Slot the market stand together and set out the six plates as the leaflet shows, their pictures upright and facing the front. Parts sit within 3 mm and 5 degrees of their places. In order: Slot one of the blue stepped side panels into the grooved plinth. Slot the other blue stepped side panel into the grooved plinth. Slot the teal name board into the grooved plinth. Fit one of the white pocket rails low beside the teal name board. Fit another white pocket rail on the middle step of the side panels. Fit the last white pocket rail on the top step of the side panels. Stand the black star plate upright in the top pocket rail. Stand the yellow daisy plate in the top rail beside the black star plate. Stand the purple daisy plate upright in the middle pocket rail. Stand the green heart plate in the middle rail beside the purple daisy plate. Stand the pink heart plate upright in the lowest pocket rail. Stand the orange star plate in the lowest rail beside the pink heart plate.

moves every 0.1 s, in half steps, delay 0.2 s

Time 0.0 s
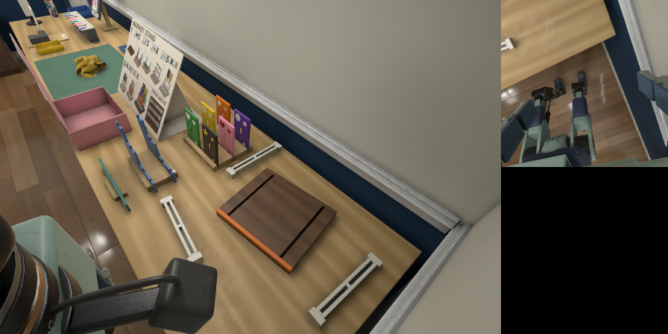C546 R468577252499600500549500413138e388471263

hold
B504502500
B516506500
B531512499
B543517499
B550520499
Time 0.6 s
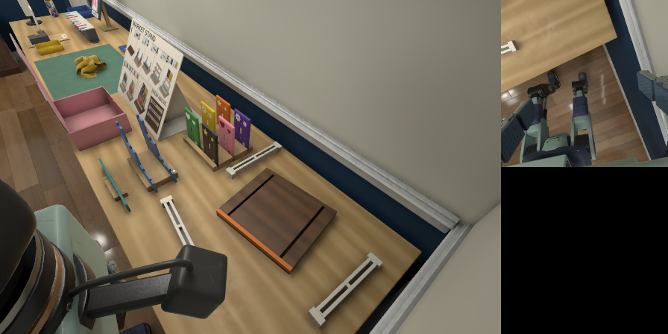C546 R472577257499600500548500412138e392471268

B550520499
B544518499
B536514499
B521508499
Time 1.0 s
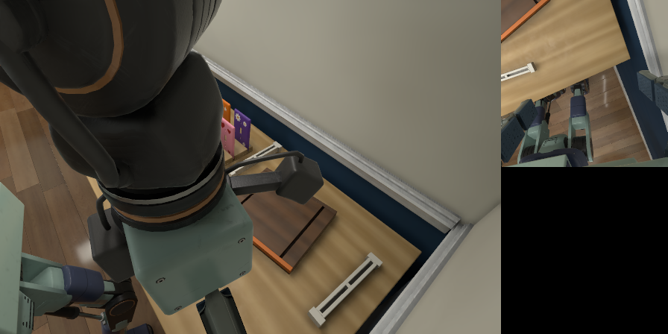C546 R486577274499600500548500412138e407471286

hold
hold
hold
hold
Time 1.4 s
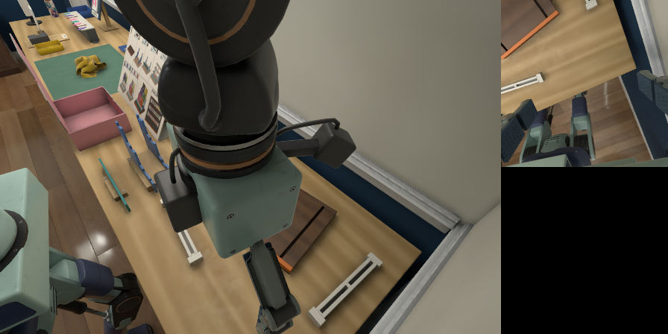C546 R490577278499600500548500412138e411471290

hold
hold
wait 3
Re502500512
hold
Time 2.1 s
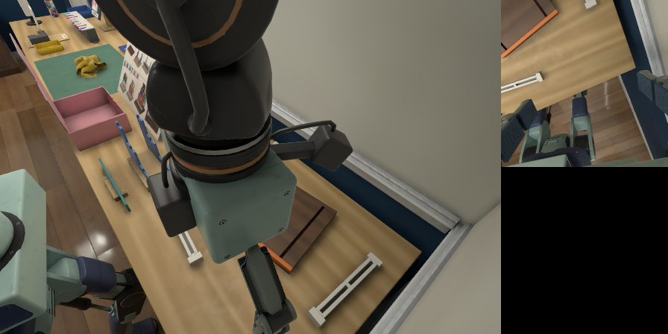C546 R490577278499600500548500412138e411471290

Re502500514
R500494498500500500460
R500484502500500500460
R498468502500498500460
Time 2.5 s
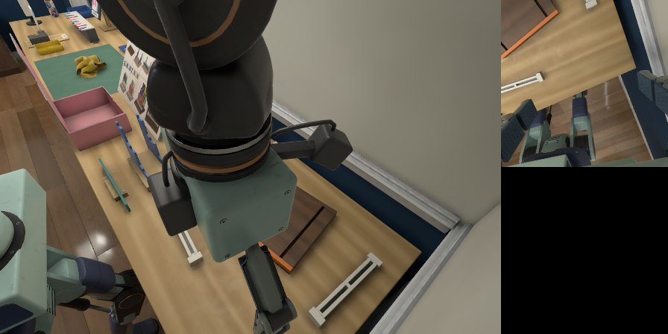C546 R490576278499600500548500412137e411471293

R497450506500494500460
R494438515500490500460
R490432528500484500460
R484440543500478500460
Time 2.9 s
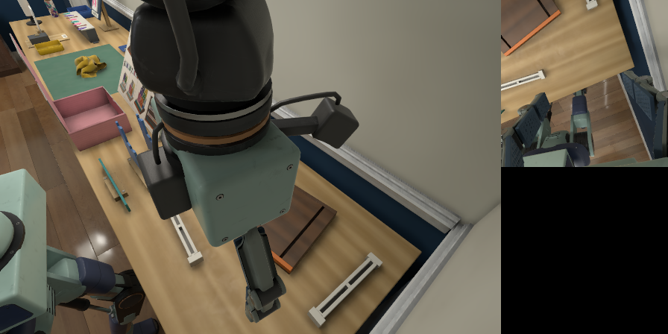C546 R490568279499600500551500414094e406470292

R478454558500474500464
R472474573500470500500
R465496587500466502500
R462514594500464502500
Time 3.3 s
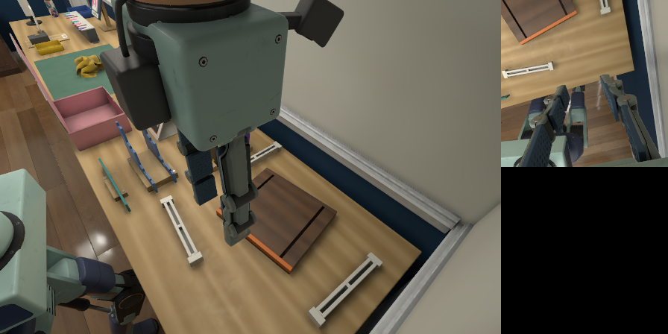C546 R485556292500600499567500426036e398469291

R462526594500464500500
R462534592502464500500
R462540590502462502500
R464546588500462502500
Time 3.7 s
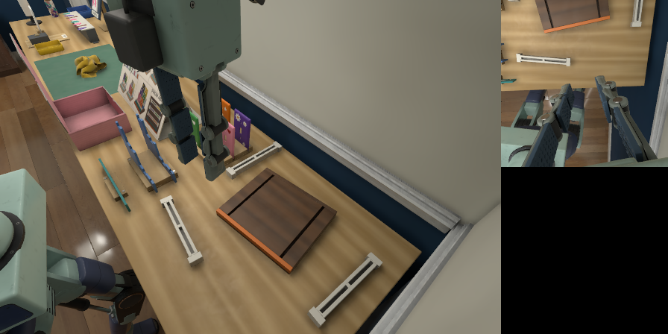C546 R477561312500600499585500447036e394469291

R464550588500464500500
R462552588502462500500
R459554586502462500500
R459554582502462500500
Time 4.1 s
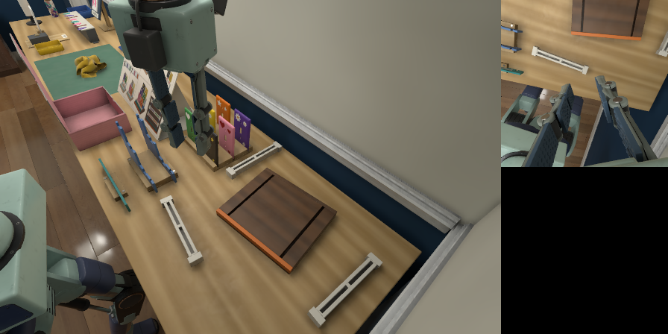C546 R469570329500600499595500470036e396469294

R459554582502462500500
R455556583502462500500
R452554579502462500500
R444552574502462502500e514508541
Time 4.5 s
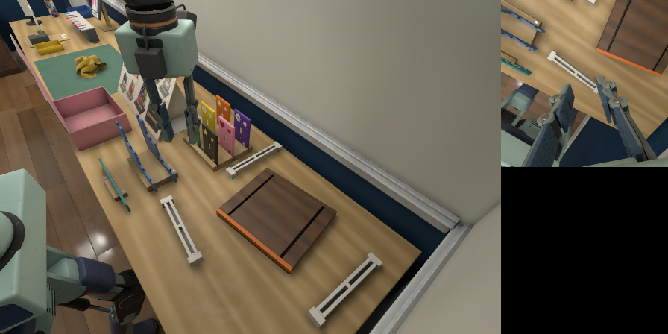C546 R460582347500600499600500498036e401470300

R437550573502462502500e510508541
R435544573502462500500
R435540573502462500500
R432540576502462500500
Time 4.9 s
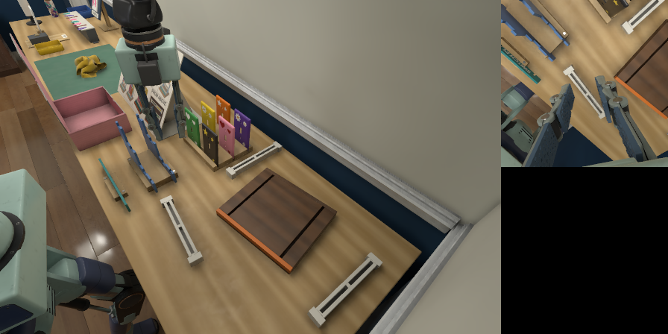C546 R446595366500600499595500530036e404472310

R434540578502464500500
R438544577502466500500
R443548572500472502500
R452552561500482502500
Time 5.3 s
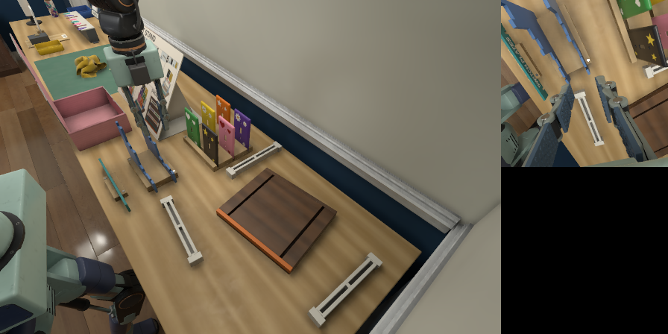C546 R434603380501600499585500553036e407476321

R464554545502490500500
R479550525
R489542512
R499528504
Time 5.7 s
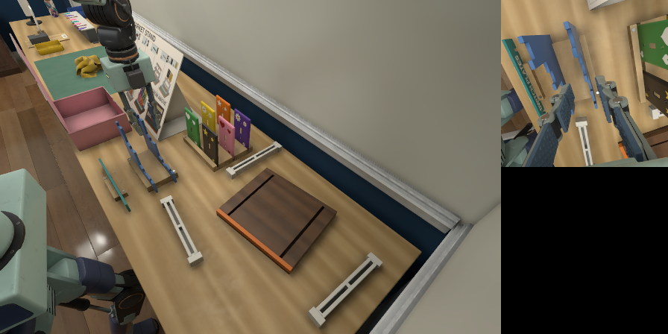C546 R424614392500600499578500563036e410482333

hold
hold
hold
hold
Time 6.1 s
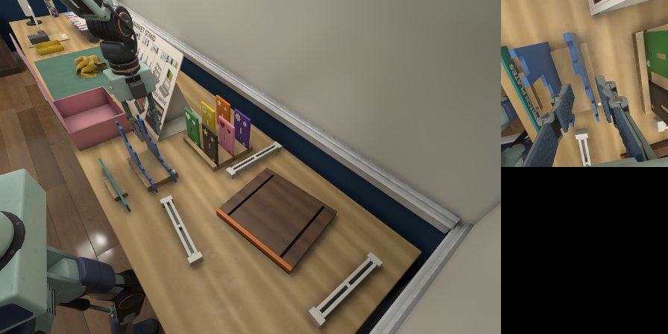C546 R424619393500600500578500563036e410483336

R504514497
R505530495500498500500
R503540495
R502544498
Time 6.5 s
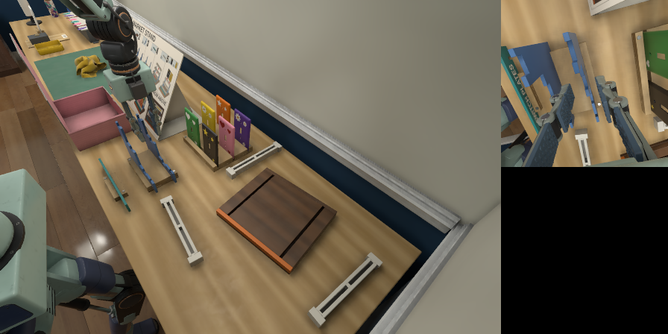C546 R424621393500600500578500563036e411485337

R500546498
R500544500500500500486
R500532502
R500518500
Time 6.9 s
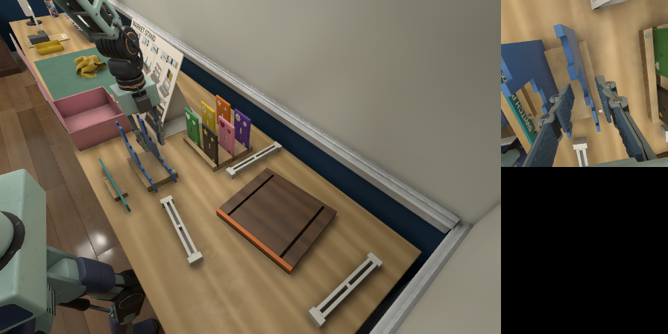C546 R424632392500600500577500564036e414489343

R500506500
hold
R500500500
R500500500500500500478
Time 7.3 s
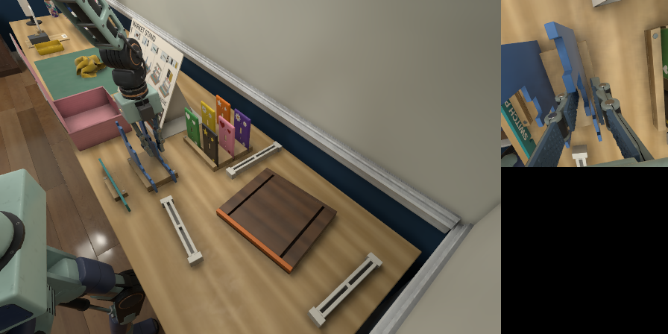C546 R424634392500600500577500564022e414491344

hold
hold
hold
hold
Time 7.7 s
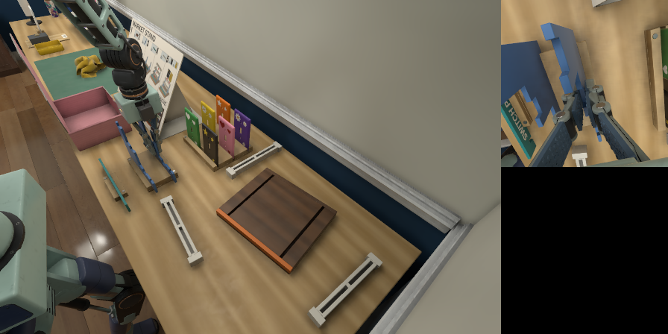C546 R424634392500600500577500564006e414491344

hold
hold
hold
R500484500
R502466500
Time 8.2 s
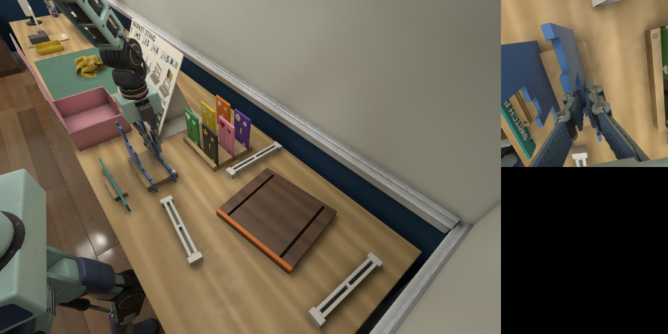C546 R424634392500600500577500564005e414491345

R507444493500502500500
R518428487502504498500
R539420476501514496500
R556422466501524496500
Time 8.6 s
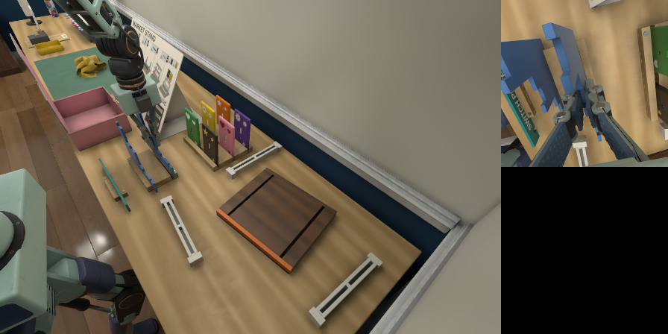C546 R426623391501600501578499562005e412485336

R571430458499532496500
R578442451499536496500
R584456446499538496500
R587468442499538494500
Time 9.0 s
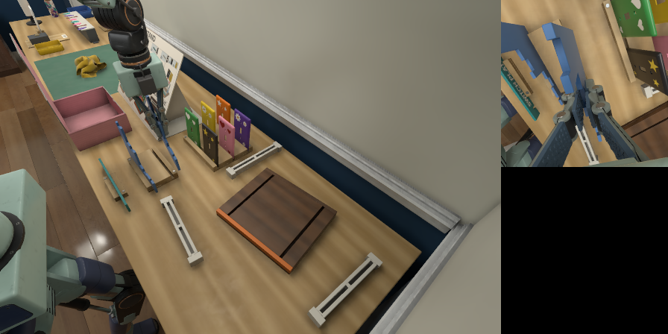C546 R441608382504600501590496543005e410477324

R591482443499538494500
R593492443499538494500
R597502442497538494500
R597506444497538494500e524512511
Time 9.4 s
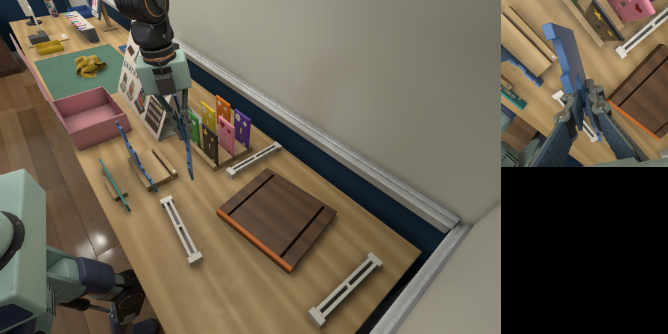C546 R460603370508600499598493516005e412476318

R600510446497538494500
R596512453497536494500
R596516453497536492500
R600518452497538492500
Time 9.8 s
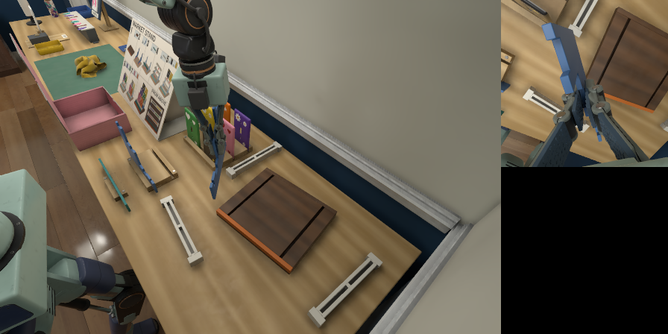C546 R481605358510599494599490488005e420480321

R599518456497538494500
R597520457497538494500
R597526457497538494500
R593530459497536494500
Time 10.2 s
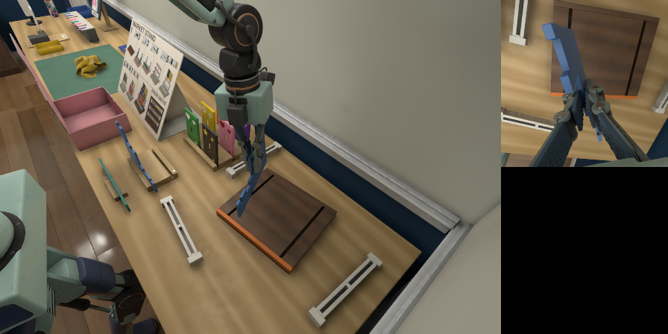C546 R503609348511599489591485460005e431487326

R591538459495534497500
R582544463495528497500
R564550469497518496500
R545550476497510496500
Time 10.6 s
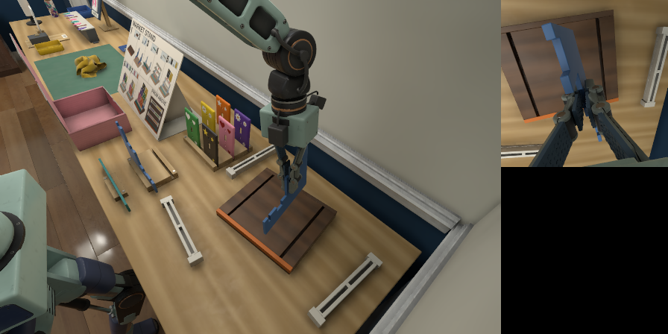C546 R522617339509598483578482440005e445500329

R524542485499504496500
R509534493
R501518496500500498500
hold
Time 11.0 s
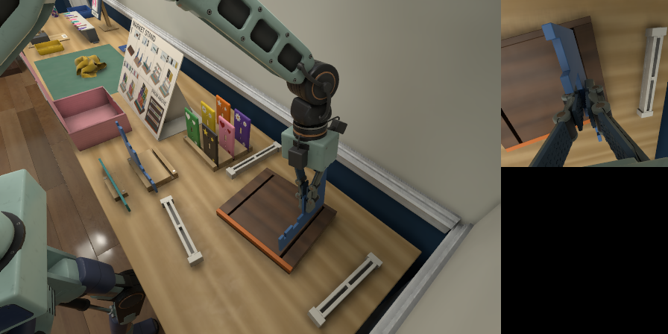C546 R529627335510598481574480436005e452507330

hold
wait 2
R500502500
R502506498
R503508495
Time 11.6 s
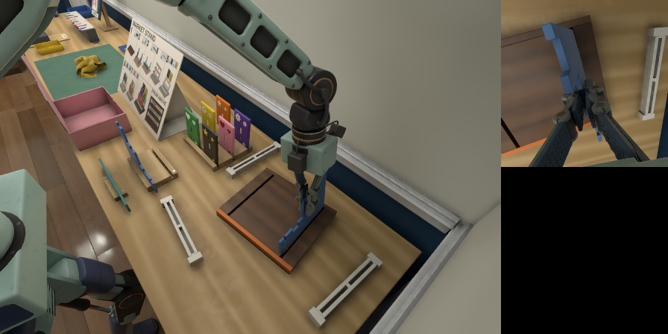C546 R529628335511598481574480436005e452508331

R501506496
R500504500
R499504504
R499504504
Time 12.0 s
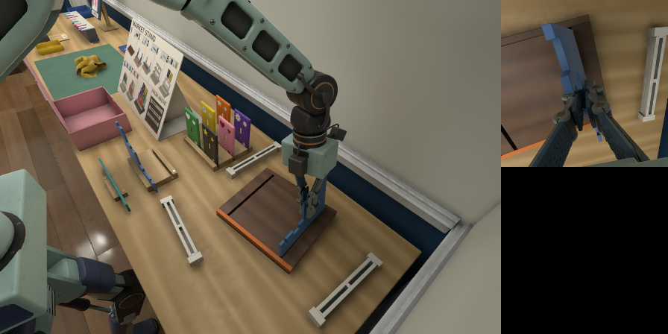C546 R529629334511598481574480436005e453508331

R502502502505500505500
R506502499510500511500
R510504499510500511500
R508506499509500509500
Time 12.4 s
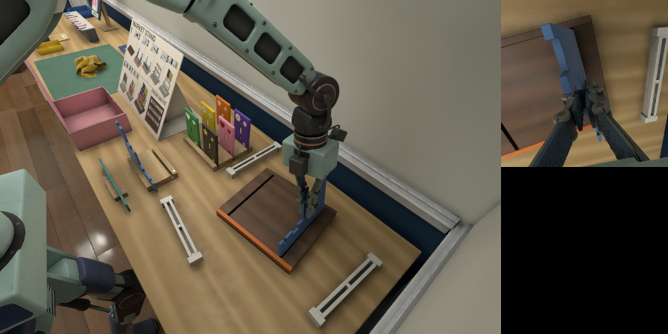C546 R530630334506599485575486435005e455510328

R508506497509500509500
R507506495512500511500
R505508493511500509500
R503510495509500505500
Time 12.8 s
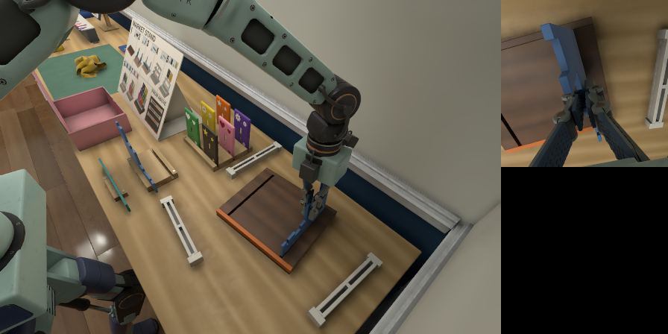C546 R531631334499600491575495434005e460513323

R501510496506500501500
R499512496506500499500
R499512496506500497500
R500512498504500497500
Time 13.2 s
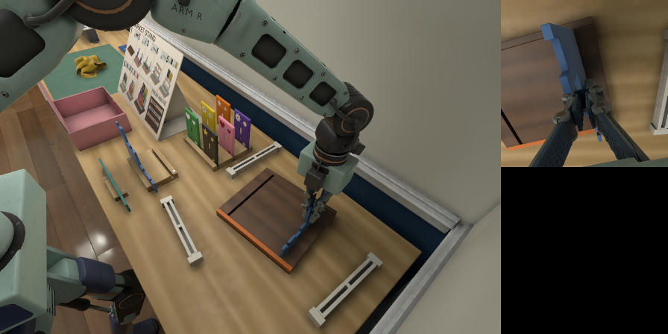C546 R531633333497600497575500434005e462513319

R500512498504500497500
R500512498
R500514500
hold
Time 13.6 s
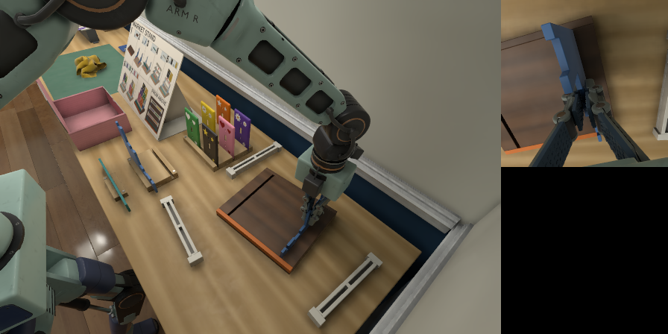C546 R531634332499600500575501434005e462512317

hold
R500508500500500500515
R500502500
R500498500
hold
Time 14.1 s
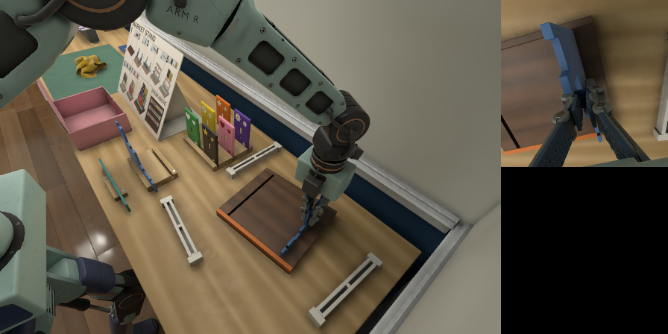C546 R531634333499600500575501434021e462513317

hold
hold
hold
hold
R500480500
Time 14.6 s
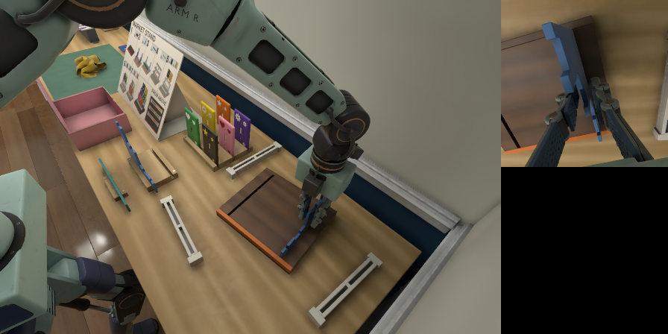C546 R531634332499600500575501434021e462512317

R500460500500500500515
R500442500
R498438500
R493438505
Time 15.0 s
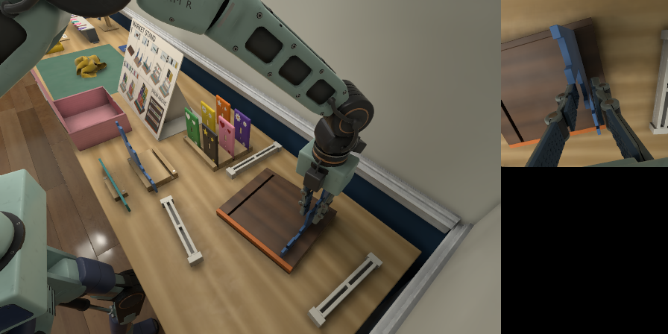C546 R531626332499600500575501434029e459508317

R479440511500496500500
R459438522500488500500
R440438530498480500500
R422444537498472500500
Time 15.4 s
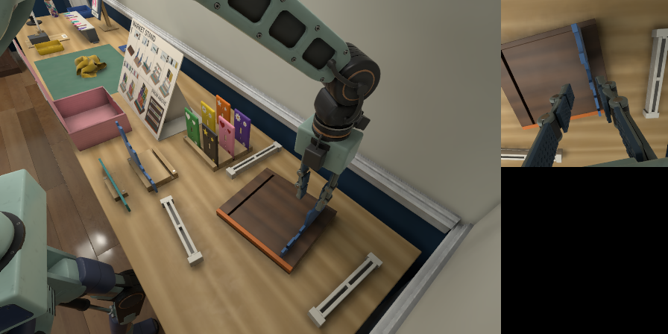C546 R527613335500600500578500437036e452499316

R413458542500466502500
R409470545500464502500
R407476547500464502500
R402482550500464502500e440464504
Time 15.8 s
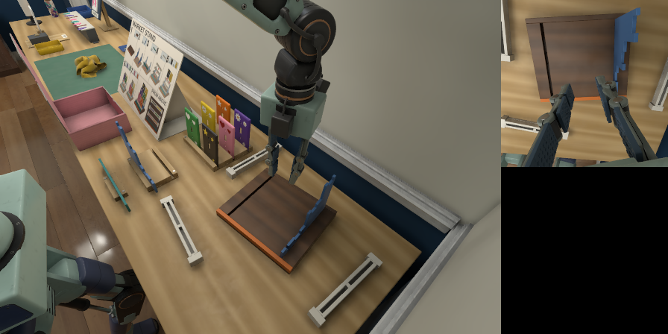C546 R509603344500600500590500457036e439487315

R405488545498466500500
R405494545498466500500
R405496545500464502500
R403498545500464502500
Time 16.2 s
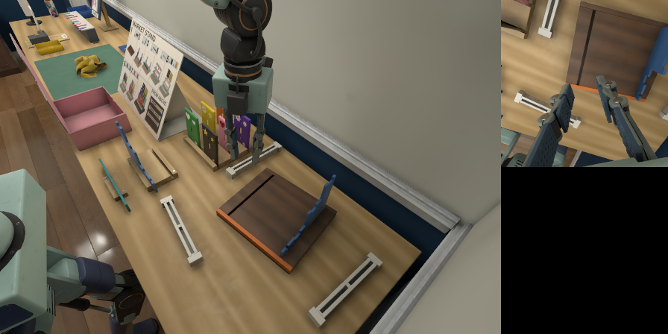C546 R488600354501600499598499483036e426480316

R402500548500464502500
R399502546500466502500
R403504542500466502500
R403506542500466502500
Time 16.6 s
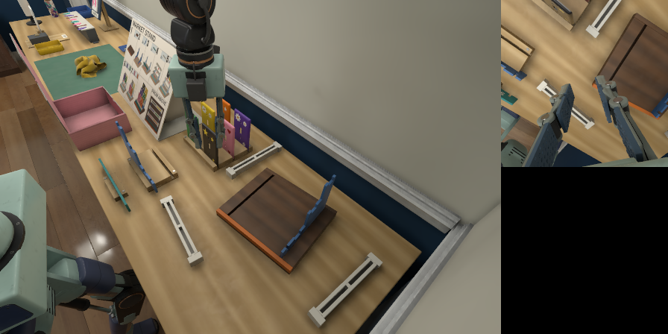C546 R466600364500600500600500510036e416476315

R403510542500466500500
R402512540500464500500
R400514538500464502500
R404520533500466502500
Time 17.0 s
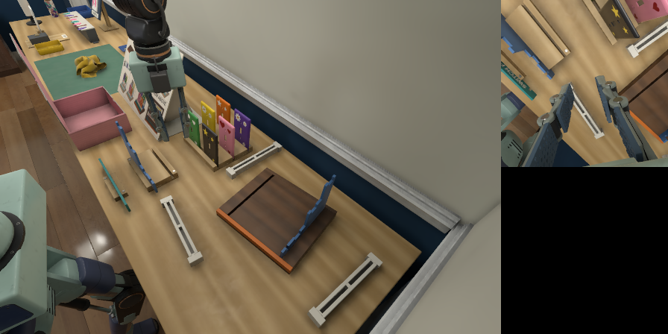C546 R445602373501600500593499536036e410475315

R401526532500466502500
R405534529500470502500
R416538523500478502500
R432544519500486502500
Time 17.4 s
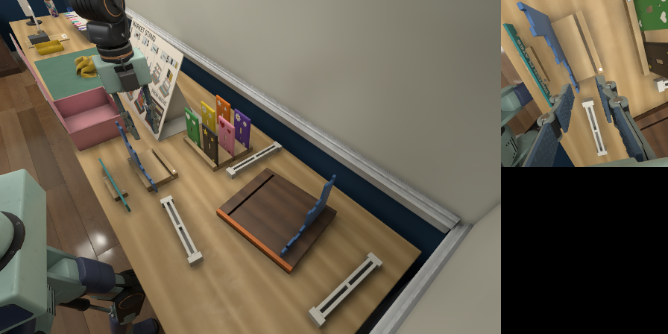C546 R424607380500600499582500558036e407475320

R453548512500492500500
R475544505
R490534501
R500518500
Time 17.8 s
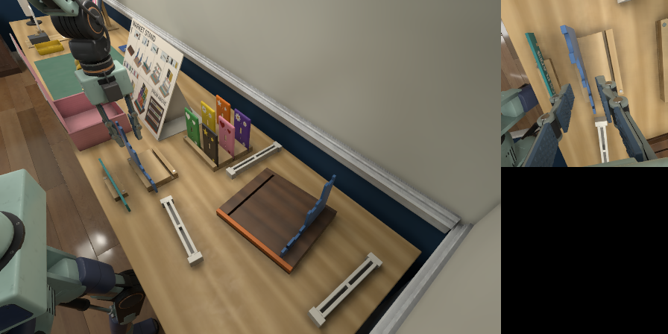C546 R413618383500600499577500564036e407479328

hold
hold
hold
R500512502
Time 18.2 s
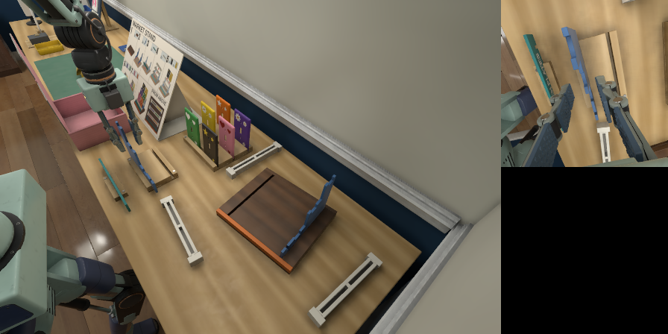C546 R413619383500600499577500564036e407479329

R498528502
R498538502
R500542500
R500544500502500500500
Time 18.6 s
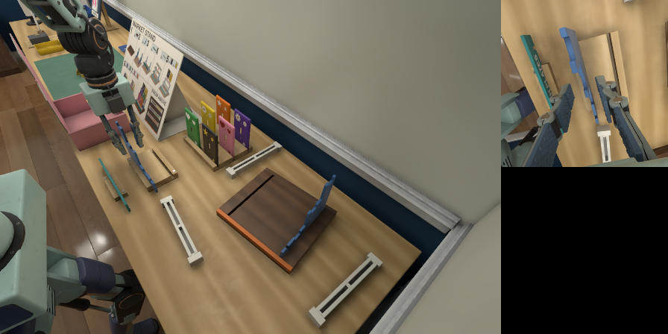C546 R413624383500600499577500564036e409482333

R500544500502500500486
R500532498
R500518498
R500506500
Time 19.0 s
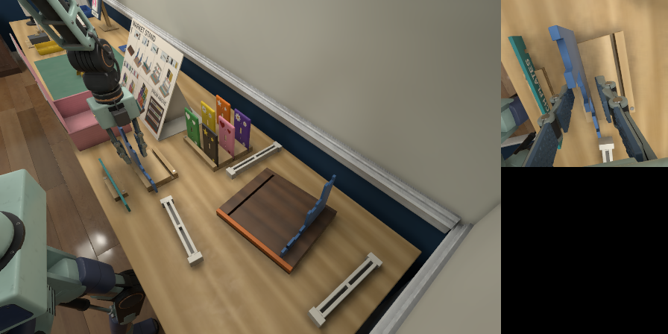C546 R413633383500600500577500564027e410486340

R500502500
hold
R500500500500500500478
hold
hold
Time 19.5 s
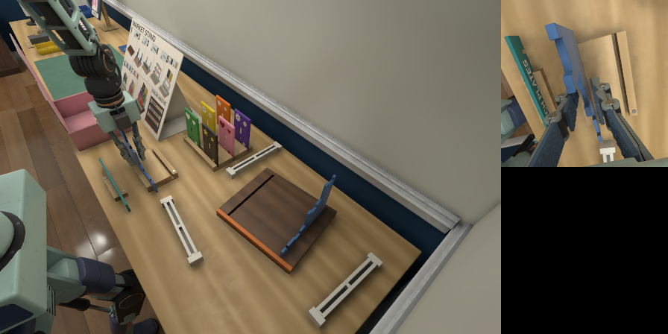C546 R413634383500600500577500564022e410487341

hold
hold
hold
hold
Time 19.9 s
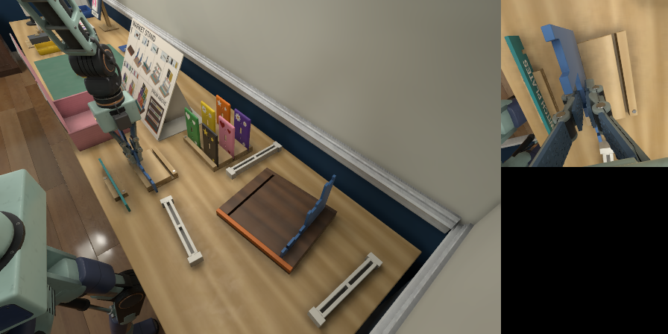C546 R413634383500600500577500564005e410487341

hold
R500484500
R502464500
R509444495500504498500
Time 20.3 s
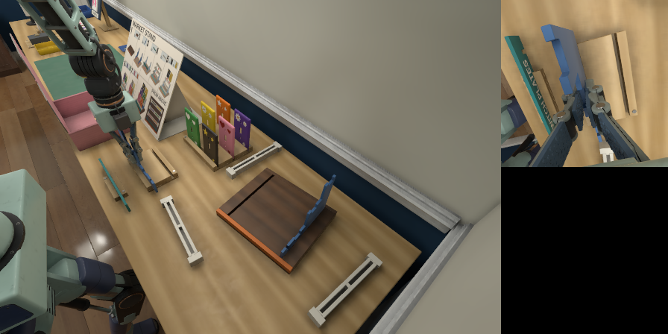C546 R413634383500600500577500564005e410486340

R521434491500510498500
R536432485501522496500
R552436479501532496500
R565446475499538496500
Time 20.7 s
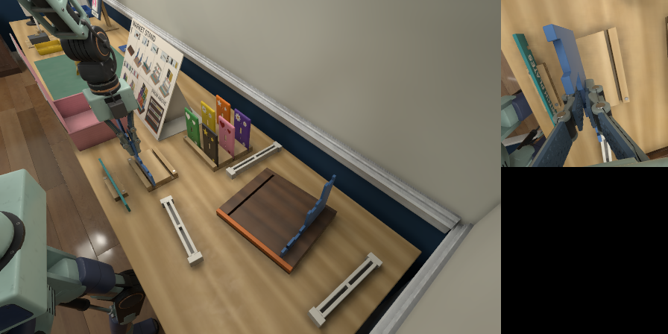C546 R416621382502600501581498559005e407479328

R573458472499538496500
R579468471499538494500
R581476471499540494500
R585484472499540494500
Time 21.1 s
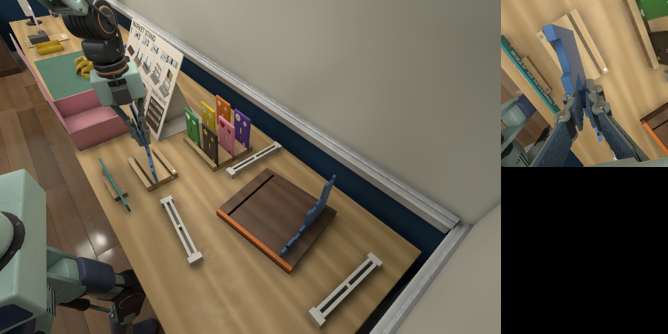C546 R430611376505600500594495535005e406475319

R585490472499538494500
R583494473499538494500
R585496474497538492500
R586500476497538494500
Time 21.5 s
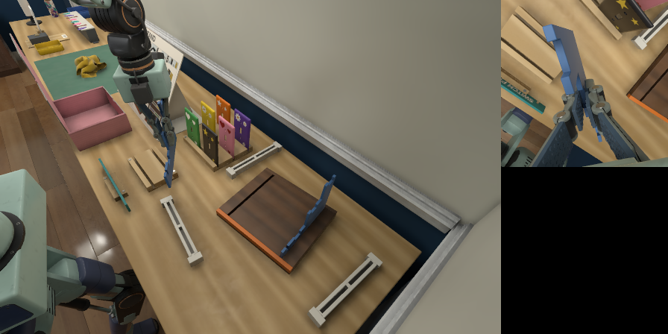C546 R448607370508600498599492506005e410476318

R588504478497538494500
R584508482497538494500
R585512484497538494500e531524536
R584518491497538494500
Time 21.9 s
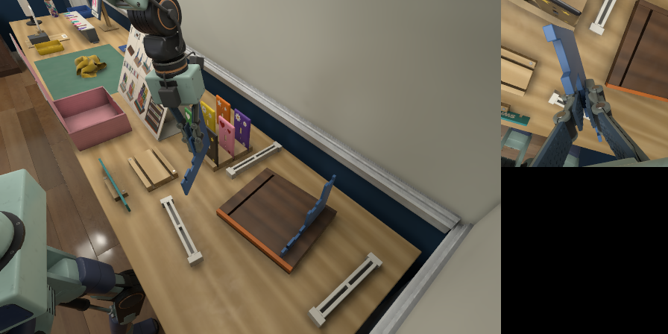C546 R467608365511599493597488477005e417479323

R582524497497538494500
R583534499495538495500
R573544504495534497500
R557552502497528496500
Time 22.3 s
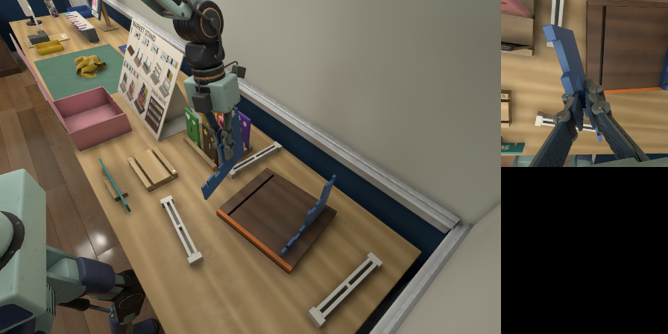C546 R485612363511599487585484451005e426488332

R540556501497518494500
R522548497499508496500
R510536497500502498500
R502518498
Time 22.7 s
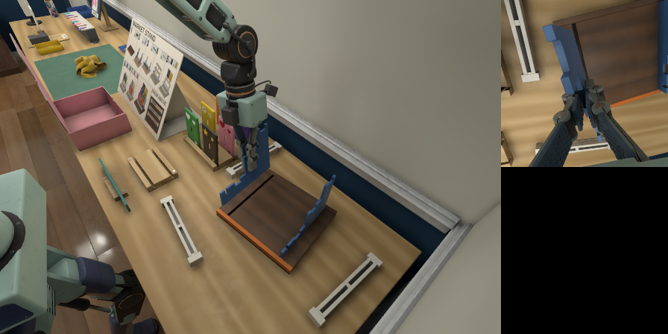C546 R496624363510598481575480437005e434498340

R500506498
hold
R500500500
hold
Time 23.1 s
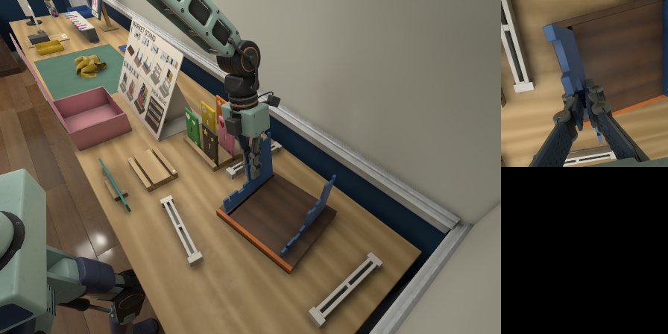C546 R497627362510598482574480436005e435499341

R502504502
R504508501500500498500
R504510501
R500508502
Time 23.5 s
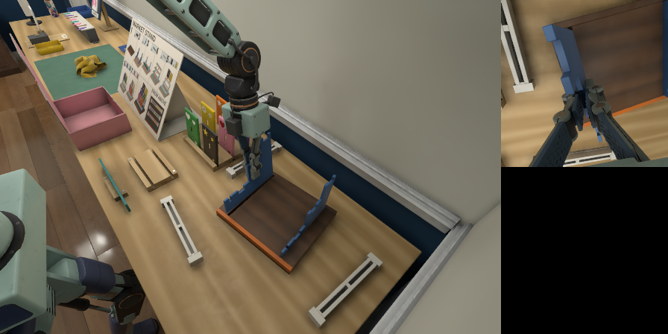C546 R498628363511598482574480436005e435500341

hold
R498502502
R498504502500500502500
R502504502505500505500
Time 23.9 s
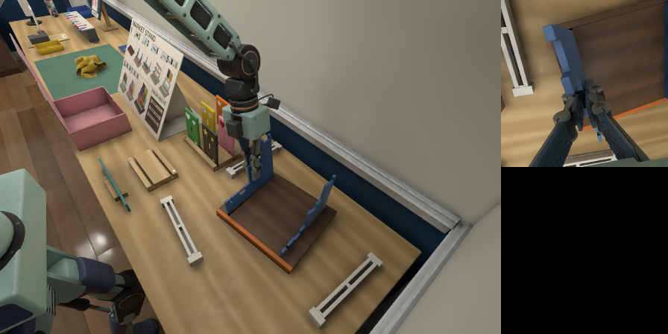C546 R498629363511598481574479436005e436500342

R508502501507500509500
R510502501510500511500
R510504499509500509500
R507506495511500509500
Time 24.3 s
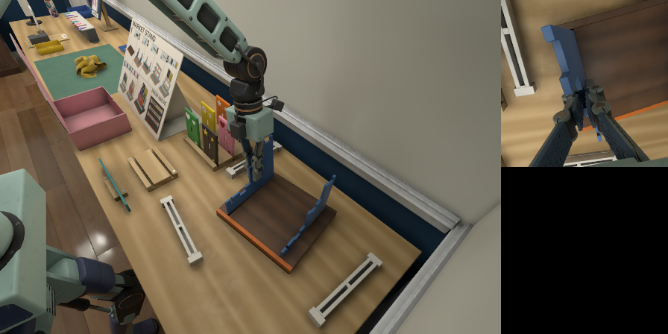C546 R499630363505599486575486435005e440501339

R507506493512500511500
R507508495511500509500
R505512495509500505500
R502514498506500499500
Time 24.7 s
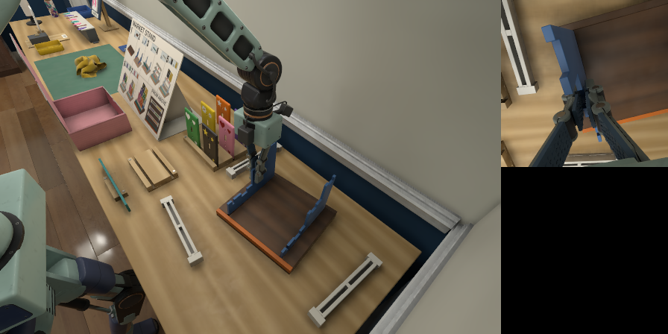C546 R500631362498600494575498434005e446502332

R502514498506500497500
R502514498
R502514498504500497500
R500514498503500495500
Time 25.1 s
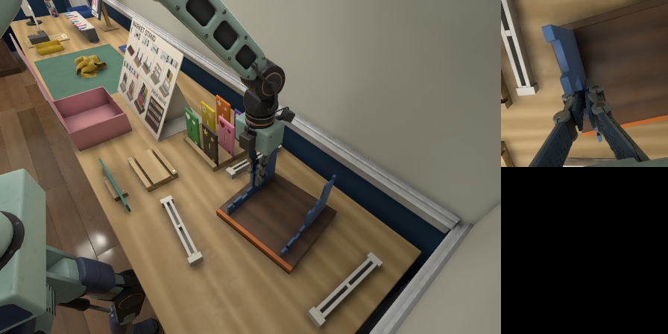C546 R500633361498600498575500434005e447502330

R502512500
R502514500
hold
hold
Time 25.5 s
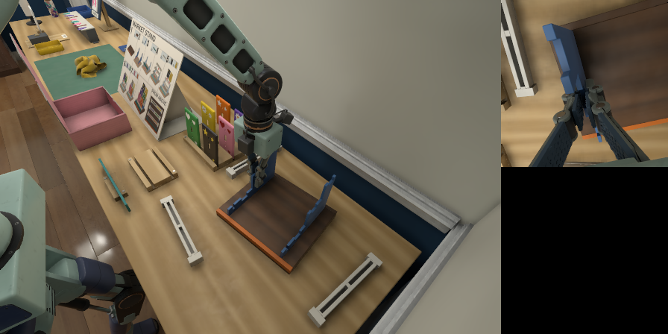C546 R500634361500600500575500434005e447501330

R500508500500500500515
R500502500
R500500500
hold
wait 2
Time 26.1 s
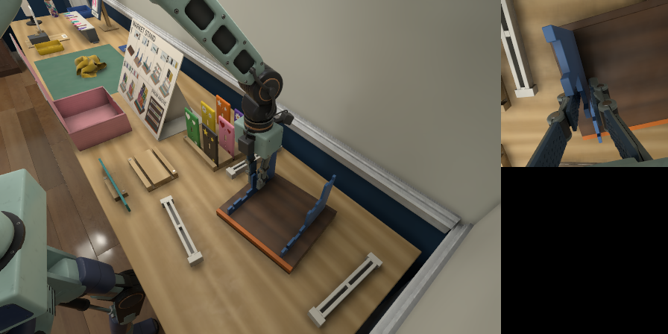C546 R500634361500600500575500434021e447501330

hold
hold
R500482500
R500460500500500500509
R498434500
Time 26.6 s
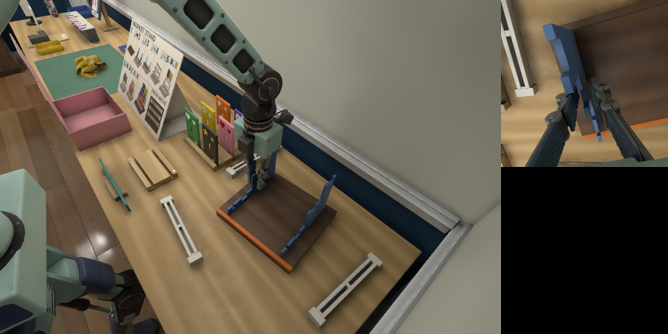C546 R500632361500600500575500434021e446500329

R498416500500502500500
R488410502500508500500
R476410503500516500500
R461420507500526500500
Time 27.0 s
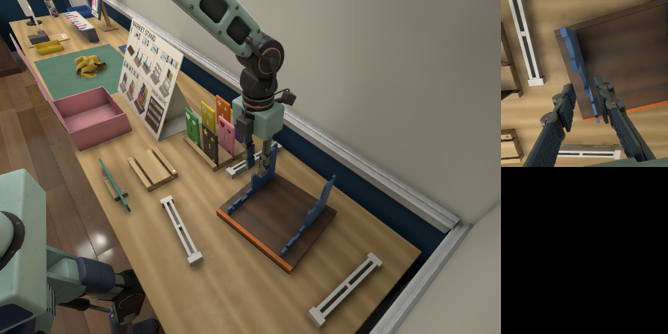C546 R498613361500600500572500431030e439492325

R446436507500534500500
R433452509502538500500
R425466510500536500500
R421478511500536500500
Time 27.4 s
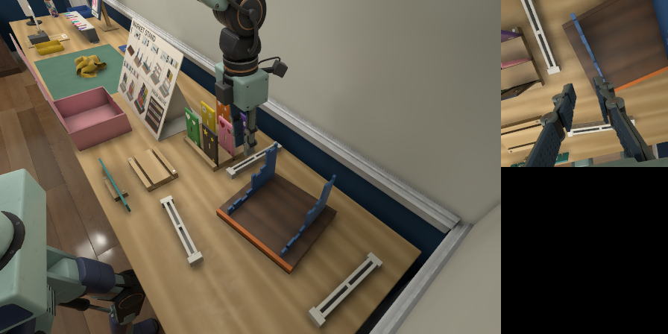C546 R486600363502600501553500415030e426482321

R417488513500538500500
R415496512500538500500
R415500512500538500500
R417506511500538502500
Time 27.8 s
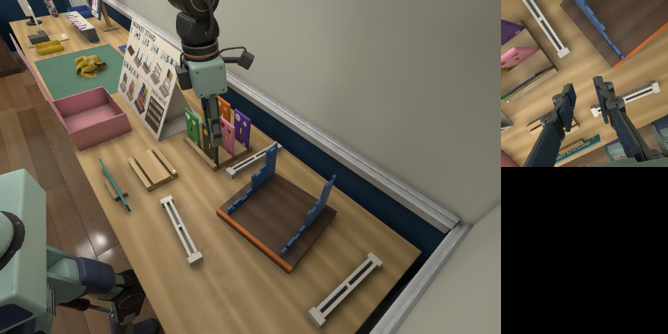C546 R470598365503600500531500405030e413476319

R417508511500536502500
R417512513500536500500
R417514511500538500500
R417518511500538500500
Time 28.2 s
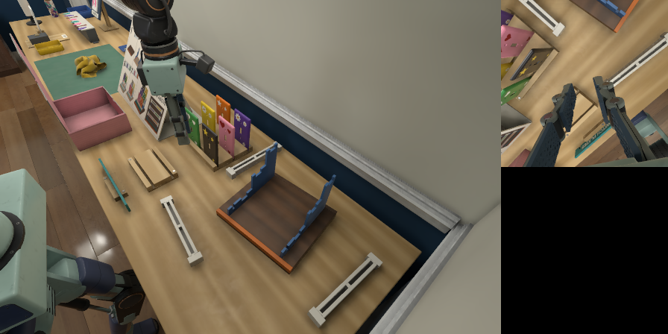C546 R452599368504600500503500400030e405474316

R419522511500538500500
R421524511500536500500
R419528511500538500500
R421528511500538500500
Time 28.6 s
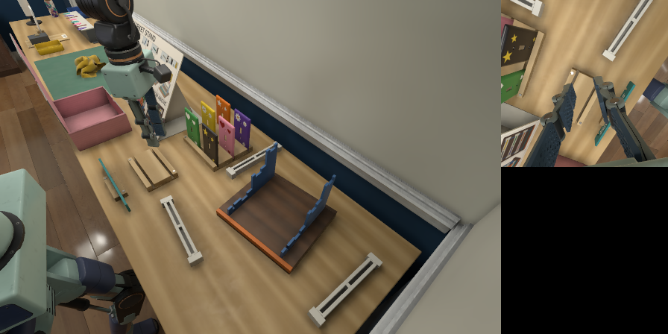C546 R434604370505600498475499403030e399473316

R421528511500536502500
R421528511500538502500
R420532509500538500500
R425536510500536500500
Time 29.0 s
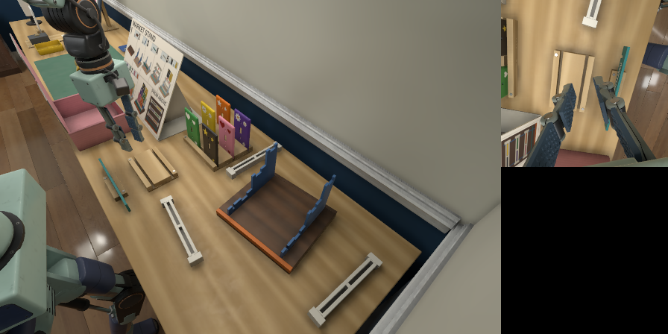C546 R417610372504600497449499414030e395474320

R426542508500536500500
R430550507500536500500
R438556506500532500500
R456558504500524502500
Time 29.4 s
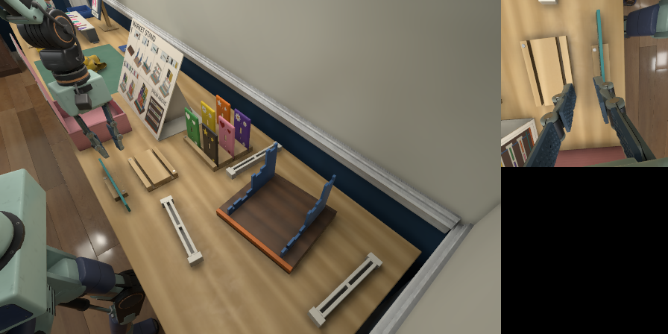C546 R401619374505600495428500431030e389477329

R472558502500514502500
R488548500500506500500
R496536499
R500518498
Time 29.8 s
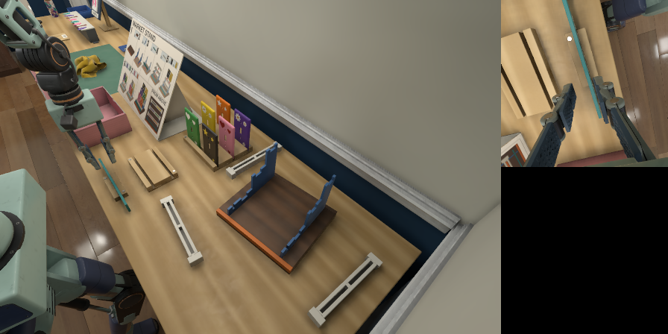C546 R394632375505600494420500440030e385483340

hold
hold
hold
R501502496500498500500
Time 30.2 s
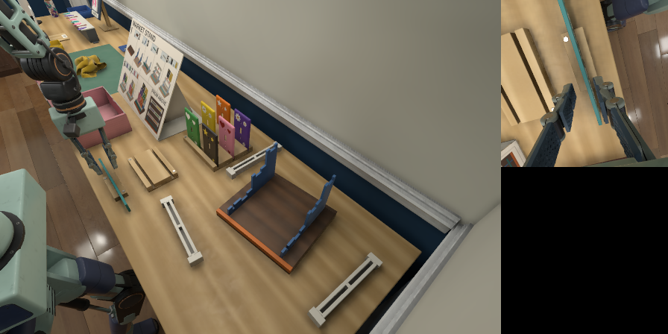C546 R394634374504600494420500440030e385484342

R503504490500494500500
R502504488500494500500
R501508490500496500500
R501524492
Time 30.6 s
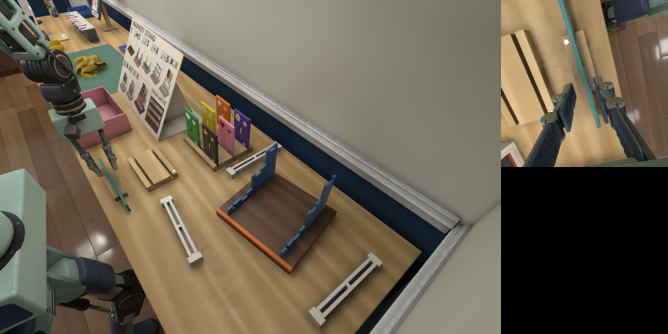C546 R394634373505600494422500438030e385484341

R503538495500498500492
R504534497
R502520500
hold
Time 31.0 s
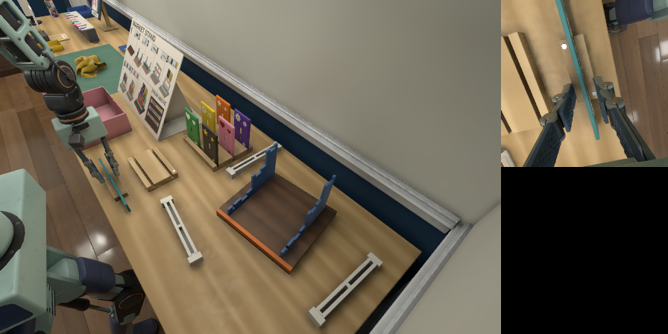C546 R395641372505600494423500437023e386488347

hold
R500500500500500500478
hold
hold
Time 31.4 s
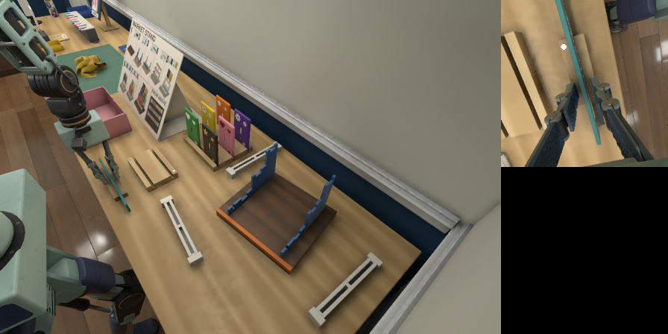C546 R395642372505600494423500437016e386489347

hold
hold
hold
hold
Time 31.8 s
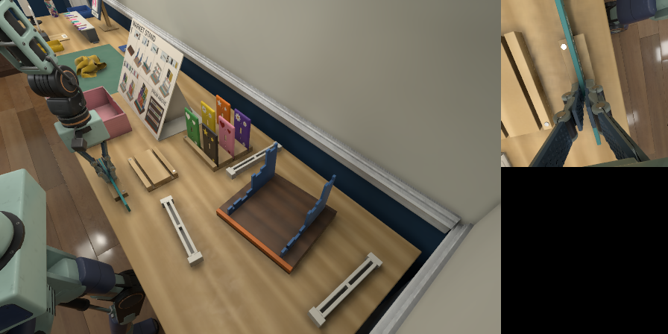C546 R395642372505600494423500437005e386489347

hold
R498486500
R500470500
R510454501502500498500
R526444498504500497500
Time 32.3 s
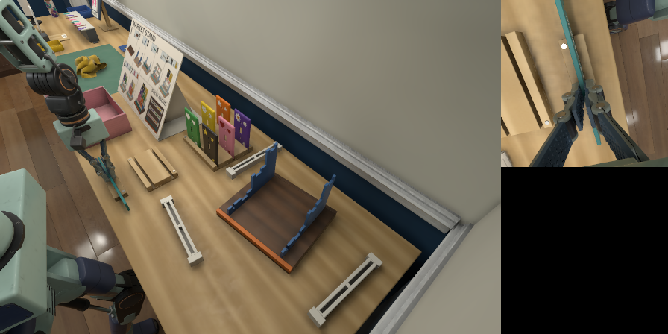C546 R395639372505600495423500437005e385486345

R548436496503500495500
R567436489503498495500
R579444487503496495500
R583456487503496494500
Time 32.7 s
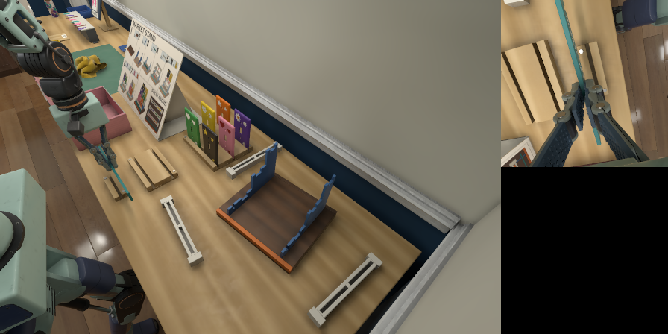C546 R407624370507600498423505436005e388478331

R583468487503496494500
R584474482503496494500
R588480480503496494500
R590482478503496494500
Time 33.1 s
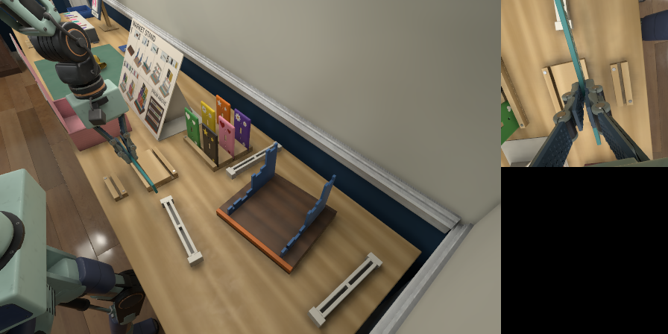C546 R422617367510599501425509434005e394474322

R590486476505496493500
R591488473505496493500
R589494470503496494500
R592496463503496494500
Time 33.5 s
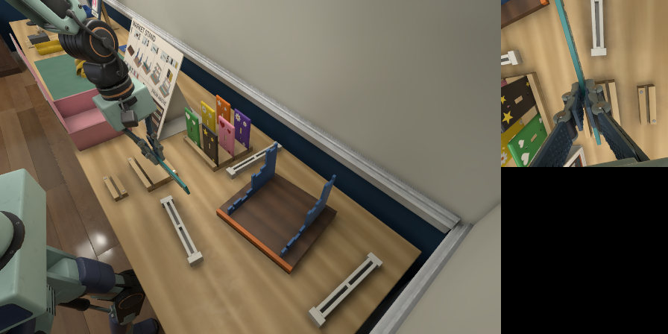C546 R442614362514599505428514432005e400474318

R593500457505496493500
R593502453505496493500
R592506449505496493500
R589510445505496493500
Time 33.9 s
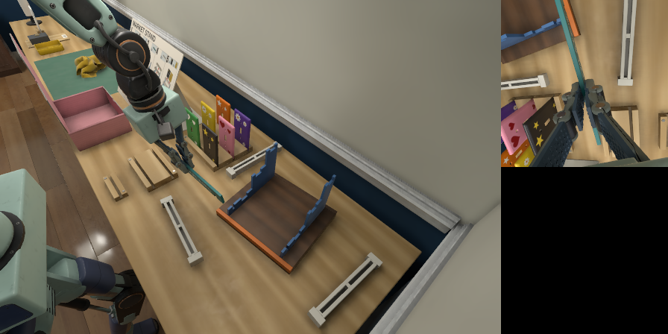C546 R462614353518598509431519430005e408474316

R589516441505496493500
R587520440505494493500
R579528443503494494500
R574536450503496494500
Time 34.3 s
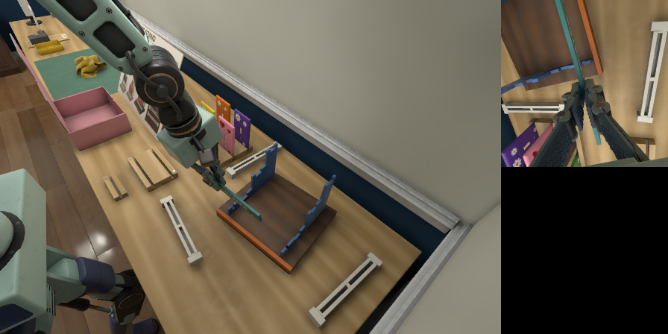C546 R480617341521597514434524429005e421477310

R558544464503498495500
R541544478504500497500
R523540493504500497500
R512532500
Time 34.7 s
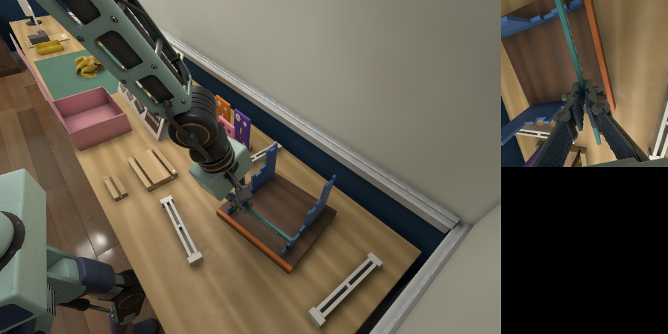C546 R493626333523596517436528428005e436483304

R505518503
hold
R500498500
hold
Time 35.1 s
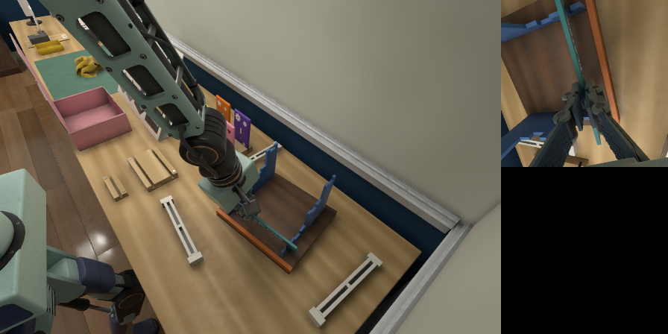C546 R495631333524595518437529428005e441486303

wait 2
R500502500
R500506502
R500508502
R500506500
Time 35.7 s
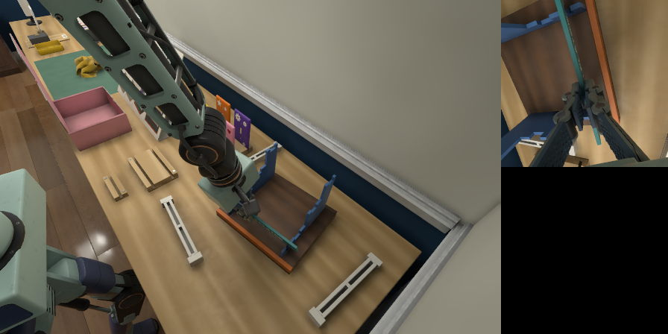C546 R495631333524595518437529428005e442486303

R500506500
R498506500
R500506500
hold
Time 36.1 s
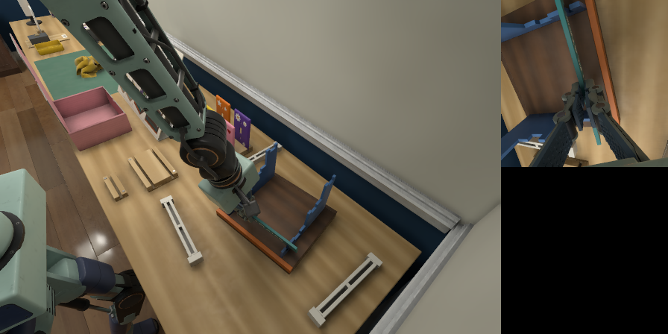C546 R495633333524595518437529428005e443487303

hold
hold
R500502500500500500500
R500506500500500498500
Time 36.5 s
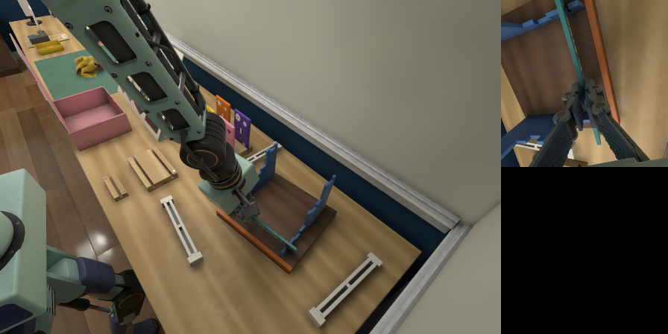C546 R495633333524595518437529428005e443487303

R500510500
R500512500
R498512500498502500500
R495508497496500501500
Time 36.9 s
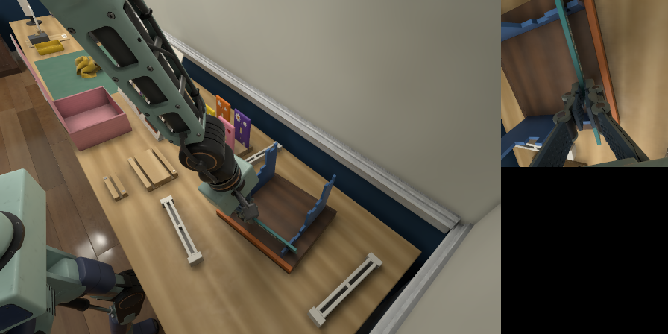C546 R495635333525595518437530429005e444488303

R495506497493500505500
R496508499487500510500
R498506502485500512500
R499506504484500512500
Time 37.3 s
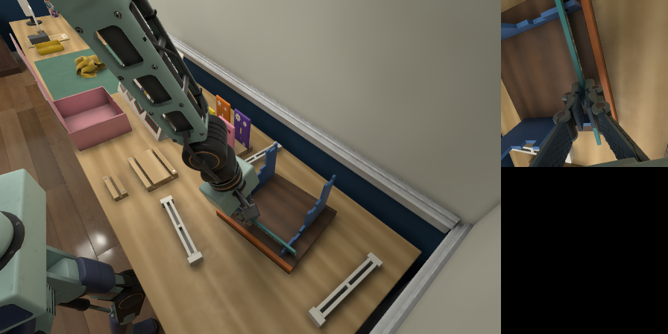C546 R495635333521597514435524427005e443489309

R500504502487500510500
hold
R498502500
hold
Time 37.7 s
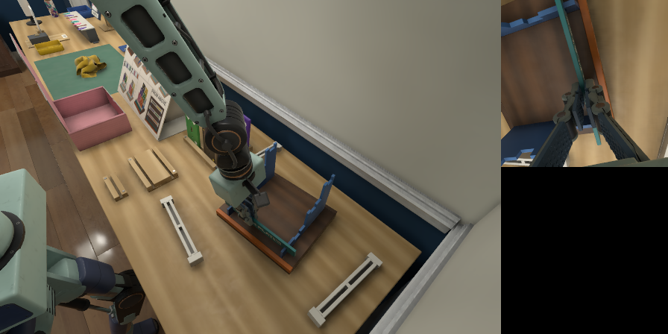C546 R495636333514599505434513426005e442491318

hold
R500502500495500505500
R500504502487500510500
R500504502487500510500
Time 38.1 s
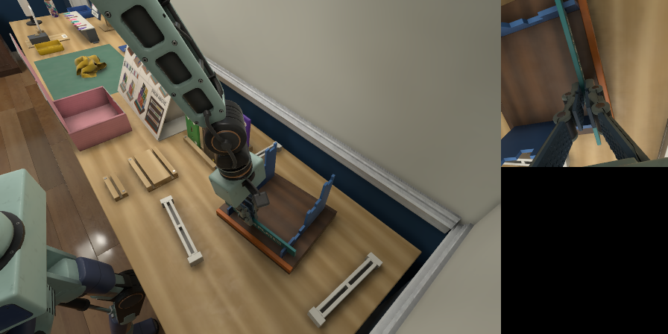C546 R495636333511599503434510426005e442491320

R500506500493500505500
R500506500496500503500
R500510500495500505500
R500510502495500505500
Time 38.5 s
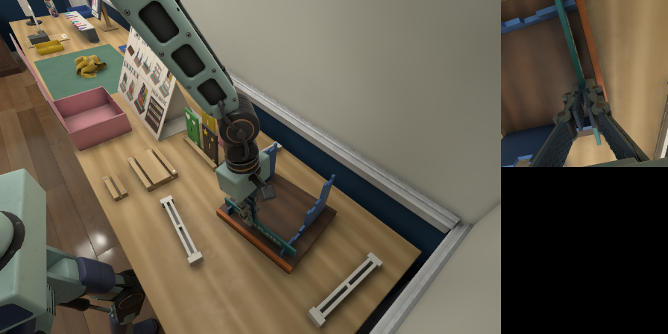C546 R496637334507600497433503425005e442494325

R500512502
R500510502498500500500
R500512500
R500514500
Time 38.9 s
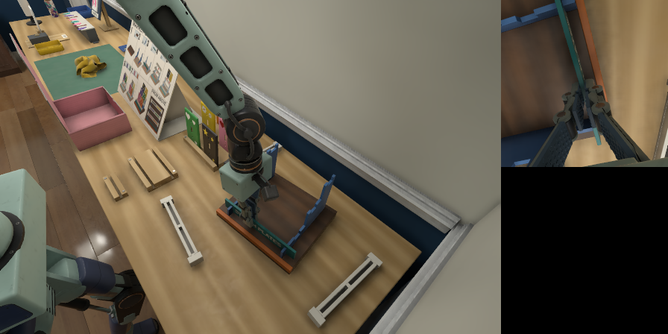C546 R496638334505600495433500425005e443496327

R500500500500500500500
hold
hold
hold
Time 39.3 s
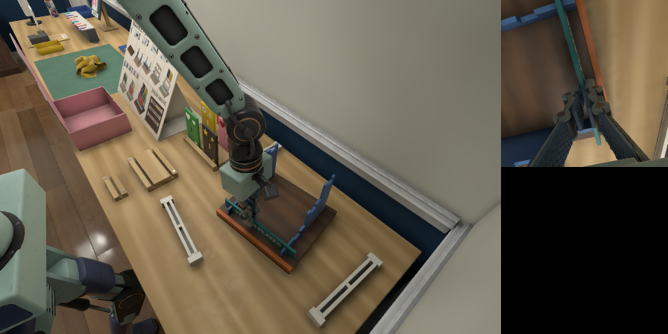C546 R496638334505600495433499425005e443496328

hold
hold
R500502500500500500515
hold
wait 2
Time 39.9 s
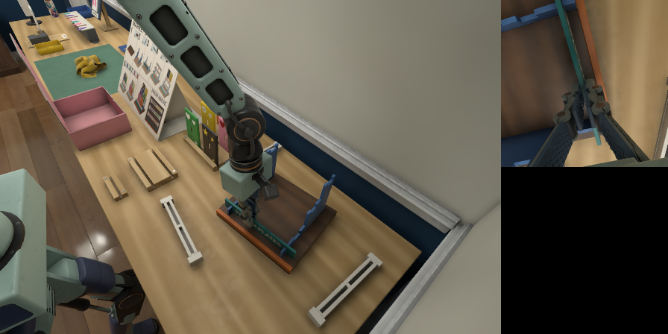C546 R495638334505600495433499425009e443496328

R500498500
hold
hold
hold
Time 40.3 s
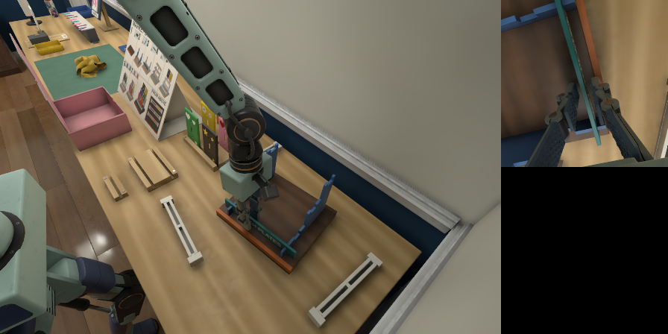C546 R496638334505600495433499425021e443496328

R498484500
R496464503500500498525
R492452503500500500500
R482452502
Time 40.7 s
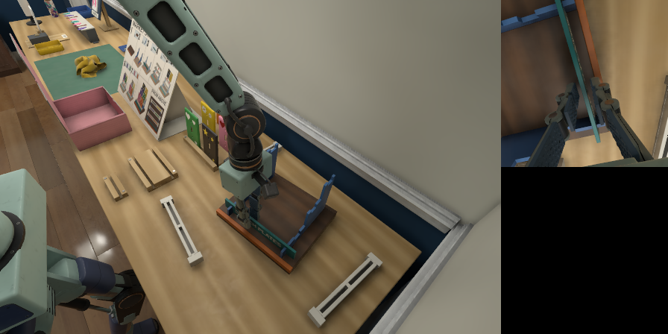C546 R495634334505600495433500425022e440493327

R464452501502506502500
R439454500502510502500
R419462499502514502500
R407474497503516504500
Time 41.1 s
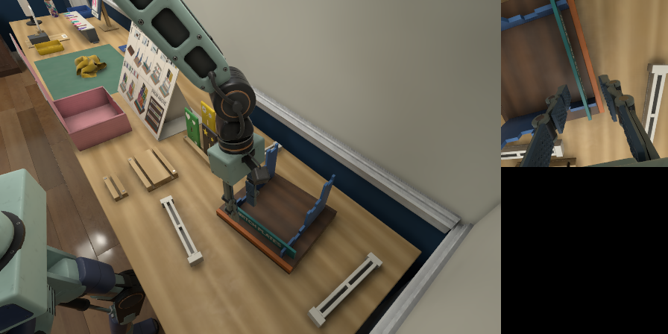C546 R487624334504600496431500428046e430485323

R400492495503516504500
R400510495503516504500
R408528494503516504500
R423540494503516504500
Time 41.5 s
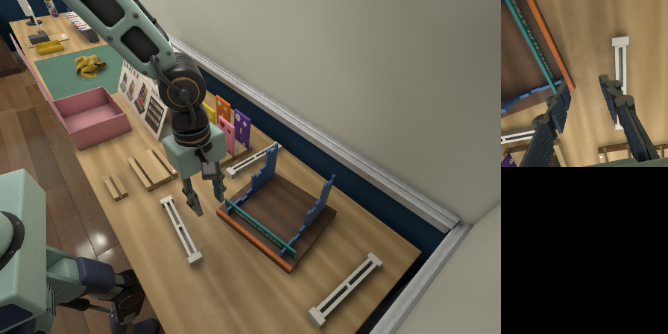C546 R466621333503600498422501437046e418478319

R441548496503512504500
R459548497502508502500
R480542499502504502500
R492534499
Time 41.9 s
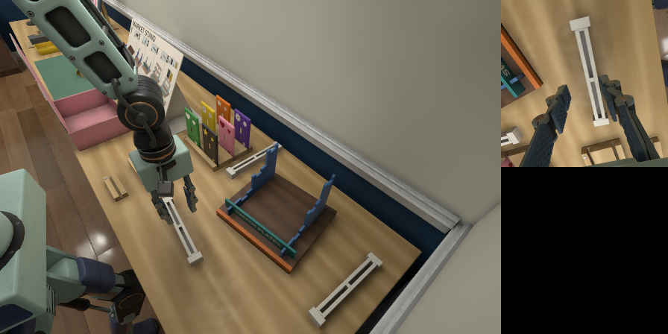C546 R453631333501600499417501444046e419480322

R500518500
hold
hold
hold
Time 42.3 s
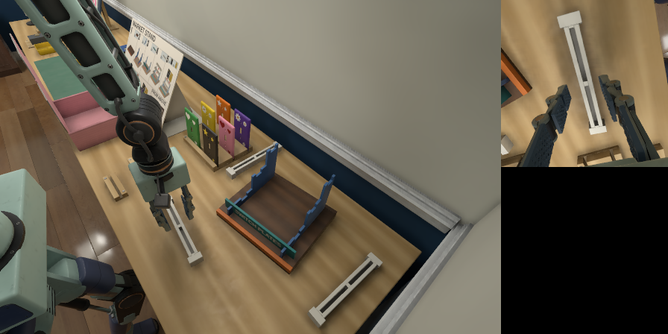C546 R452635332501600500417501445046e424482323

R498516500500504500500
R496532501500506502500
R496540501
R500538500500500500492
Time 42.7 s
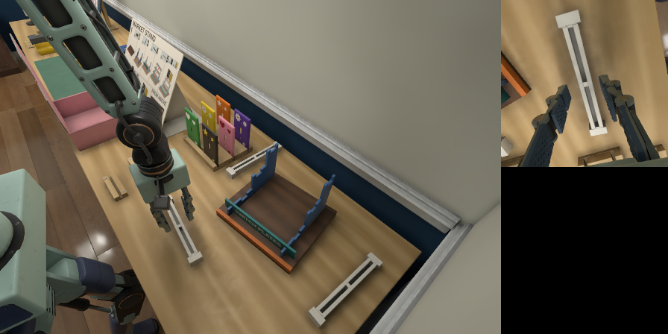C546 R451639333500600500415500447046e428484324

R498530500
R500518500
hold
hold
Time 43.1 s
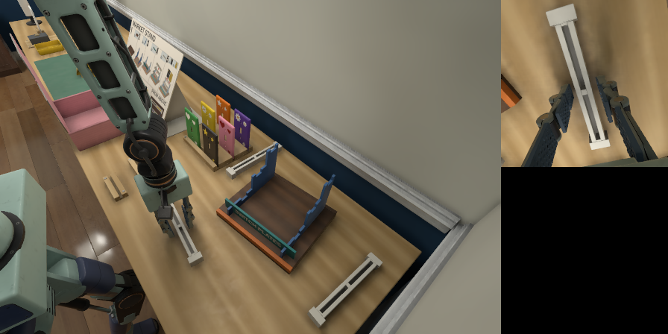C546 R451645333500600500415500447038e434489326

hold
R500500500500500500462
hold
hold
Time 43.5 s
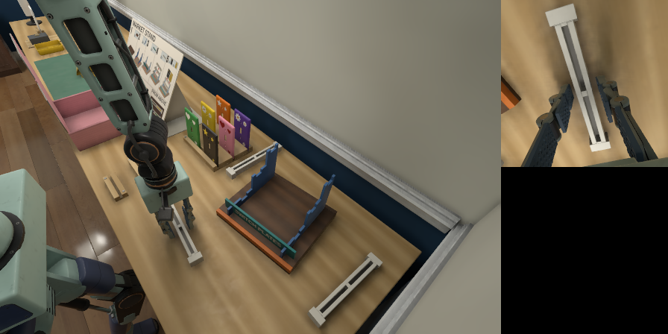C546 R451645333500600500415500447037e434489326

hold
hold
hold
hold
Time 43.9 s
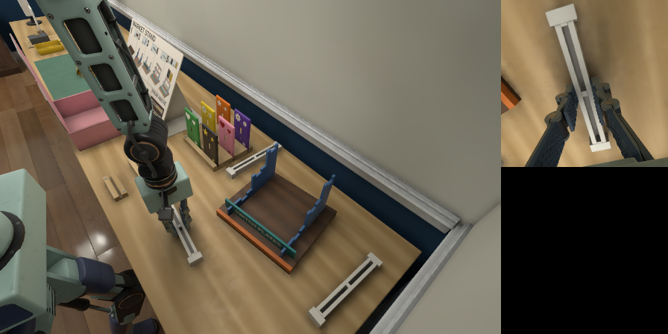C546 R451645332500600500415500447021e434489326

hold
R500484500
R506466501500500498500
R522448501501498496500
R542438500501494496500
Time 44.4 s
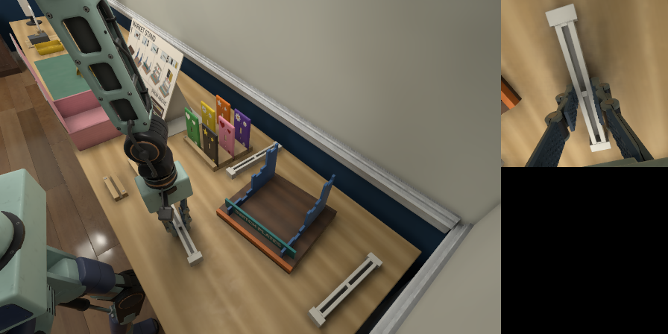C546 R452642333501600500415501447021e431486325

R567434501501488496500
R583438503501484494500
R593448503503484494500
R600458505503484494500
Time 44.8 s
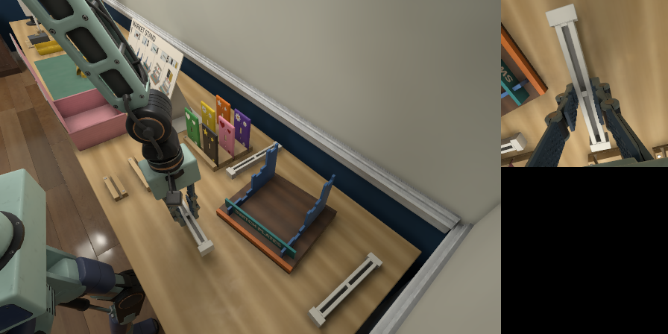C546 R463630333504600502419504441021e423480320

R606468506503484492500
R604482508503484492500
R600498511503484494500
R597512513503484494500
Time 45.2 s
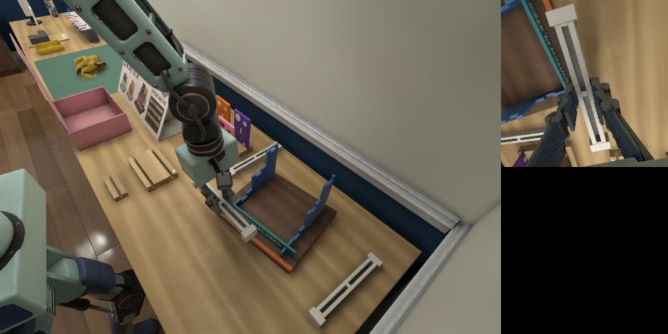C546 R485621334508600505427509432021e429482317

R576528512503490494500
R556538511503496494500
R533540508503498495500
R515534506
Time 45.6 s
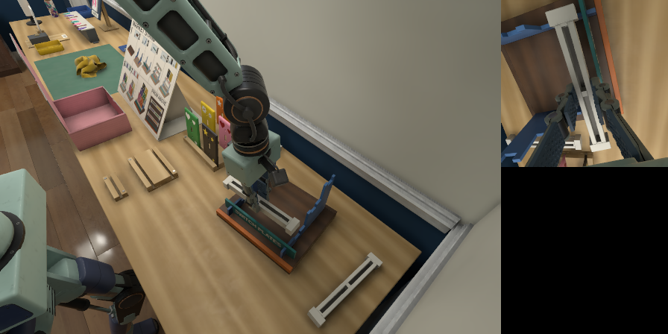C546 R503625336511599507434513426021e441490318

R504518501
hold
hold
R498500500
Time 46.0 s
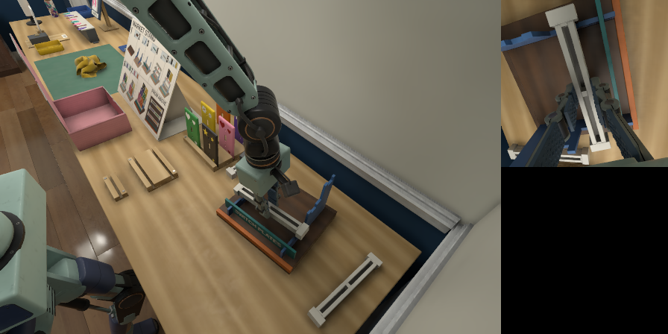C546 R507631337512599509435514425021e444493319

R498504500
R500508502
R500510500
R500508500
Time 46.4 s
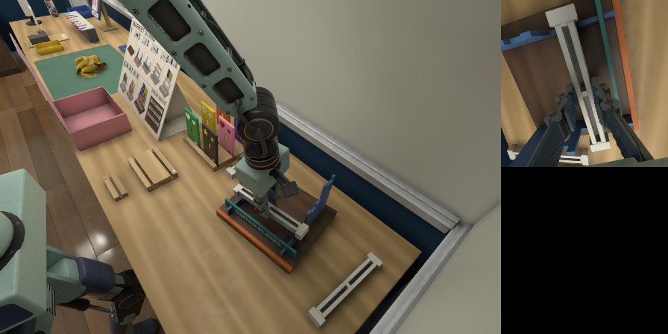C546 R506632337512599509435514425021e445493319

R500506498
R501504496500498500500
R501506496
R499506496502500502500
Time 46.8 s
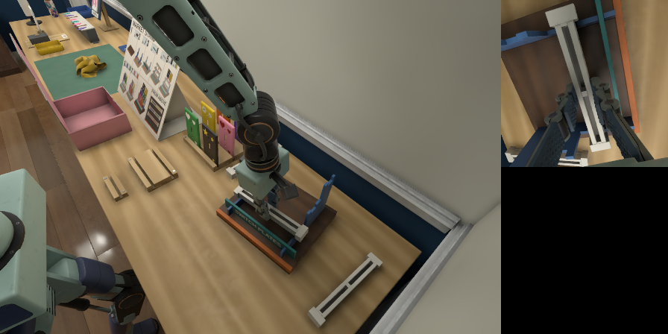C546 R507633337512599509435514425021e446494319

R497506496
R498504498498502502500
R500506500493500507500
R501508504487500512500
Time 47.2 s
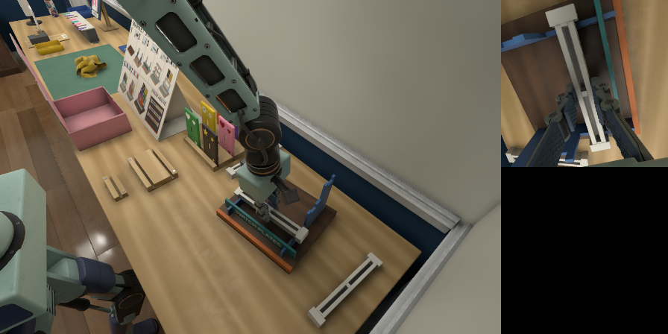C546 R507634337511599510434515426021e447495318

R503510504486500514500
R503510504487500512500
R502508502493500509500
R500506502
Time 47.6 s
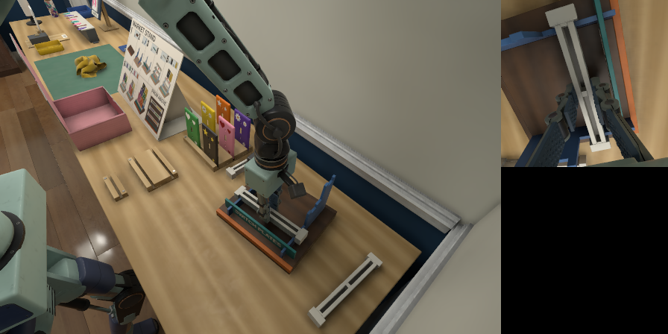C546 R507637337500600499433500425021e449500326

R500504500
hold
hold
R500502500498500500516
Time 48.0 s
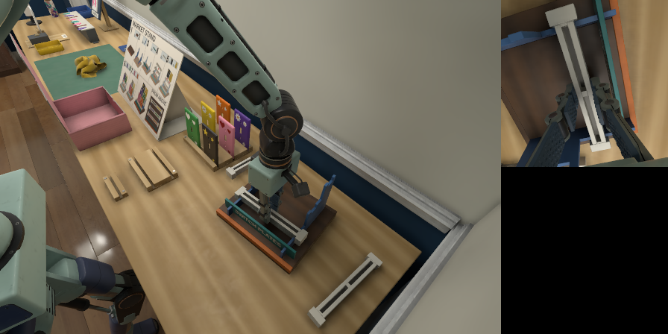C546 R507637337499600500433499425021e450501326

R500500500
hold
hold
hold
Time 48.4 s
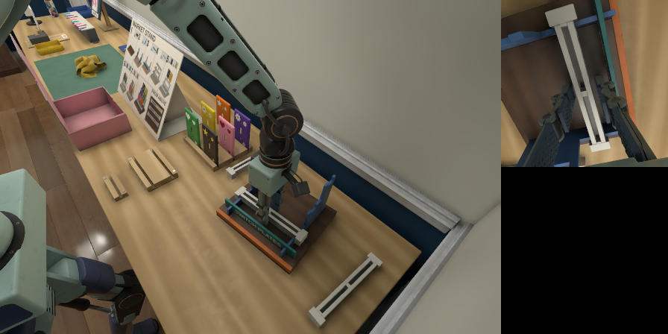C546 R507637337499600499433499425037e449502327

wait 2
R500480500500500500509
R498458502500498500500
R495440507502492498500
R492434513504484497500
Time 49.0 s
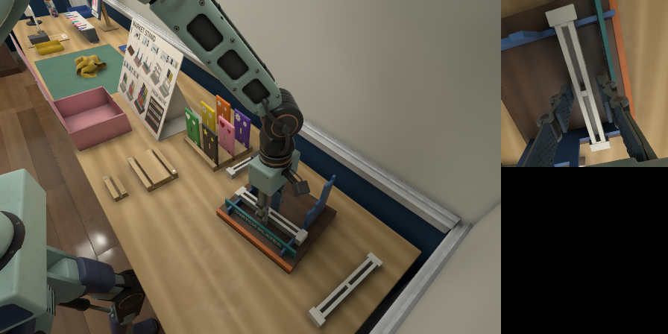C546 R507634337499600499433499425039e447499326

R485438524504476497500
R479448535502468500500
R474458546502462500500
R473468550502462498500
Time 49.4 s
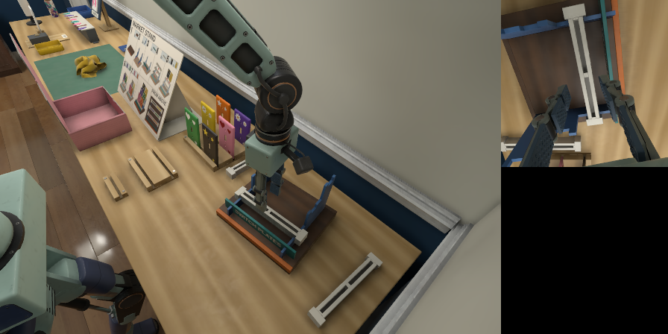C546 R505621341501600501445502417046e440491323

R473476550502464500500
R471480554504464499500
R474488558504462499500
R476492560504462499500
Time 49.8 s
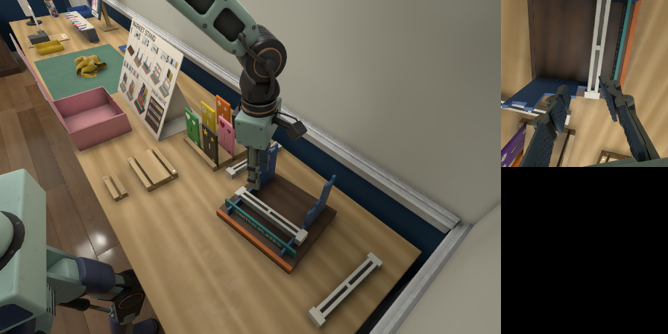C546 R498613354501600504474504404046e435488322

R480498561504464499500
R484504563504462499500
R490510562502462502500
R496516563502464502500
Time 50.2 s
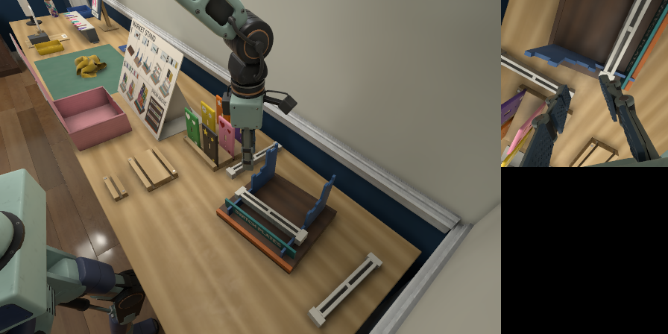C546 R494612365501600506498506400046e435489325

R504520562504464501500
R510524559504462499500
R517526552504464499500
R521530554504464501500
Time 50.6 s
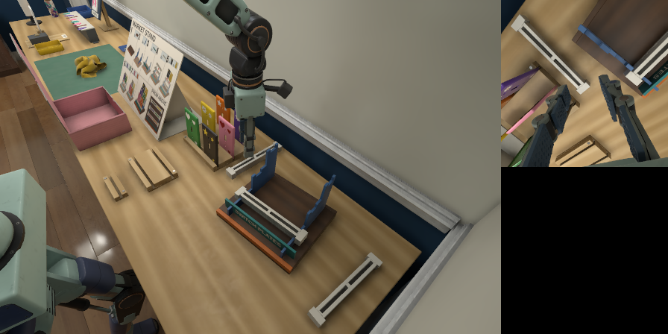C546 R494616379498600508526508404046e440495330

R525536549504462501500
R524542543504464501500
R519546536504470501500
R514552530504476501500
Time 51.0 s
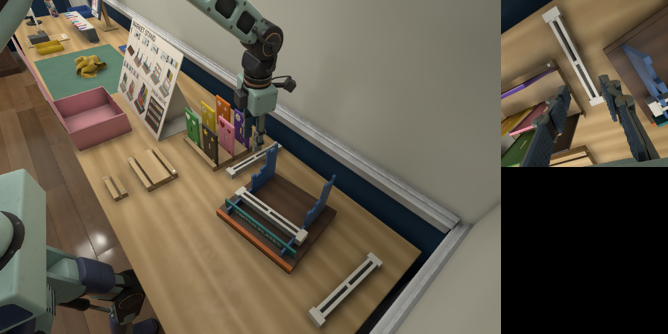C546 R499623390494599509552511415046e449507335

R507548519
R501536508502496500500
R498516502
hold
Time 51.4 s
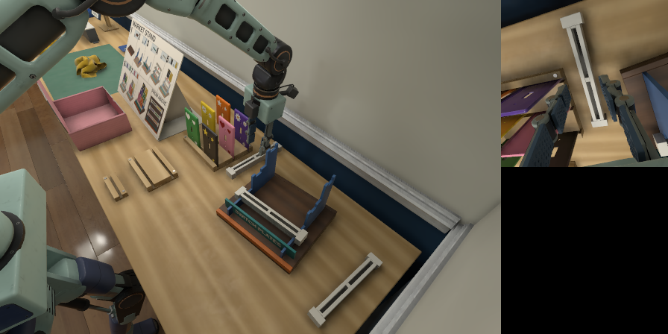C546 R501634395491599510564513424046e454516338

hold
R499516496
R501534492500502500500
R499544494
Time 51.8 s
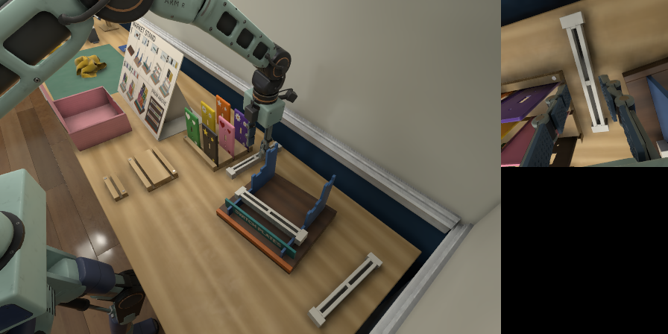C546 R501635395491599510564514424046e454517338

R498542500502502500492
R496532503
R498520502
R500508502
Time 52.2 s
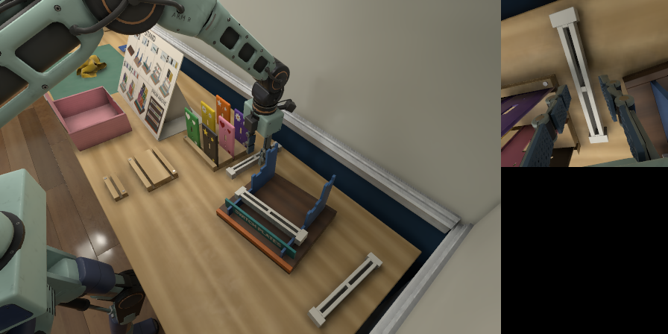C546 R500644394491599511563514423041e456521339

hold
hold
R500500500500500500462
hold
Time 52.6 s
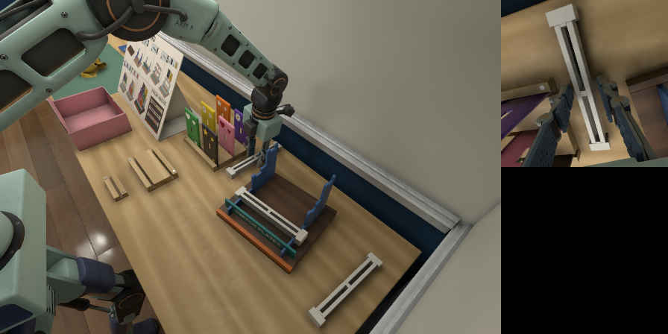C546 R500646395491599511563514423038e456522339

hold
hold
hold
hold
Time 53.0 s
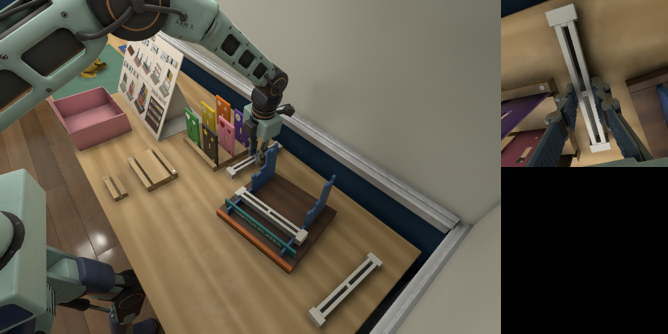C546 R500645395491599511563514423022e456522339

hold
hold
R502486498
R503468495500502500500
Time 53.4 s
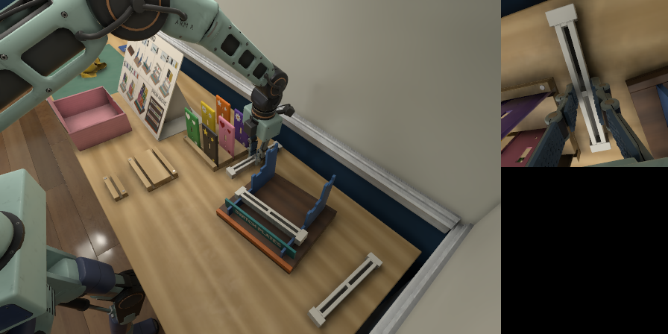C546 R500645395491599511563514423021e456522339

R505446493500510500500
R507432491500520500500
R509424489500530500500
R506428485500534500500
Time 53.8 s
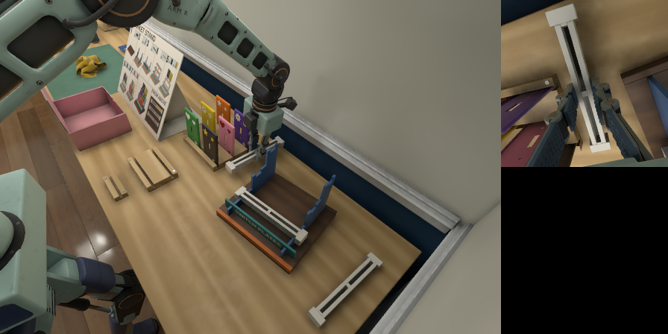C546 R502635393493599512557514419021e454515336

R506430483500536500500
R505430479500536500500
R507432475500536500500
R506434469500538500500
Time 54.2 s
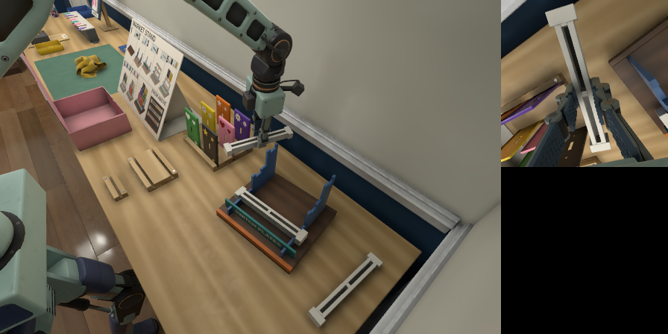C546 R503620390497599514533514407021e447504333

R505442461500536500500
R508444453500536500500
R507452449500536500500
R508458442500536500500
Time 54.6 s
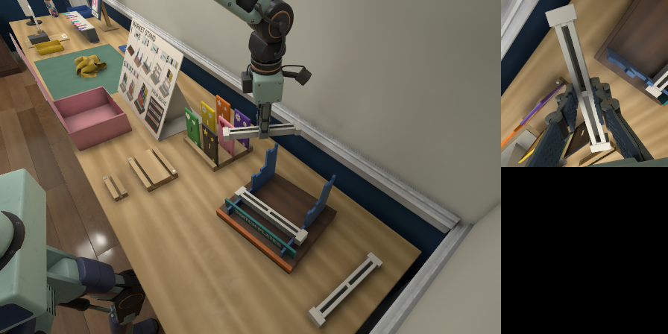C546 R504606381501599515506514401021e440494327

R512468438500536500500
R515476435500536500500
R519490431498538500500
R521500431498538500500
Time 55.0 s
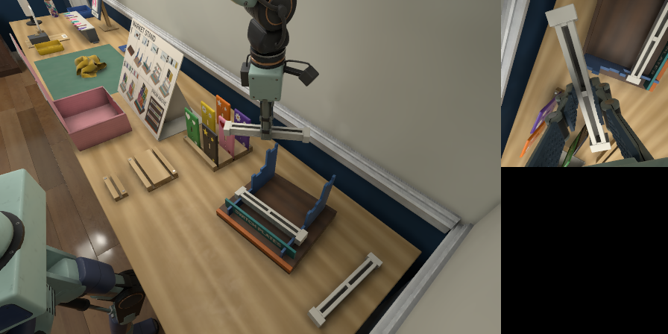C546 R507599368506599514479515403021e435487322

R523514432500538500500
R524524436500536500500
R523540446500536498500
R521554459498534498500
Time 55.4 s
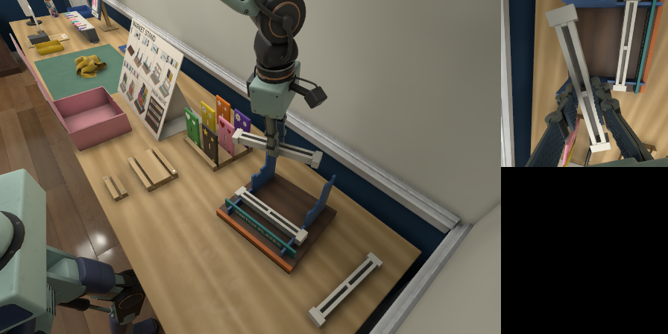C546 R511601354509599512453515413021e435486319

R517562474498528498500
R513560488500518498500
R508550497500510500500
R504536501500504500500
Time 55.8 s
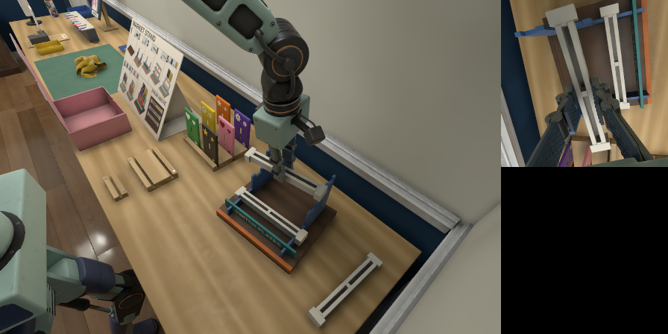C546 R515614347512599509436515425021e439490321

R502518502
hold
R500498500
hold
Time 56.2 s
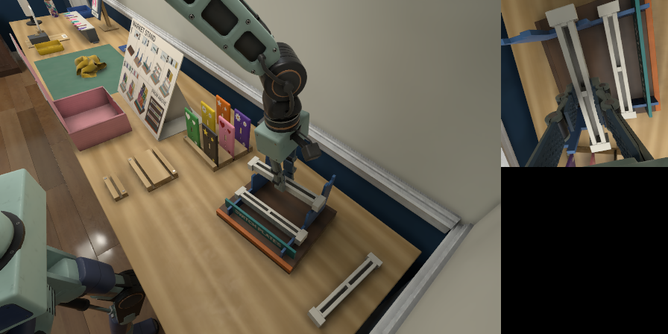C546 R515619347512599508434515426021e442493323

R500500500
R502504500
R502508498
R502508500
R500508500
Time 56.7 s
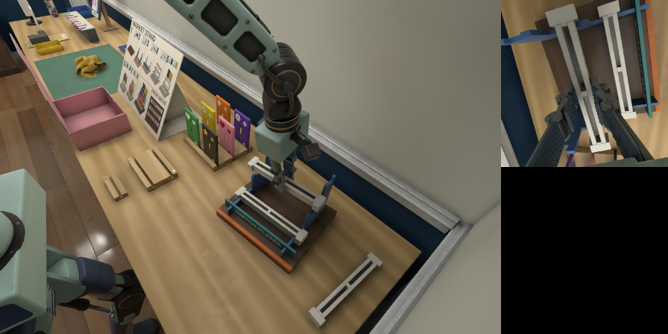C546 R516619347512599509435515426021e442493323

R500506498500498500500
R501504496
R501504496
R500506498502500502500
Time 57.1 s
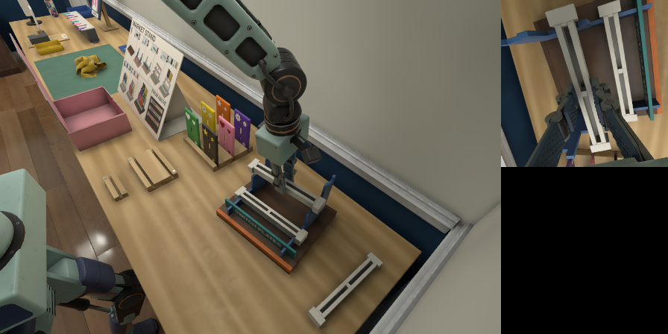C546 R516621347512599509435515425021e443494323

hold
R498504498500502502500
R498506500495502505500
R500508502489500512500
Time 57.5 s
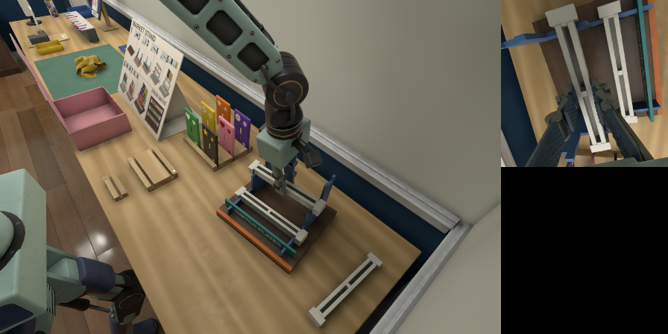C546 R516622347511599510434515426021e444494322

R501512504486500514500
R503512504488500514500
R502508502491500509500
R502506500
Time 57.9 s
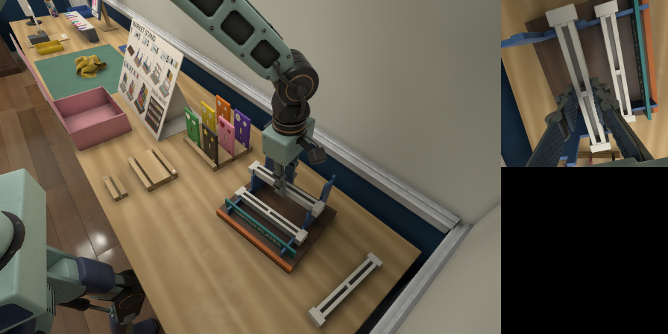C546 R516624347502600501433502426021e448500328

R500504500
hold
hold
R500502500500500502516
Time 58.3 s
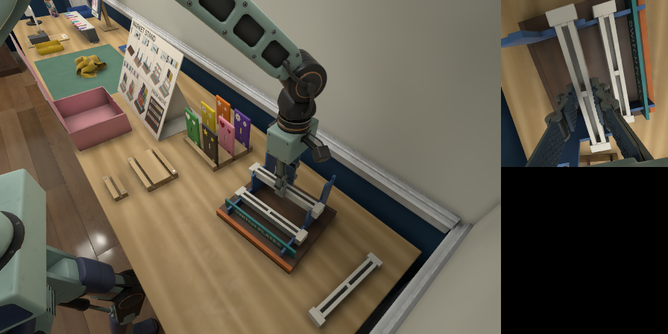C546 R517624347500600499433500426021e448502329

R500500500
hold
hold
hold
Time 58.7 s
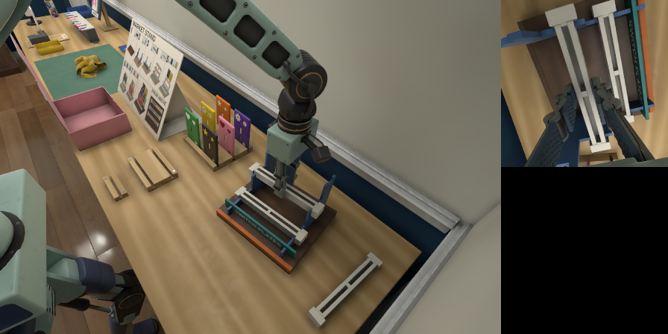C546 R517624347500600499433499426037e449502329

hold
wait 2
R500482500500500500509
R500462500500498500500
R503442495500494500500
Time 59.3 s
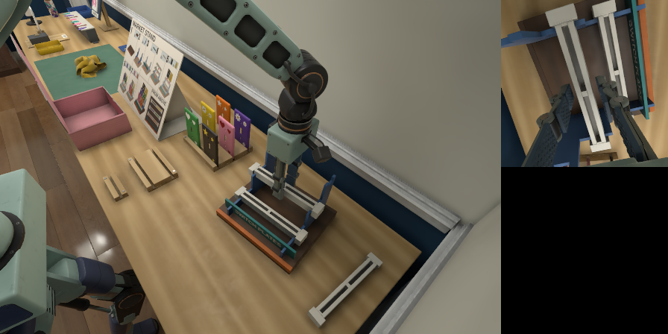C546 R517623347499600499433499426037e448501328

R508434487500486500500
R517438476500476500500
R521450465500468500500
R528466456500464500500
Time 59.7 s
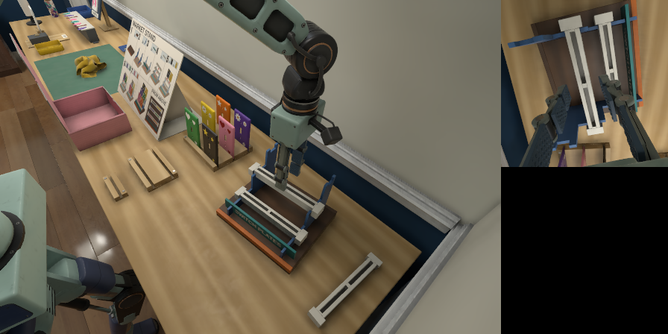C546 R518610345500600499442499419046e445496324

R532476451500462500500
R533490449500464500500
R535500447500464500500
R535510447500464500500
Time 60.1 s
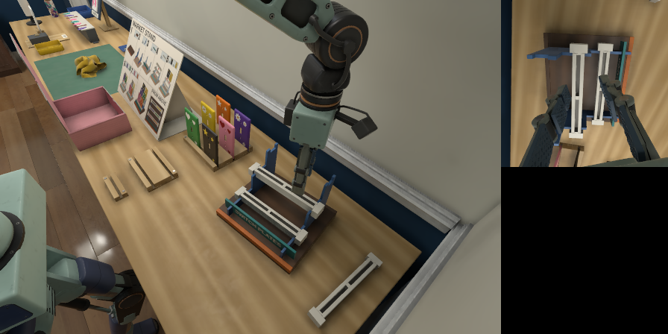C546 R525604334500600500466500406046e448495317

R535514447498464500500
R533518447498464498500
R533522447500464498500
R531524449500464500500
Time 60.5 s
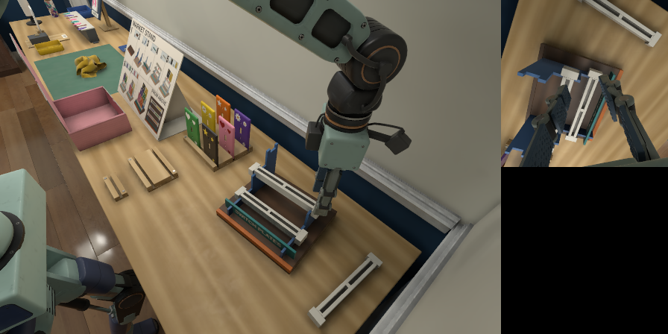C546 R533607323500600499493499400046e454499311

R531528449500464500500
R530532454500464500500
R528534454500464498500
R528536456500464498500
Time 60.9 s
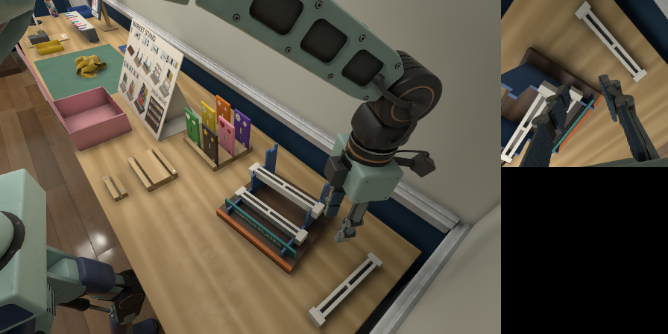C546 R539613312500600500520500402046e460505304

R527540458500464500500
R525546460500464500500
R521550465500466498500
R517552474500470498500
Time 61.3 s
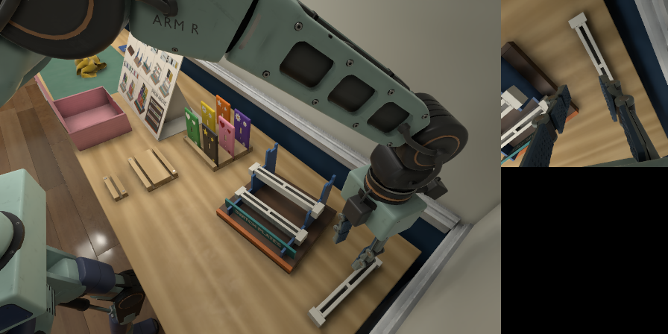C546 R545622303499600500546500411046e467513297

R513554480500478500500
R509546489500488500500
R503534495
R500518498
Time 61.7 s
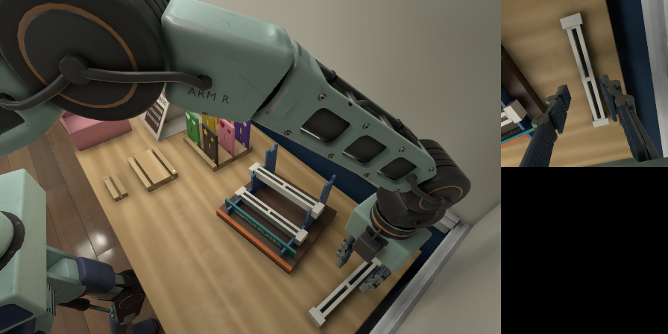C546 R548633298499600500561501421046e471521294

hold
hold
hold
R500516498
R499532494
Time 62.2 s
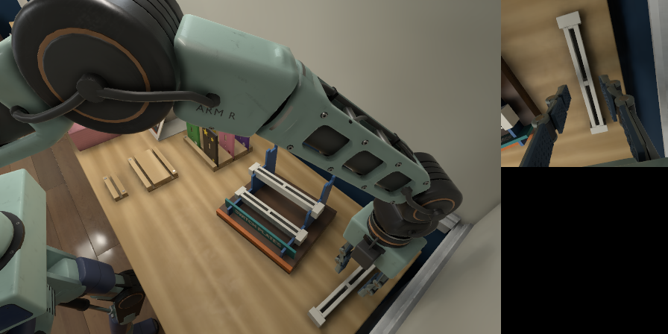C546 R548635298500600500561500421046e472522294

R499542494
R500538498500500500492
R500530502
R500518502
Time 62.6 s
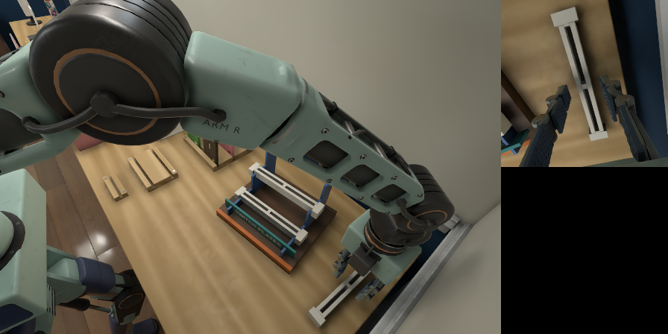C546 R548642297500600500561500421046e474526293

hold
hold
hold
R500500500500500498462
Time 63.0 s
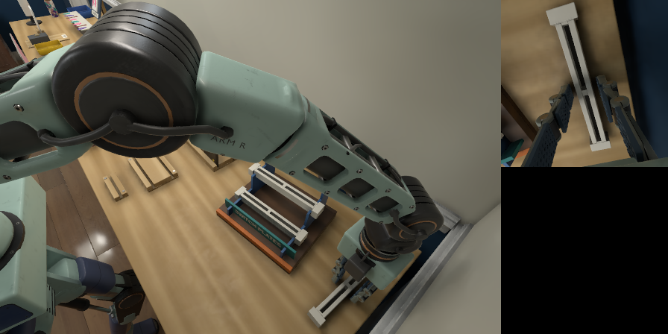C546 R548646297500600500561500421038e474527294

hold
R500500500500500500500
hold
hold
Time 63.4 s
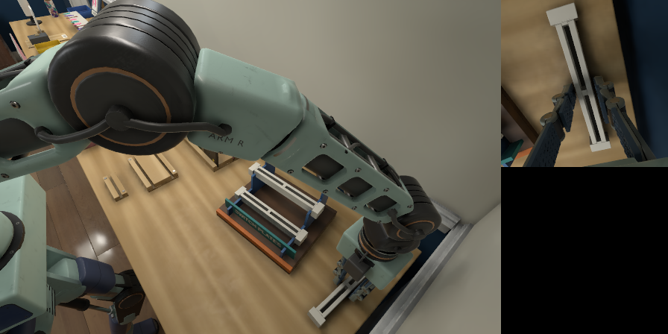C546 R548646297500600500561500421022e474527294

hold
hold
hold
R502488500
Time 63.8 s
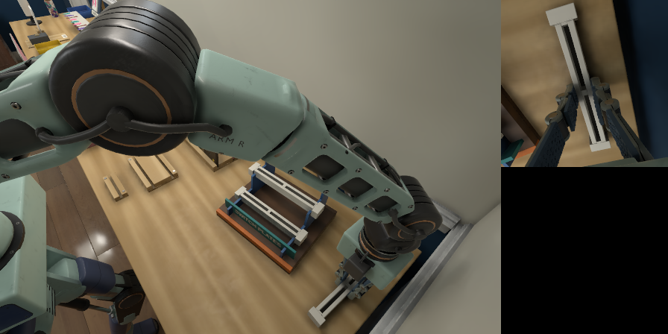C546 R548646297500600500561500421021e474527294

R504472501
R511450507500494498500
R518436516498486498500
R526432529498478498500
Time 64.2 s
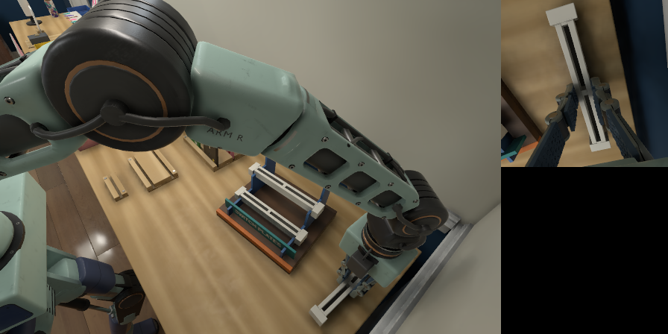C546 R549640298501600500562499422021e473524294

R532434540498470498500
R534438546498464498500
R533444550499462496500
R531446552499462496500
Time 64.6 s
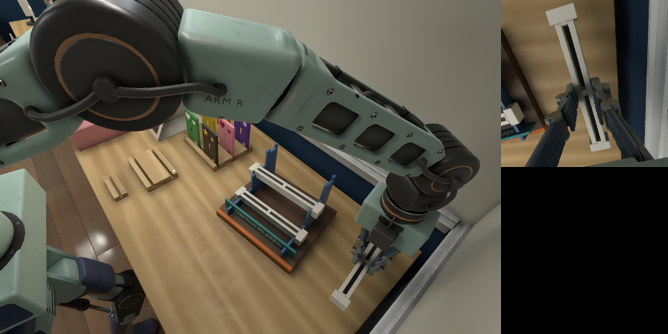C546 R556624307503600499580497440021e472523297

R528446555499462496500
R522448556500464498500
R516446556500464498500
R510444555499464496500
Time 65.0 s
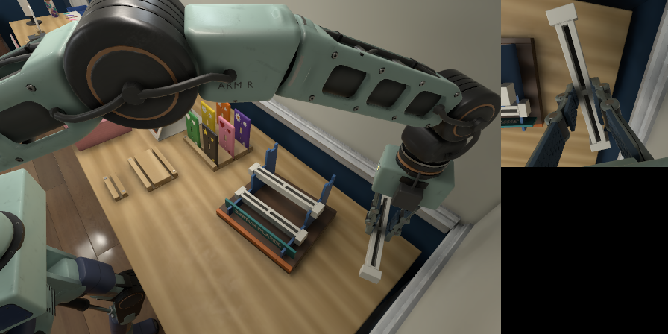C546 R561614317505600499592495461021e473527301

R504442556499464496500
R499440555501462496500
R493442555502462498500
R483442553500464498500
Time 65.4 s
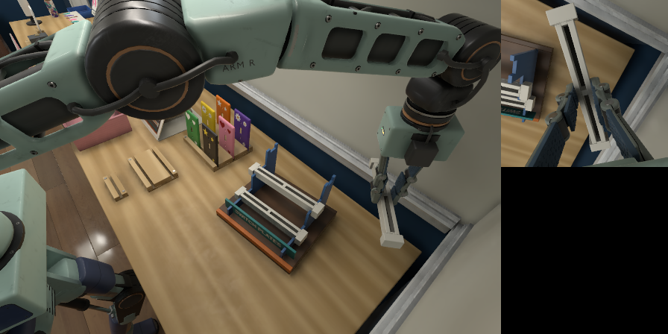C546 R562601329507600501599493488021e472526306

R475442554500464498500
R467448551502464498500
R458456548502462498500
R445464544502462498500
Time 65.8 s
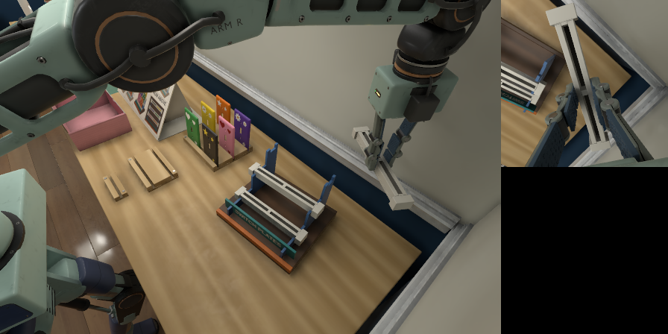C546 R558589341509600504598491515021e468519310

R435474541502464498500
R430490534502464498500
R427504530502464500500
R429520524502464500500
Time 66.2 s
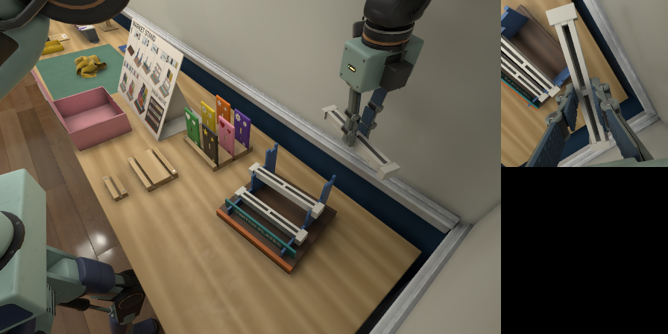C546 R542584350509599507588488545021e458503308

R430532520504464499500
R442548516504466499500
R454560516502468500500
R470568514502476500500
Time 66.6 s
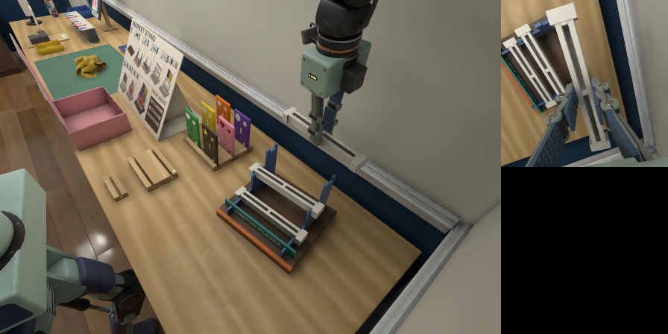C546 R530591354508599512575486564021e451495304

R485562510502486500500
R495550507
R501536506500498500500
R501518504
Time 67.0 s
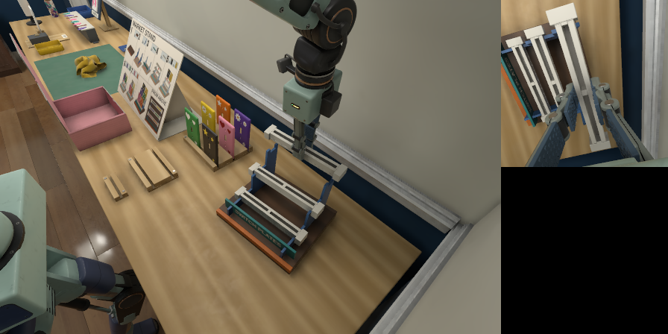C546 R525605357507599514567485573021e454497304

R500506500
hold
hold
hold
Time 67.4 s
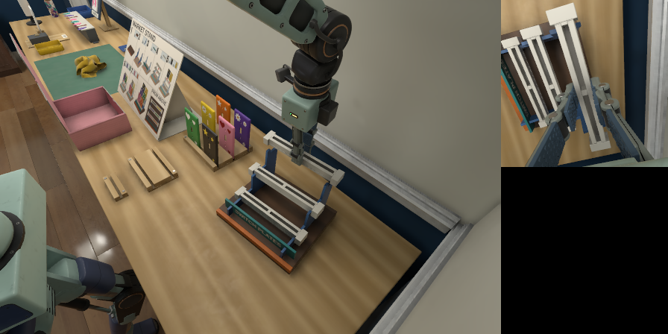C546 R525606357507599513566485573021e455498304

R500504502502500498500
R500508502
R500508500
R500506500
R498504500500502500500
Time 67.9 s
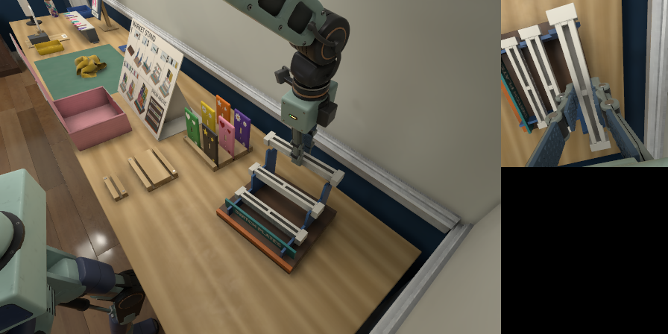C546 R526608357508599514566484573021e455498304

R496504501
R496504501500502498500
R498504500
R498504498498500500500
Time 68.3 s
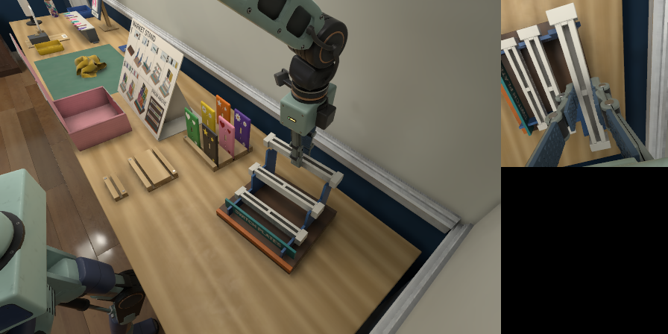C546 R525608357509599514567484573021e454498304

R498506498498498502500
R500508498493498505500
R502508502487500510500
R502510502485502510500
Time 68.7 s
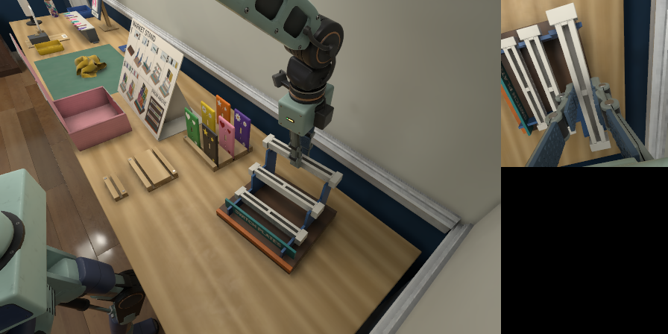C546 R525609357508599512566486574021e455499306

R502512502485500510500
R502508502489500508500
R502508502
hold
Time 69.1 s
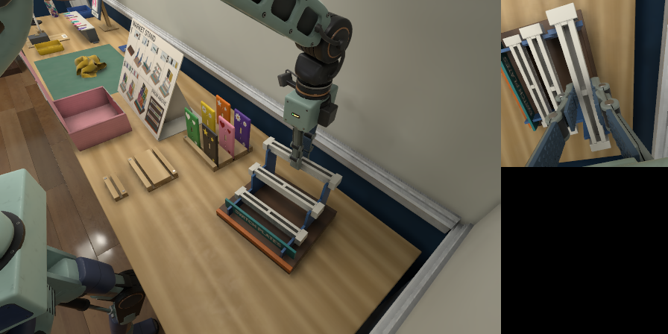C546 R526611358500600502567499575021e459506312

R500504500
hold
hold
R500502500500500500516
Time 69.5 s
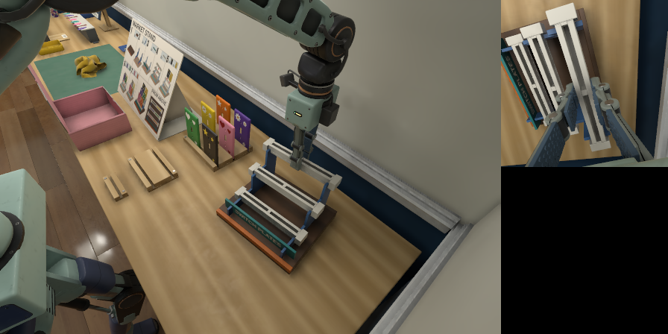C546 R526612358499600501567500575021e459506312

R500500500
hold
hold
hold
hold
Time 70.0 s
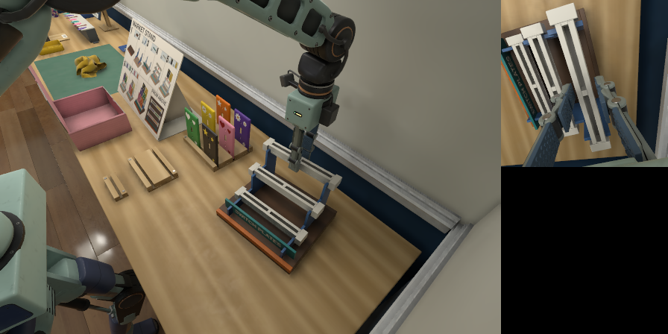C546 R526612358499600501567500575037e459506312

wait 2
R500480500500500500497
R500462500
R495450505
R484450512
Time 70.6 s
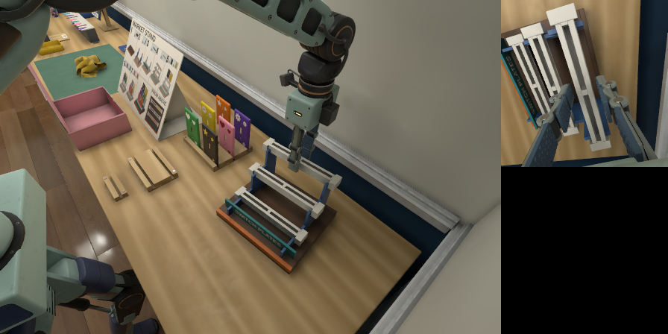C546 R526609358499600501567500575035e458504312

R466450529
R447454543498502500500
R431462556498504500500
R420474561498506500500
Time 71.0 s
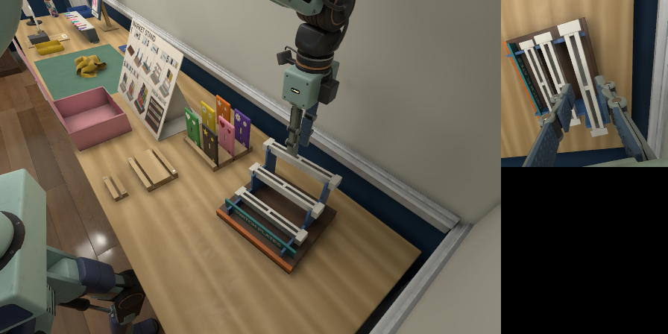C546 R520598362500600501567500574034e452498313

R414486562500508502500
R411496561500508502500
R409506559498508502500
R411512557498506502500
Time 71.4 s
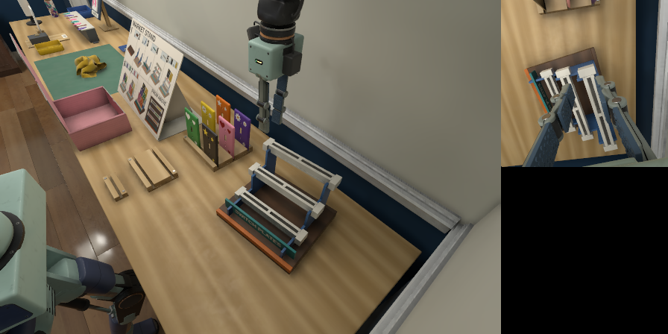C546 R503593375500600500571500571034e443492318

R410518553500506502500
R408524551500508502500
R413532546500508500500
R421540539500506500500
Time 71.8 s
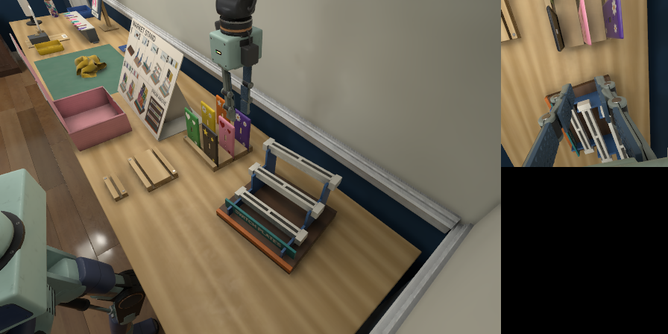C546 R483596387499600499574501567034e436489324

R437544527500504502500
R456546518
R477542511
R490534503
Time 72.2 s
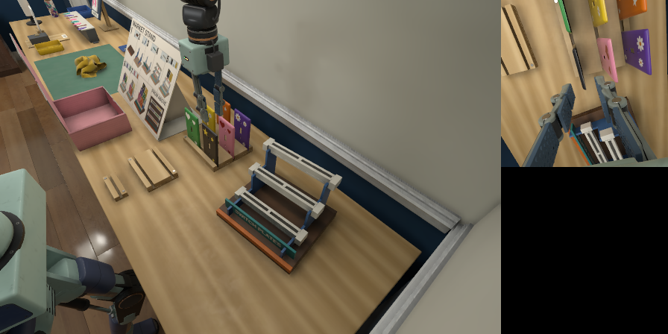C546 R468605395499600499577502564034e433490329

R498520500500500500500
hold
hold
hold
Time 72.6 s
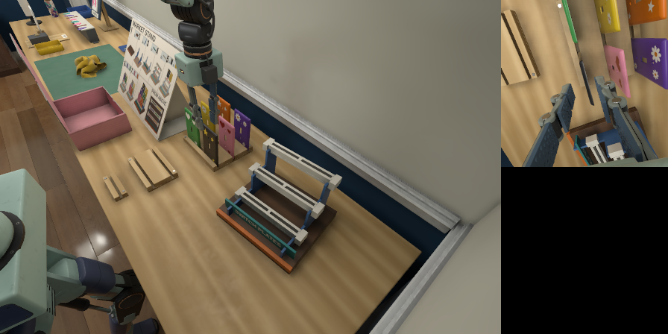C546 R465611396499600499577502564034e434492331

R502512500
R502524498500502500500
R502532498
R500534498
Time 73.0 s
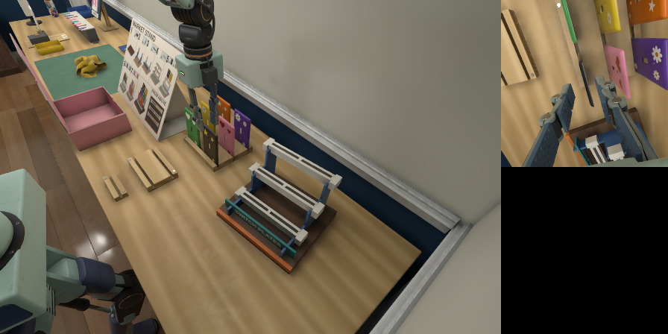C546 R466614396499600499577502563034e435493332

R500534500
R500532500500500500488
R498524498
R495516495
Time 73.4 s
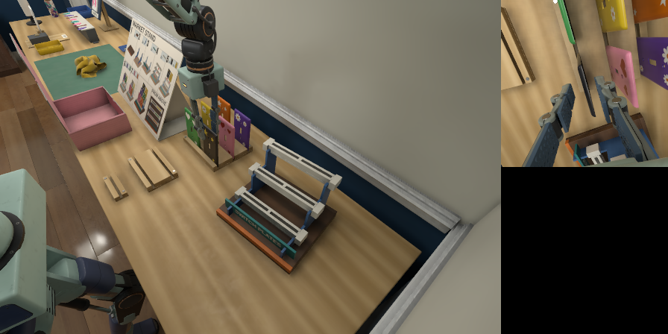C546 R466621396499600499577502563032e437496334

R495508497
hold
R500500500
R500500500500500500478
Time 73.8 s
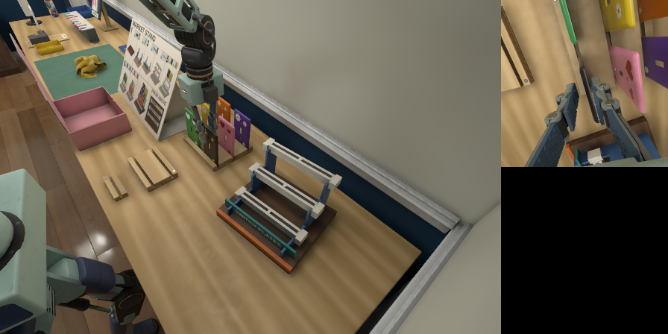C546 R465623395499600499577502563022e437496335

hold
hold
hold
hold
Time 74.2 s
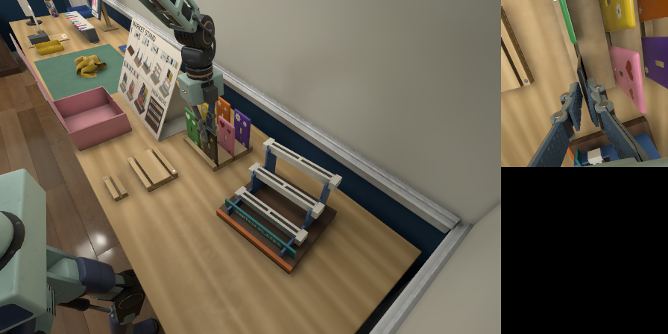C546 R465623395499600499577502563006e437496335

hold
hold
hold
R502486500
R502468500
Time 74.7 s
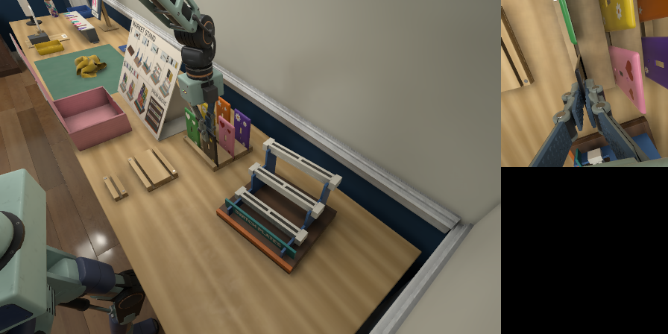C546 R465623395499600499577502563005e437496335

R502446498
R503430495504500499500
R508416487506500497500
R515406478506498497500
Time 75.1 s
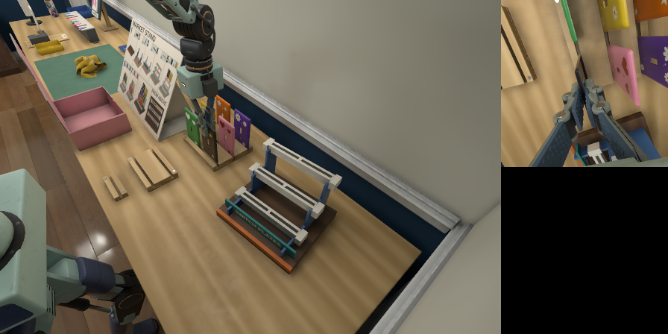C546 R465615395499600499577501563005e434491330

R525410464506494497500
R536416455506494497500
R545424447506494497500
R551430445506494497500
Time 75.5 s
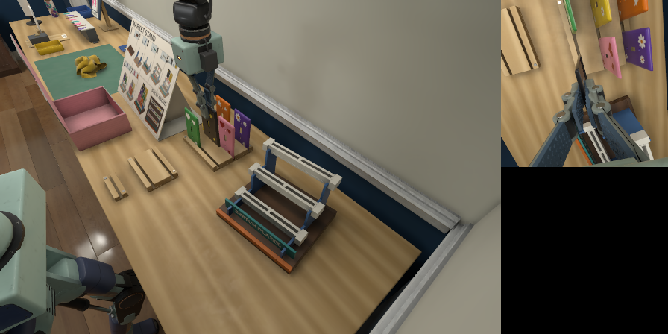C546 R470595389502600504576496565005e428482318

R559436444505492495500
R563442445505492495500
R570450448506494497500
R576460449506494497500
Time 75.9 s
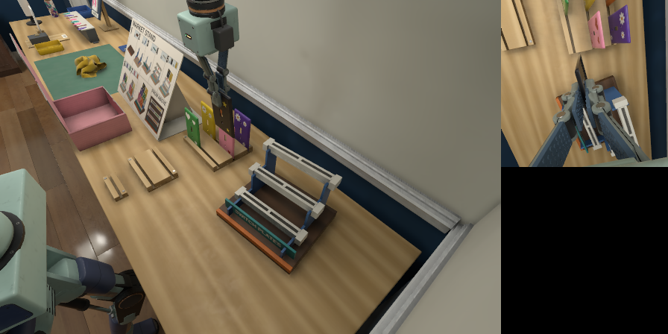C546 R481580377504599509572491569005e424477308

R586474450508494497500
R589488454508494497500
R587508460507496495500
R579522469505496495500
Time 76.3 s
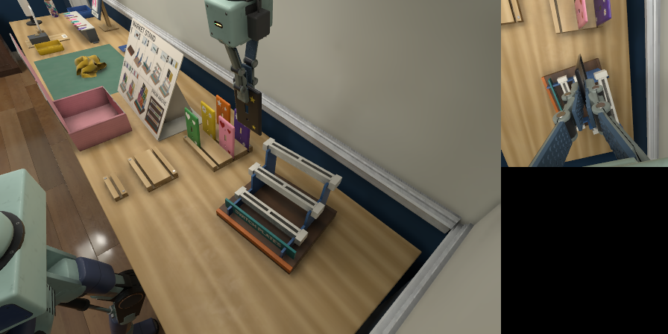C546 R498573366505599515569486571005e430479303

R562534481505498495500
R543540492
R524538499
R508530503502500498500
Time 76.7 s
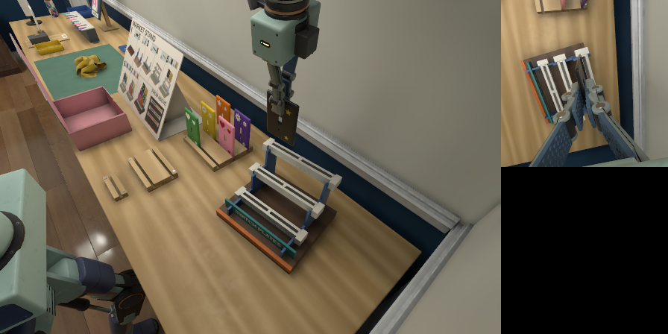C546 R514578360507598519567481572005e439484301

R501518504
hold
hold
hold
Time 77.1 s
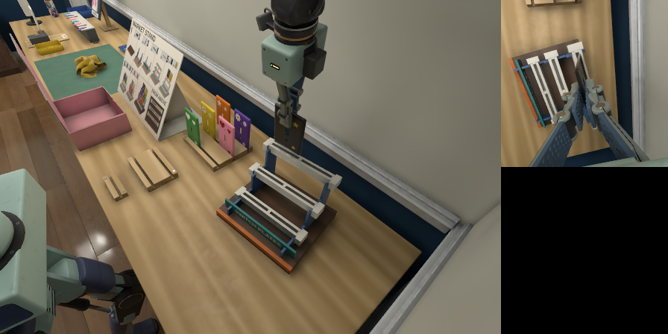C546 R516583360508598520566480572005e440485302

R500502500
R498506500
R496510499502502500500
R496508501
R498506498
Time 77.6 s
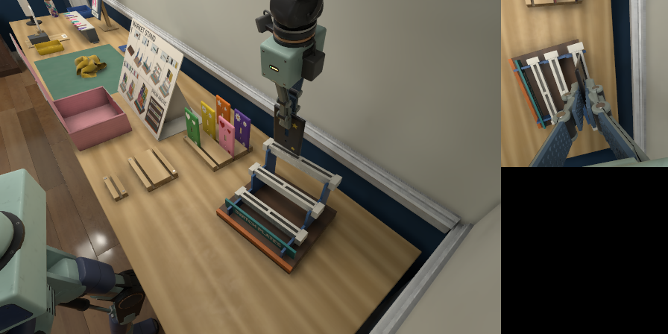C546 R515585360508598521567479572005e440485302

R500504498498500500500
R500502498496500503500
R502502502495500505500
R507504505493498505500
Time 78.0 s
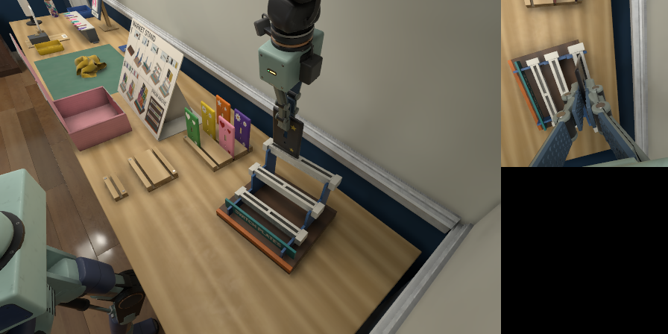C546 R515585360507598520567480572005e440485302

R509504507491498507500
R509504507491500507500
R507506507491500507500
R507506507491498505500
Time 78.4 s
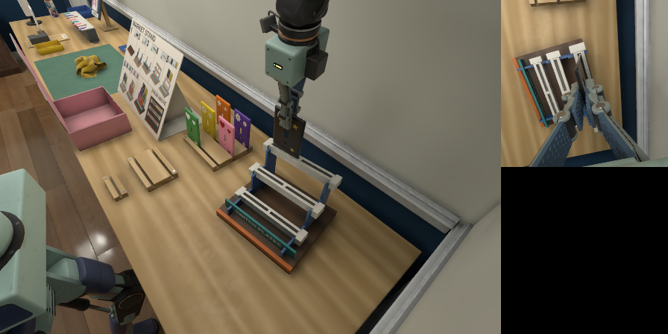C546 R516585362503599515567487573005e445489305

R507508507491498505500
R507508507491500505500
R503508510490500503500
R499510510492500499500
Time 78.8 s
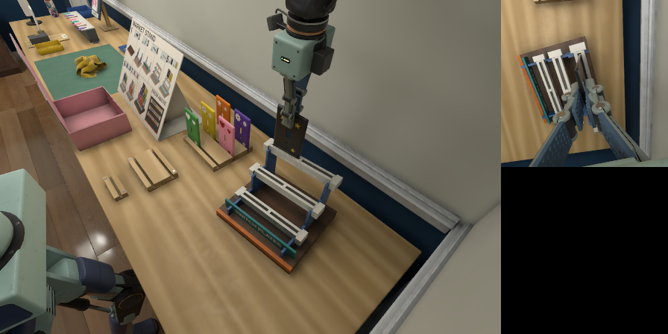C546 R518586363498600508567496574005e449493309

R495512509494500497500
R497512508494500497500
R497512506494500497500
R497514506
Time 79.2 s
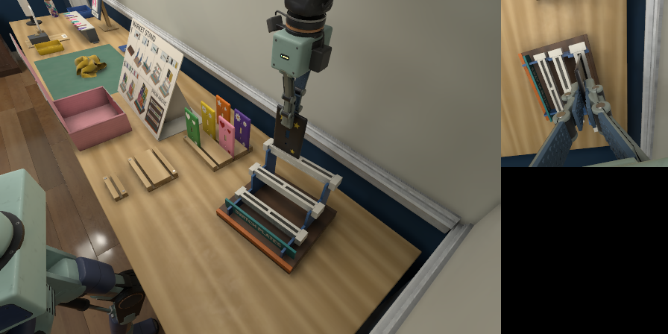C546 R517587365500600502567499574005e449495313

R499514504498498498500
R498512502
R500512502
hold
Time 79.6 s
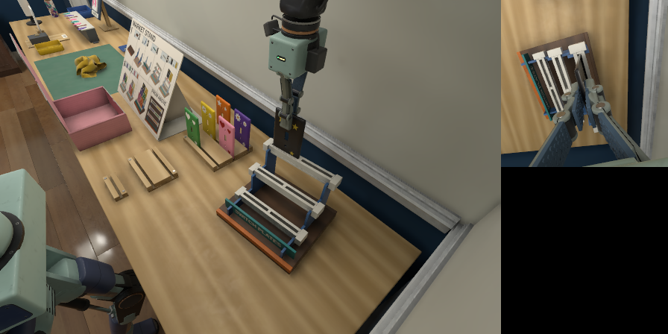C546 R517589366501600500566499575005e449495315

hold
R500504500500500500515
R500500500
hold
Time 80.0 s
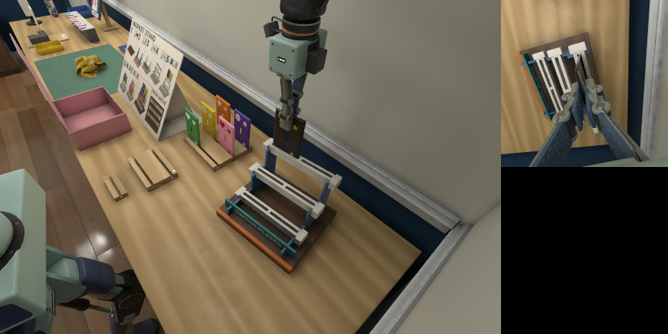C546 R517590365500600501566499575012e449495314

R500496502500500498500
hold
hold
hold
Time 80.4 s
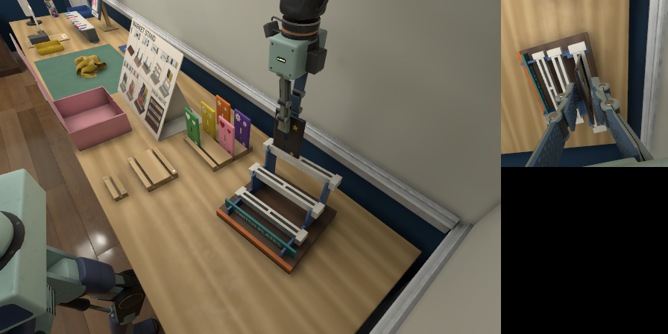C546 R517589366501600500566499575021e449495314

hold
R500480500
R500460500500500500513
R498446500
R494446503
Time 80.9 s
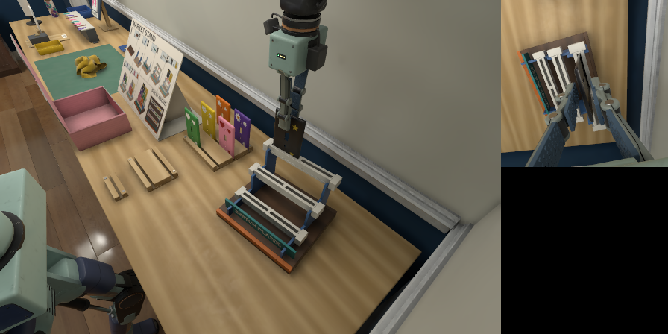C546 R517583366501600500566499575028e448494314

R490450517
R483458535498500502500
R469470557
R458486574498500502500
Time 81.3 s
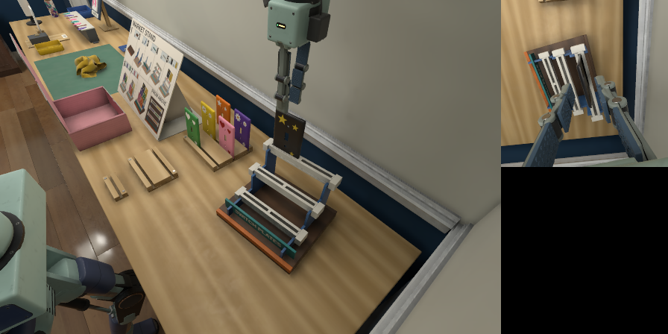C546 R515574369501600500566499575034e445493316

R447502584498502502500
R441518587498506502500
R439532585498508502500
R438540579498508502500
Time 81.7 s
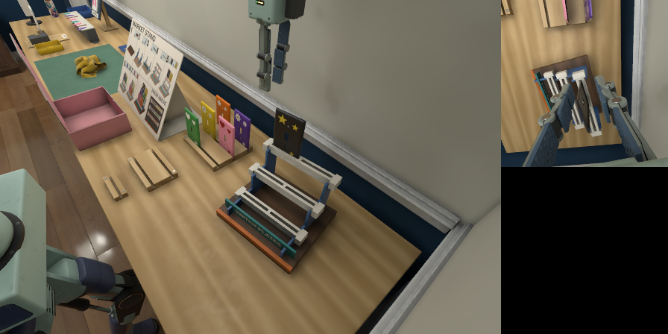C546 R504574387499600499568502573034e443495325

R437546573498508502500
R433550574498508502500
R431550570498508502500
R433548568500506502500
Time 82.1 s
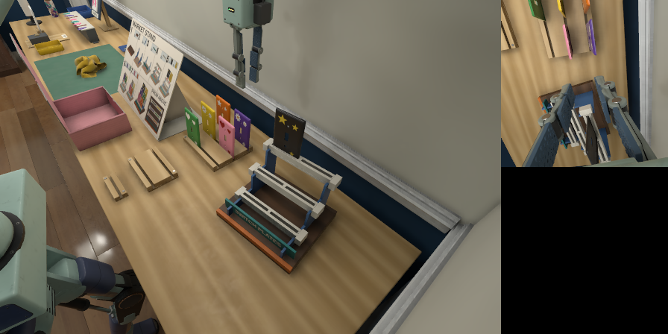C546 R490583403498600497572504569034e441499335

R428550564501506504500
R426550563501508504500
R427552556498508502500
R434552549498506502500
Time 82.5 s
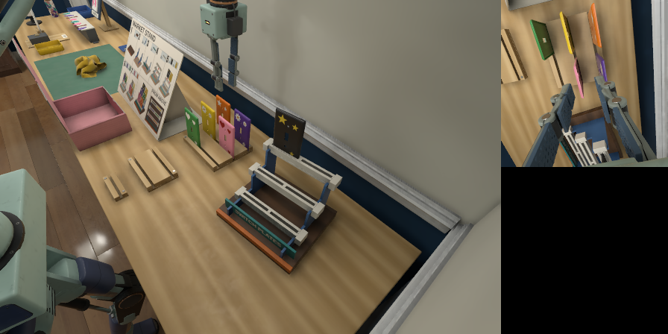C546 R475594418496600496576506565034e437505345

R449556537
R465554521
R481546509
R492534503
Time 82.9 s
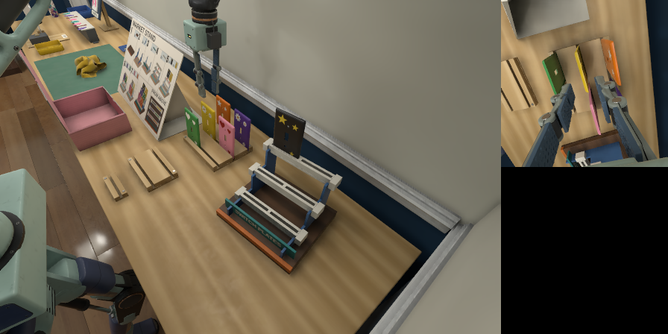C546 R463606426495600495578507563034e435510352

R498520500500500502500
hold
hold
hold
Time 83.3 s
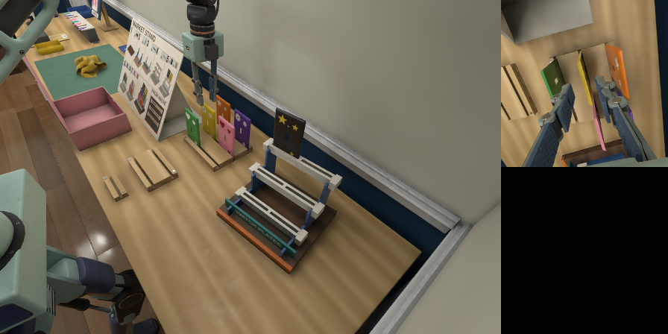C546 R462611426494600495577508563034e435512353

R500512500
R500526500
R498534500
R498532500
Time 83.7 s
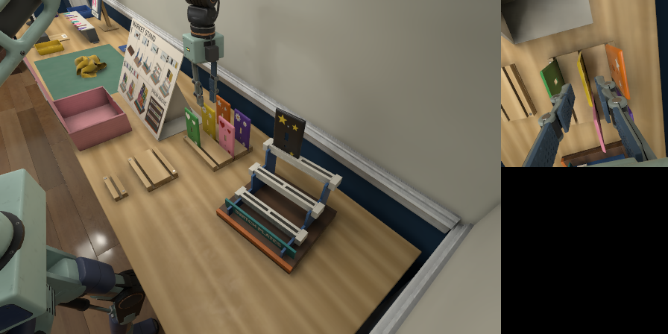C546 R462614426494600495577508563034e436513353

R498532498
R497532496500500500488
R498526498
R500516500
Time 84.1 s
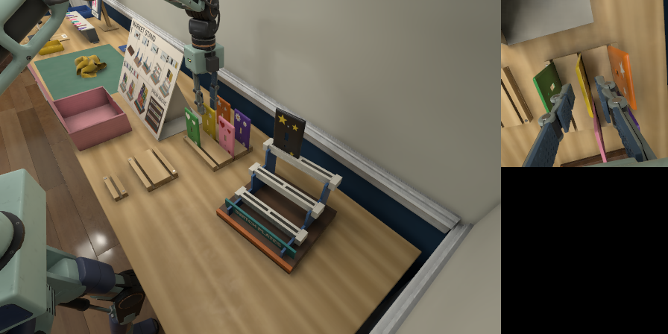C546 R462621426494600495577508563034e436515355

R500508500
hold
hold
R500500500500500500478
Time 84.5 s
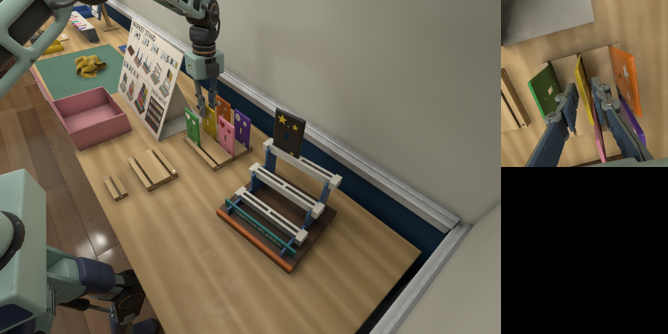C546 R461623426494600495577508563022e437516355

hold
hold
hold
hold
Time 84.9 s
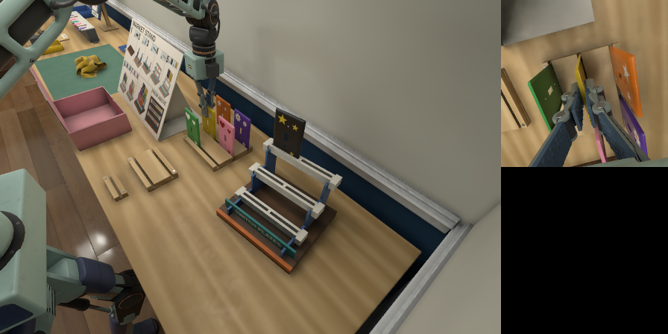C546 R461623426494600495577508563006e437516355

hold
hold
hold
R502484502
R502466502
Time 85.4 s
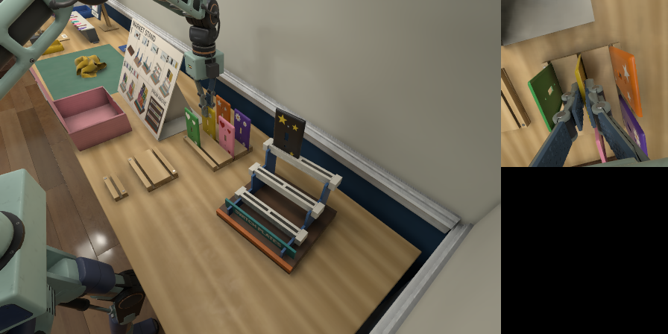C546 R461623426494600495577508563005e437516355

R502442500502500498500
R499426494504500497500
R497412480504498497500
R495408464504498497500
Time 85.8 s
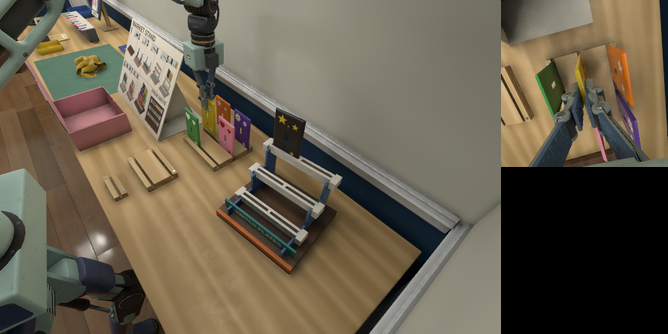C546 R462612426495600497578506563005e435510352

R497412446504496497500
R501422431504496497500
R514434421504496497500
R523444418504496497500
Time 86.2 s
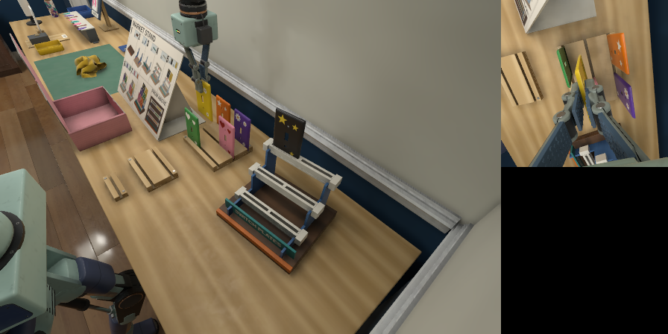C546 R461593414498600500576501565005e430493338

R535454415502496500500
R544460411504496497500
R553466412504496497500
R555470414504496497500
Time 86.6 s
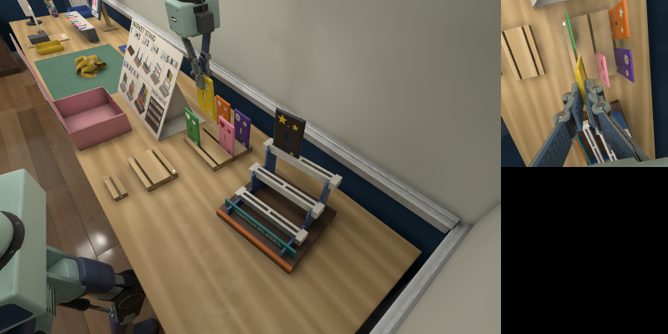C546 R468582396500600504574497567005e426482322

R559476417504496497500
R564480421504496497500
R568482420504496497500
R570482422503496495500
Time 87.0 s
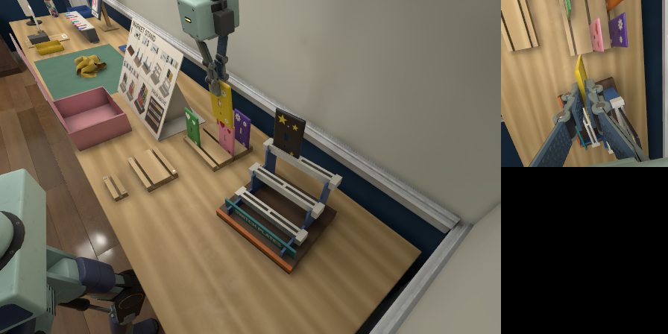C546 R481577378501600508572494569005e424478311

R572484422503496495500
R573486426506496497500
R577488425506496497500
R579492427505496495500
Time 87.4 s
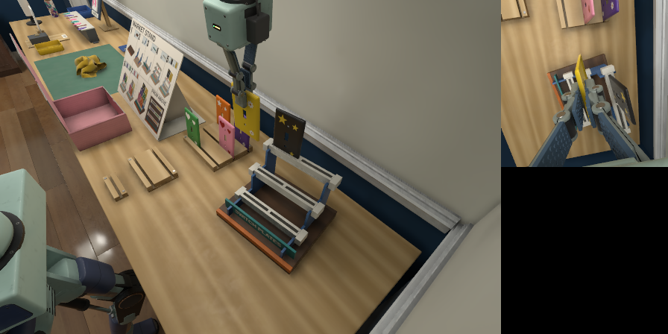C546 R498573359503599513569489571005e426477304

R579494431503498495500
R582498436504498497500
R582502448506498497500
R582508463
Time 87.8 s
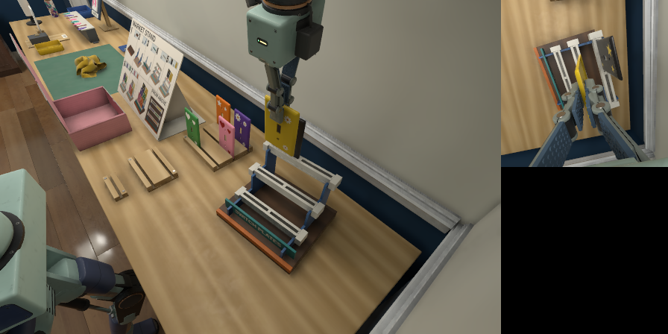C546 R513572346504599516567485572005e433480299

R568516483503500495500
R555524503
R541532517504500497500
R528540526504500497500
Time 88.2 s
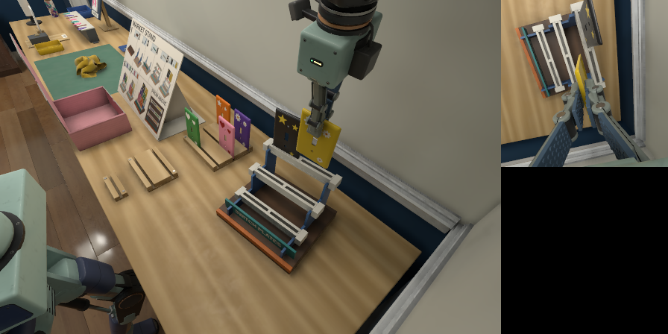C546 R529575341506598519567482572005e444487297

R513538522
R504530514
R501516506
hold
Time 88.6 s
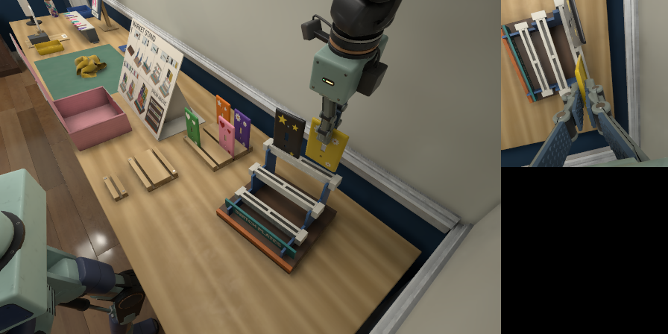C546 R532583346507598520566480572005e449491299

R500500500
hold
R500500500502500500500
R496502499
R494504497504500499500
R496506499
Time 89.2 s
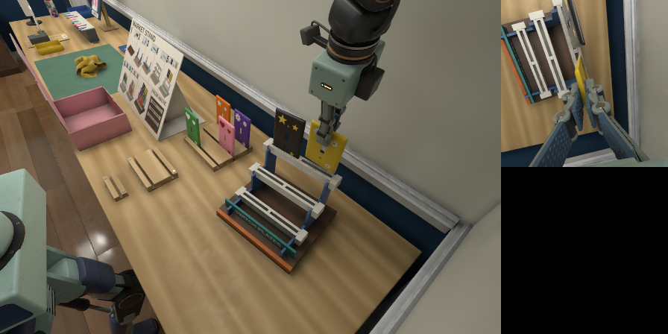C546 R533584346507598521566480572005e449491299

R500506500
R500506500
R498506500
R498504500498500502500
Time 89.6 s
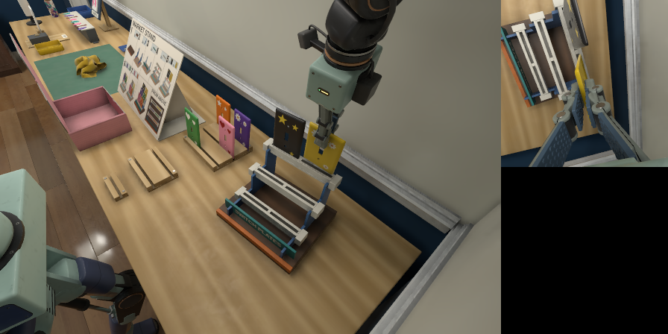C546 R532585345507597523566478572005e449491298

R500502500496500503500
R504502501495500505500
R507502505493500507500
R507502507491498507500
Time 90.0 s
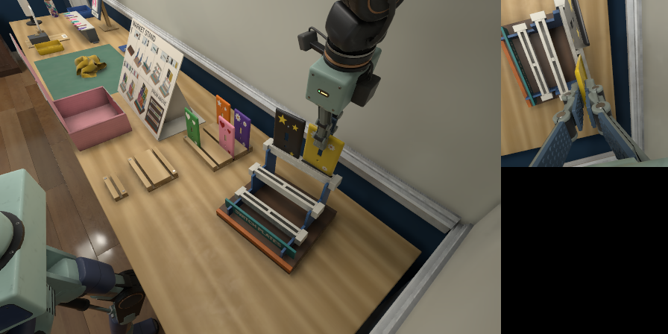C546 R532586345506598521567481572005e450492299

R507502507491498507500
R507502507493498505500
R507502507493498505500
R507504509491500505500
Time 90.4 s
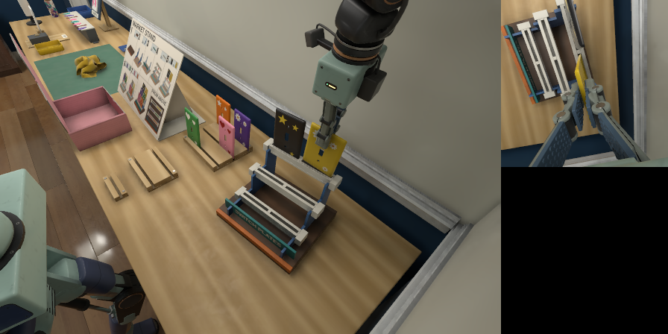C546 R533586347500599514567489574005e454497303

R505506509491500505500
R503506508492500501500
R499508508494500499500
R497508508494500497500
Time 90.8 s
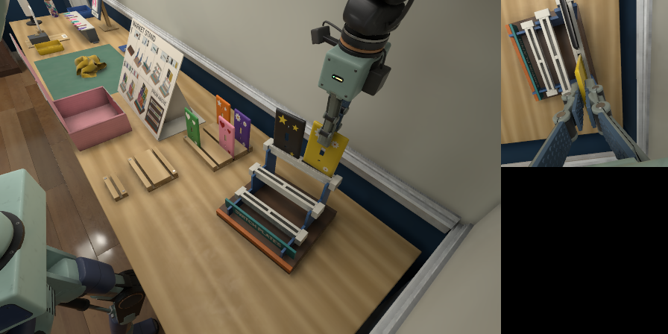C546 R535586349497600508567496575005e457502308

R497510508494498497500
R497510508494498497500
R497512506
R497514505498500498500
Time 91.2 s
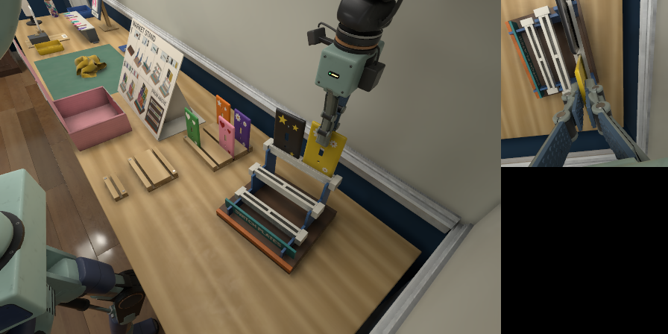C546 R534588350499600502566499575005e457502311

R498514502
R498512502
hold
R500508500
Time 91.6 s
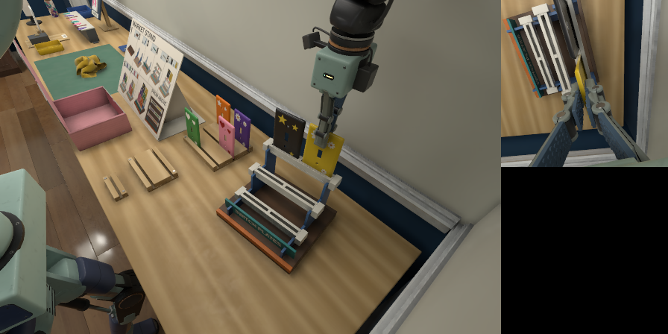C546 R534589351500600501566499575005e456502312

hold
hold
R500504500500500500515
R500500500
hold
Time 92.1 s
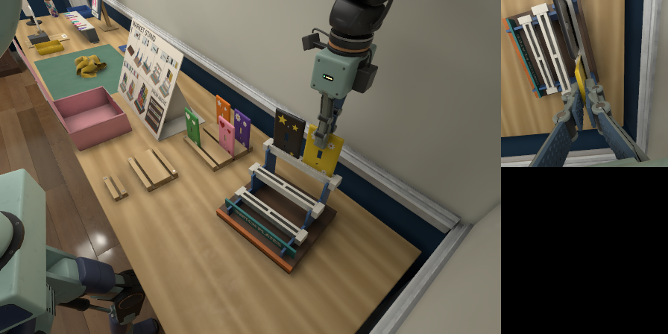C546 R534589351500600501566499575006e456502311

R500496500502500500500
hold
R500500500
hold
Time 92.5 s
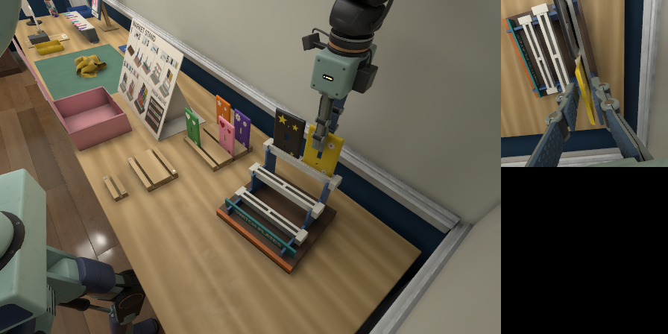C546 R534589350500600502566499575021e456502311

hold
R500480500
R500460500500500500513
R498448500
R497446505
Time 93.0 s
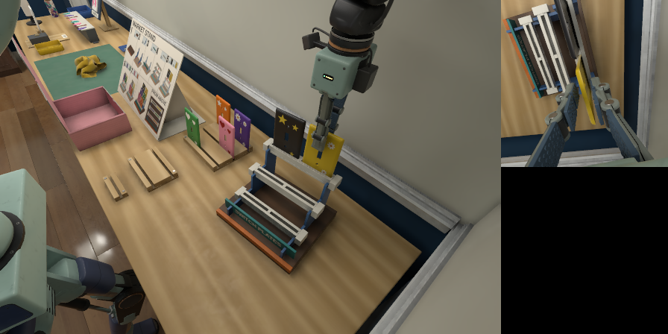C546 R534587351500600502566499575021e455501311

R492448517
R486454532498502502500
R475466556496504503500
R466480573496504503500
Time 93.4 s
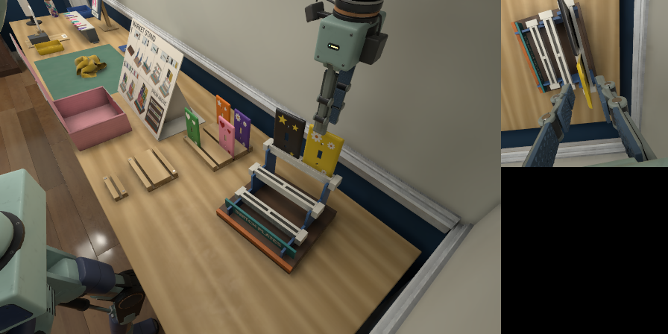C546 R532574354500600502566499575034e454500313

R457498587498506502500
R452512591498506502500
R449528588498506502500
R449540582498506502500
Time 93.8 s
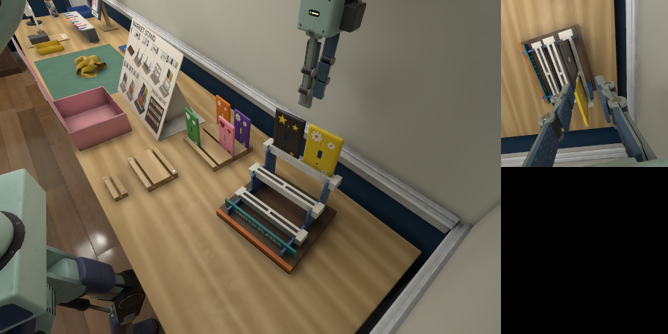C546 R525572369498600500569501572034e452502323

R446548578498506502500
R444552578498506502500
R446550576500508502500
R445550572500508502500
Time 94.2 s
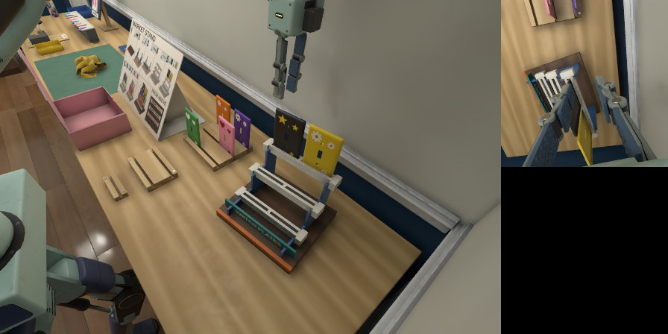C546 R513581387497600497572504569034e449505332

R443552572498506502500
R443554572498506502500
R447558568
R453560555500504502500
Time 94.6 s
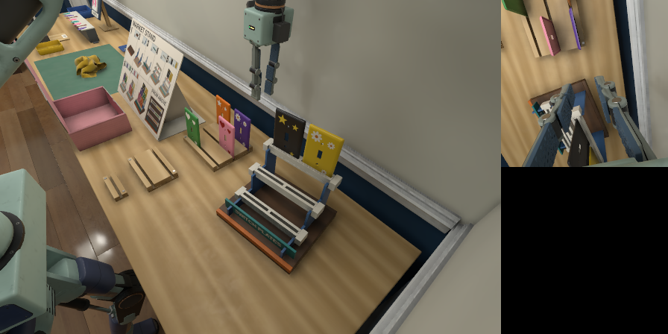C546 R501592404495600496576506565034e446511342

R463560541498504502500
R476556530
R488546514
R494534503
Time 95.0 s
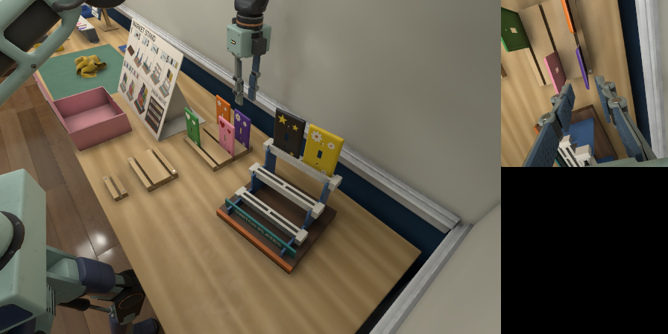C546 R492605415494600495578508563034e445517349

R498518498
hold
R500500500
hold
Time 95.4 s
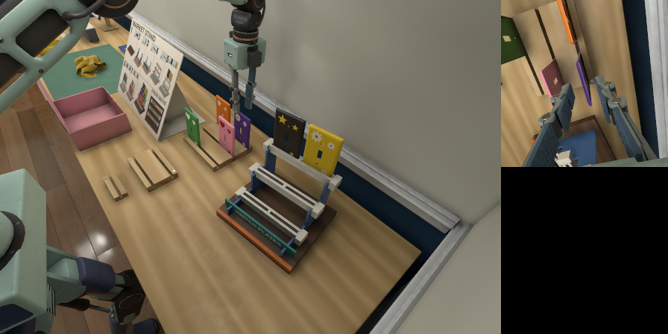C546 R490612416494600495578508563034e445518350

R502502500
R500512498
R498522498
R498530498
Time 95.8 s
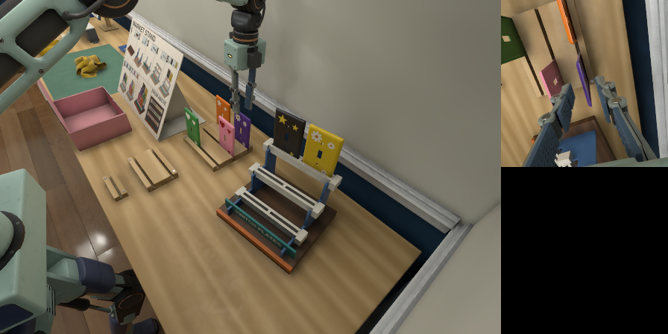C546 R490612415494600495578507563034e445519350

R498534500
R498536498
R498534498500500502488
R500524498
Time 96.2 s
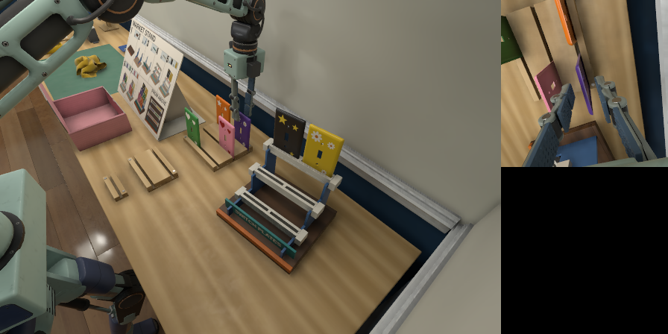C546 R490619415494600495578508563034e446521350

R500516500500500500500
hold
R500502500
hold
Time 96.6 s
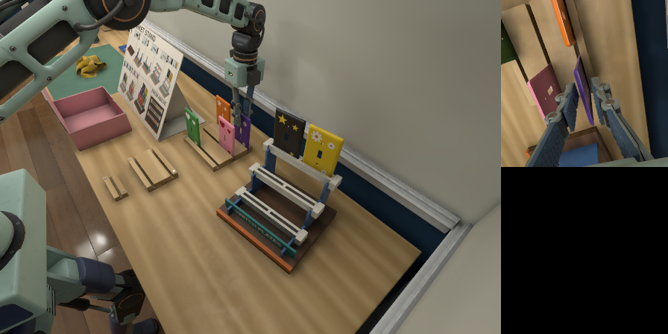C546 R489623415493600495578508563022e447523351

R500500500500500500478
hold
hold
hold
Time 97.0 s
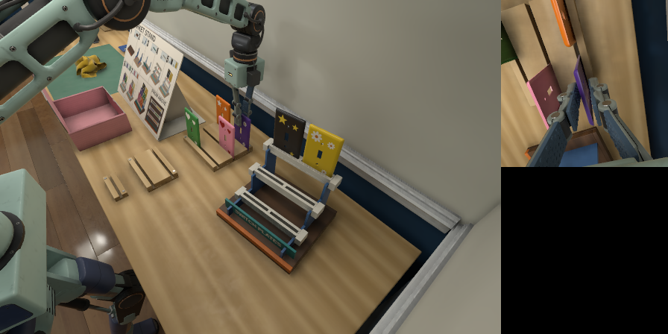C546 R489623415493600495577508563006e447523351

hold
hold
hold
hold
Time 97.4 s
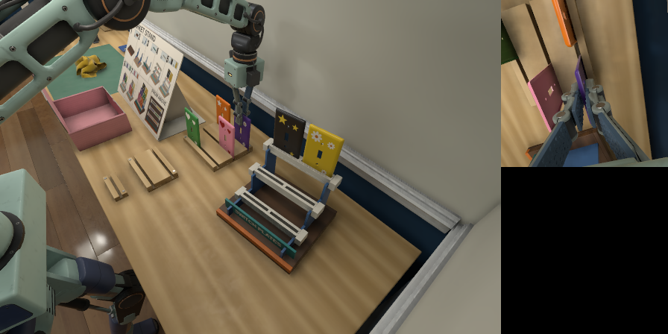C546 R489623415493600495577508563005e447523351

R502484502
R504466501
R504442499502500498500
R505428495506500497500
R505412481505500495500
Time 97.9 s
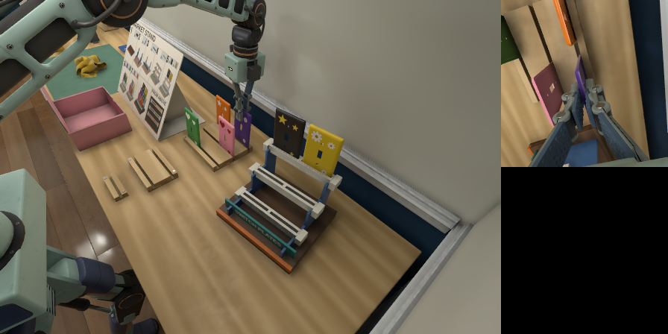C546 R490614415495600496578507563005e446520350

R507408465505500495500
R509412446507498495500
R509420430508496497500
R509432420508494497500
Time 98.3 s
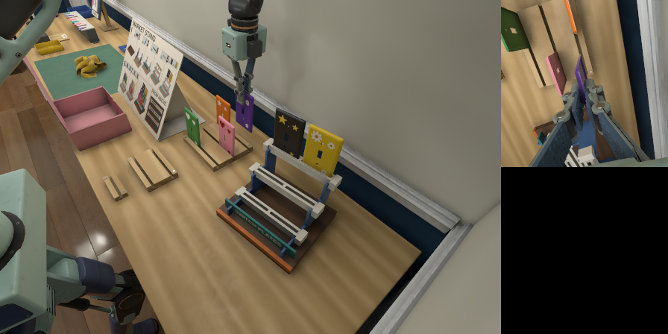C546 R492598408498600501577501563005e442504339

R510442414508494497500
R512450410508494497500
R513456405507494495500
R517468403505492495500
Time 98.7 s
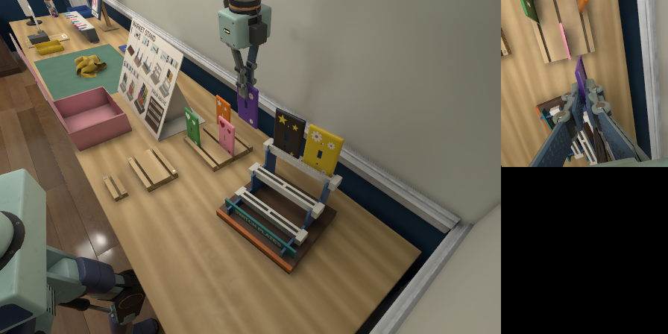C546 R494584389501600508574494566005e436488322

R523482400506492497500
R529500401508494497500
R533516403508494497500
R532530411507494495500
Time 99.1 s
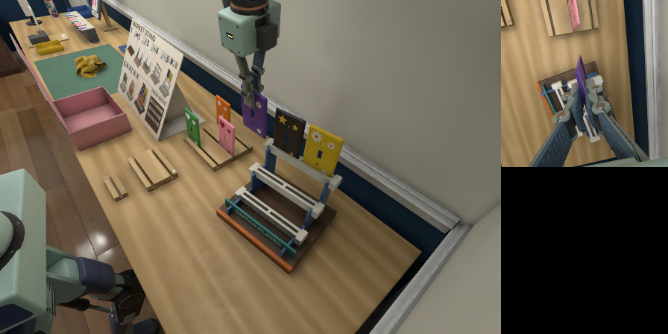C546 R499581365504599515570486570005e430480308

R532542423505494495500
R525548444506496497500
R520550467504498497500
R513542488502500498500
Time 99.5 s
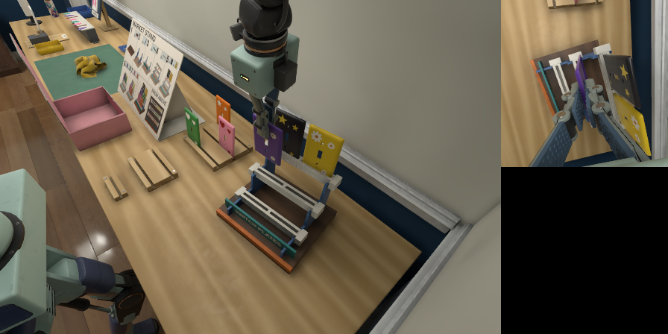C546 R505588352506598520567481572005e432480300

R506534499e513508508
R500518502
hold
hold
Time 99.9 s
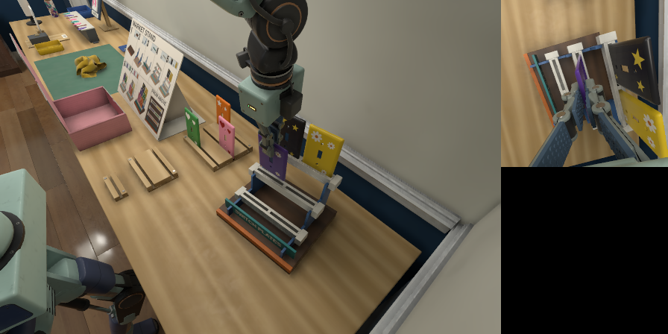C546 R506596350507598521567480572005e435482300

R500500500
hold
R498504500502500500500
R496508501504500497500
R498510500
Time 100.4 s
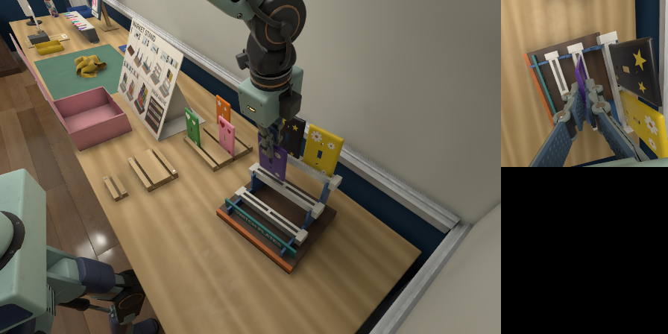C546 R506596350507598521567480572005e435482300

R498508500
R500506500
R500504500498500502500
R500502500496500503500
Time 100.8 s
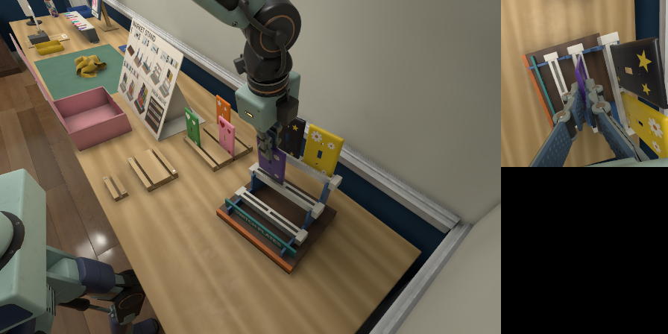C546 R506598350508597522567478571005e435482300

R502502502495500505500
R505502505493500507500
R507502507491500507500
R509504507491498507500
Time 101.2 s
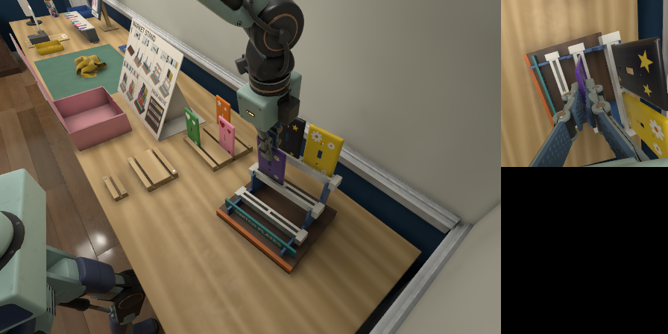C546 R506598351505598520567482572005e437483302

R507504507491498507500
R507506507491500505500
R507506507491500505500
R505506507493498505500
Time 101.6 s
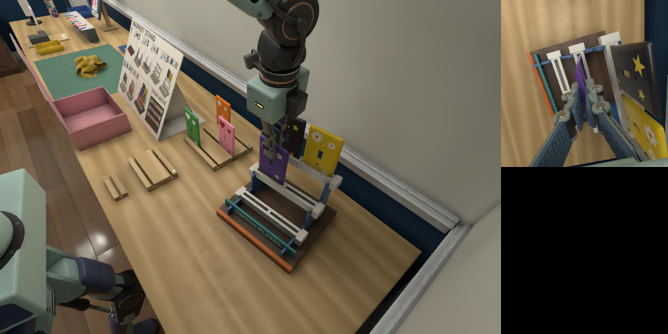C546 R508598352500599513567490574005e441486306

R503510508492500503500
R499510508492500499500
R495510509494500497500
R495510509494500497500
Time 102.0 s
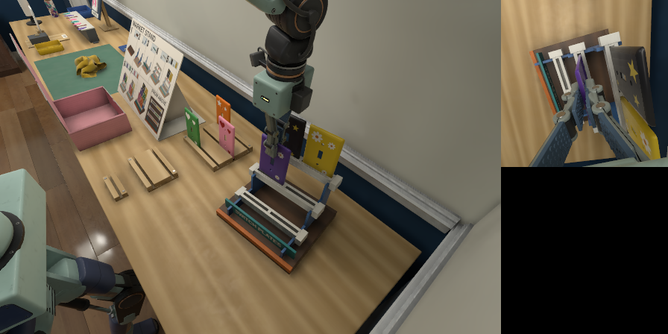C546 R509599354497600507567497574005e443489309

R497512506495500497500
R499514504495500497500
R498514502
R498512502
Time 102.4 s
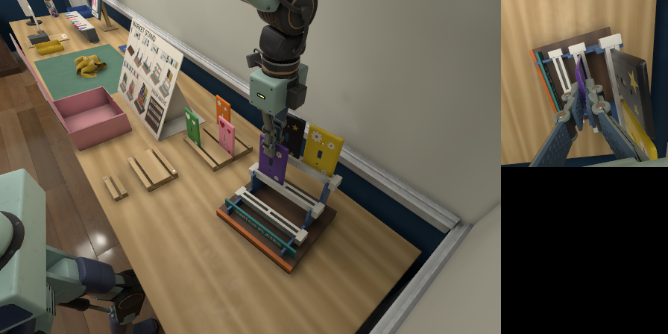C546 R508601355500600502567499574005e442489312

R500512500
hold
hold
R500506502500500500515
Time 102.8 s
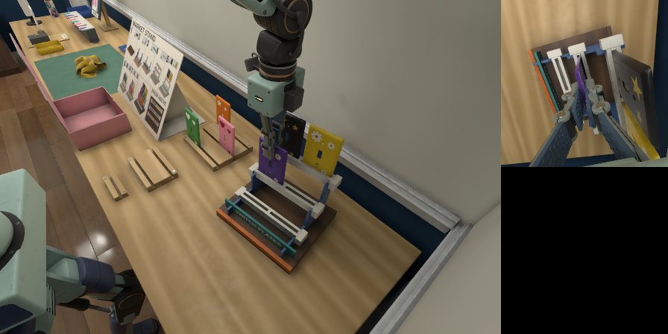C546 R508602355501600501567499574005e443489313

R500504500
R502502500
R502500500
hold
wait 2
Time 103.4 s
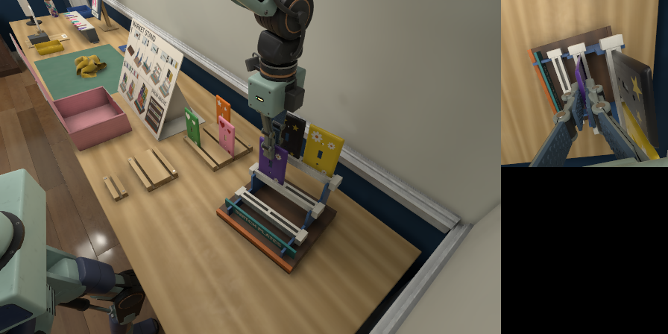C546 R508602355500600501567499574011e443489313

hold
hold
R500480500
R500460500500500500513
R498442500
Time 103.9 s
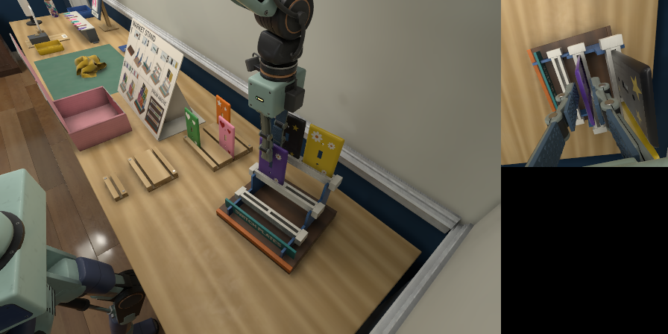C546 R508602355500600501567499574021e442489312

R494436503
R485438512
R473450526
R456460546
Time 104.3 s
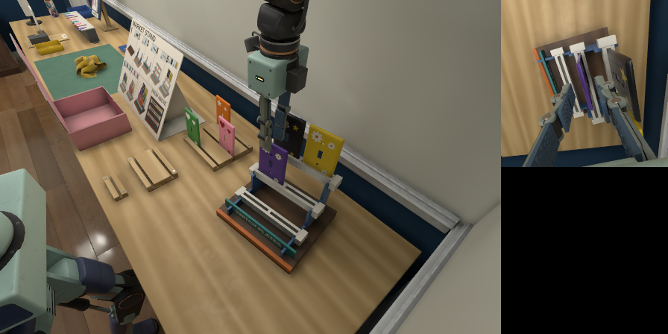C546 R507589356501600502567498574034e437485311

R442470560498504502500
R433482570498506502500
R426492577498506502500
R426504577498506500500
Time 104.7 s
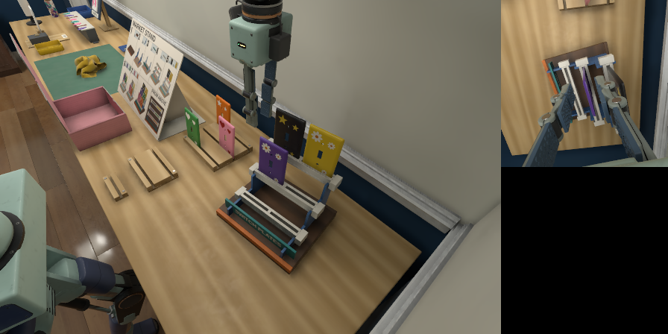C546 R497581366500600501568499573034e431482314

R424512579500506500500
R428520578500506502500
R428526576500506502500
R429532574500506502500
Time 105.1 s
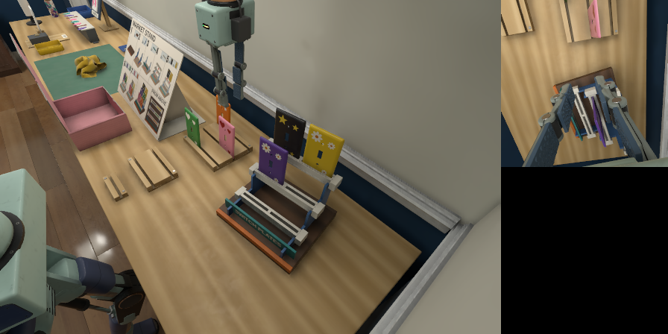C546 R481582383500600500572500570034e427483321

R429538574500506502500
R435546571500506502500
R435552569500506502500
R438554565500506502500
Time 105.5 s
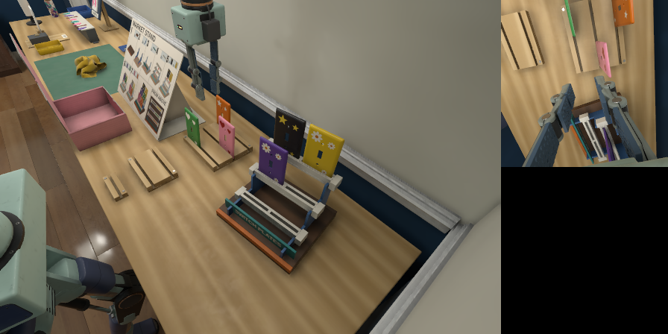C546 R466589400499600499575501566034e426487331

R443556558500504500500
R456558544500504500500
R470554532
R484544516
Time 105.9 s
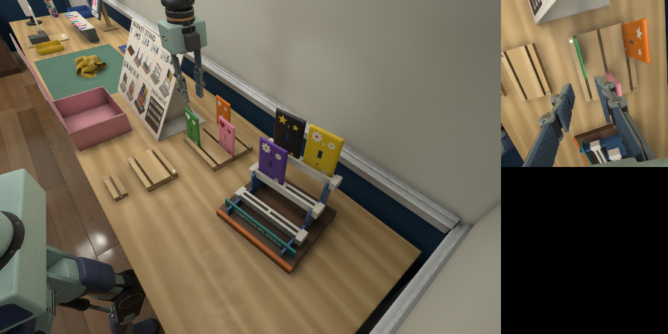C546 R453602413499600498577502564034e425493342

R493534505
R498520498
hold
hold
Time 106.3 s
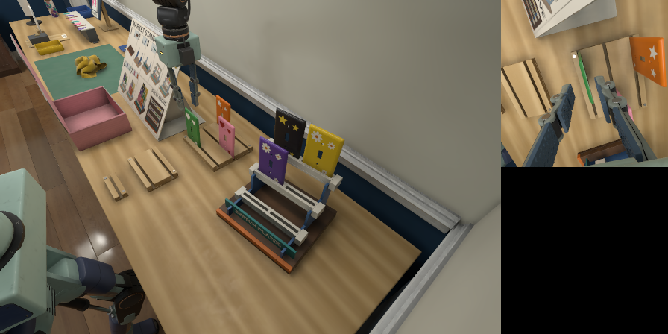C546 R449610416499600498578502563034e426496345

hold
R500512502
R502526502
R502534500
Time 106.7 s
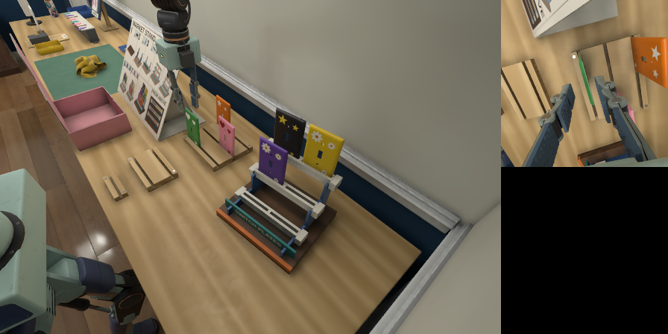C546 R449611416499600499578502563034e426497345

R500534500e500512514
R498534498
R498534500500500500488
R498526498
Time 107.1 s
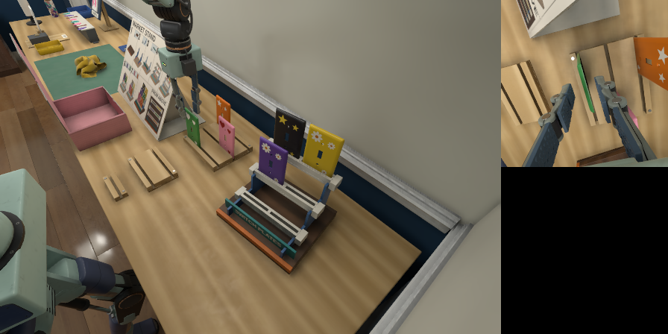C546 R450618416498600499578502563034e427500348

R495516497
R495506497
hold
hold
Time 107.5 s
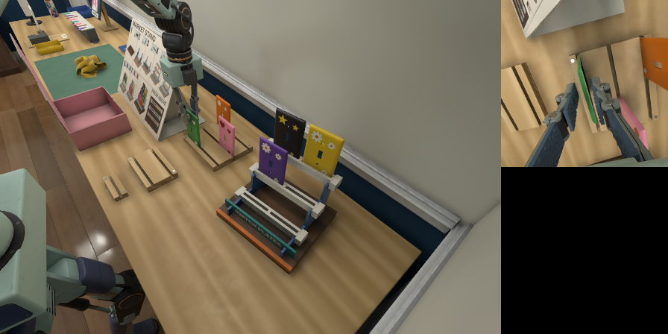C546 R449623415498600498578502563022e427501349

R500500500500500500478
hold
hold
hold
hold
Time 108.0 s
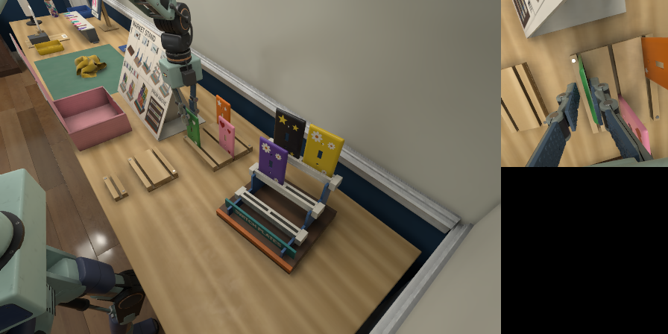C546 R449623415498600499578502563008e427501349

hold
hold
hold
R500484500
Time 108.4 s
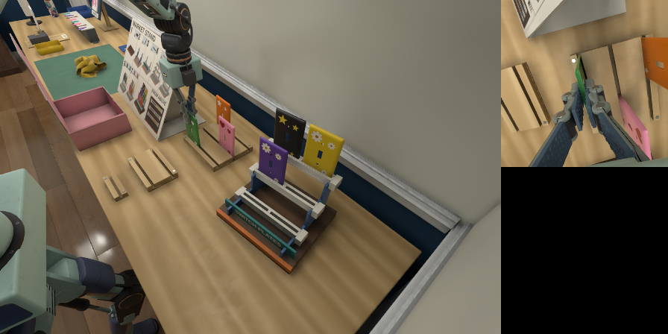C546 R449623415498600499578502563005e427501349

R502466500
R505444495
R509430489502500500500
R518422471504498499500
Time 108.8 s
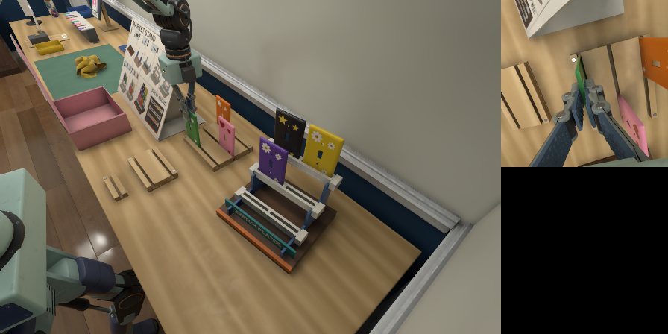C546 R449616415499600499578502563005e426498346

R530424454504498497500
R542430438504498497500
R547436427504496497500
R547446419504496497500
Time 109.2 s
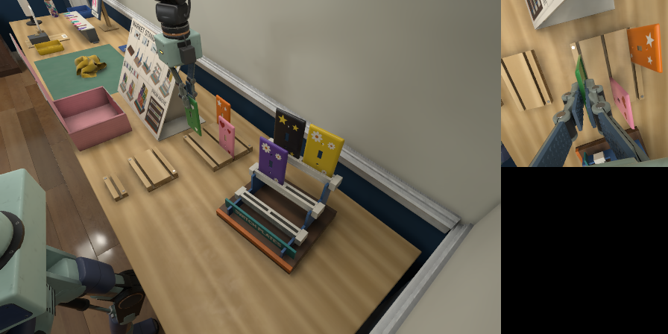C546 R454602408500600502577499564005e424487334

R549454417502496498500
R553462412502496498500
R552466408504496497500
R550470408504496497500
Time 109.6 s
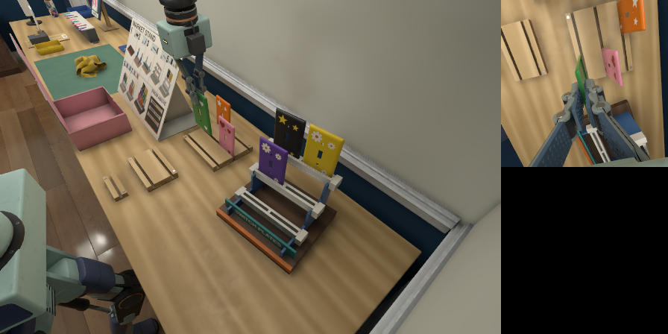C546 R465590390502600505575495566005e421479319

R550474406504498497500
R552478404504498497500
R552482404504496497500
R552484408502496498500
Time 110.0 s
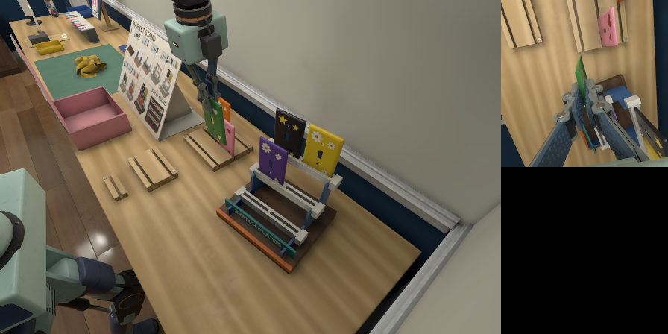C546 R477584367504599510573491568005e417474307

R554484408502496498500
R556486410504496499500
R562486409504496497500
R570486418504498497500
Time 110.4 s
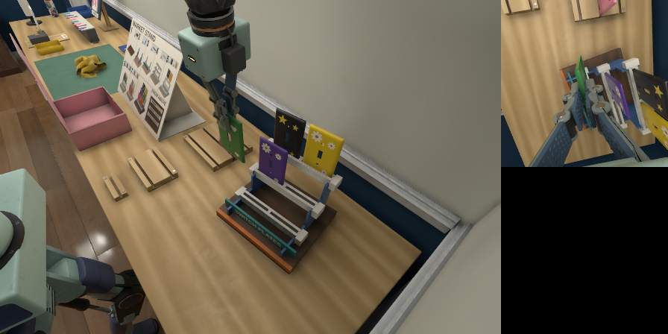C546 R487581350504599512571488570005e416473300

R575484429504498497500
R582486447504496497500
R582492465504496497500
R575504486
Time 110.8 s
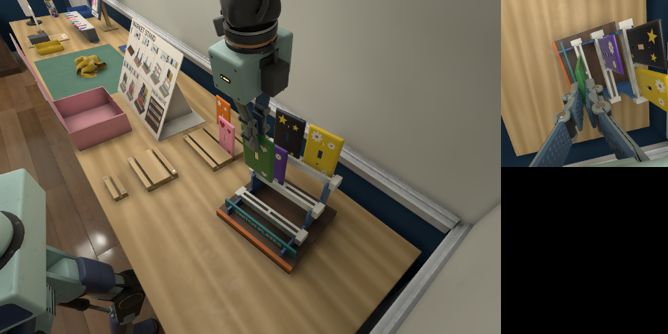C546 R502577333505599516569485571005e423475296

R565518501502498498500
R552538513504498497500
R541556521
R527564521503500495500
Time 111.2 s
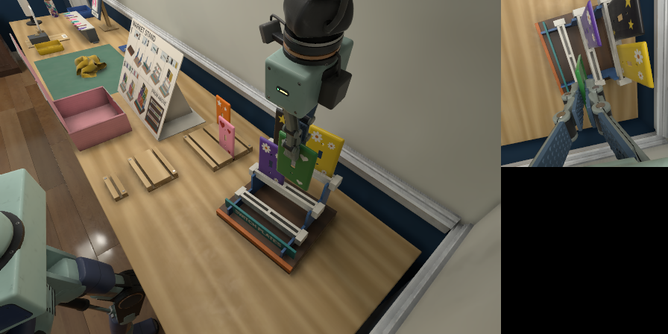C546 R518579330505598518567483572005e436481296

R517560518503500495500
R508548513504500497500e519516509
R503536510
R501520504
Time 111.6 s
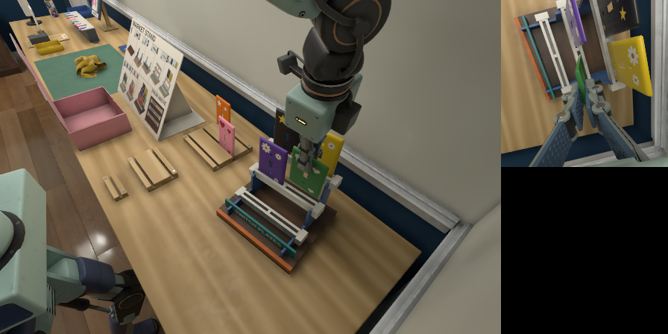C546 R523592334506598521567480572005e443486298

hold
R500500500
hold
hold
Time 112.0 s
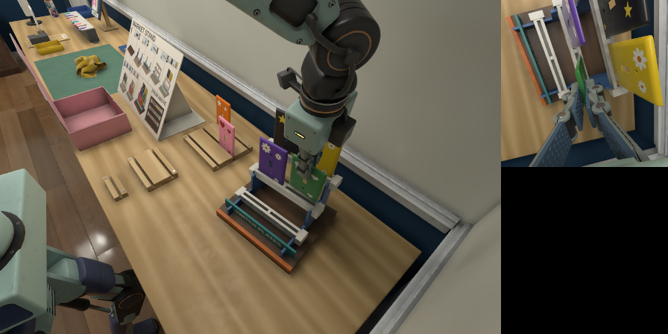C546 R523596335507597521567480572005e443487299

R496502501
R494506501
R494506503
R498506500
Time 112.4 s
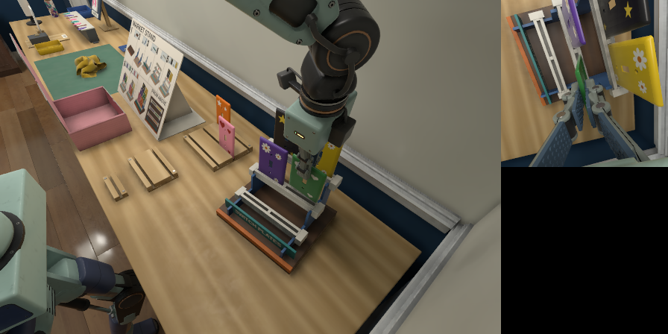C546 R523597335507597521567480572005e443487299

R500504500498500500500
R500504498496500503500
R502502502495500505500
R507502505493500507500
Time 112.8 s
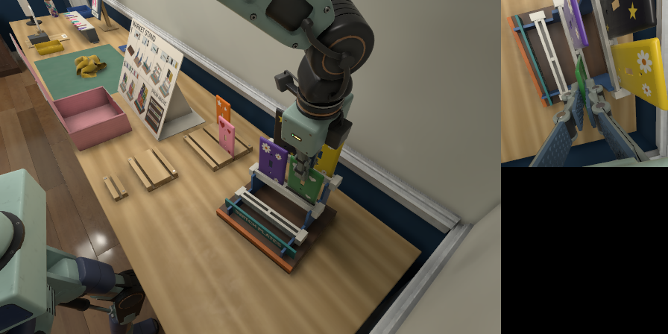C546 R523598335507598520567480572005e444487299

R509502507491498507500
R507502507493498507500
R507502507493500505500
R507504507493500505500
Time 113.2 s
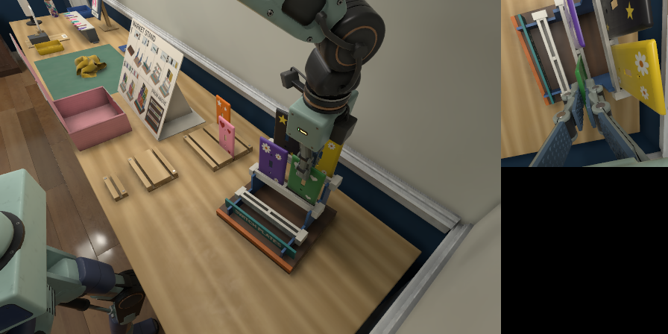C546 R524598337502599515567488573005e447491303

R507504509491498505500
R507504509491498505500
R503506508492500501500
R499508508494500499500
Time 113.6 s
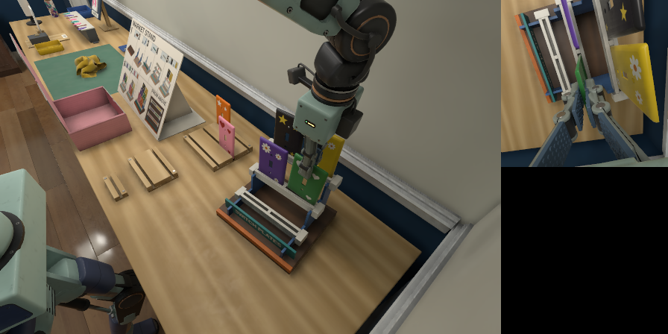C546 R525598338497600509567495574005e451495307

R495508509494500497500
R495508509494500497500
R497510508494500497500
R497512506
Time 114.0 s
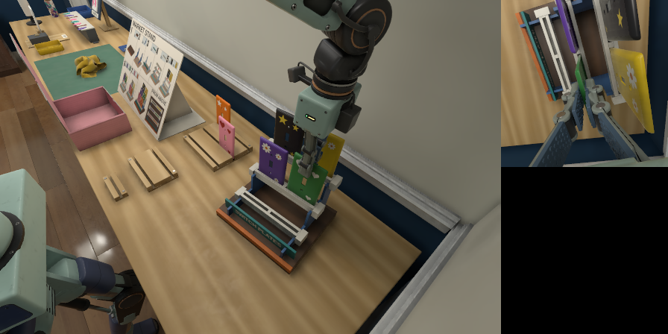C546 R525600340498600503567499574005e450495310

R499514504498500498500
R498512502
R498510500
R500508500
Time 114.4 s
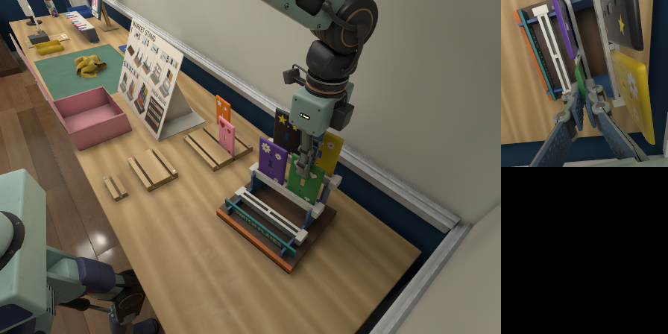C546 R524601341499600500567500574005e450495312

hold
hold
R500504500500500500515
R500500500
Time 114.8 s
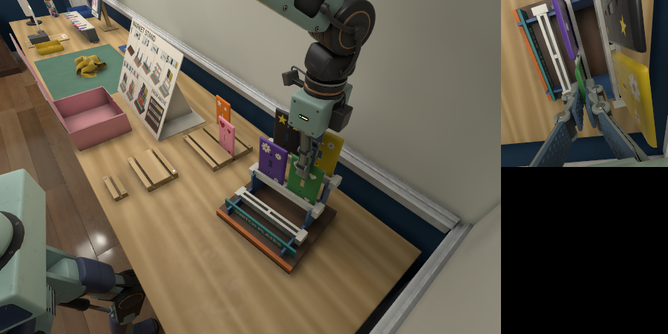C546 R524602341499600500567500574005e450495311

hold
hold
hold
hold
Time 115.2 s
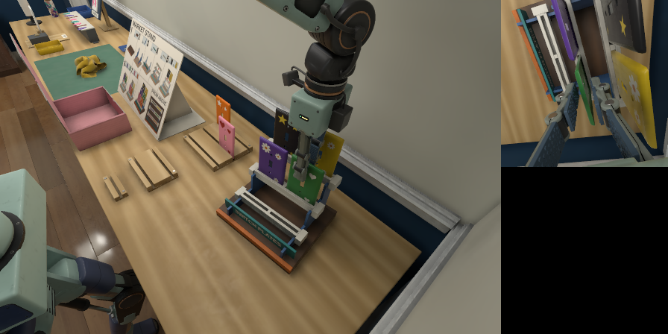C546 R524602341499600500567500574021e450495311

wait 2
R500480500
R500460500500500500513
R498444500
R496440503
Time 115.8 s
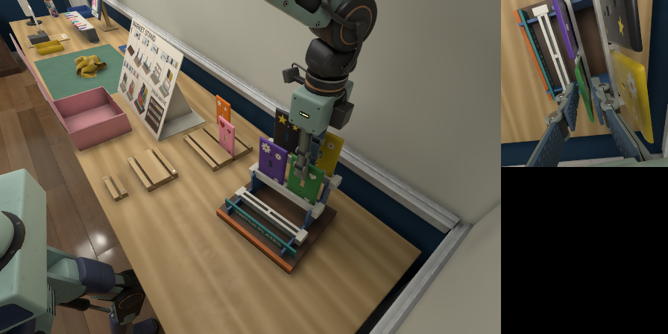C546 R524596341500600500567500574029e449494311

R487442510
R470450518
R450458535
R434466549500502500500
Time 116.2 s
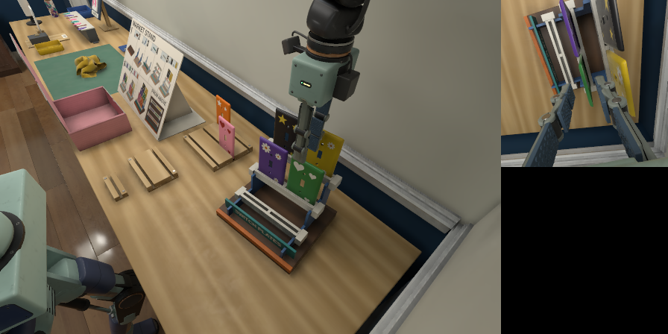C546 R520584343500600500567500574034e444489310

R426478563500504500500
R425494571498506502500
R432510576498506502500
R436520581500506502500
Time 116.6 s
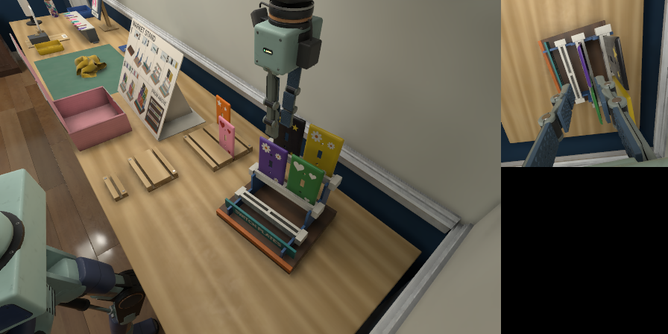C546 R506580355500600500569500572034e434484313

R443528582500506502500
R447536584500508502500
R453542587500506502500
R457542585500506500500
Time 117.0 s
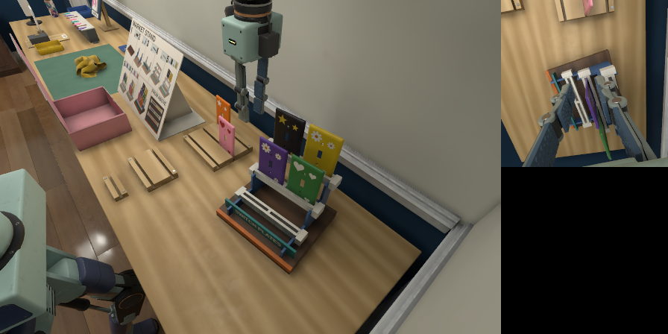C546 R493586374499600499573501569034e431485320

R457546585500506500500e500526557
R459546584500506502500
R460548580500506502500
R466550573500506500500
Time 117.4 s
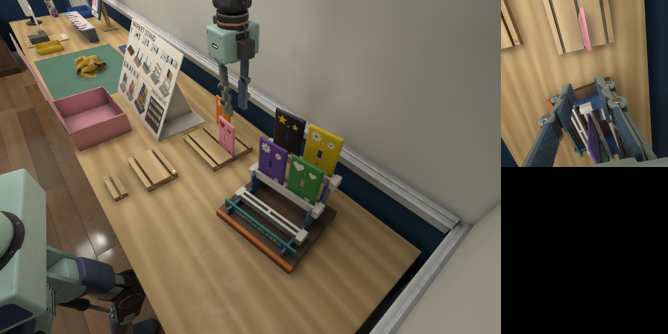C546 R483597394498600499576502565034e432491332

R475548556
R481548539502502500500
R491542519
R495534507
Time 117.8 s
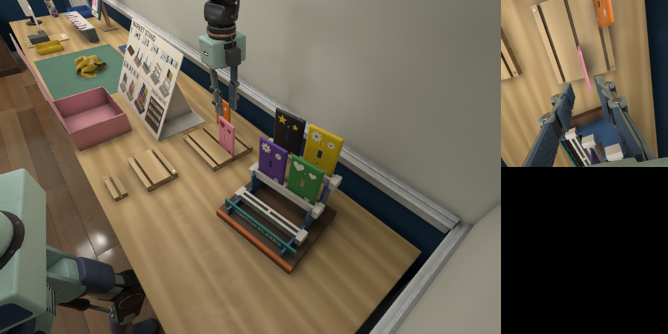C546 R478607405498600498578503563034e433498342

R500518500
hold
hold
hold
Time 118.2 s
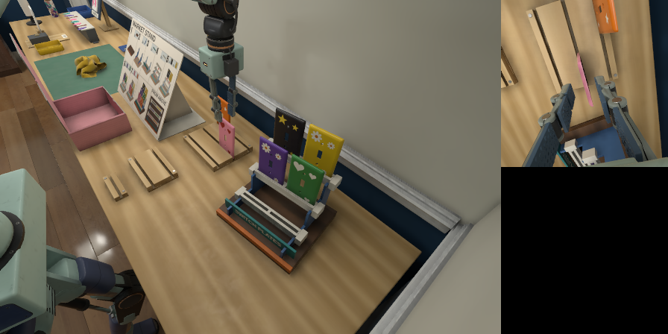C546 R478611406498600499578502563034e434500343

R498512498
R496524499
R498532498
R500534500
R500534498
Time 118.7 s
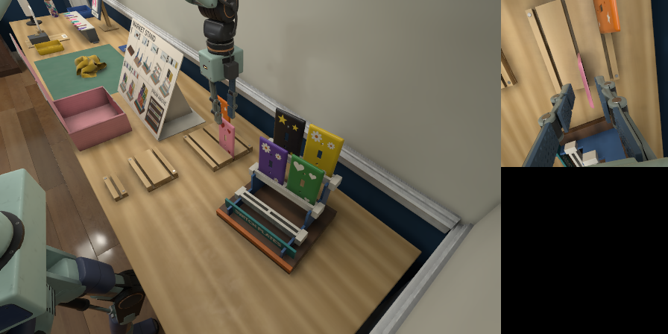C546 R477614405498600499578502563034e435501344

R500532498500500500488
R497526496
R495516497
R496508499
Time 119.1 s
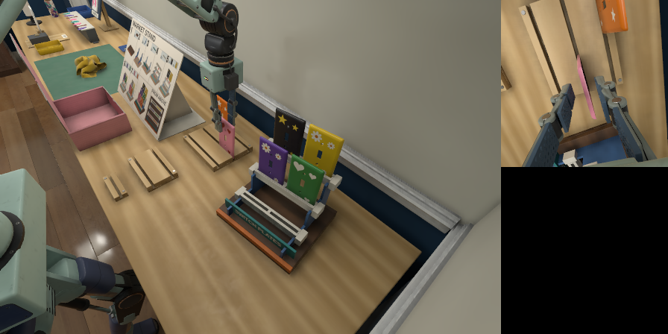C546 R477622405498600499578502563027e436504345

hold
R500500500
R500500500500500500478
hold
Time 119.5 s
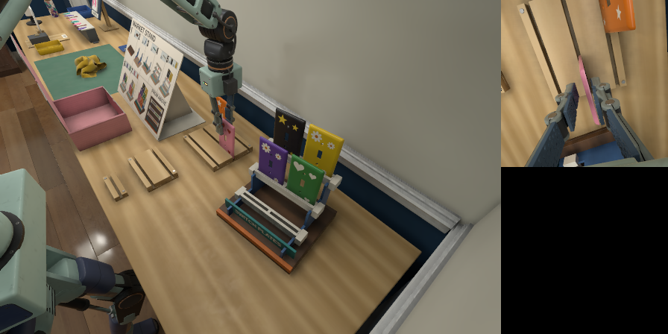C546 R476623405498600499578502563022e436504346

hold
hold
hold
hold
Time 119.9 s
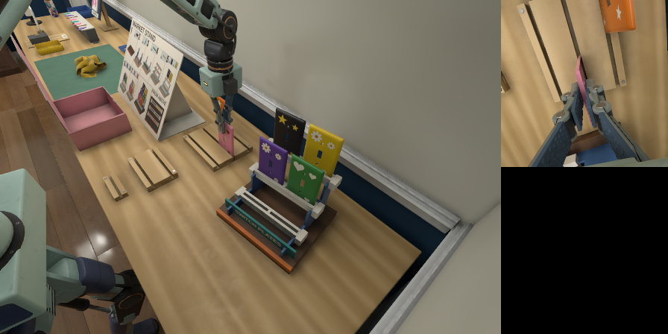C546 R476623405498600499578502563006e436504346

hold
hold
R500482500
R502464498
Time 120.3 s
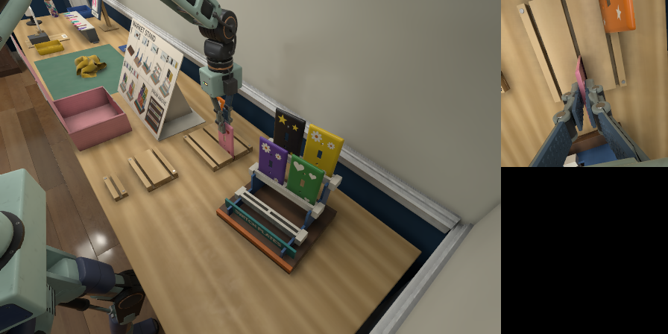C546 R476623405498600499578502563005e436504346

R503442494502500500500
R504426487504500497500
R508416467506500497500
R511420444506500497500
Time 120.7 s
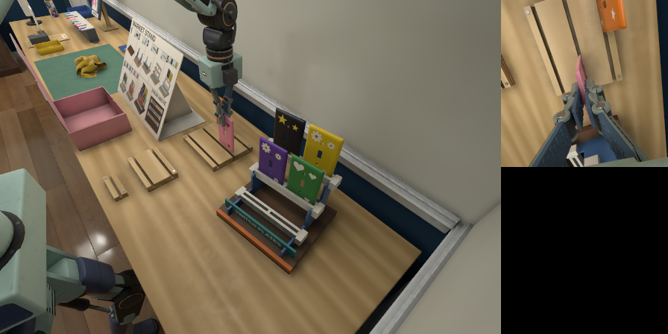C546 R477612403499600500578500563005e433498341

R518430423508500497500
R520442410508498497500
R523456404506494497500
R526466397506492497500
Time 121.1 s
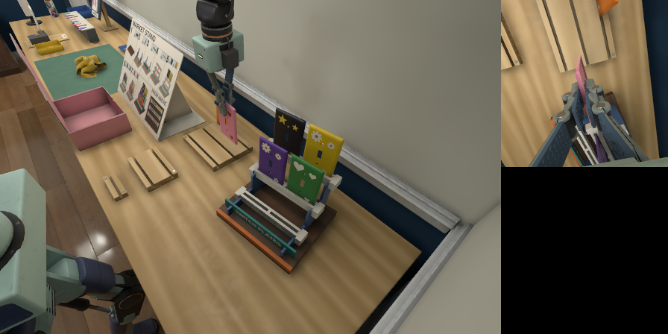C546 R480596388502600507577494563005e428485325

R526480397506492497500
R530492395507492495500
R532504397507492495500
R536516394506492497500e495490460
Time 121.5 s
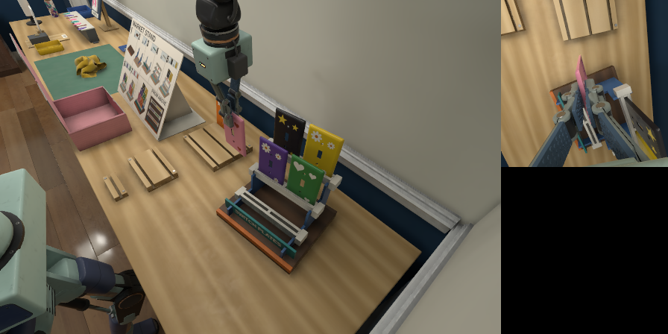C546 R487591363505599514572487568005e423477310

R537530402506492497500
R535542417506492497500
R532550437506494497500
R523552463504496497500
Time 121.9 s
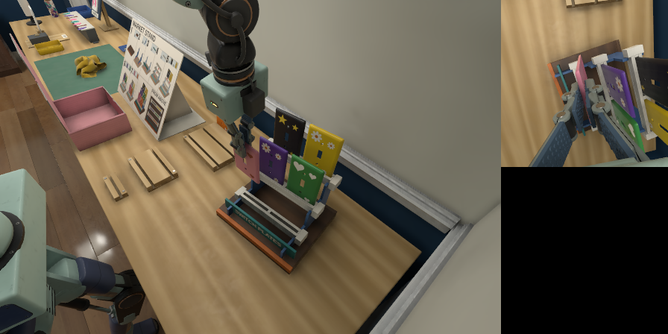C546 R494597345506598519568483571005e425477302

R514548484502498498500
R506536499
R501520504
R500506502
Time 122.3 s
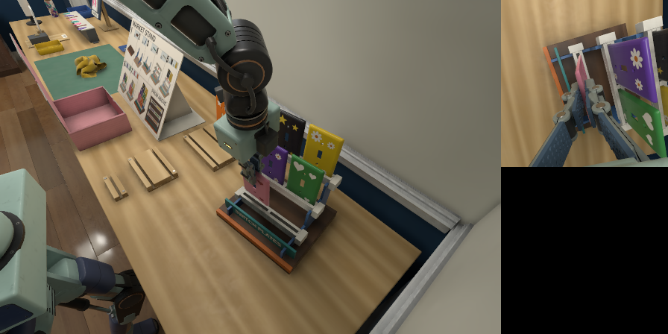C546 R497607340506598521567480572005e432480301

hold
hold
R500500500502500500500
R496502501504500497500
R494506501
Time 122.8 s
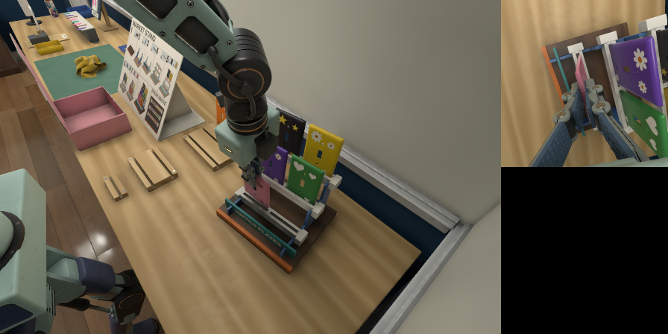C546 R497608340506598521567480572005e432480301

R496506501
R500506502
R500506500
R500506500
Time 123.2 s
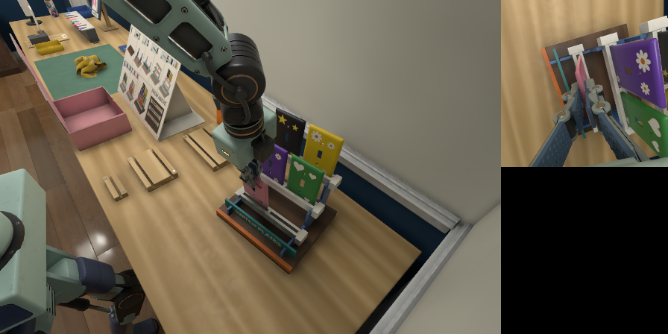C546 R496609340507597522567478571005e432480300

R498504498
R500502500498500502500
R502502502495500505500
R507502505493500507500
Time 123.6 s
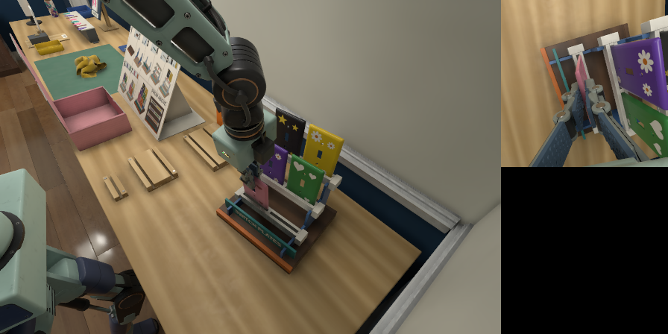C546 R496610340507597522567479571005e433481301

R507502507491500507500
R507504507491498507500
R507504507491498505500
R507504507491500505500
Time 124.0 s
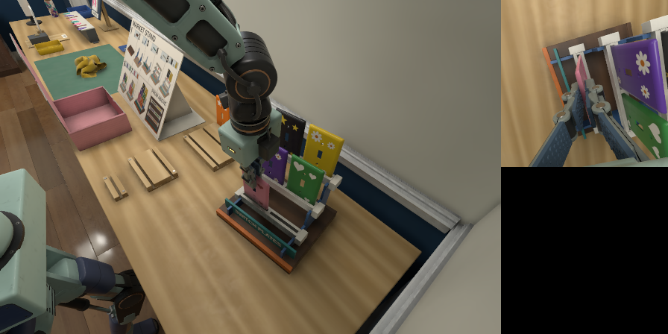C546 R498610341503599517567486573005e436483304

R507504507491500505500
R507506507491500505500
R503508508492500503500
R499510508494500499500
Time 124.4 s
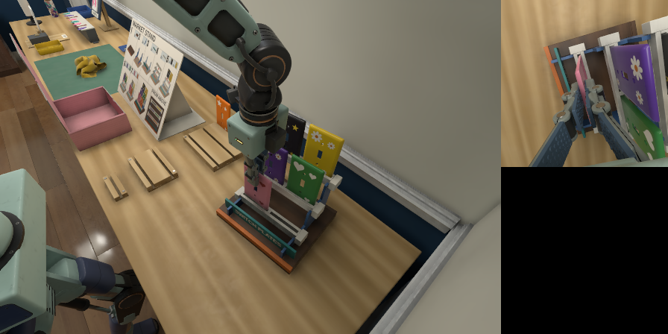C546 R499611343498599510567493574005e438485308

R497510508494500497500
R497508508494500497500
R497510508494500497500
R497512506495500497500
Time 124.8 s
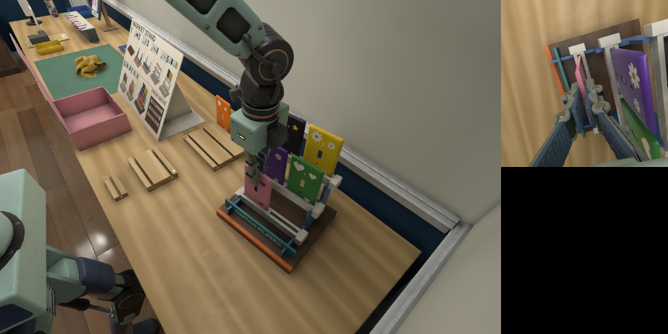C546 R499612345499600504567498574005e438486312

R497512505
R498512502
R498510502
R498508502
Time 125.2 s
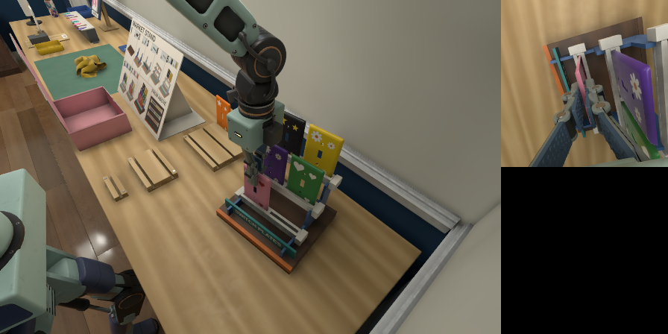C546 R498614345500600502567498574005e438487314

hold
hold
R500504500502500500515
R500502500
R500500500
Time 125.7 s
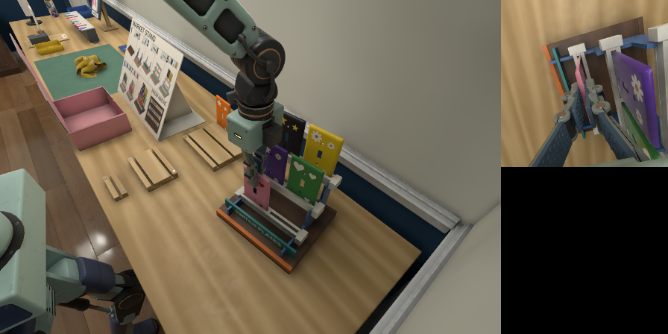C546 R498614345501600502567498574006e438487314

R500498500500500500500
hold
hold
hold
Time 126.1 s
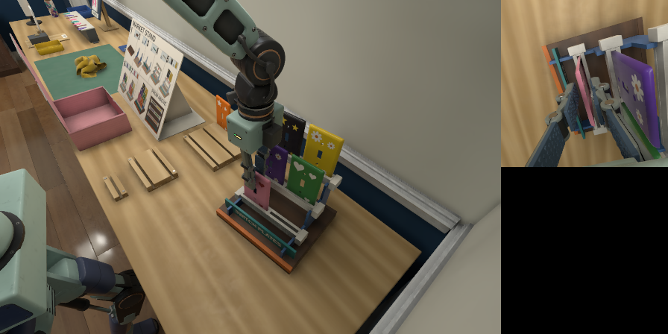C546 R498614345501600502567498574021e438487314

hold
R500482500
R500460498500500500513
R498438500
R494428503
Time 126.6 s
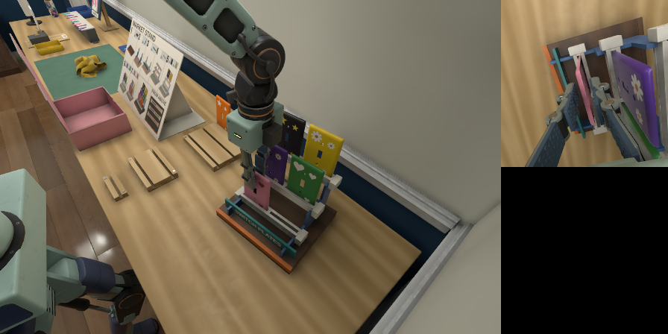C546 R498612345501600502567498574021e436485313

R486426516
R478430529
R466440549498500502500
R457450566498502502500
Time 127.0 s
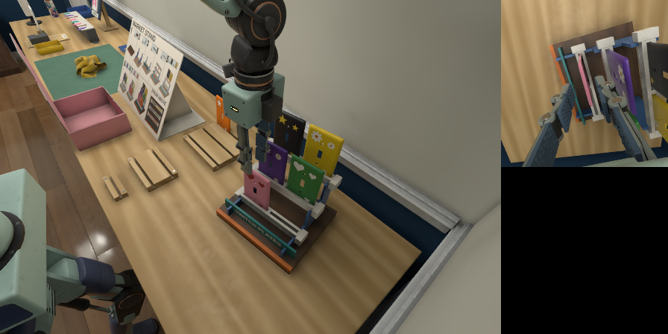C546 R496596348501600502567498574034e428480310

R454462581498504502500
R456472589498504502500
R461484598500506500500e494510543
R467494601500506500500
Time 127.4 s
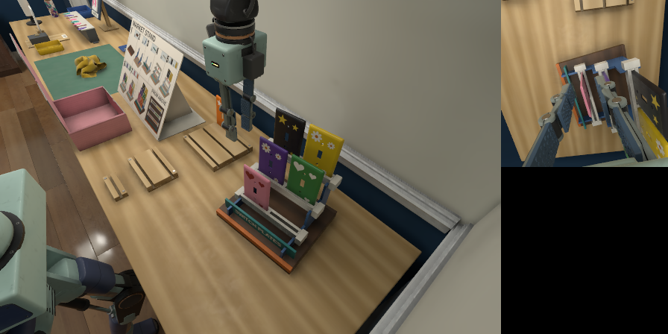C546 R487586362500600501568499573034e424479315

R472504603500504502500
R478510604500504502500
R482518605500506502500
R484522605500506500500
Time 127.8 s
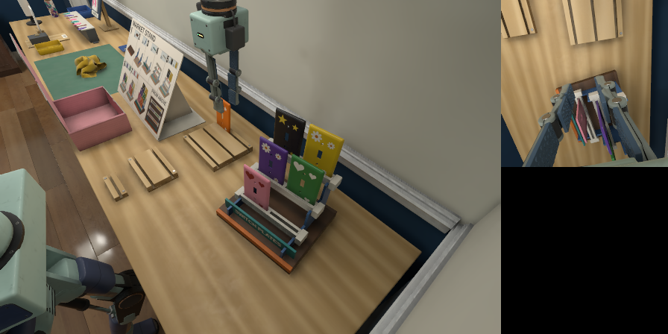C546 R481585385500600500571500570034e425484326

R486524605500506500500
R486526603500506500500
R487532599
R485536597502504500500
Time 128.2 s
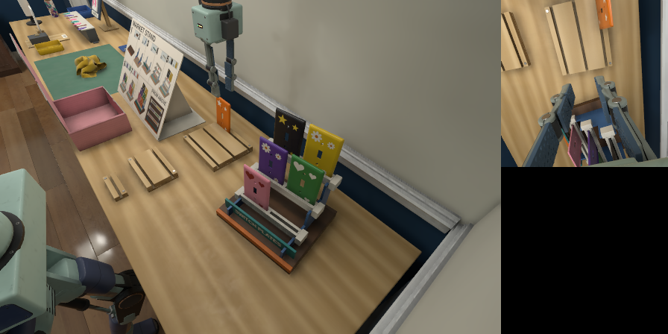C546 R477590408499600499574502567034e430496342

R484544591502506502500
R485550581500506502500
R490554560
R493554539
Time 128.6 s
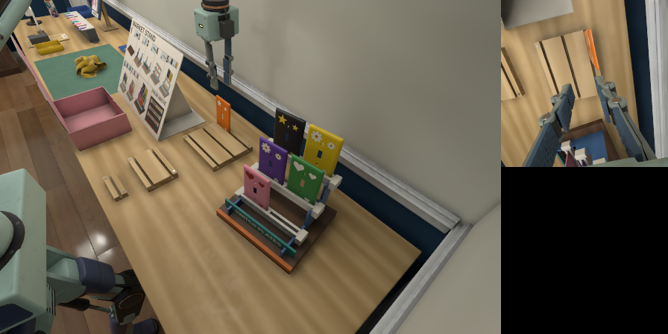C546 R474598428498600498577503564034e432513356

R498544518
R499534506
R500518500
hold
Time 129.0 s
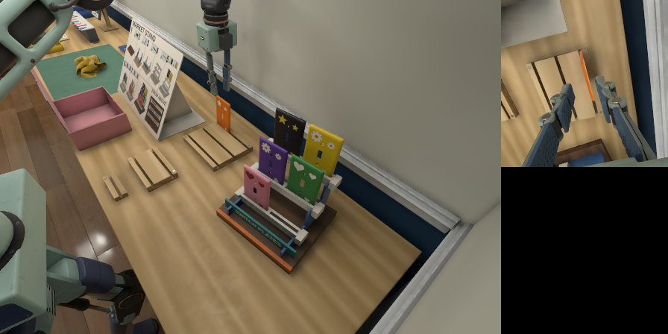C546 R473610435498600498577503563034e433521361

hold
hold
R502514500
R504528499
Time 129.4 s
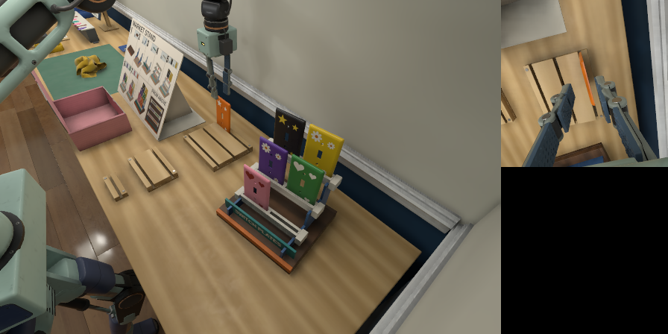C546 R473611435498600498577503563034e433521361

R502536500500502500500
R500534500
R500534500
R500534500500500500488
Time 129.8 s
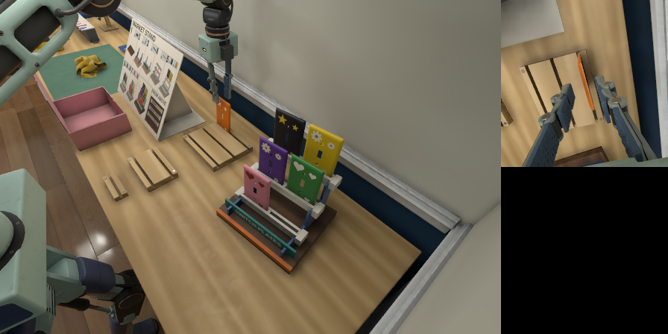C546 R473616435498600498578503563034e433524362

R497526496
R495516497
hold
hold
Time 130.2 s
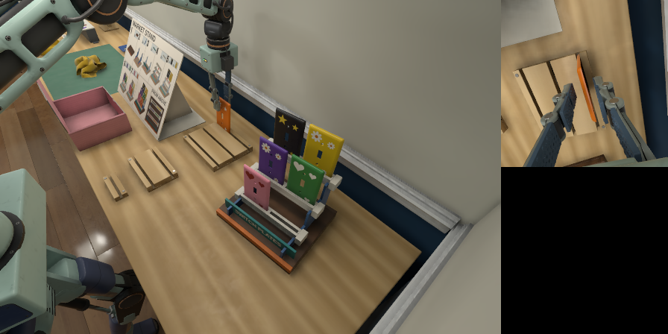C546 R473623434498600498578503563022e434525362

R500500500
R500500500500500500478
R500500500
hold
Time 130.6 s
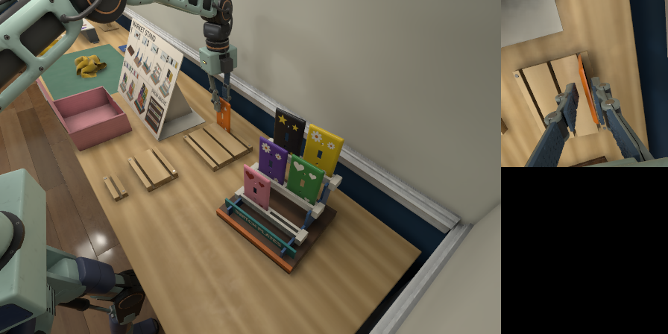C546 R472623434498600498578503563022e434525362

hold
hold
hold
hold
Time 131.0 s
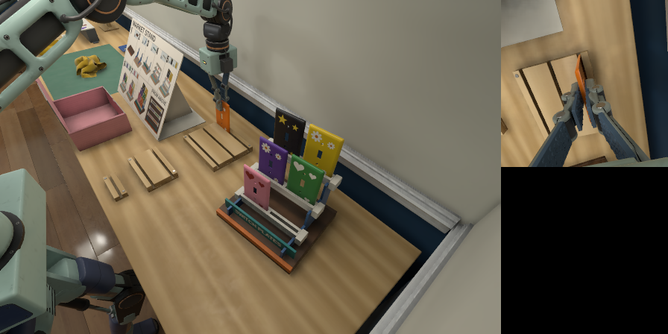C546 R472623434498600498578503563005e434525362

hold
R500484500
R500466500
R501448494502500498500
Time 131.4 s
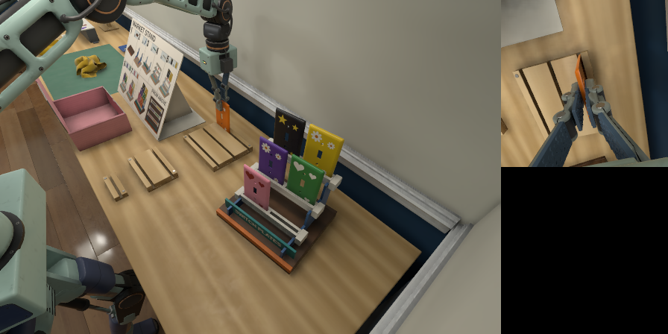C546 R472622434498600498578503563005e434524362

R500438484
R501432462502500500500e485430466
R502434437502500500500
R501442417504498497500
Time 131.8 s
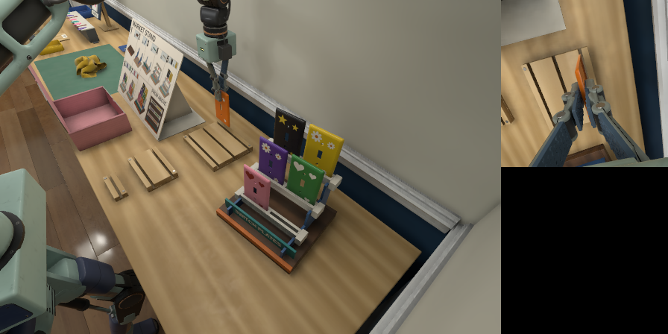C546 R473608428499600500578500563005e431514357

R501450405504498497500
R502456397502496500500
R504464397502496500500
R506468394502496500500
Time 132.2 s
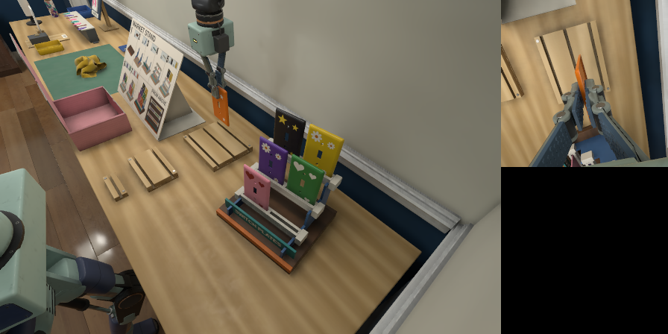C546 R473598411501600504577497564005e427493341

R506470394502496500500
R507474392502496498500
R509476392502498498500
R512476393502496498500
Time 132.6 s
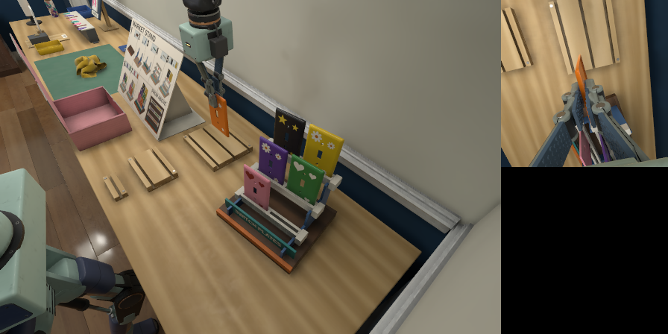C546 R474592387502600507575494566005e422481323

R516476393502496500500
R518478393504496499500
R520480392504496497500
R524482394502496498500
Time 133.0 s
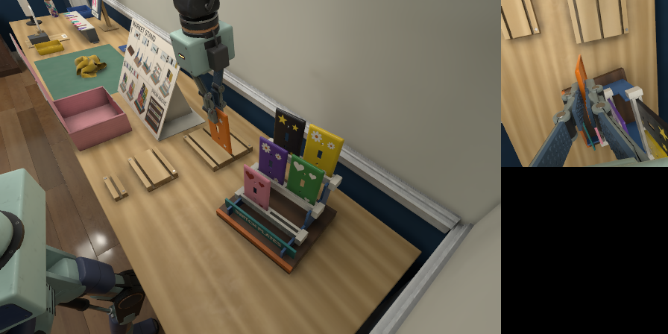C546 R477586364503599510573490568005e415474308

R530482395502496498500
R537484398502498500500
R543486401504498499500
R556488410504496497500
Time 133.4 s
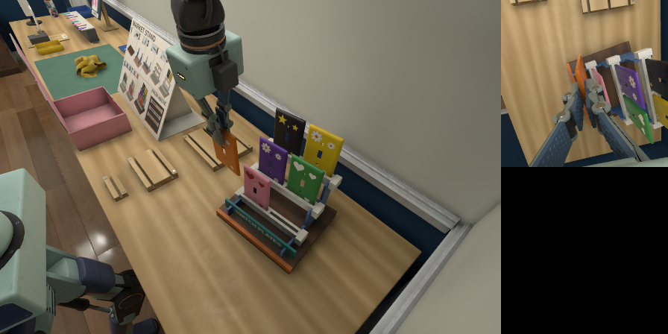C546 R484582338504599514571487570005e409471300

R568492418502496498500
R571504440502496498500
R571516460
R568530479502498498500
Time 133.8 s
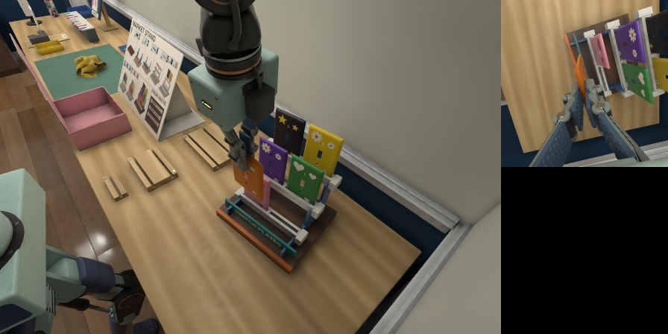C546 R496581324505598517569485571005e416473297

R562546494504498497500
R551568507504498497500e562532514
R540580515503498495500
R525578519503500495500
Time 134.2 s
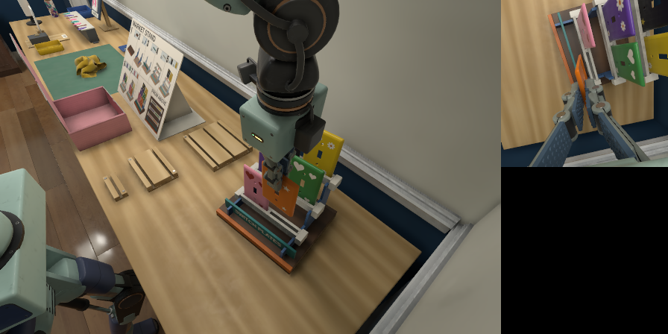C546 R510591321505598519567483572005e430479298

R514568516
R506554511
R503540510502500500500
R503520506
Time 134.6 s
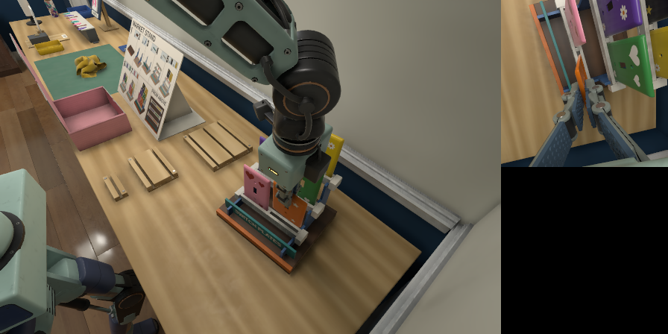C546 R514606324506598521567481572005e440485300

hold
hold
hold
R498500500
R496502501502500498500
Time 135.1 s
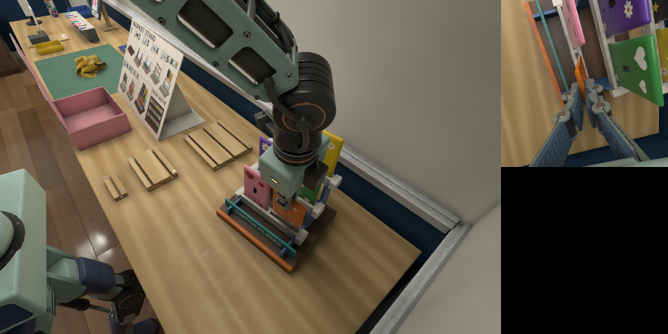C546 R514609325506597521567480572005e441486300

R494502501
R496502501
R498504500
R500506500
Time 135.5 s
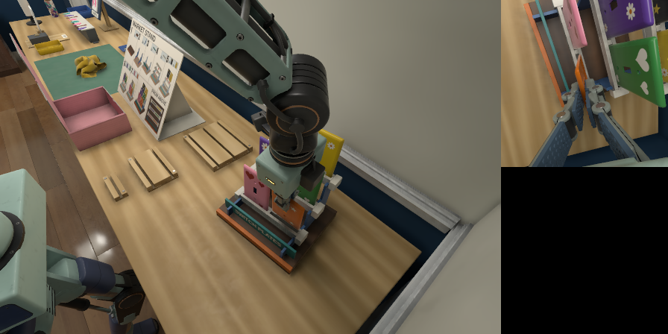C546 R513609325508597522567479571005e441485300

R500506500
R500504500498500502500
R500502498496500503500
R502502502495500505500
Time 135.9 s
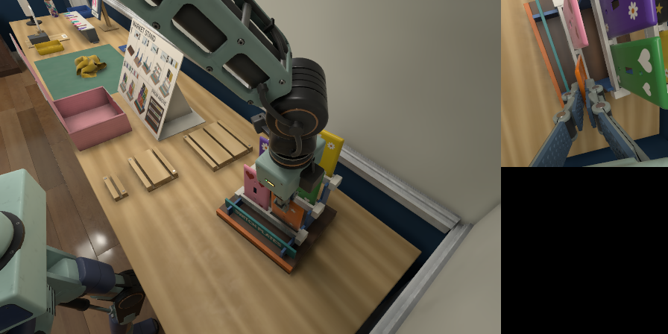C546 R513610325507597521567480572005e441486300

R505502505493500505500
R507502507491500507500
R507502507491498507500
R509502507493498505500
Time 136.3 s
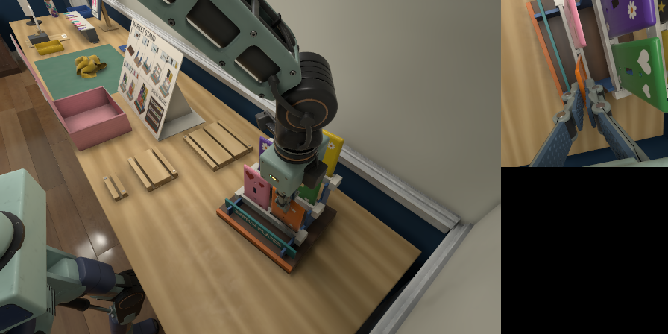C546 R514610326503599517567486572005e443487303

R507502507493498505500
R507502509491500505500
R507504509491500505500
R503506510492500501500
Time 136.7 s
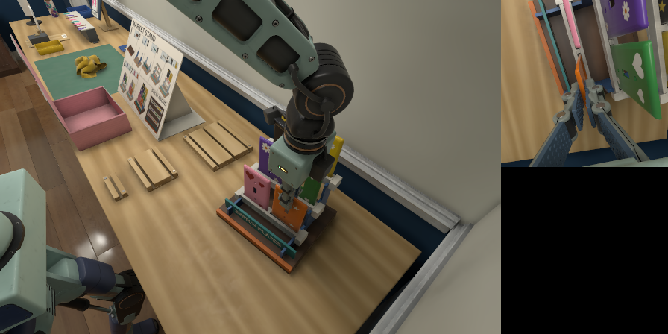C546 R516611328498599511567493574005e446490307

R499508508494500499500
R495508509494500497500
R495508509494498497500
R497508506494498497500
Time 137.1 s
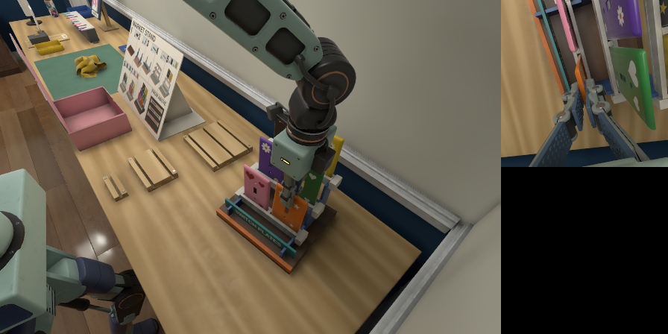C546 R516612329498600505567498574005e446492311

R497510506
R497512505500500498500
R498512502500500498500
R498510502
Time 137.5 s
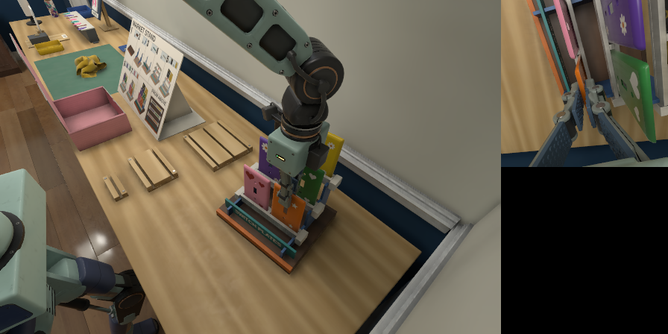C546 R515614330500600501566499575005e446492313

hold
hold
R500504500500500500515
R500500500
hold
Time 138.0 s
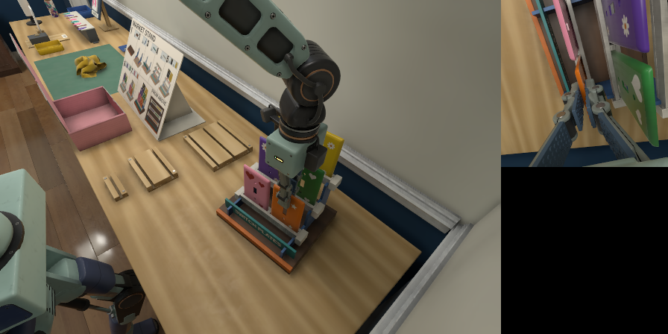C546 R515614330500600501566499575006e446492314

hold
hold
hold
hold
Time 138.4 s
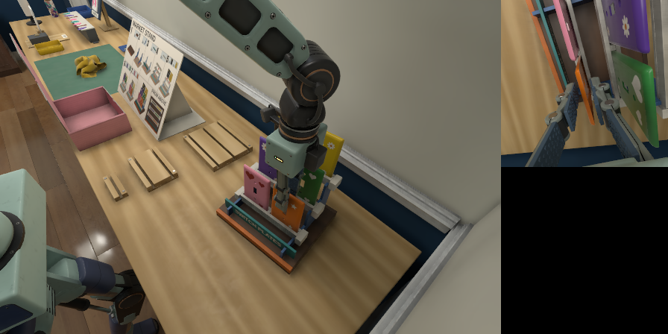C546 R515614330500600501566499575021e445492313

hold
R500482500
R500462500
R500440500
R500424502500500500539e469476498
R501412510
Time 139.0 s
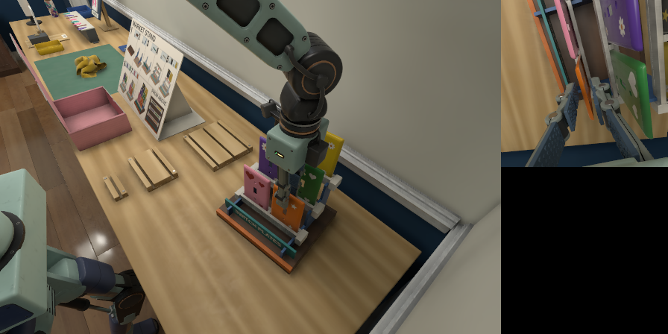C546 R515609330500600501566499575021e442489312

R498410516
R497418508
R496428499
R490448485498500502500
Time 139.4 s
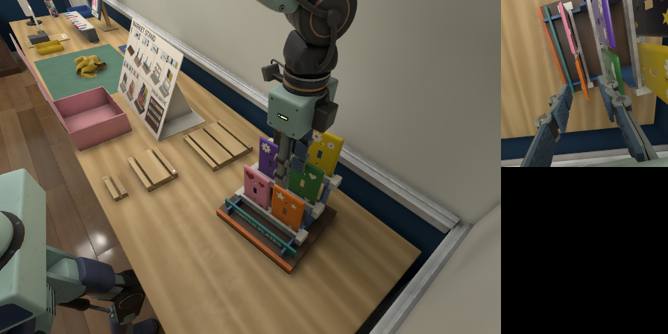C546 R515588333501600501566499575060e435484311

R487464476
R484486470
R484504470
R489520477
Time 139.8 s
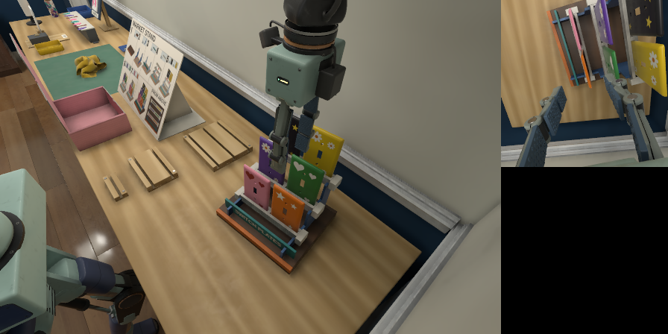C546 R512579328500600501566500575060e431481308

R494530485498500500500
R497522494
hold
hold
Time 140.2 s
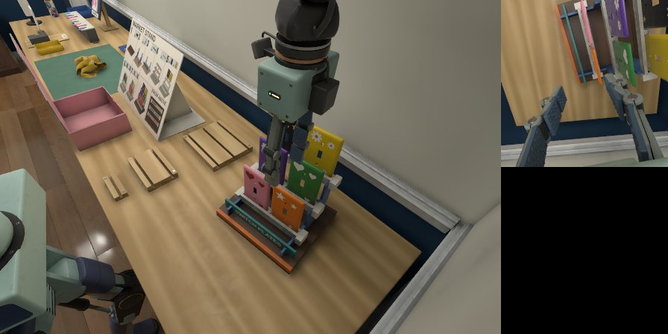C546 R510584325500600500566500575060e431480307

hold
hold
hold
hold
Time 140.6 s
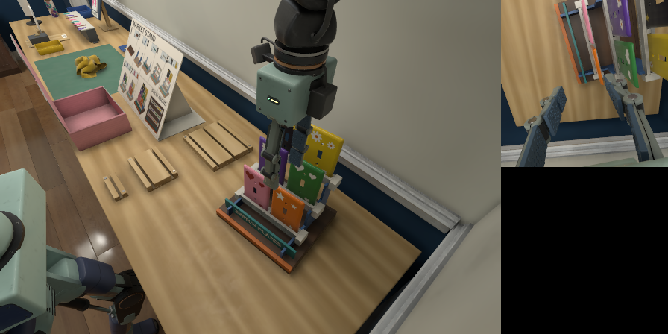C546 R510584325500600500566500575060e431480307

hold
hold
hold
hold
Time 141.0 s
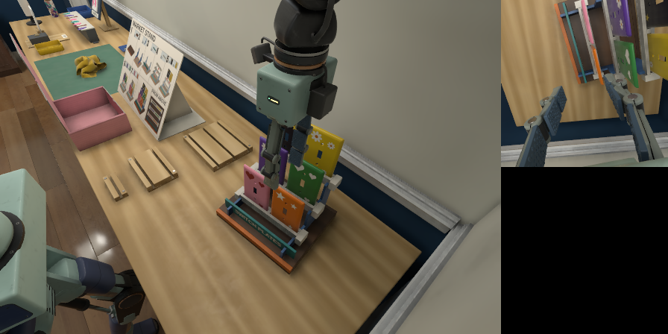C546 R510584325500600500566500575060e431480307

hold
hold
hold
hold
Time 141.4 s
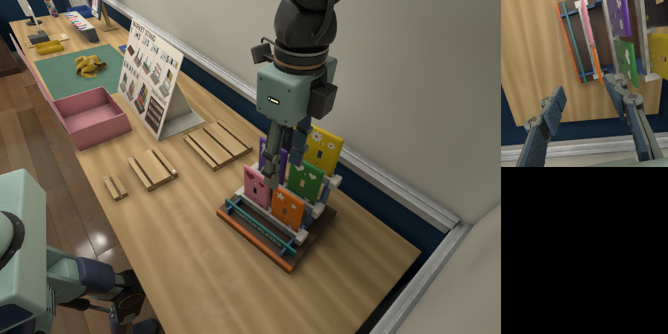C546 R510584325500600500566500575060e431480307

done
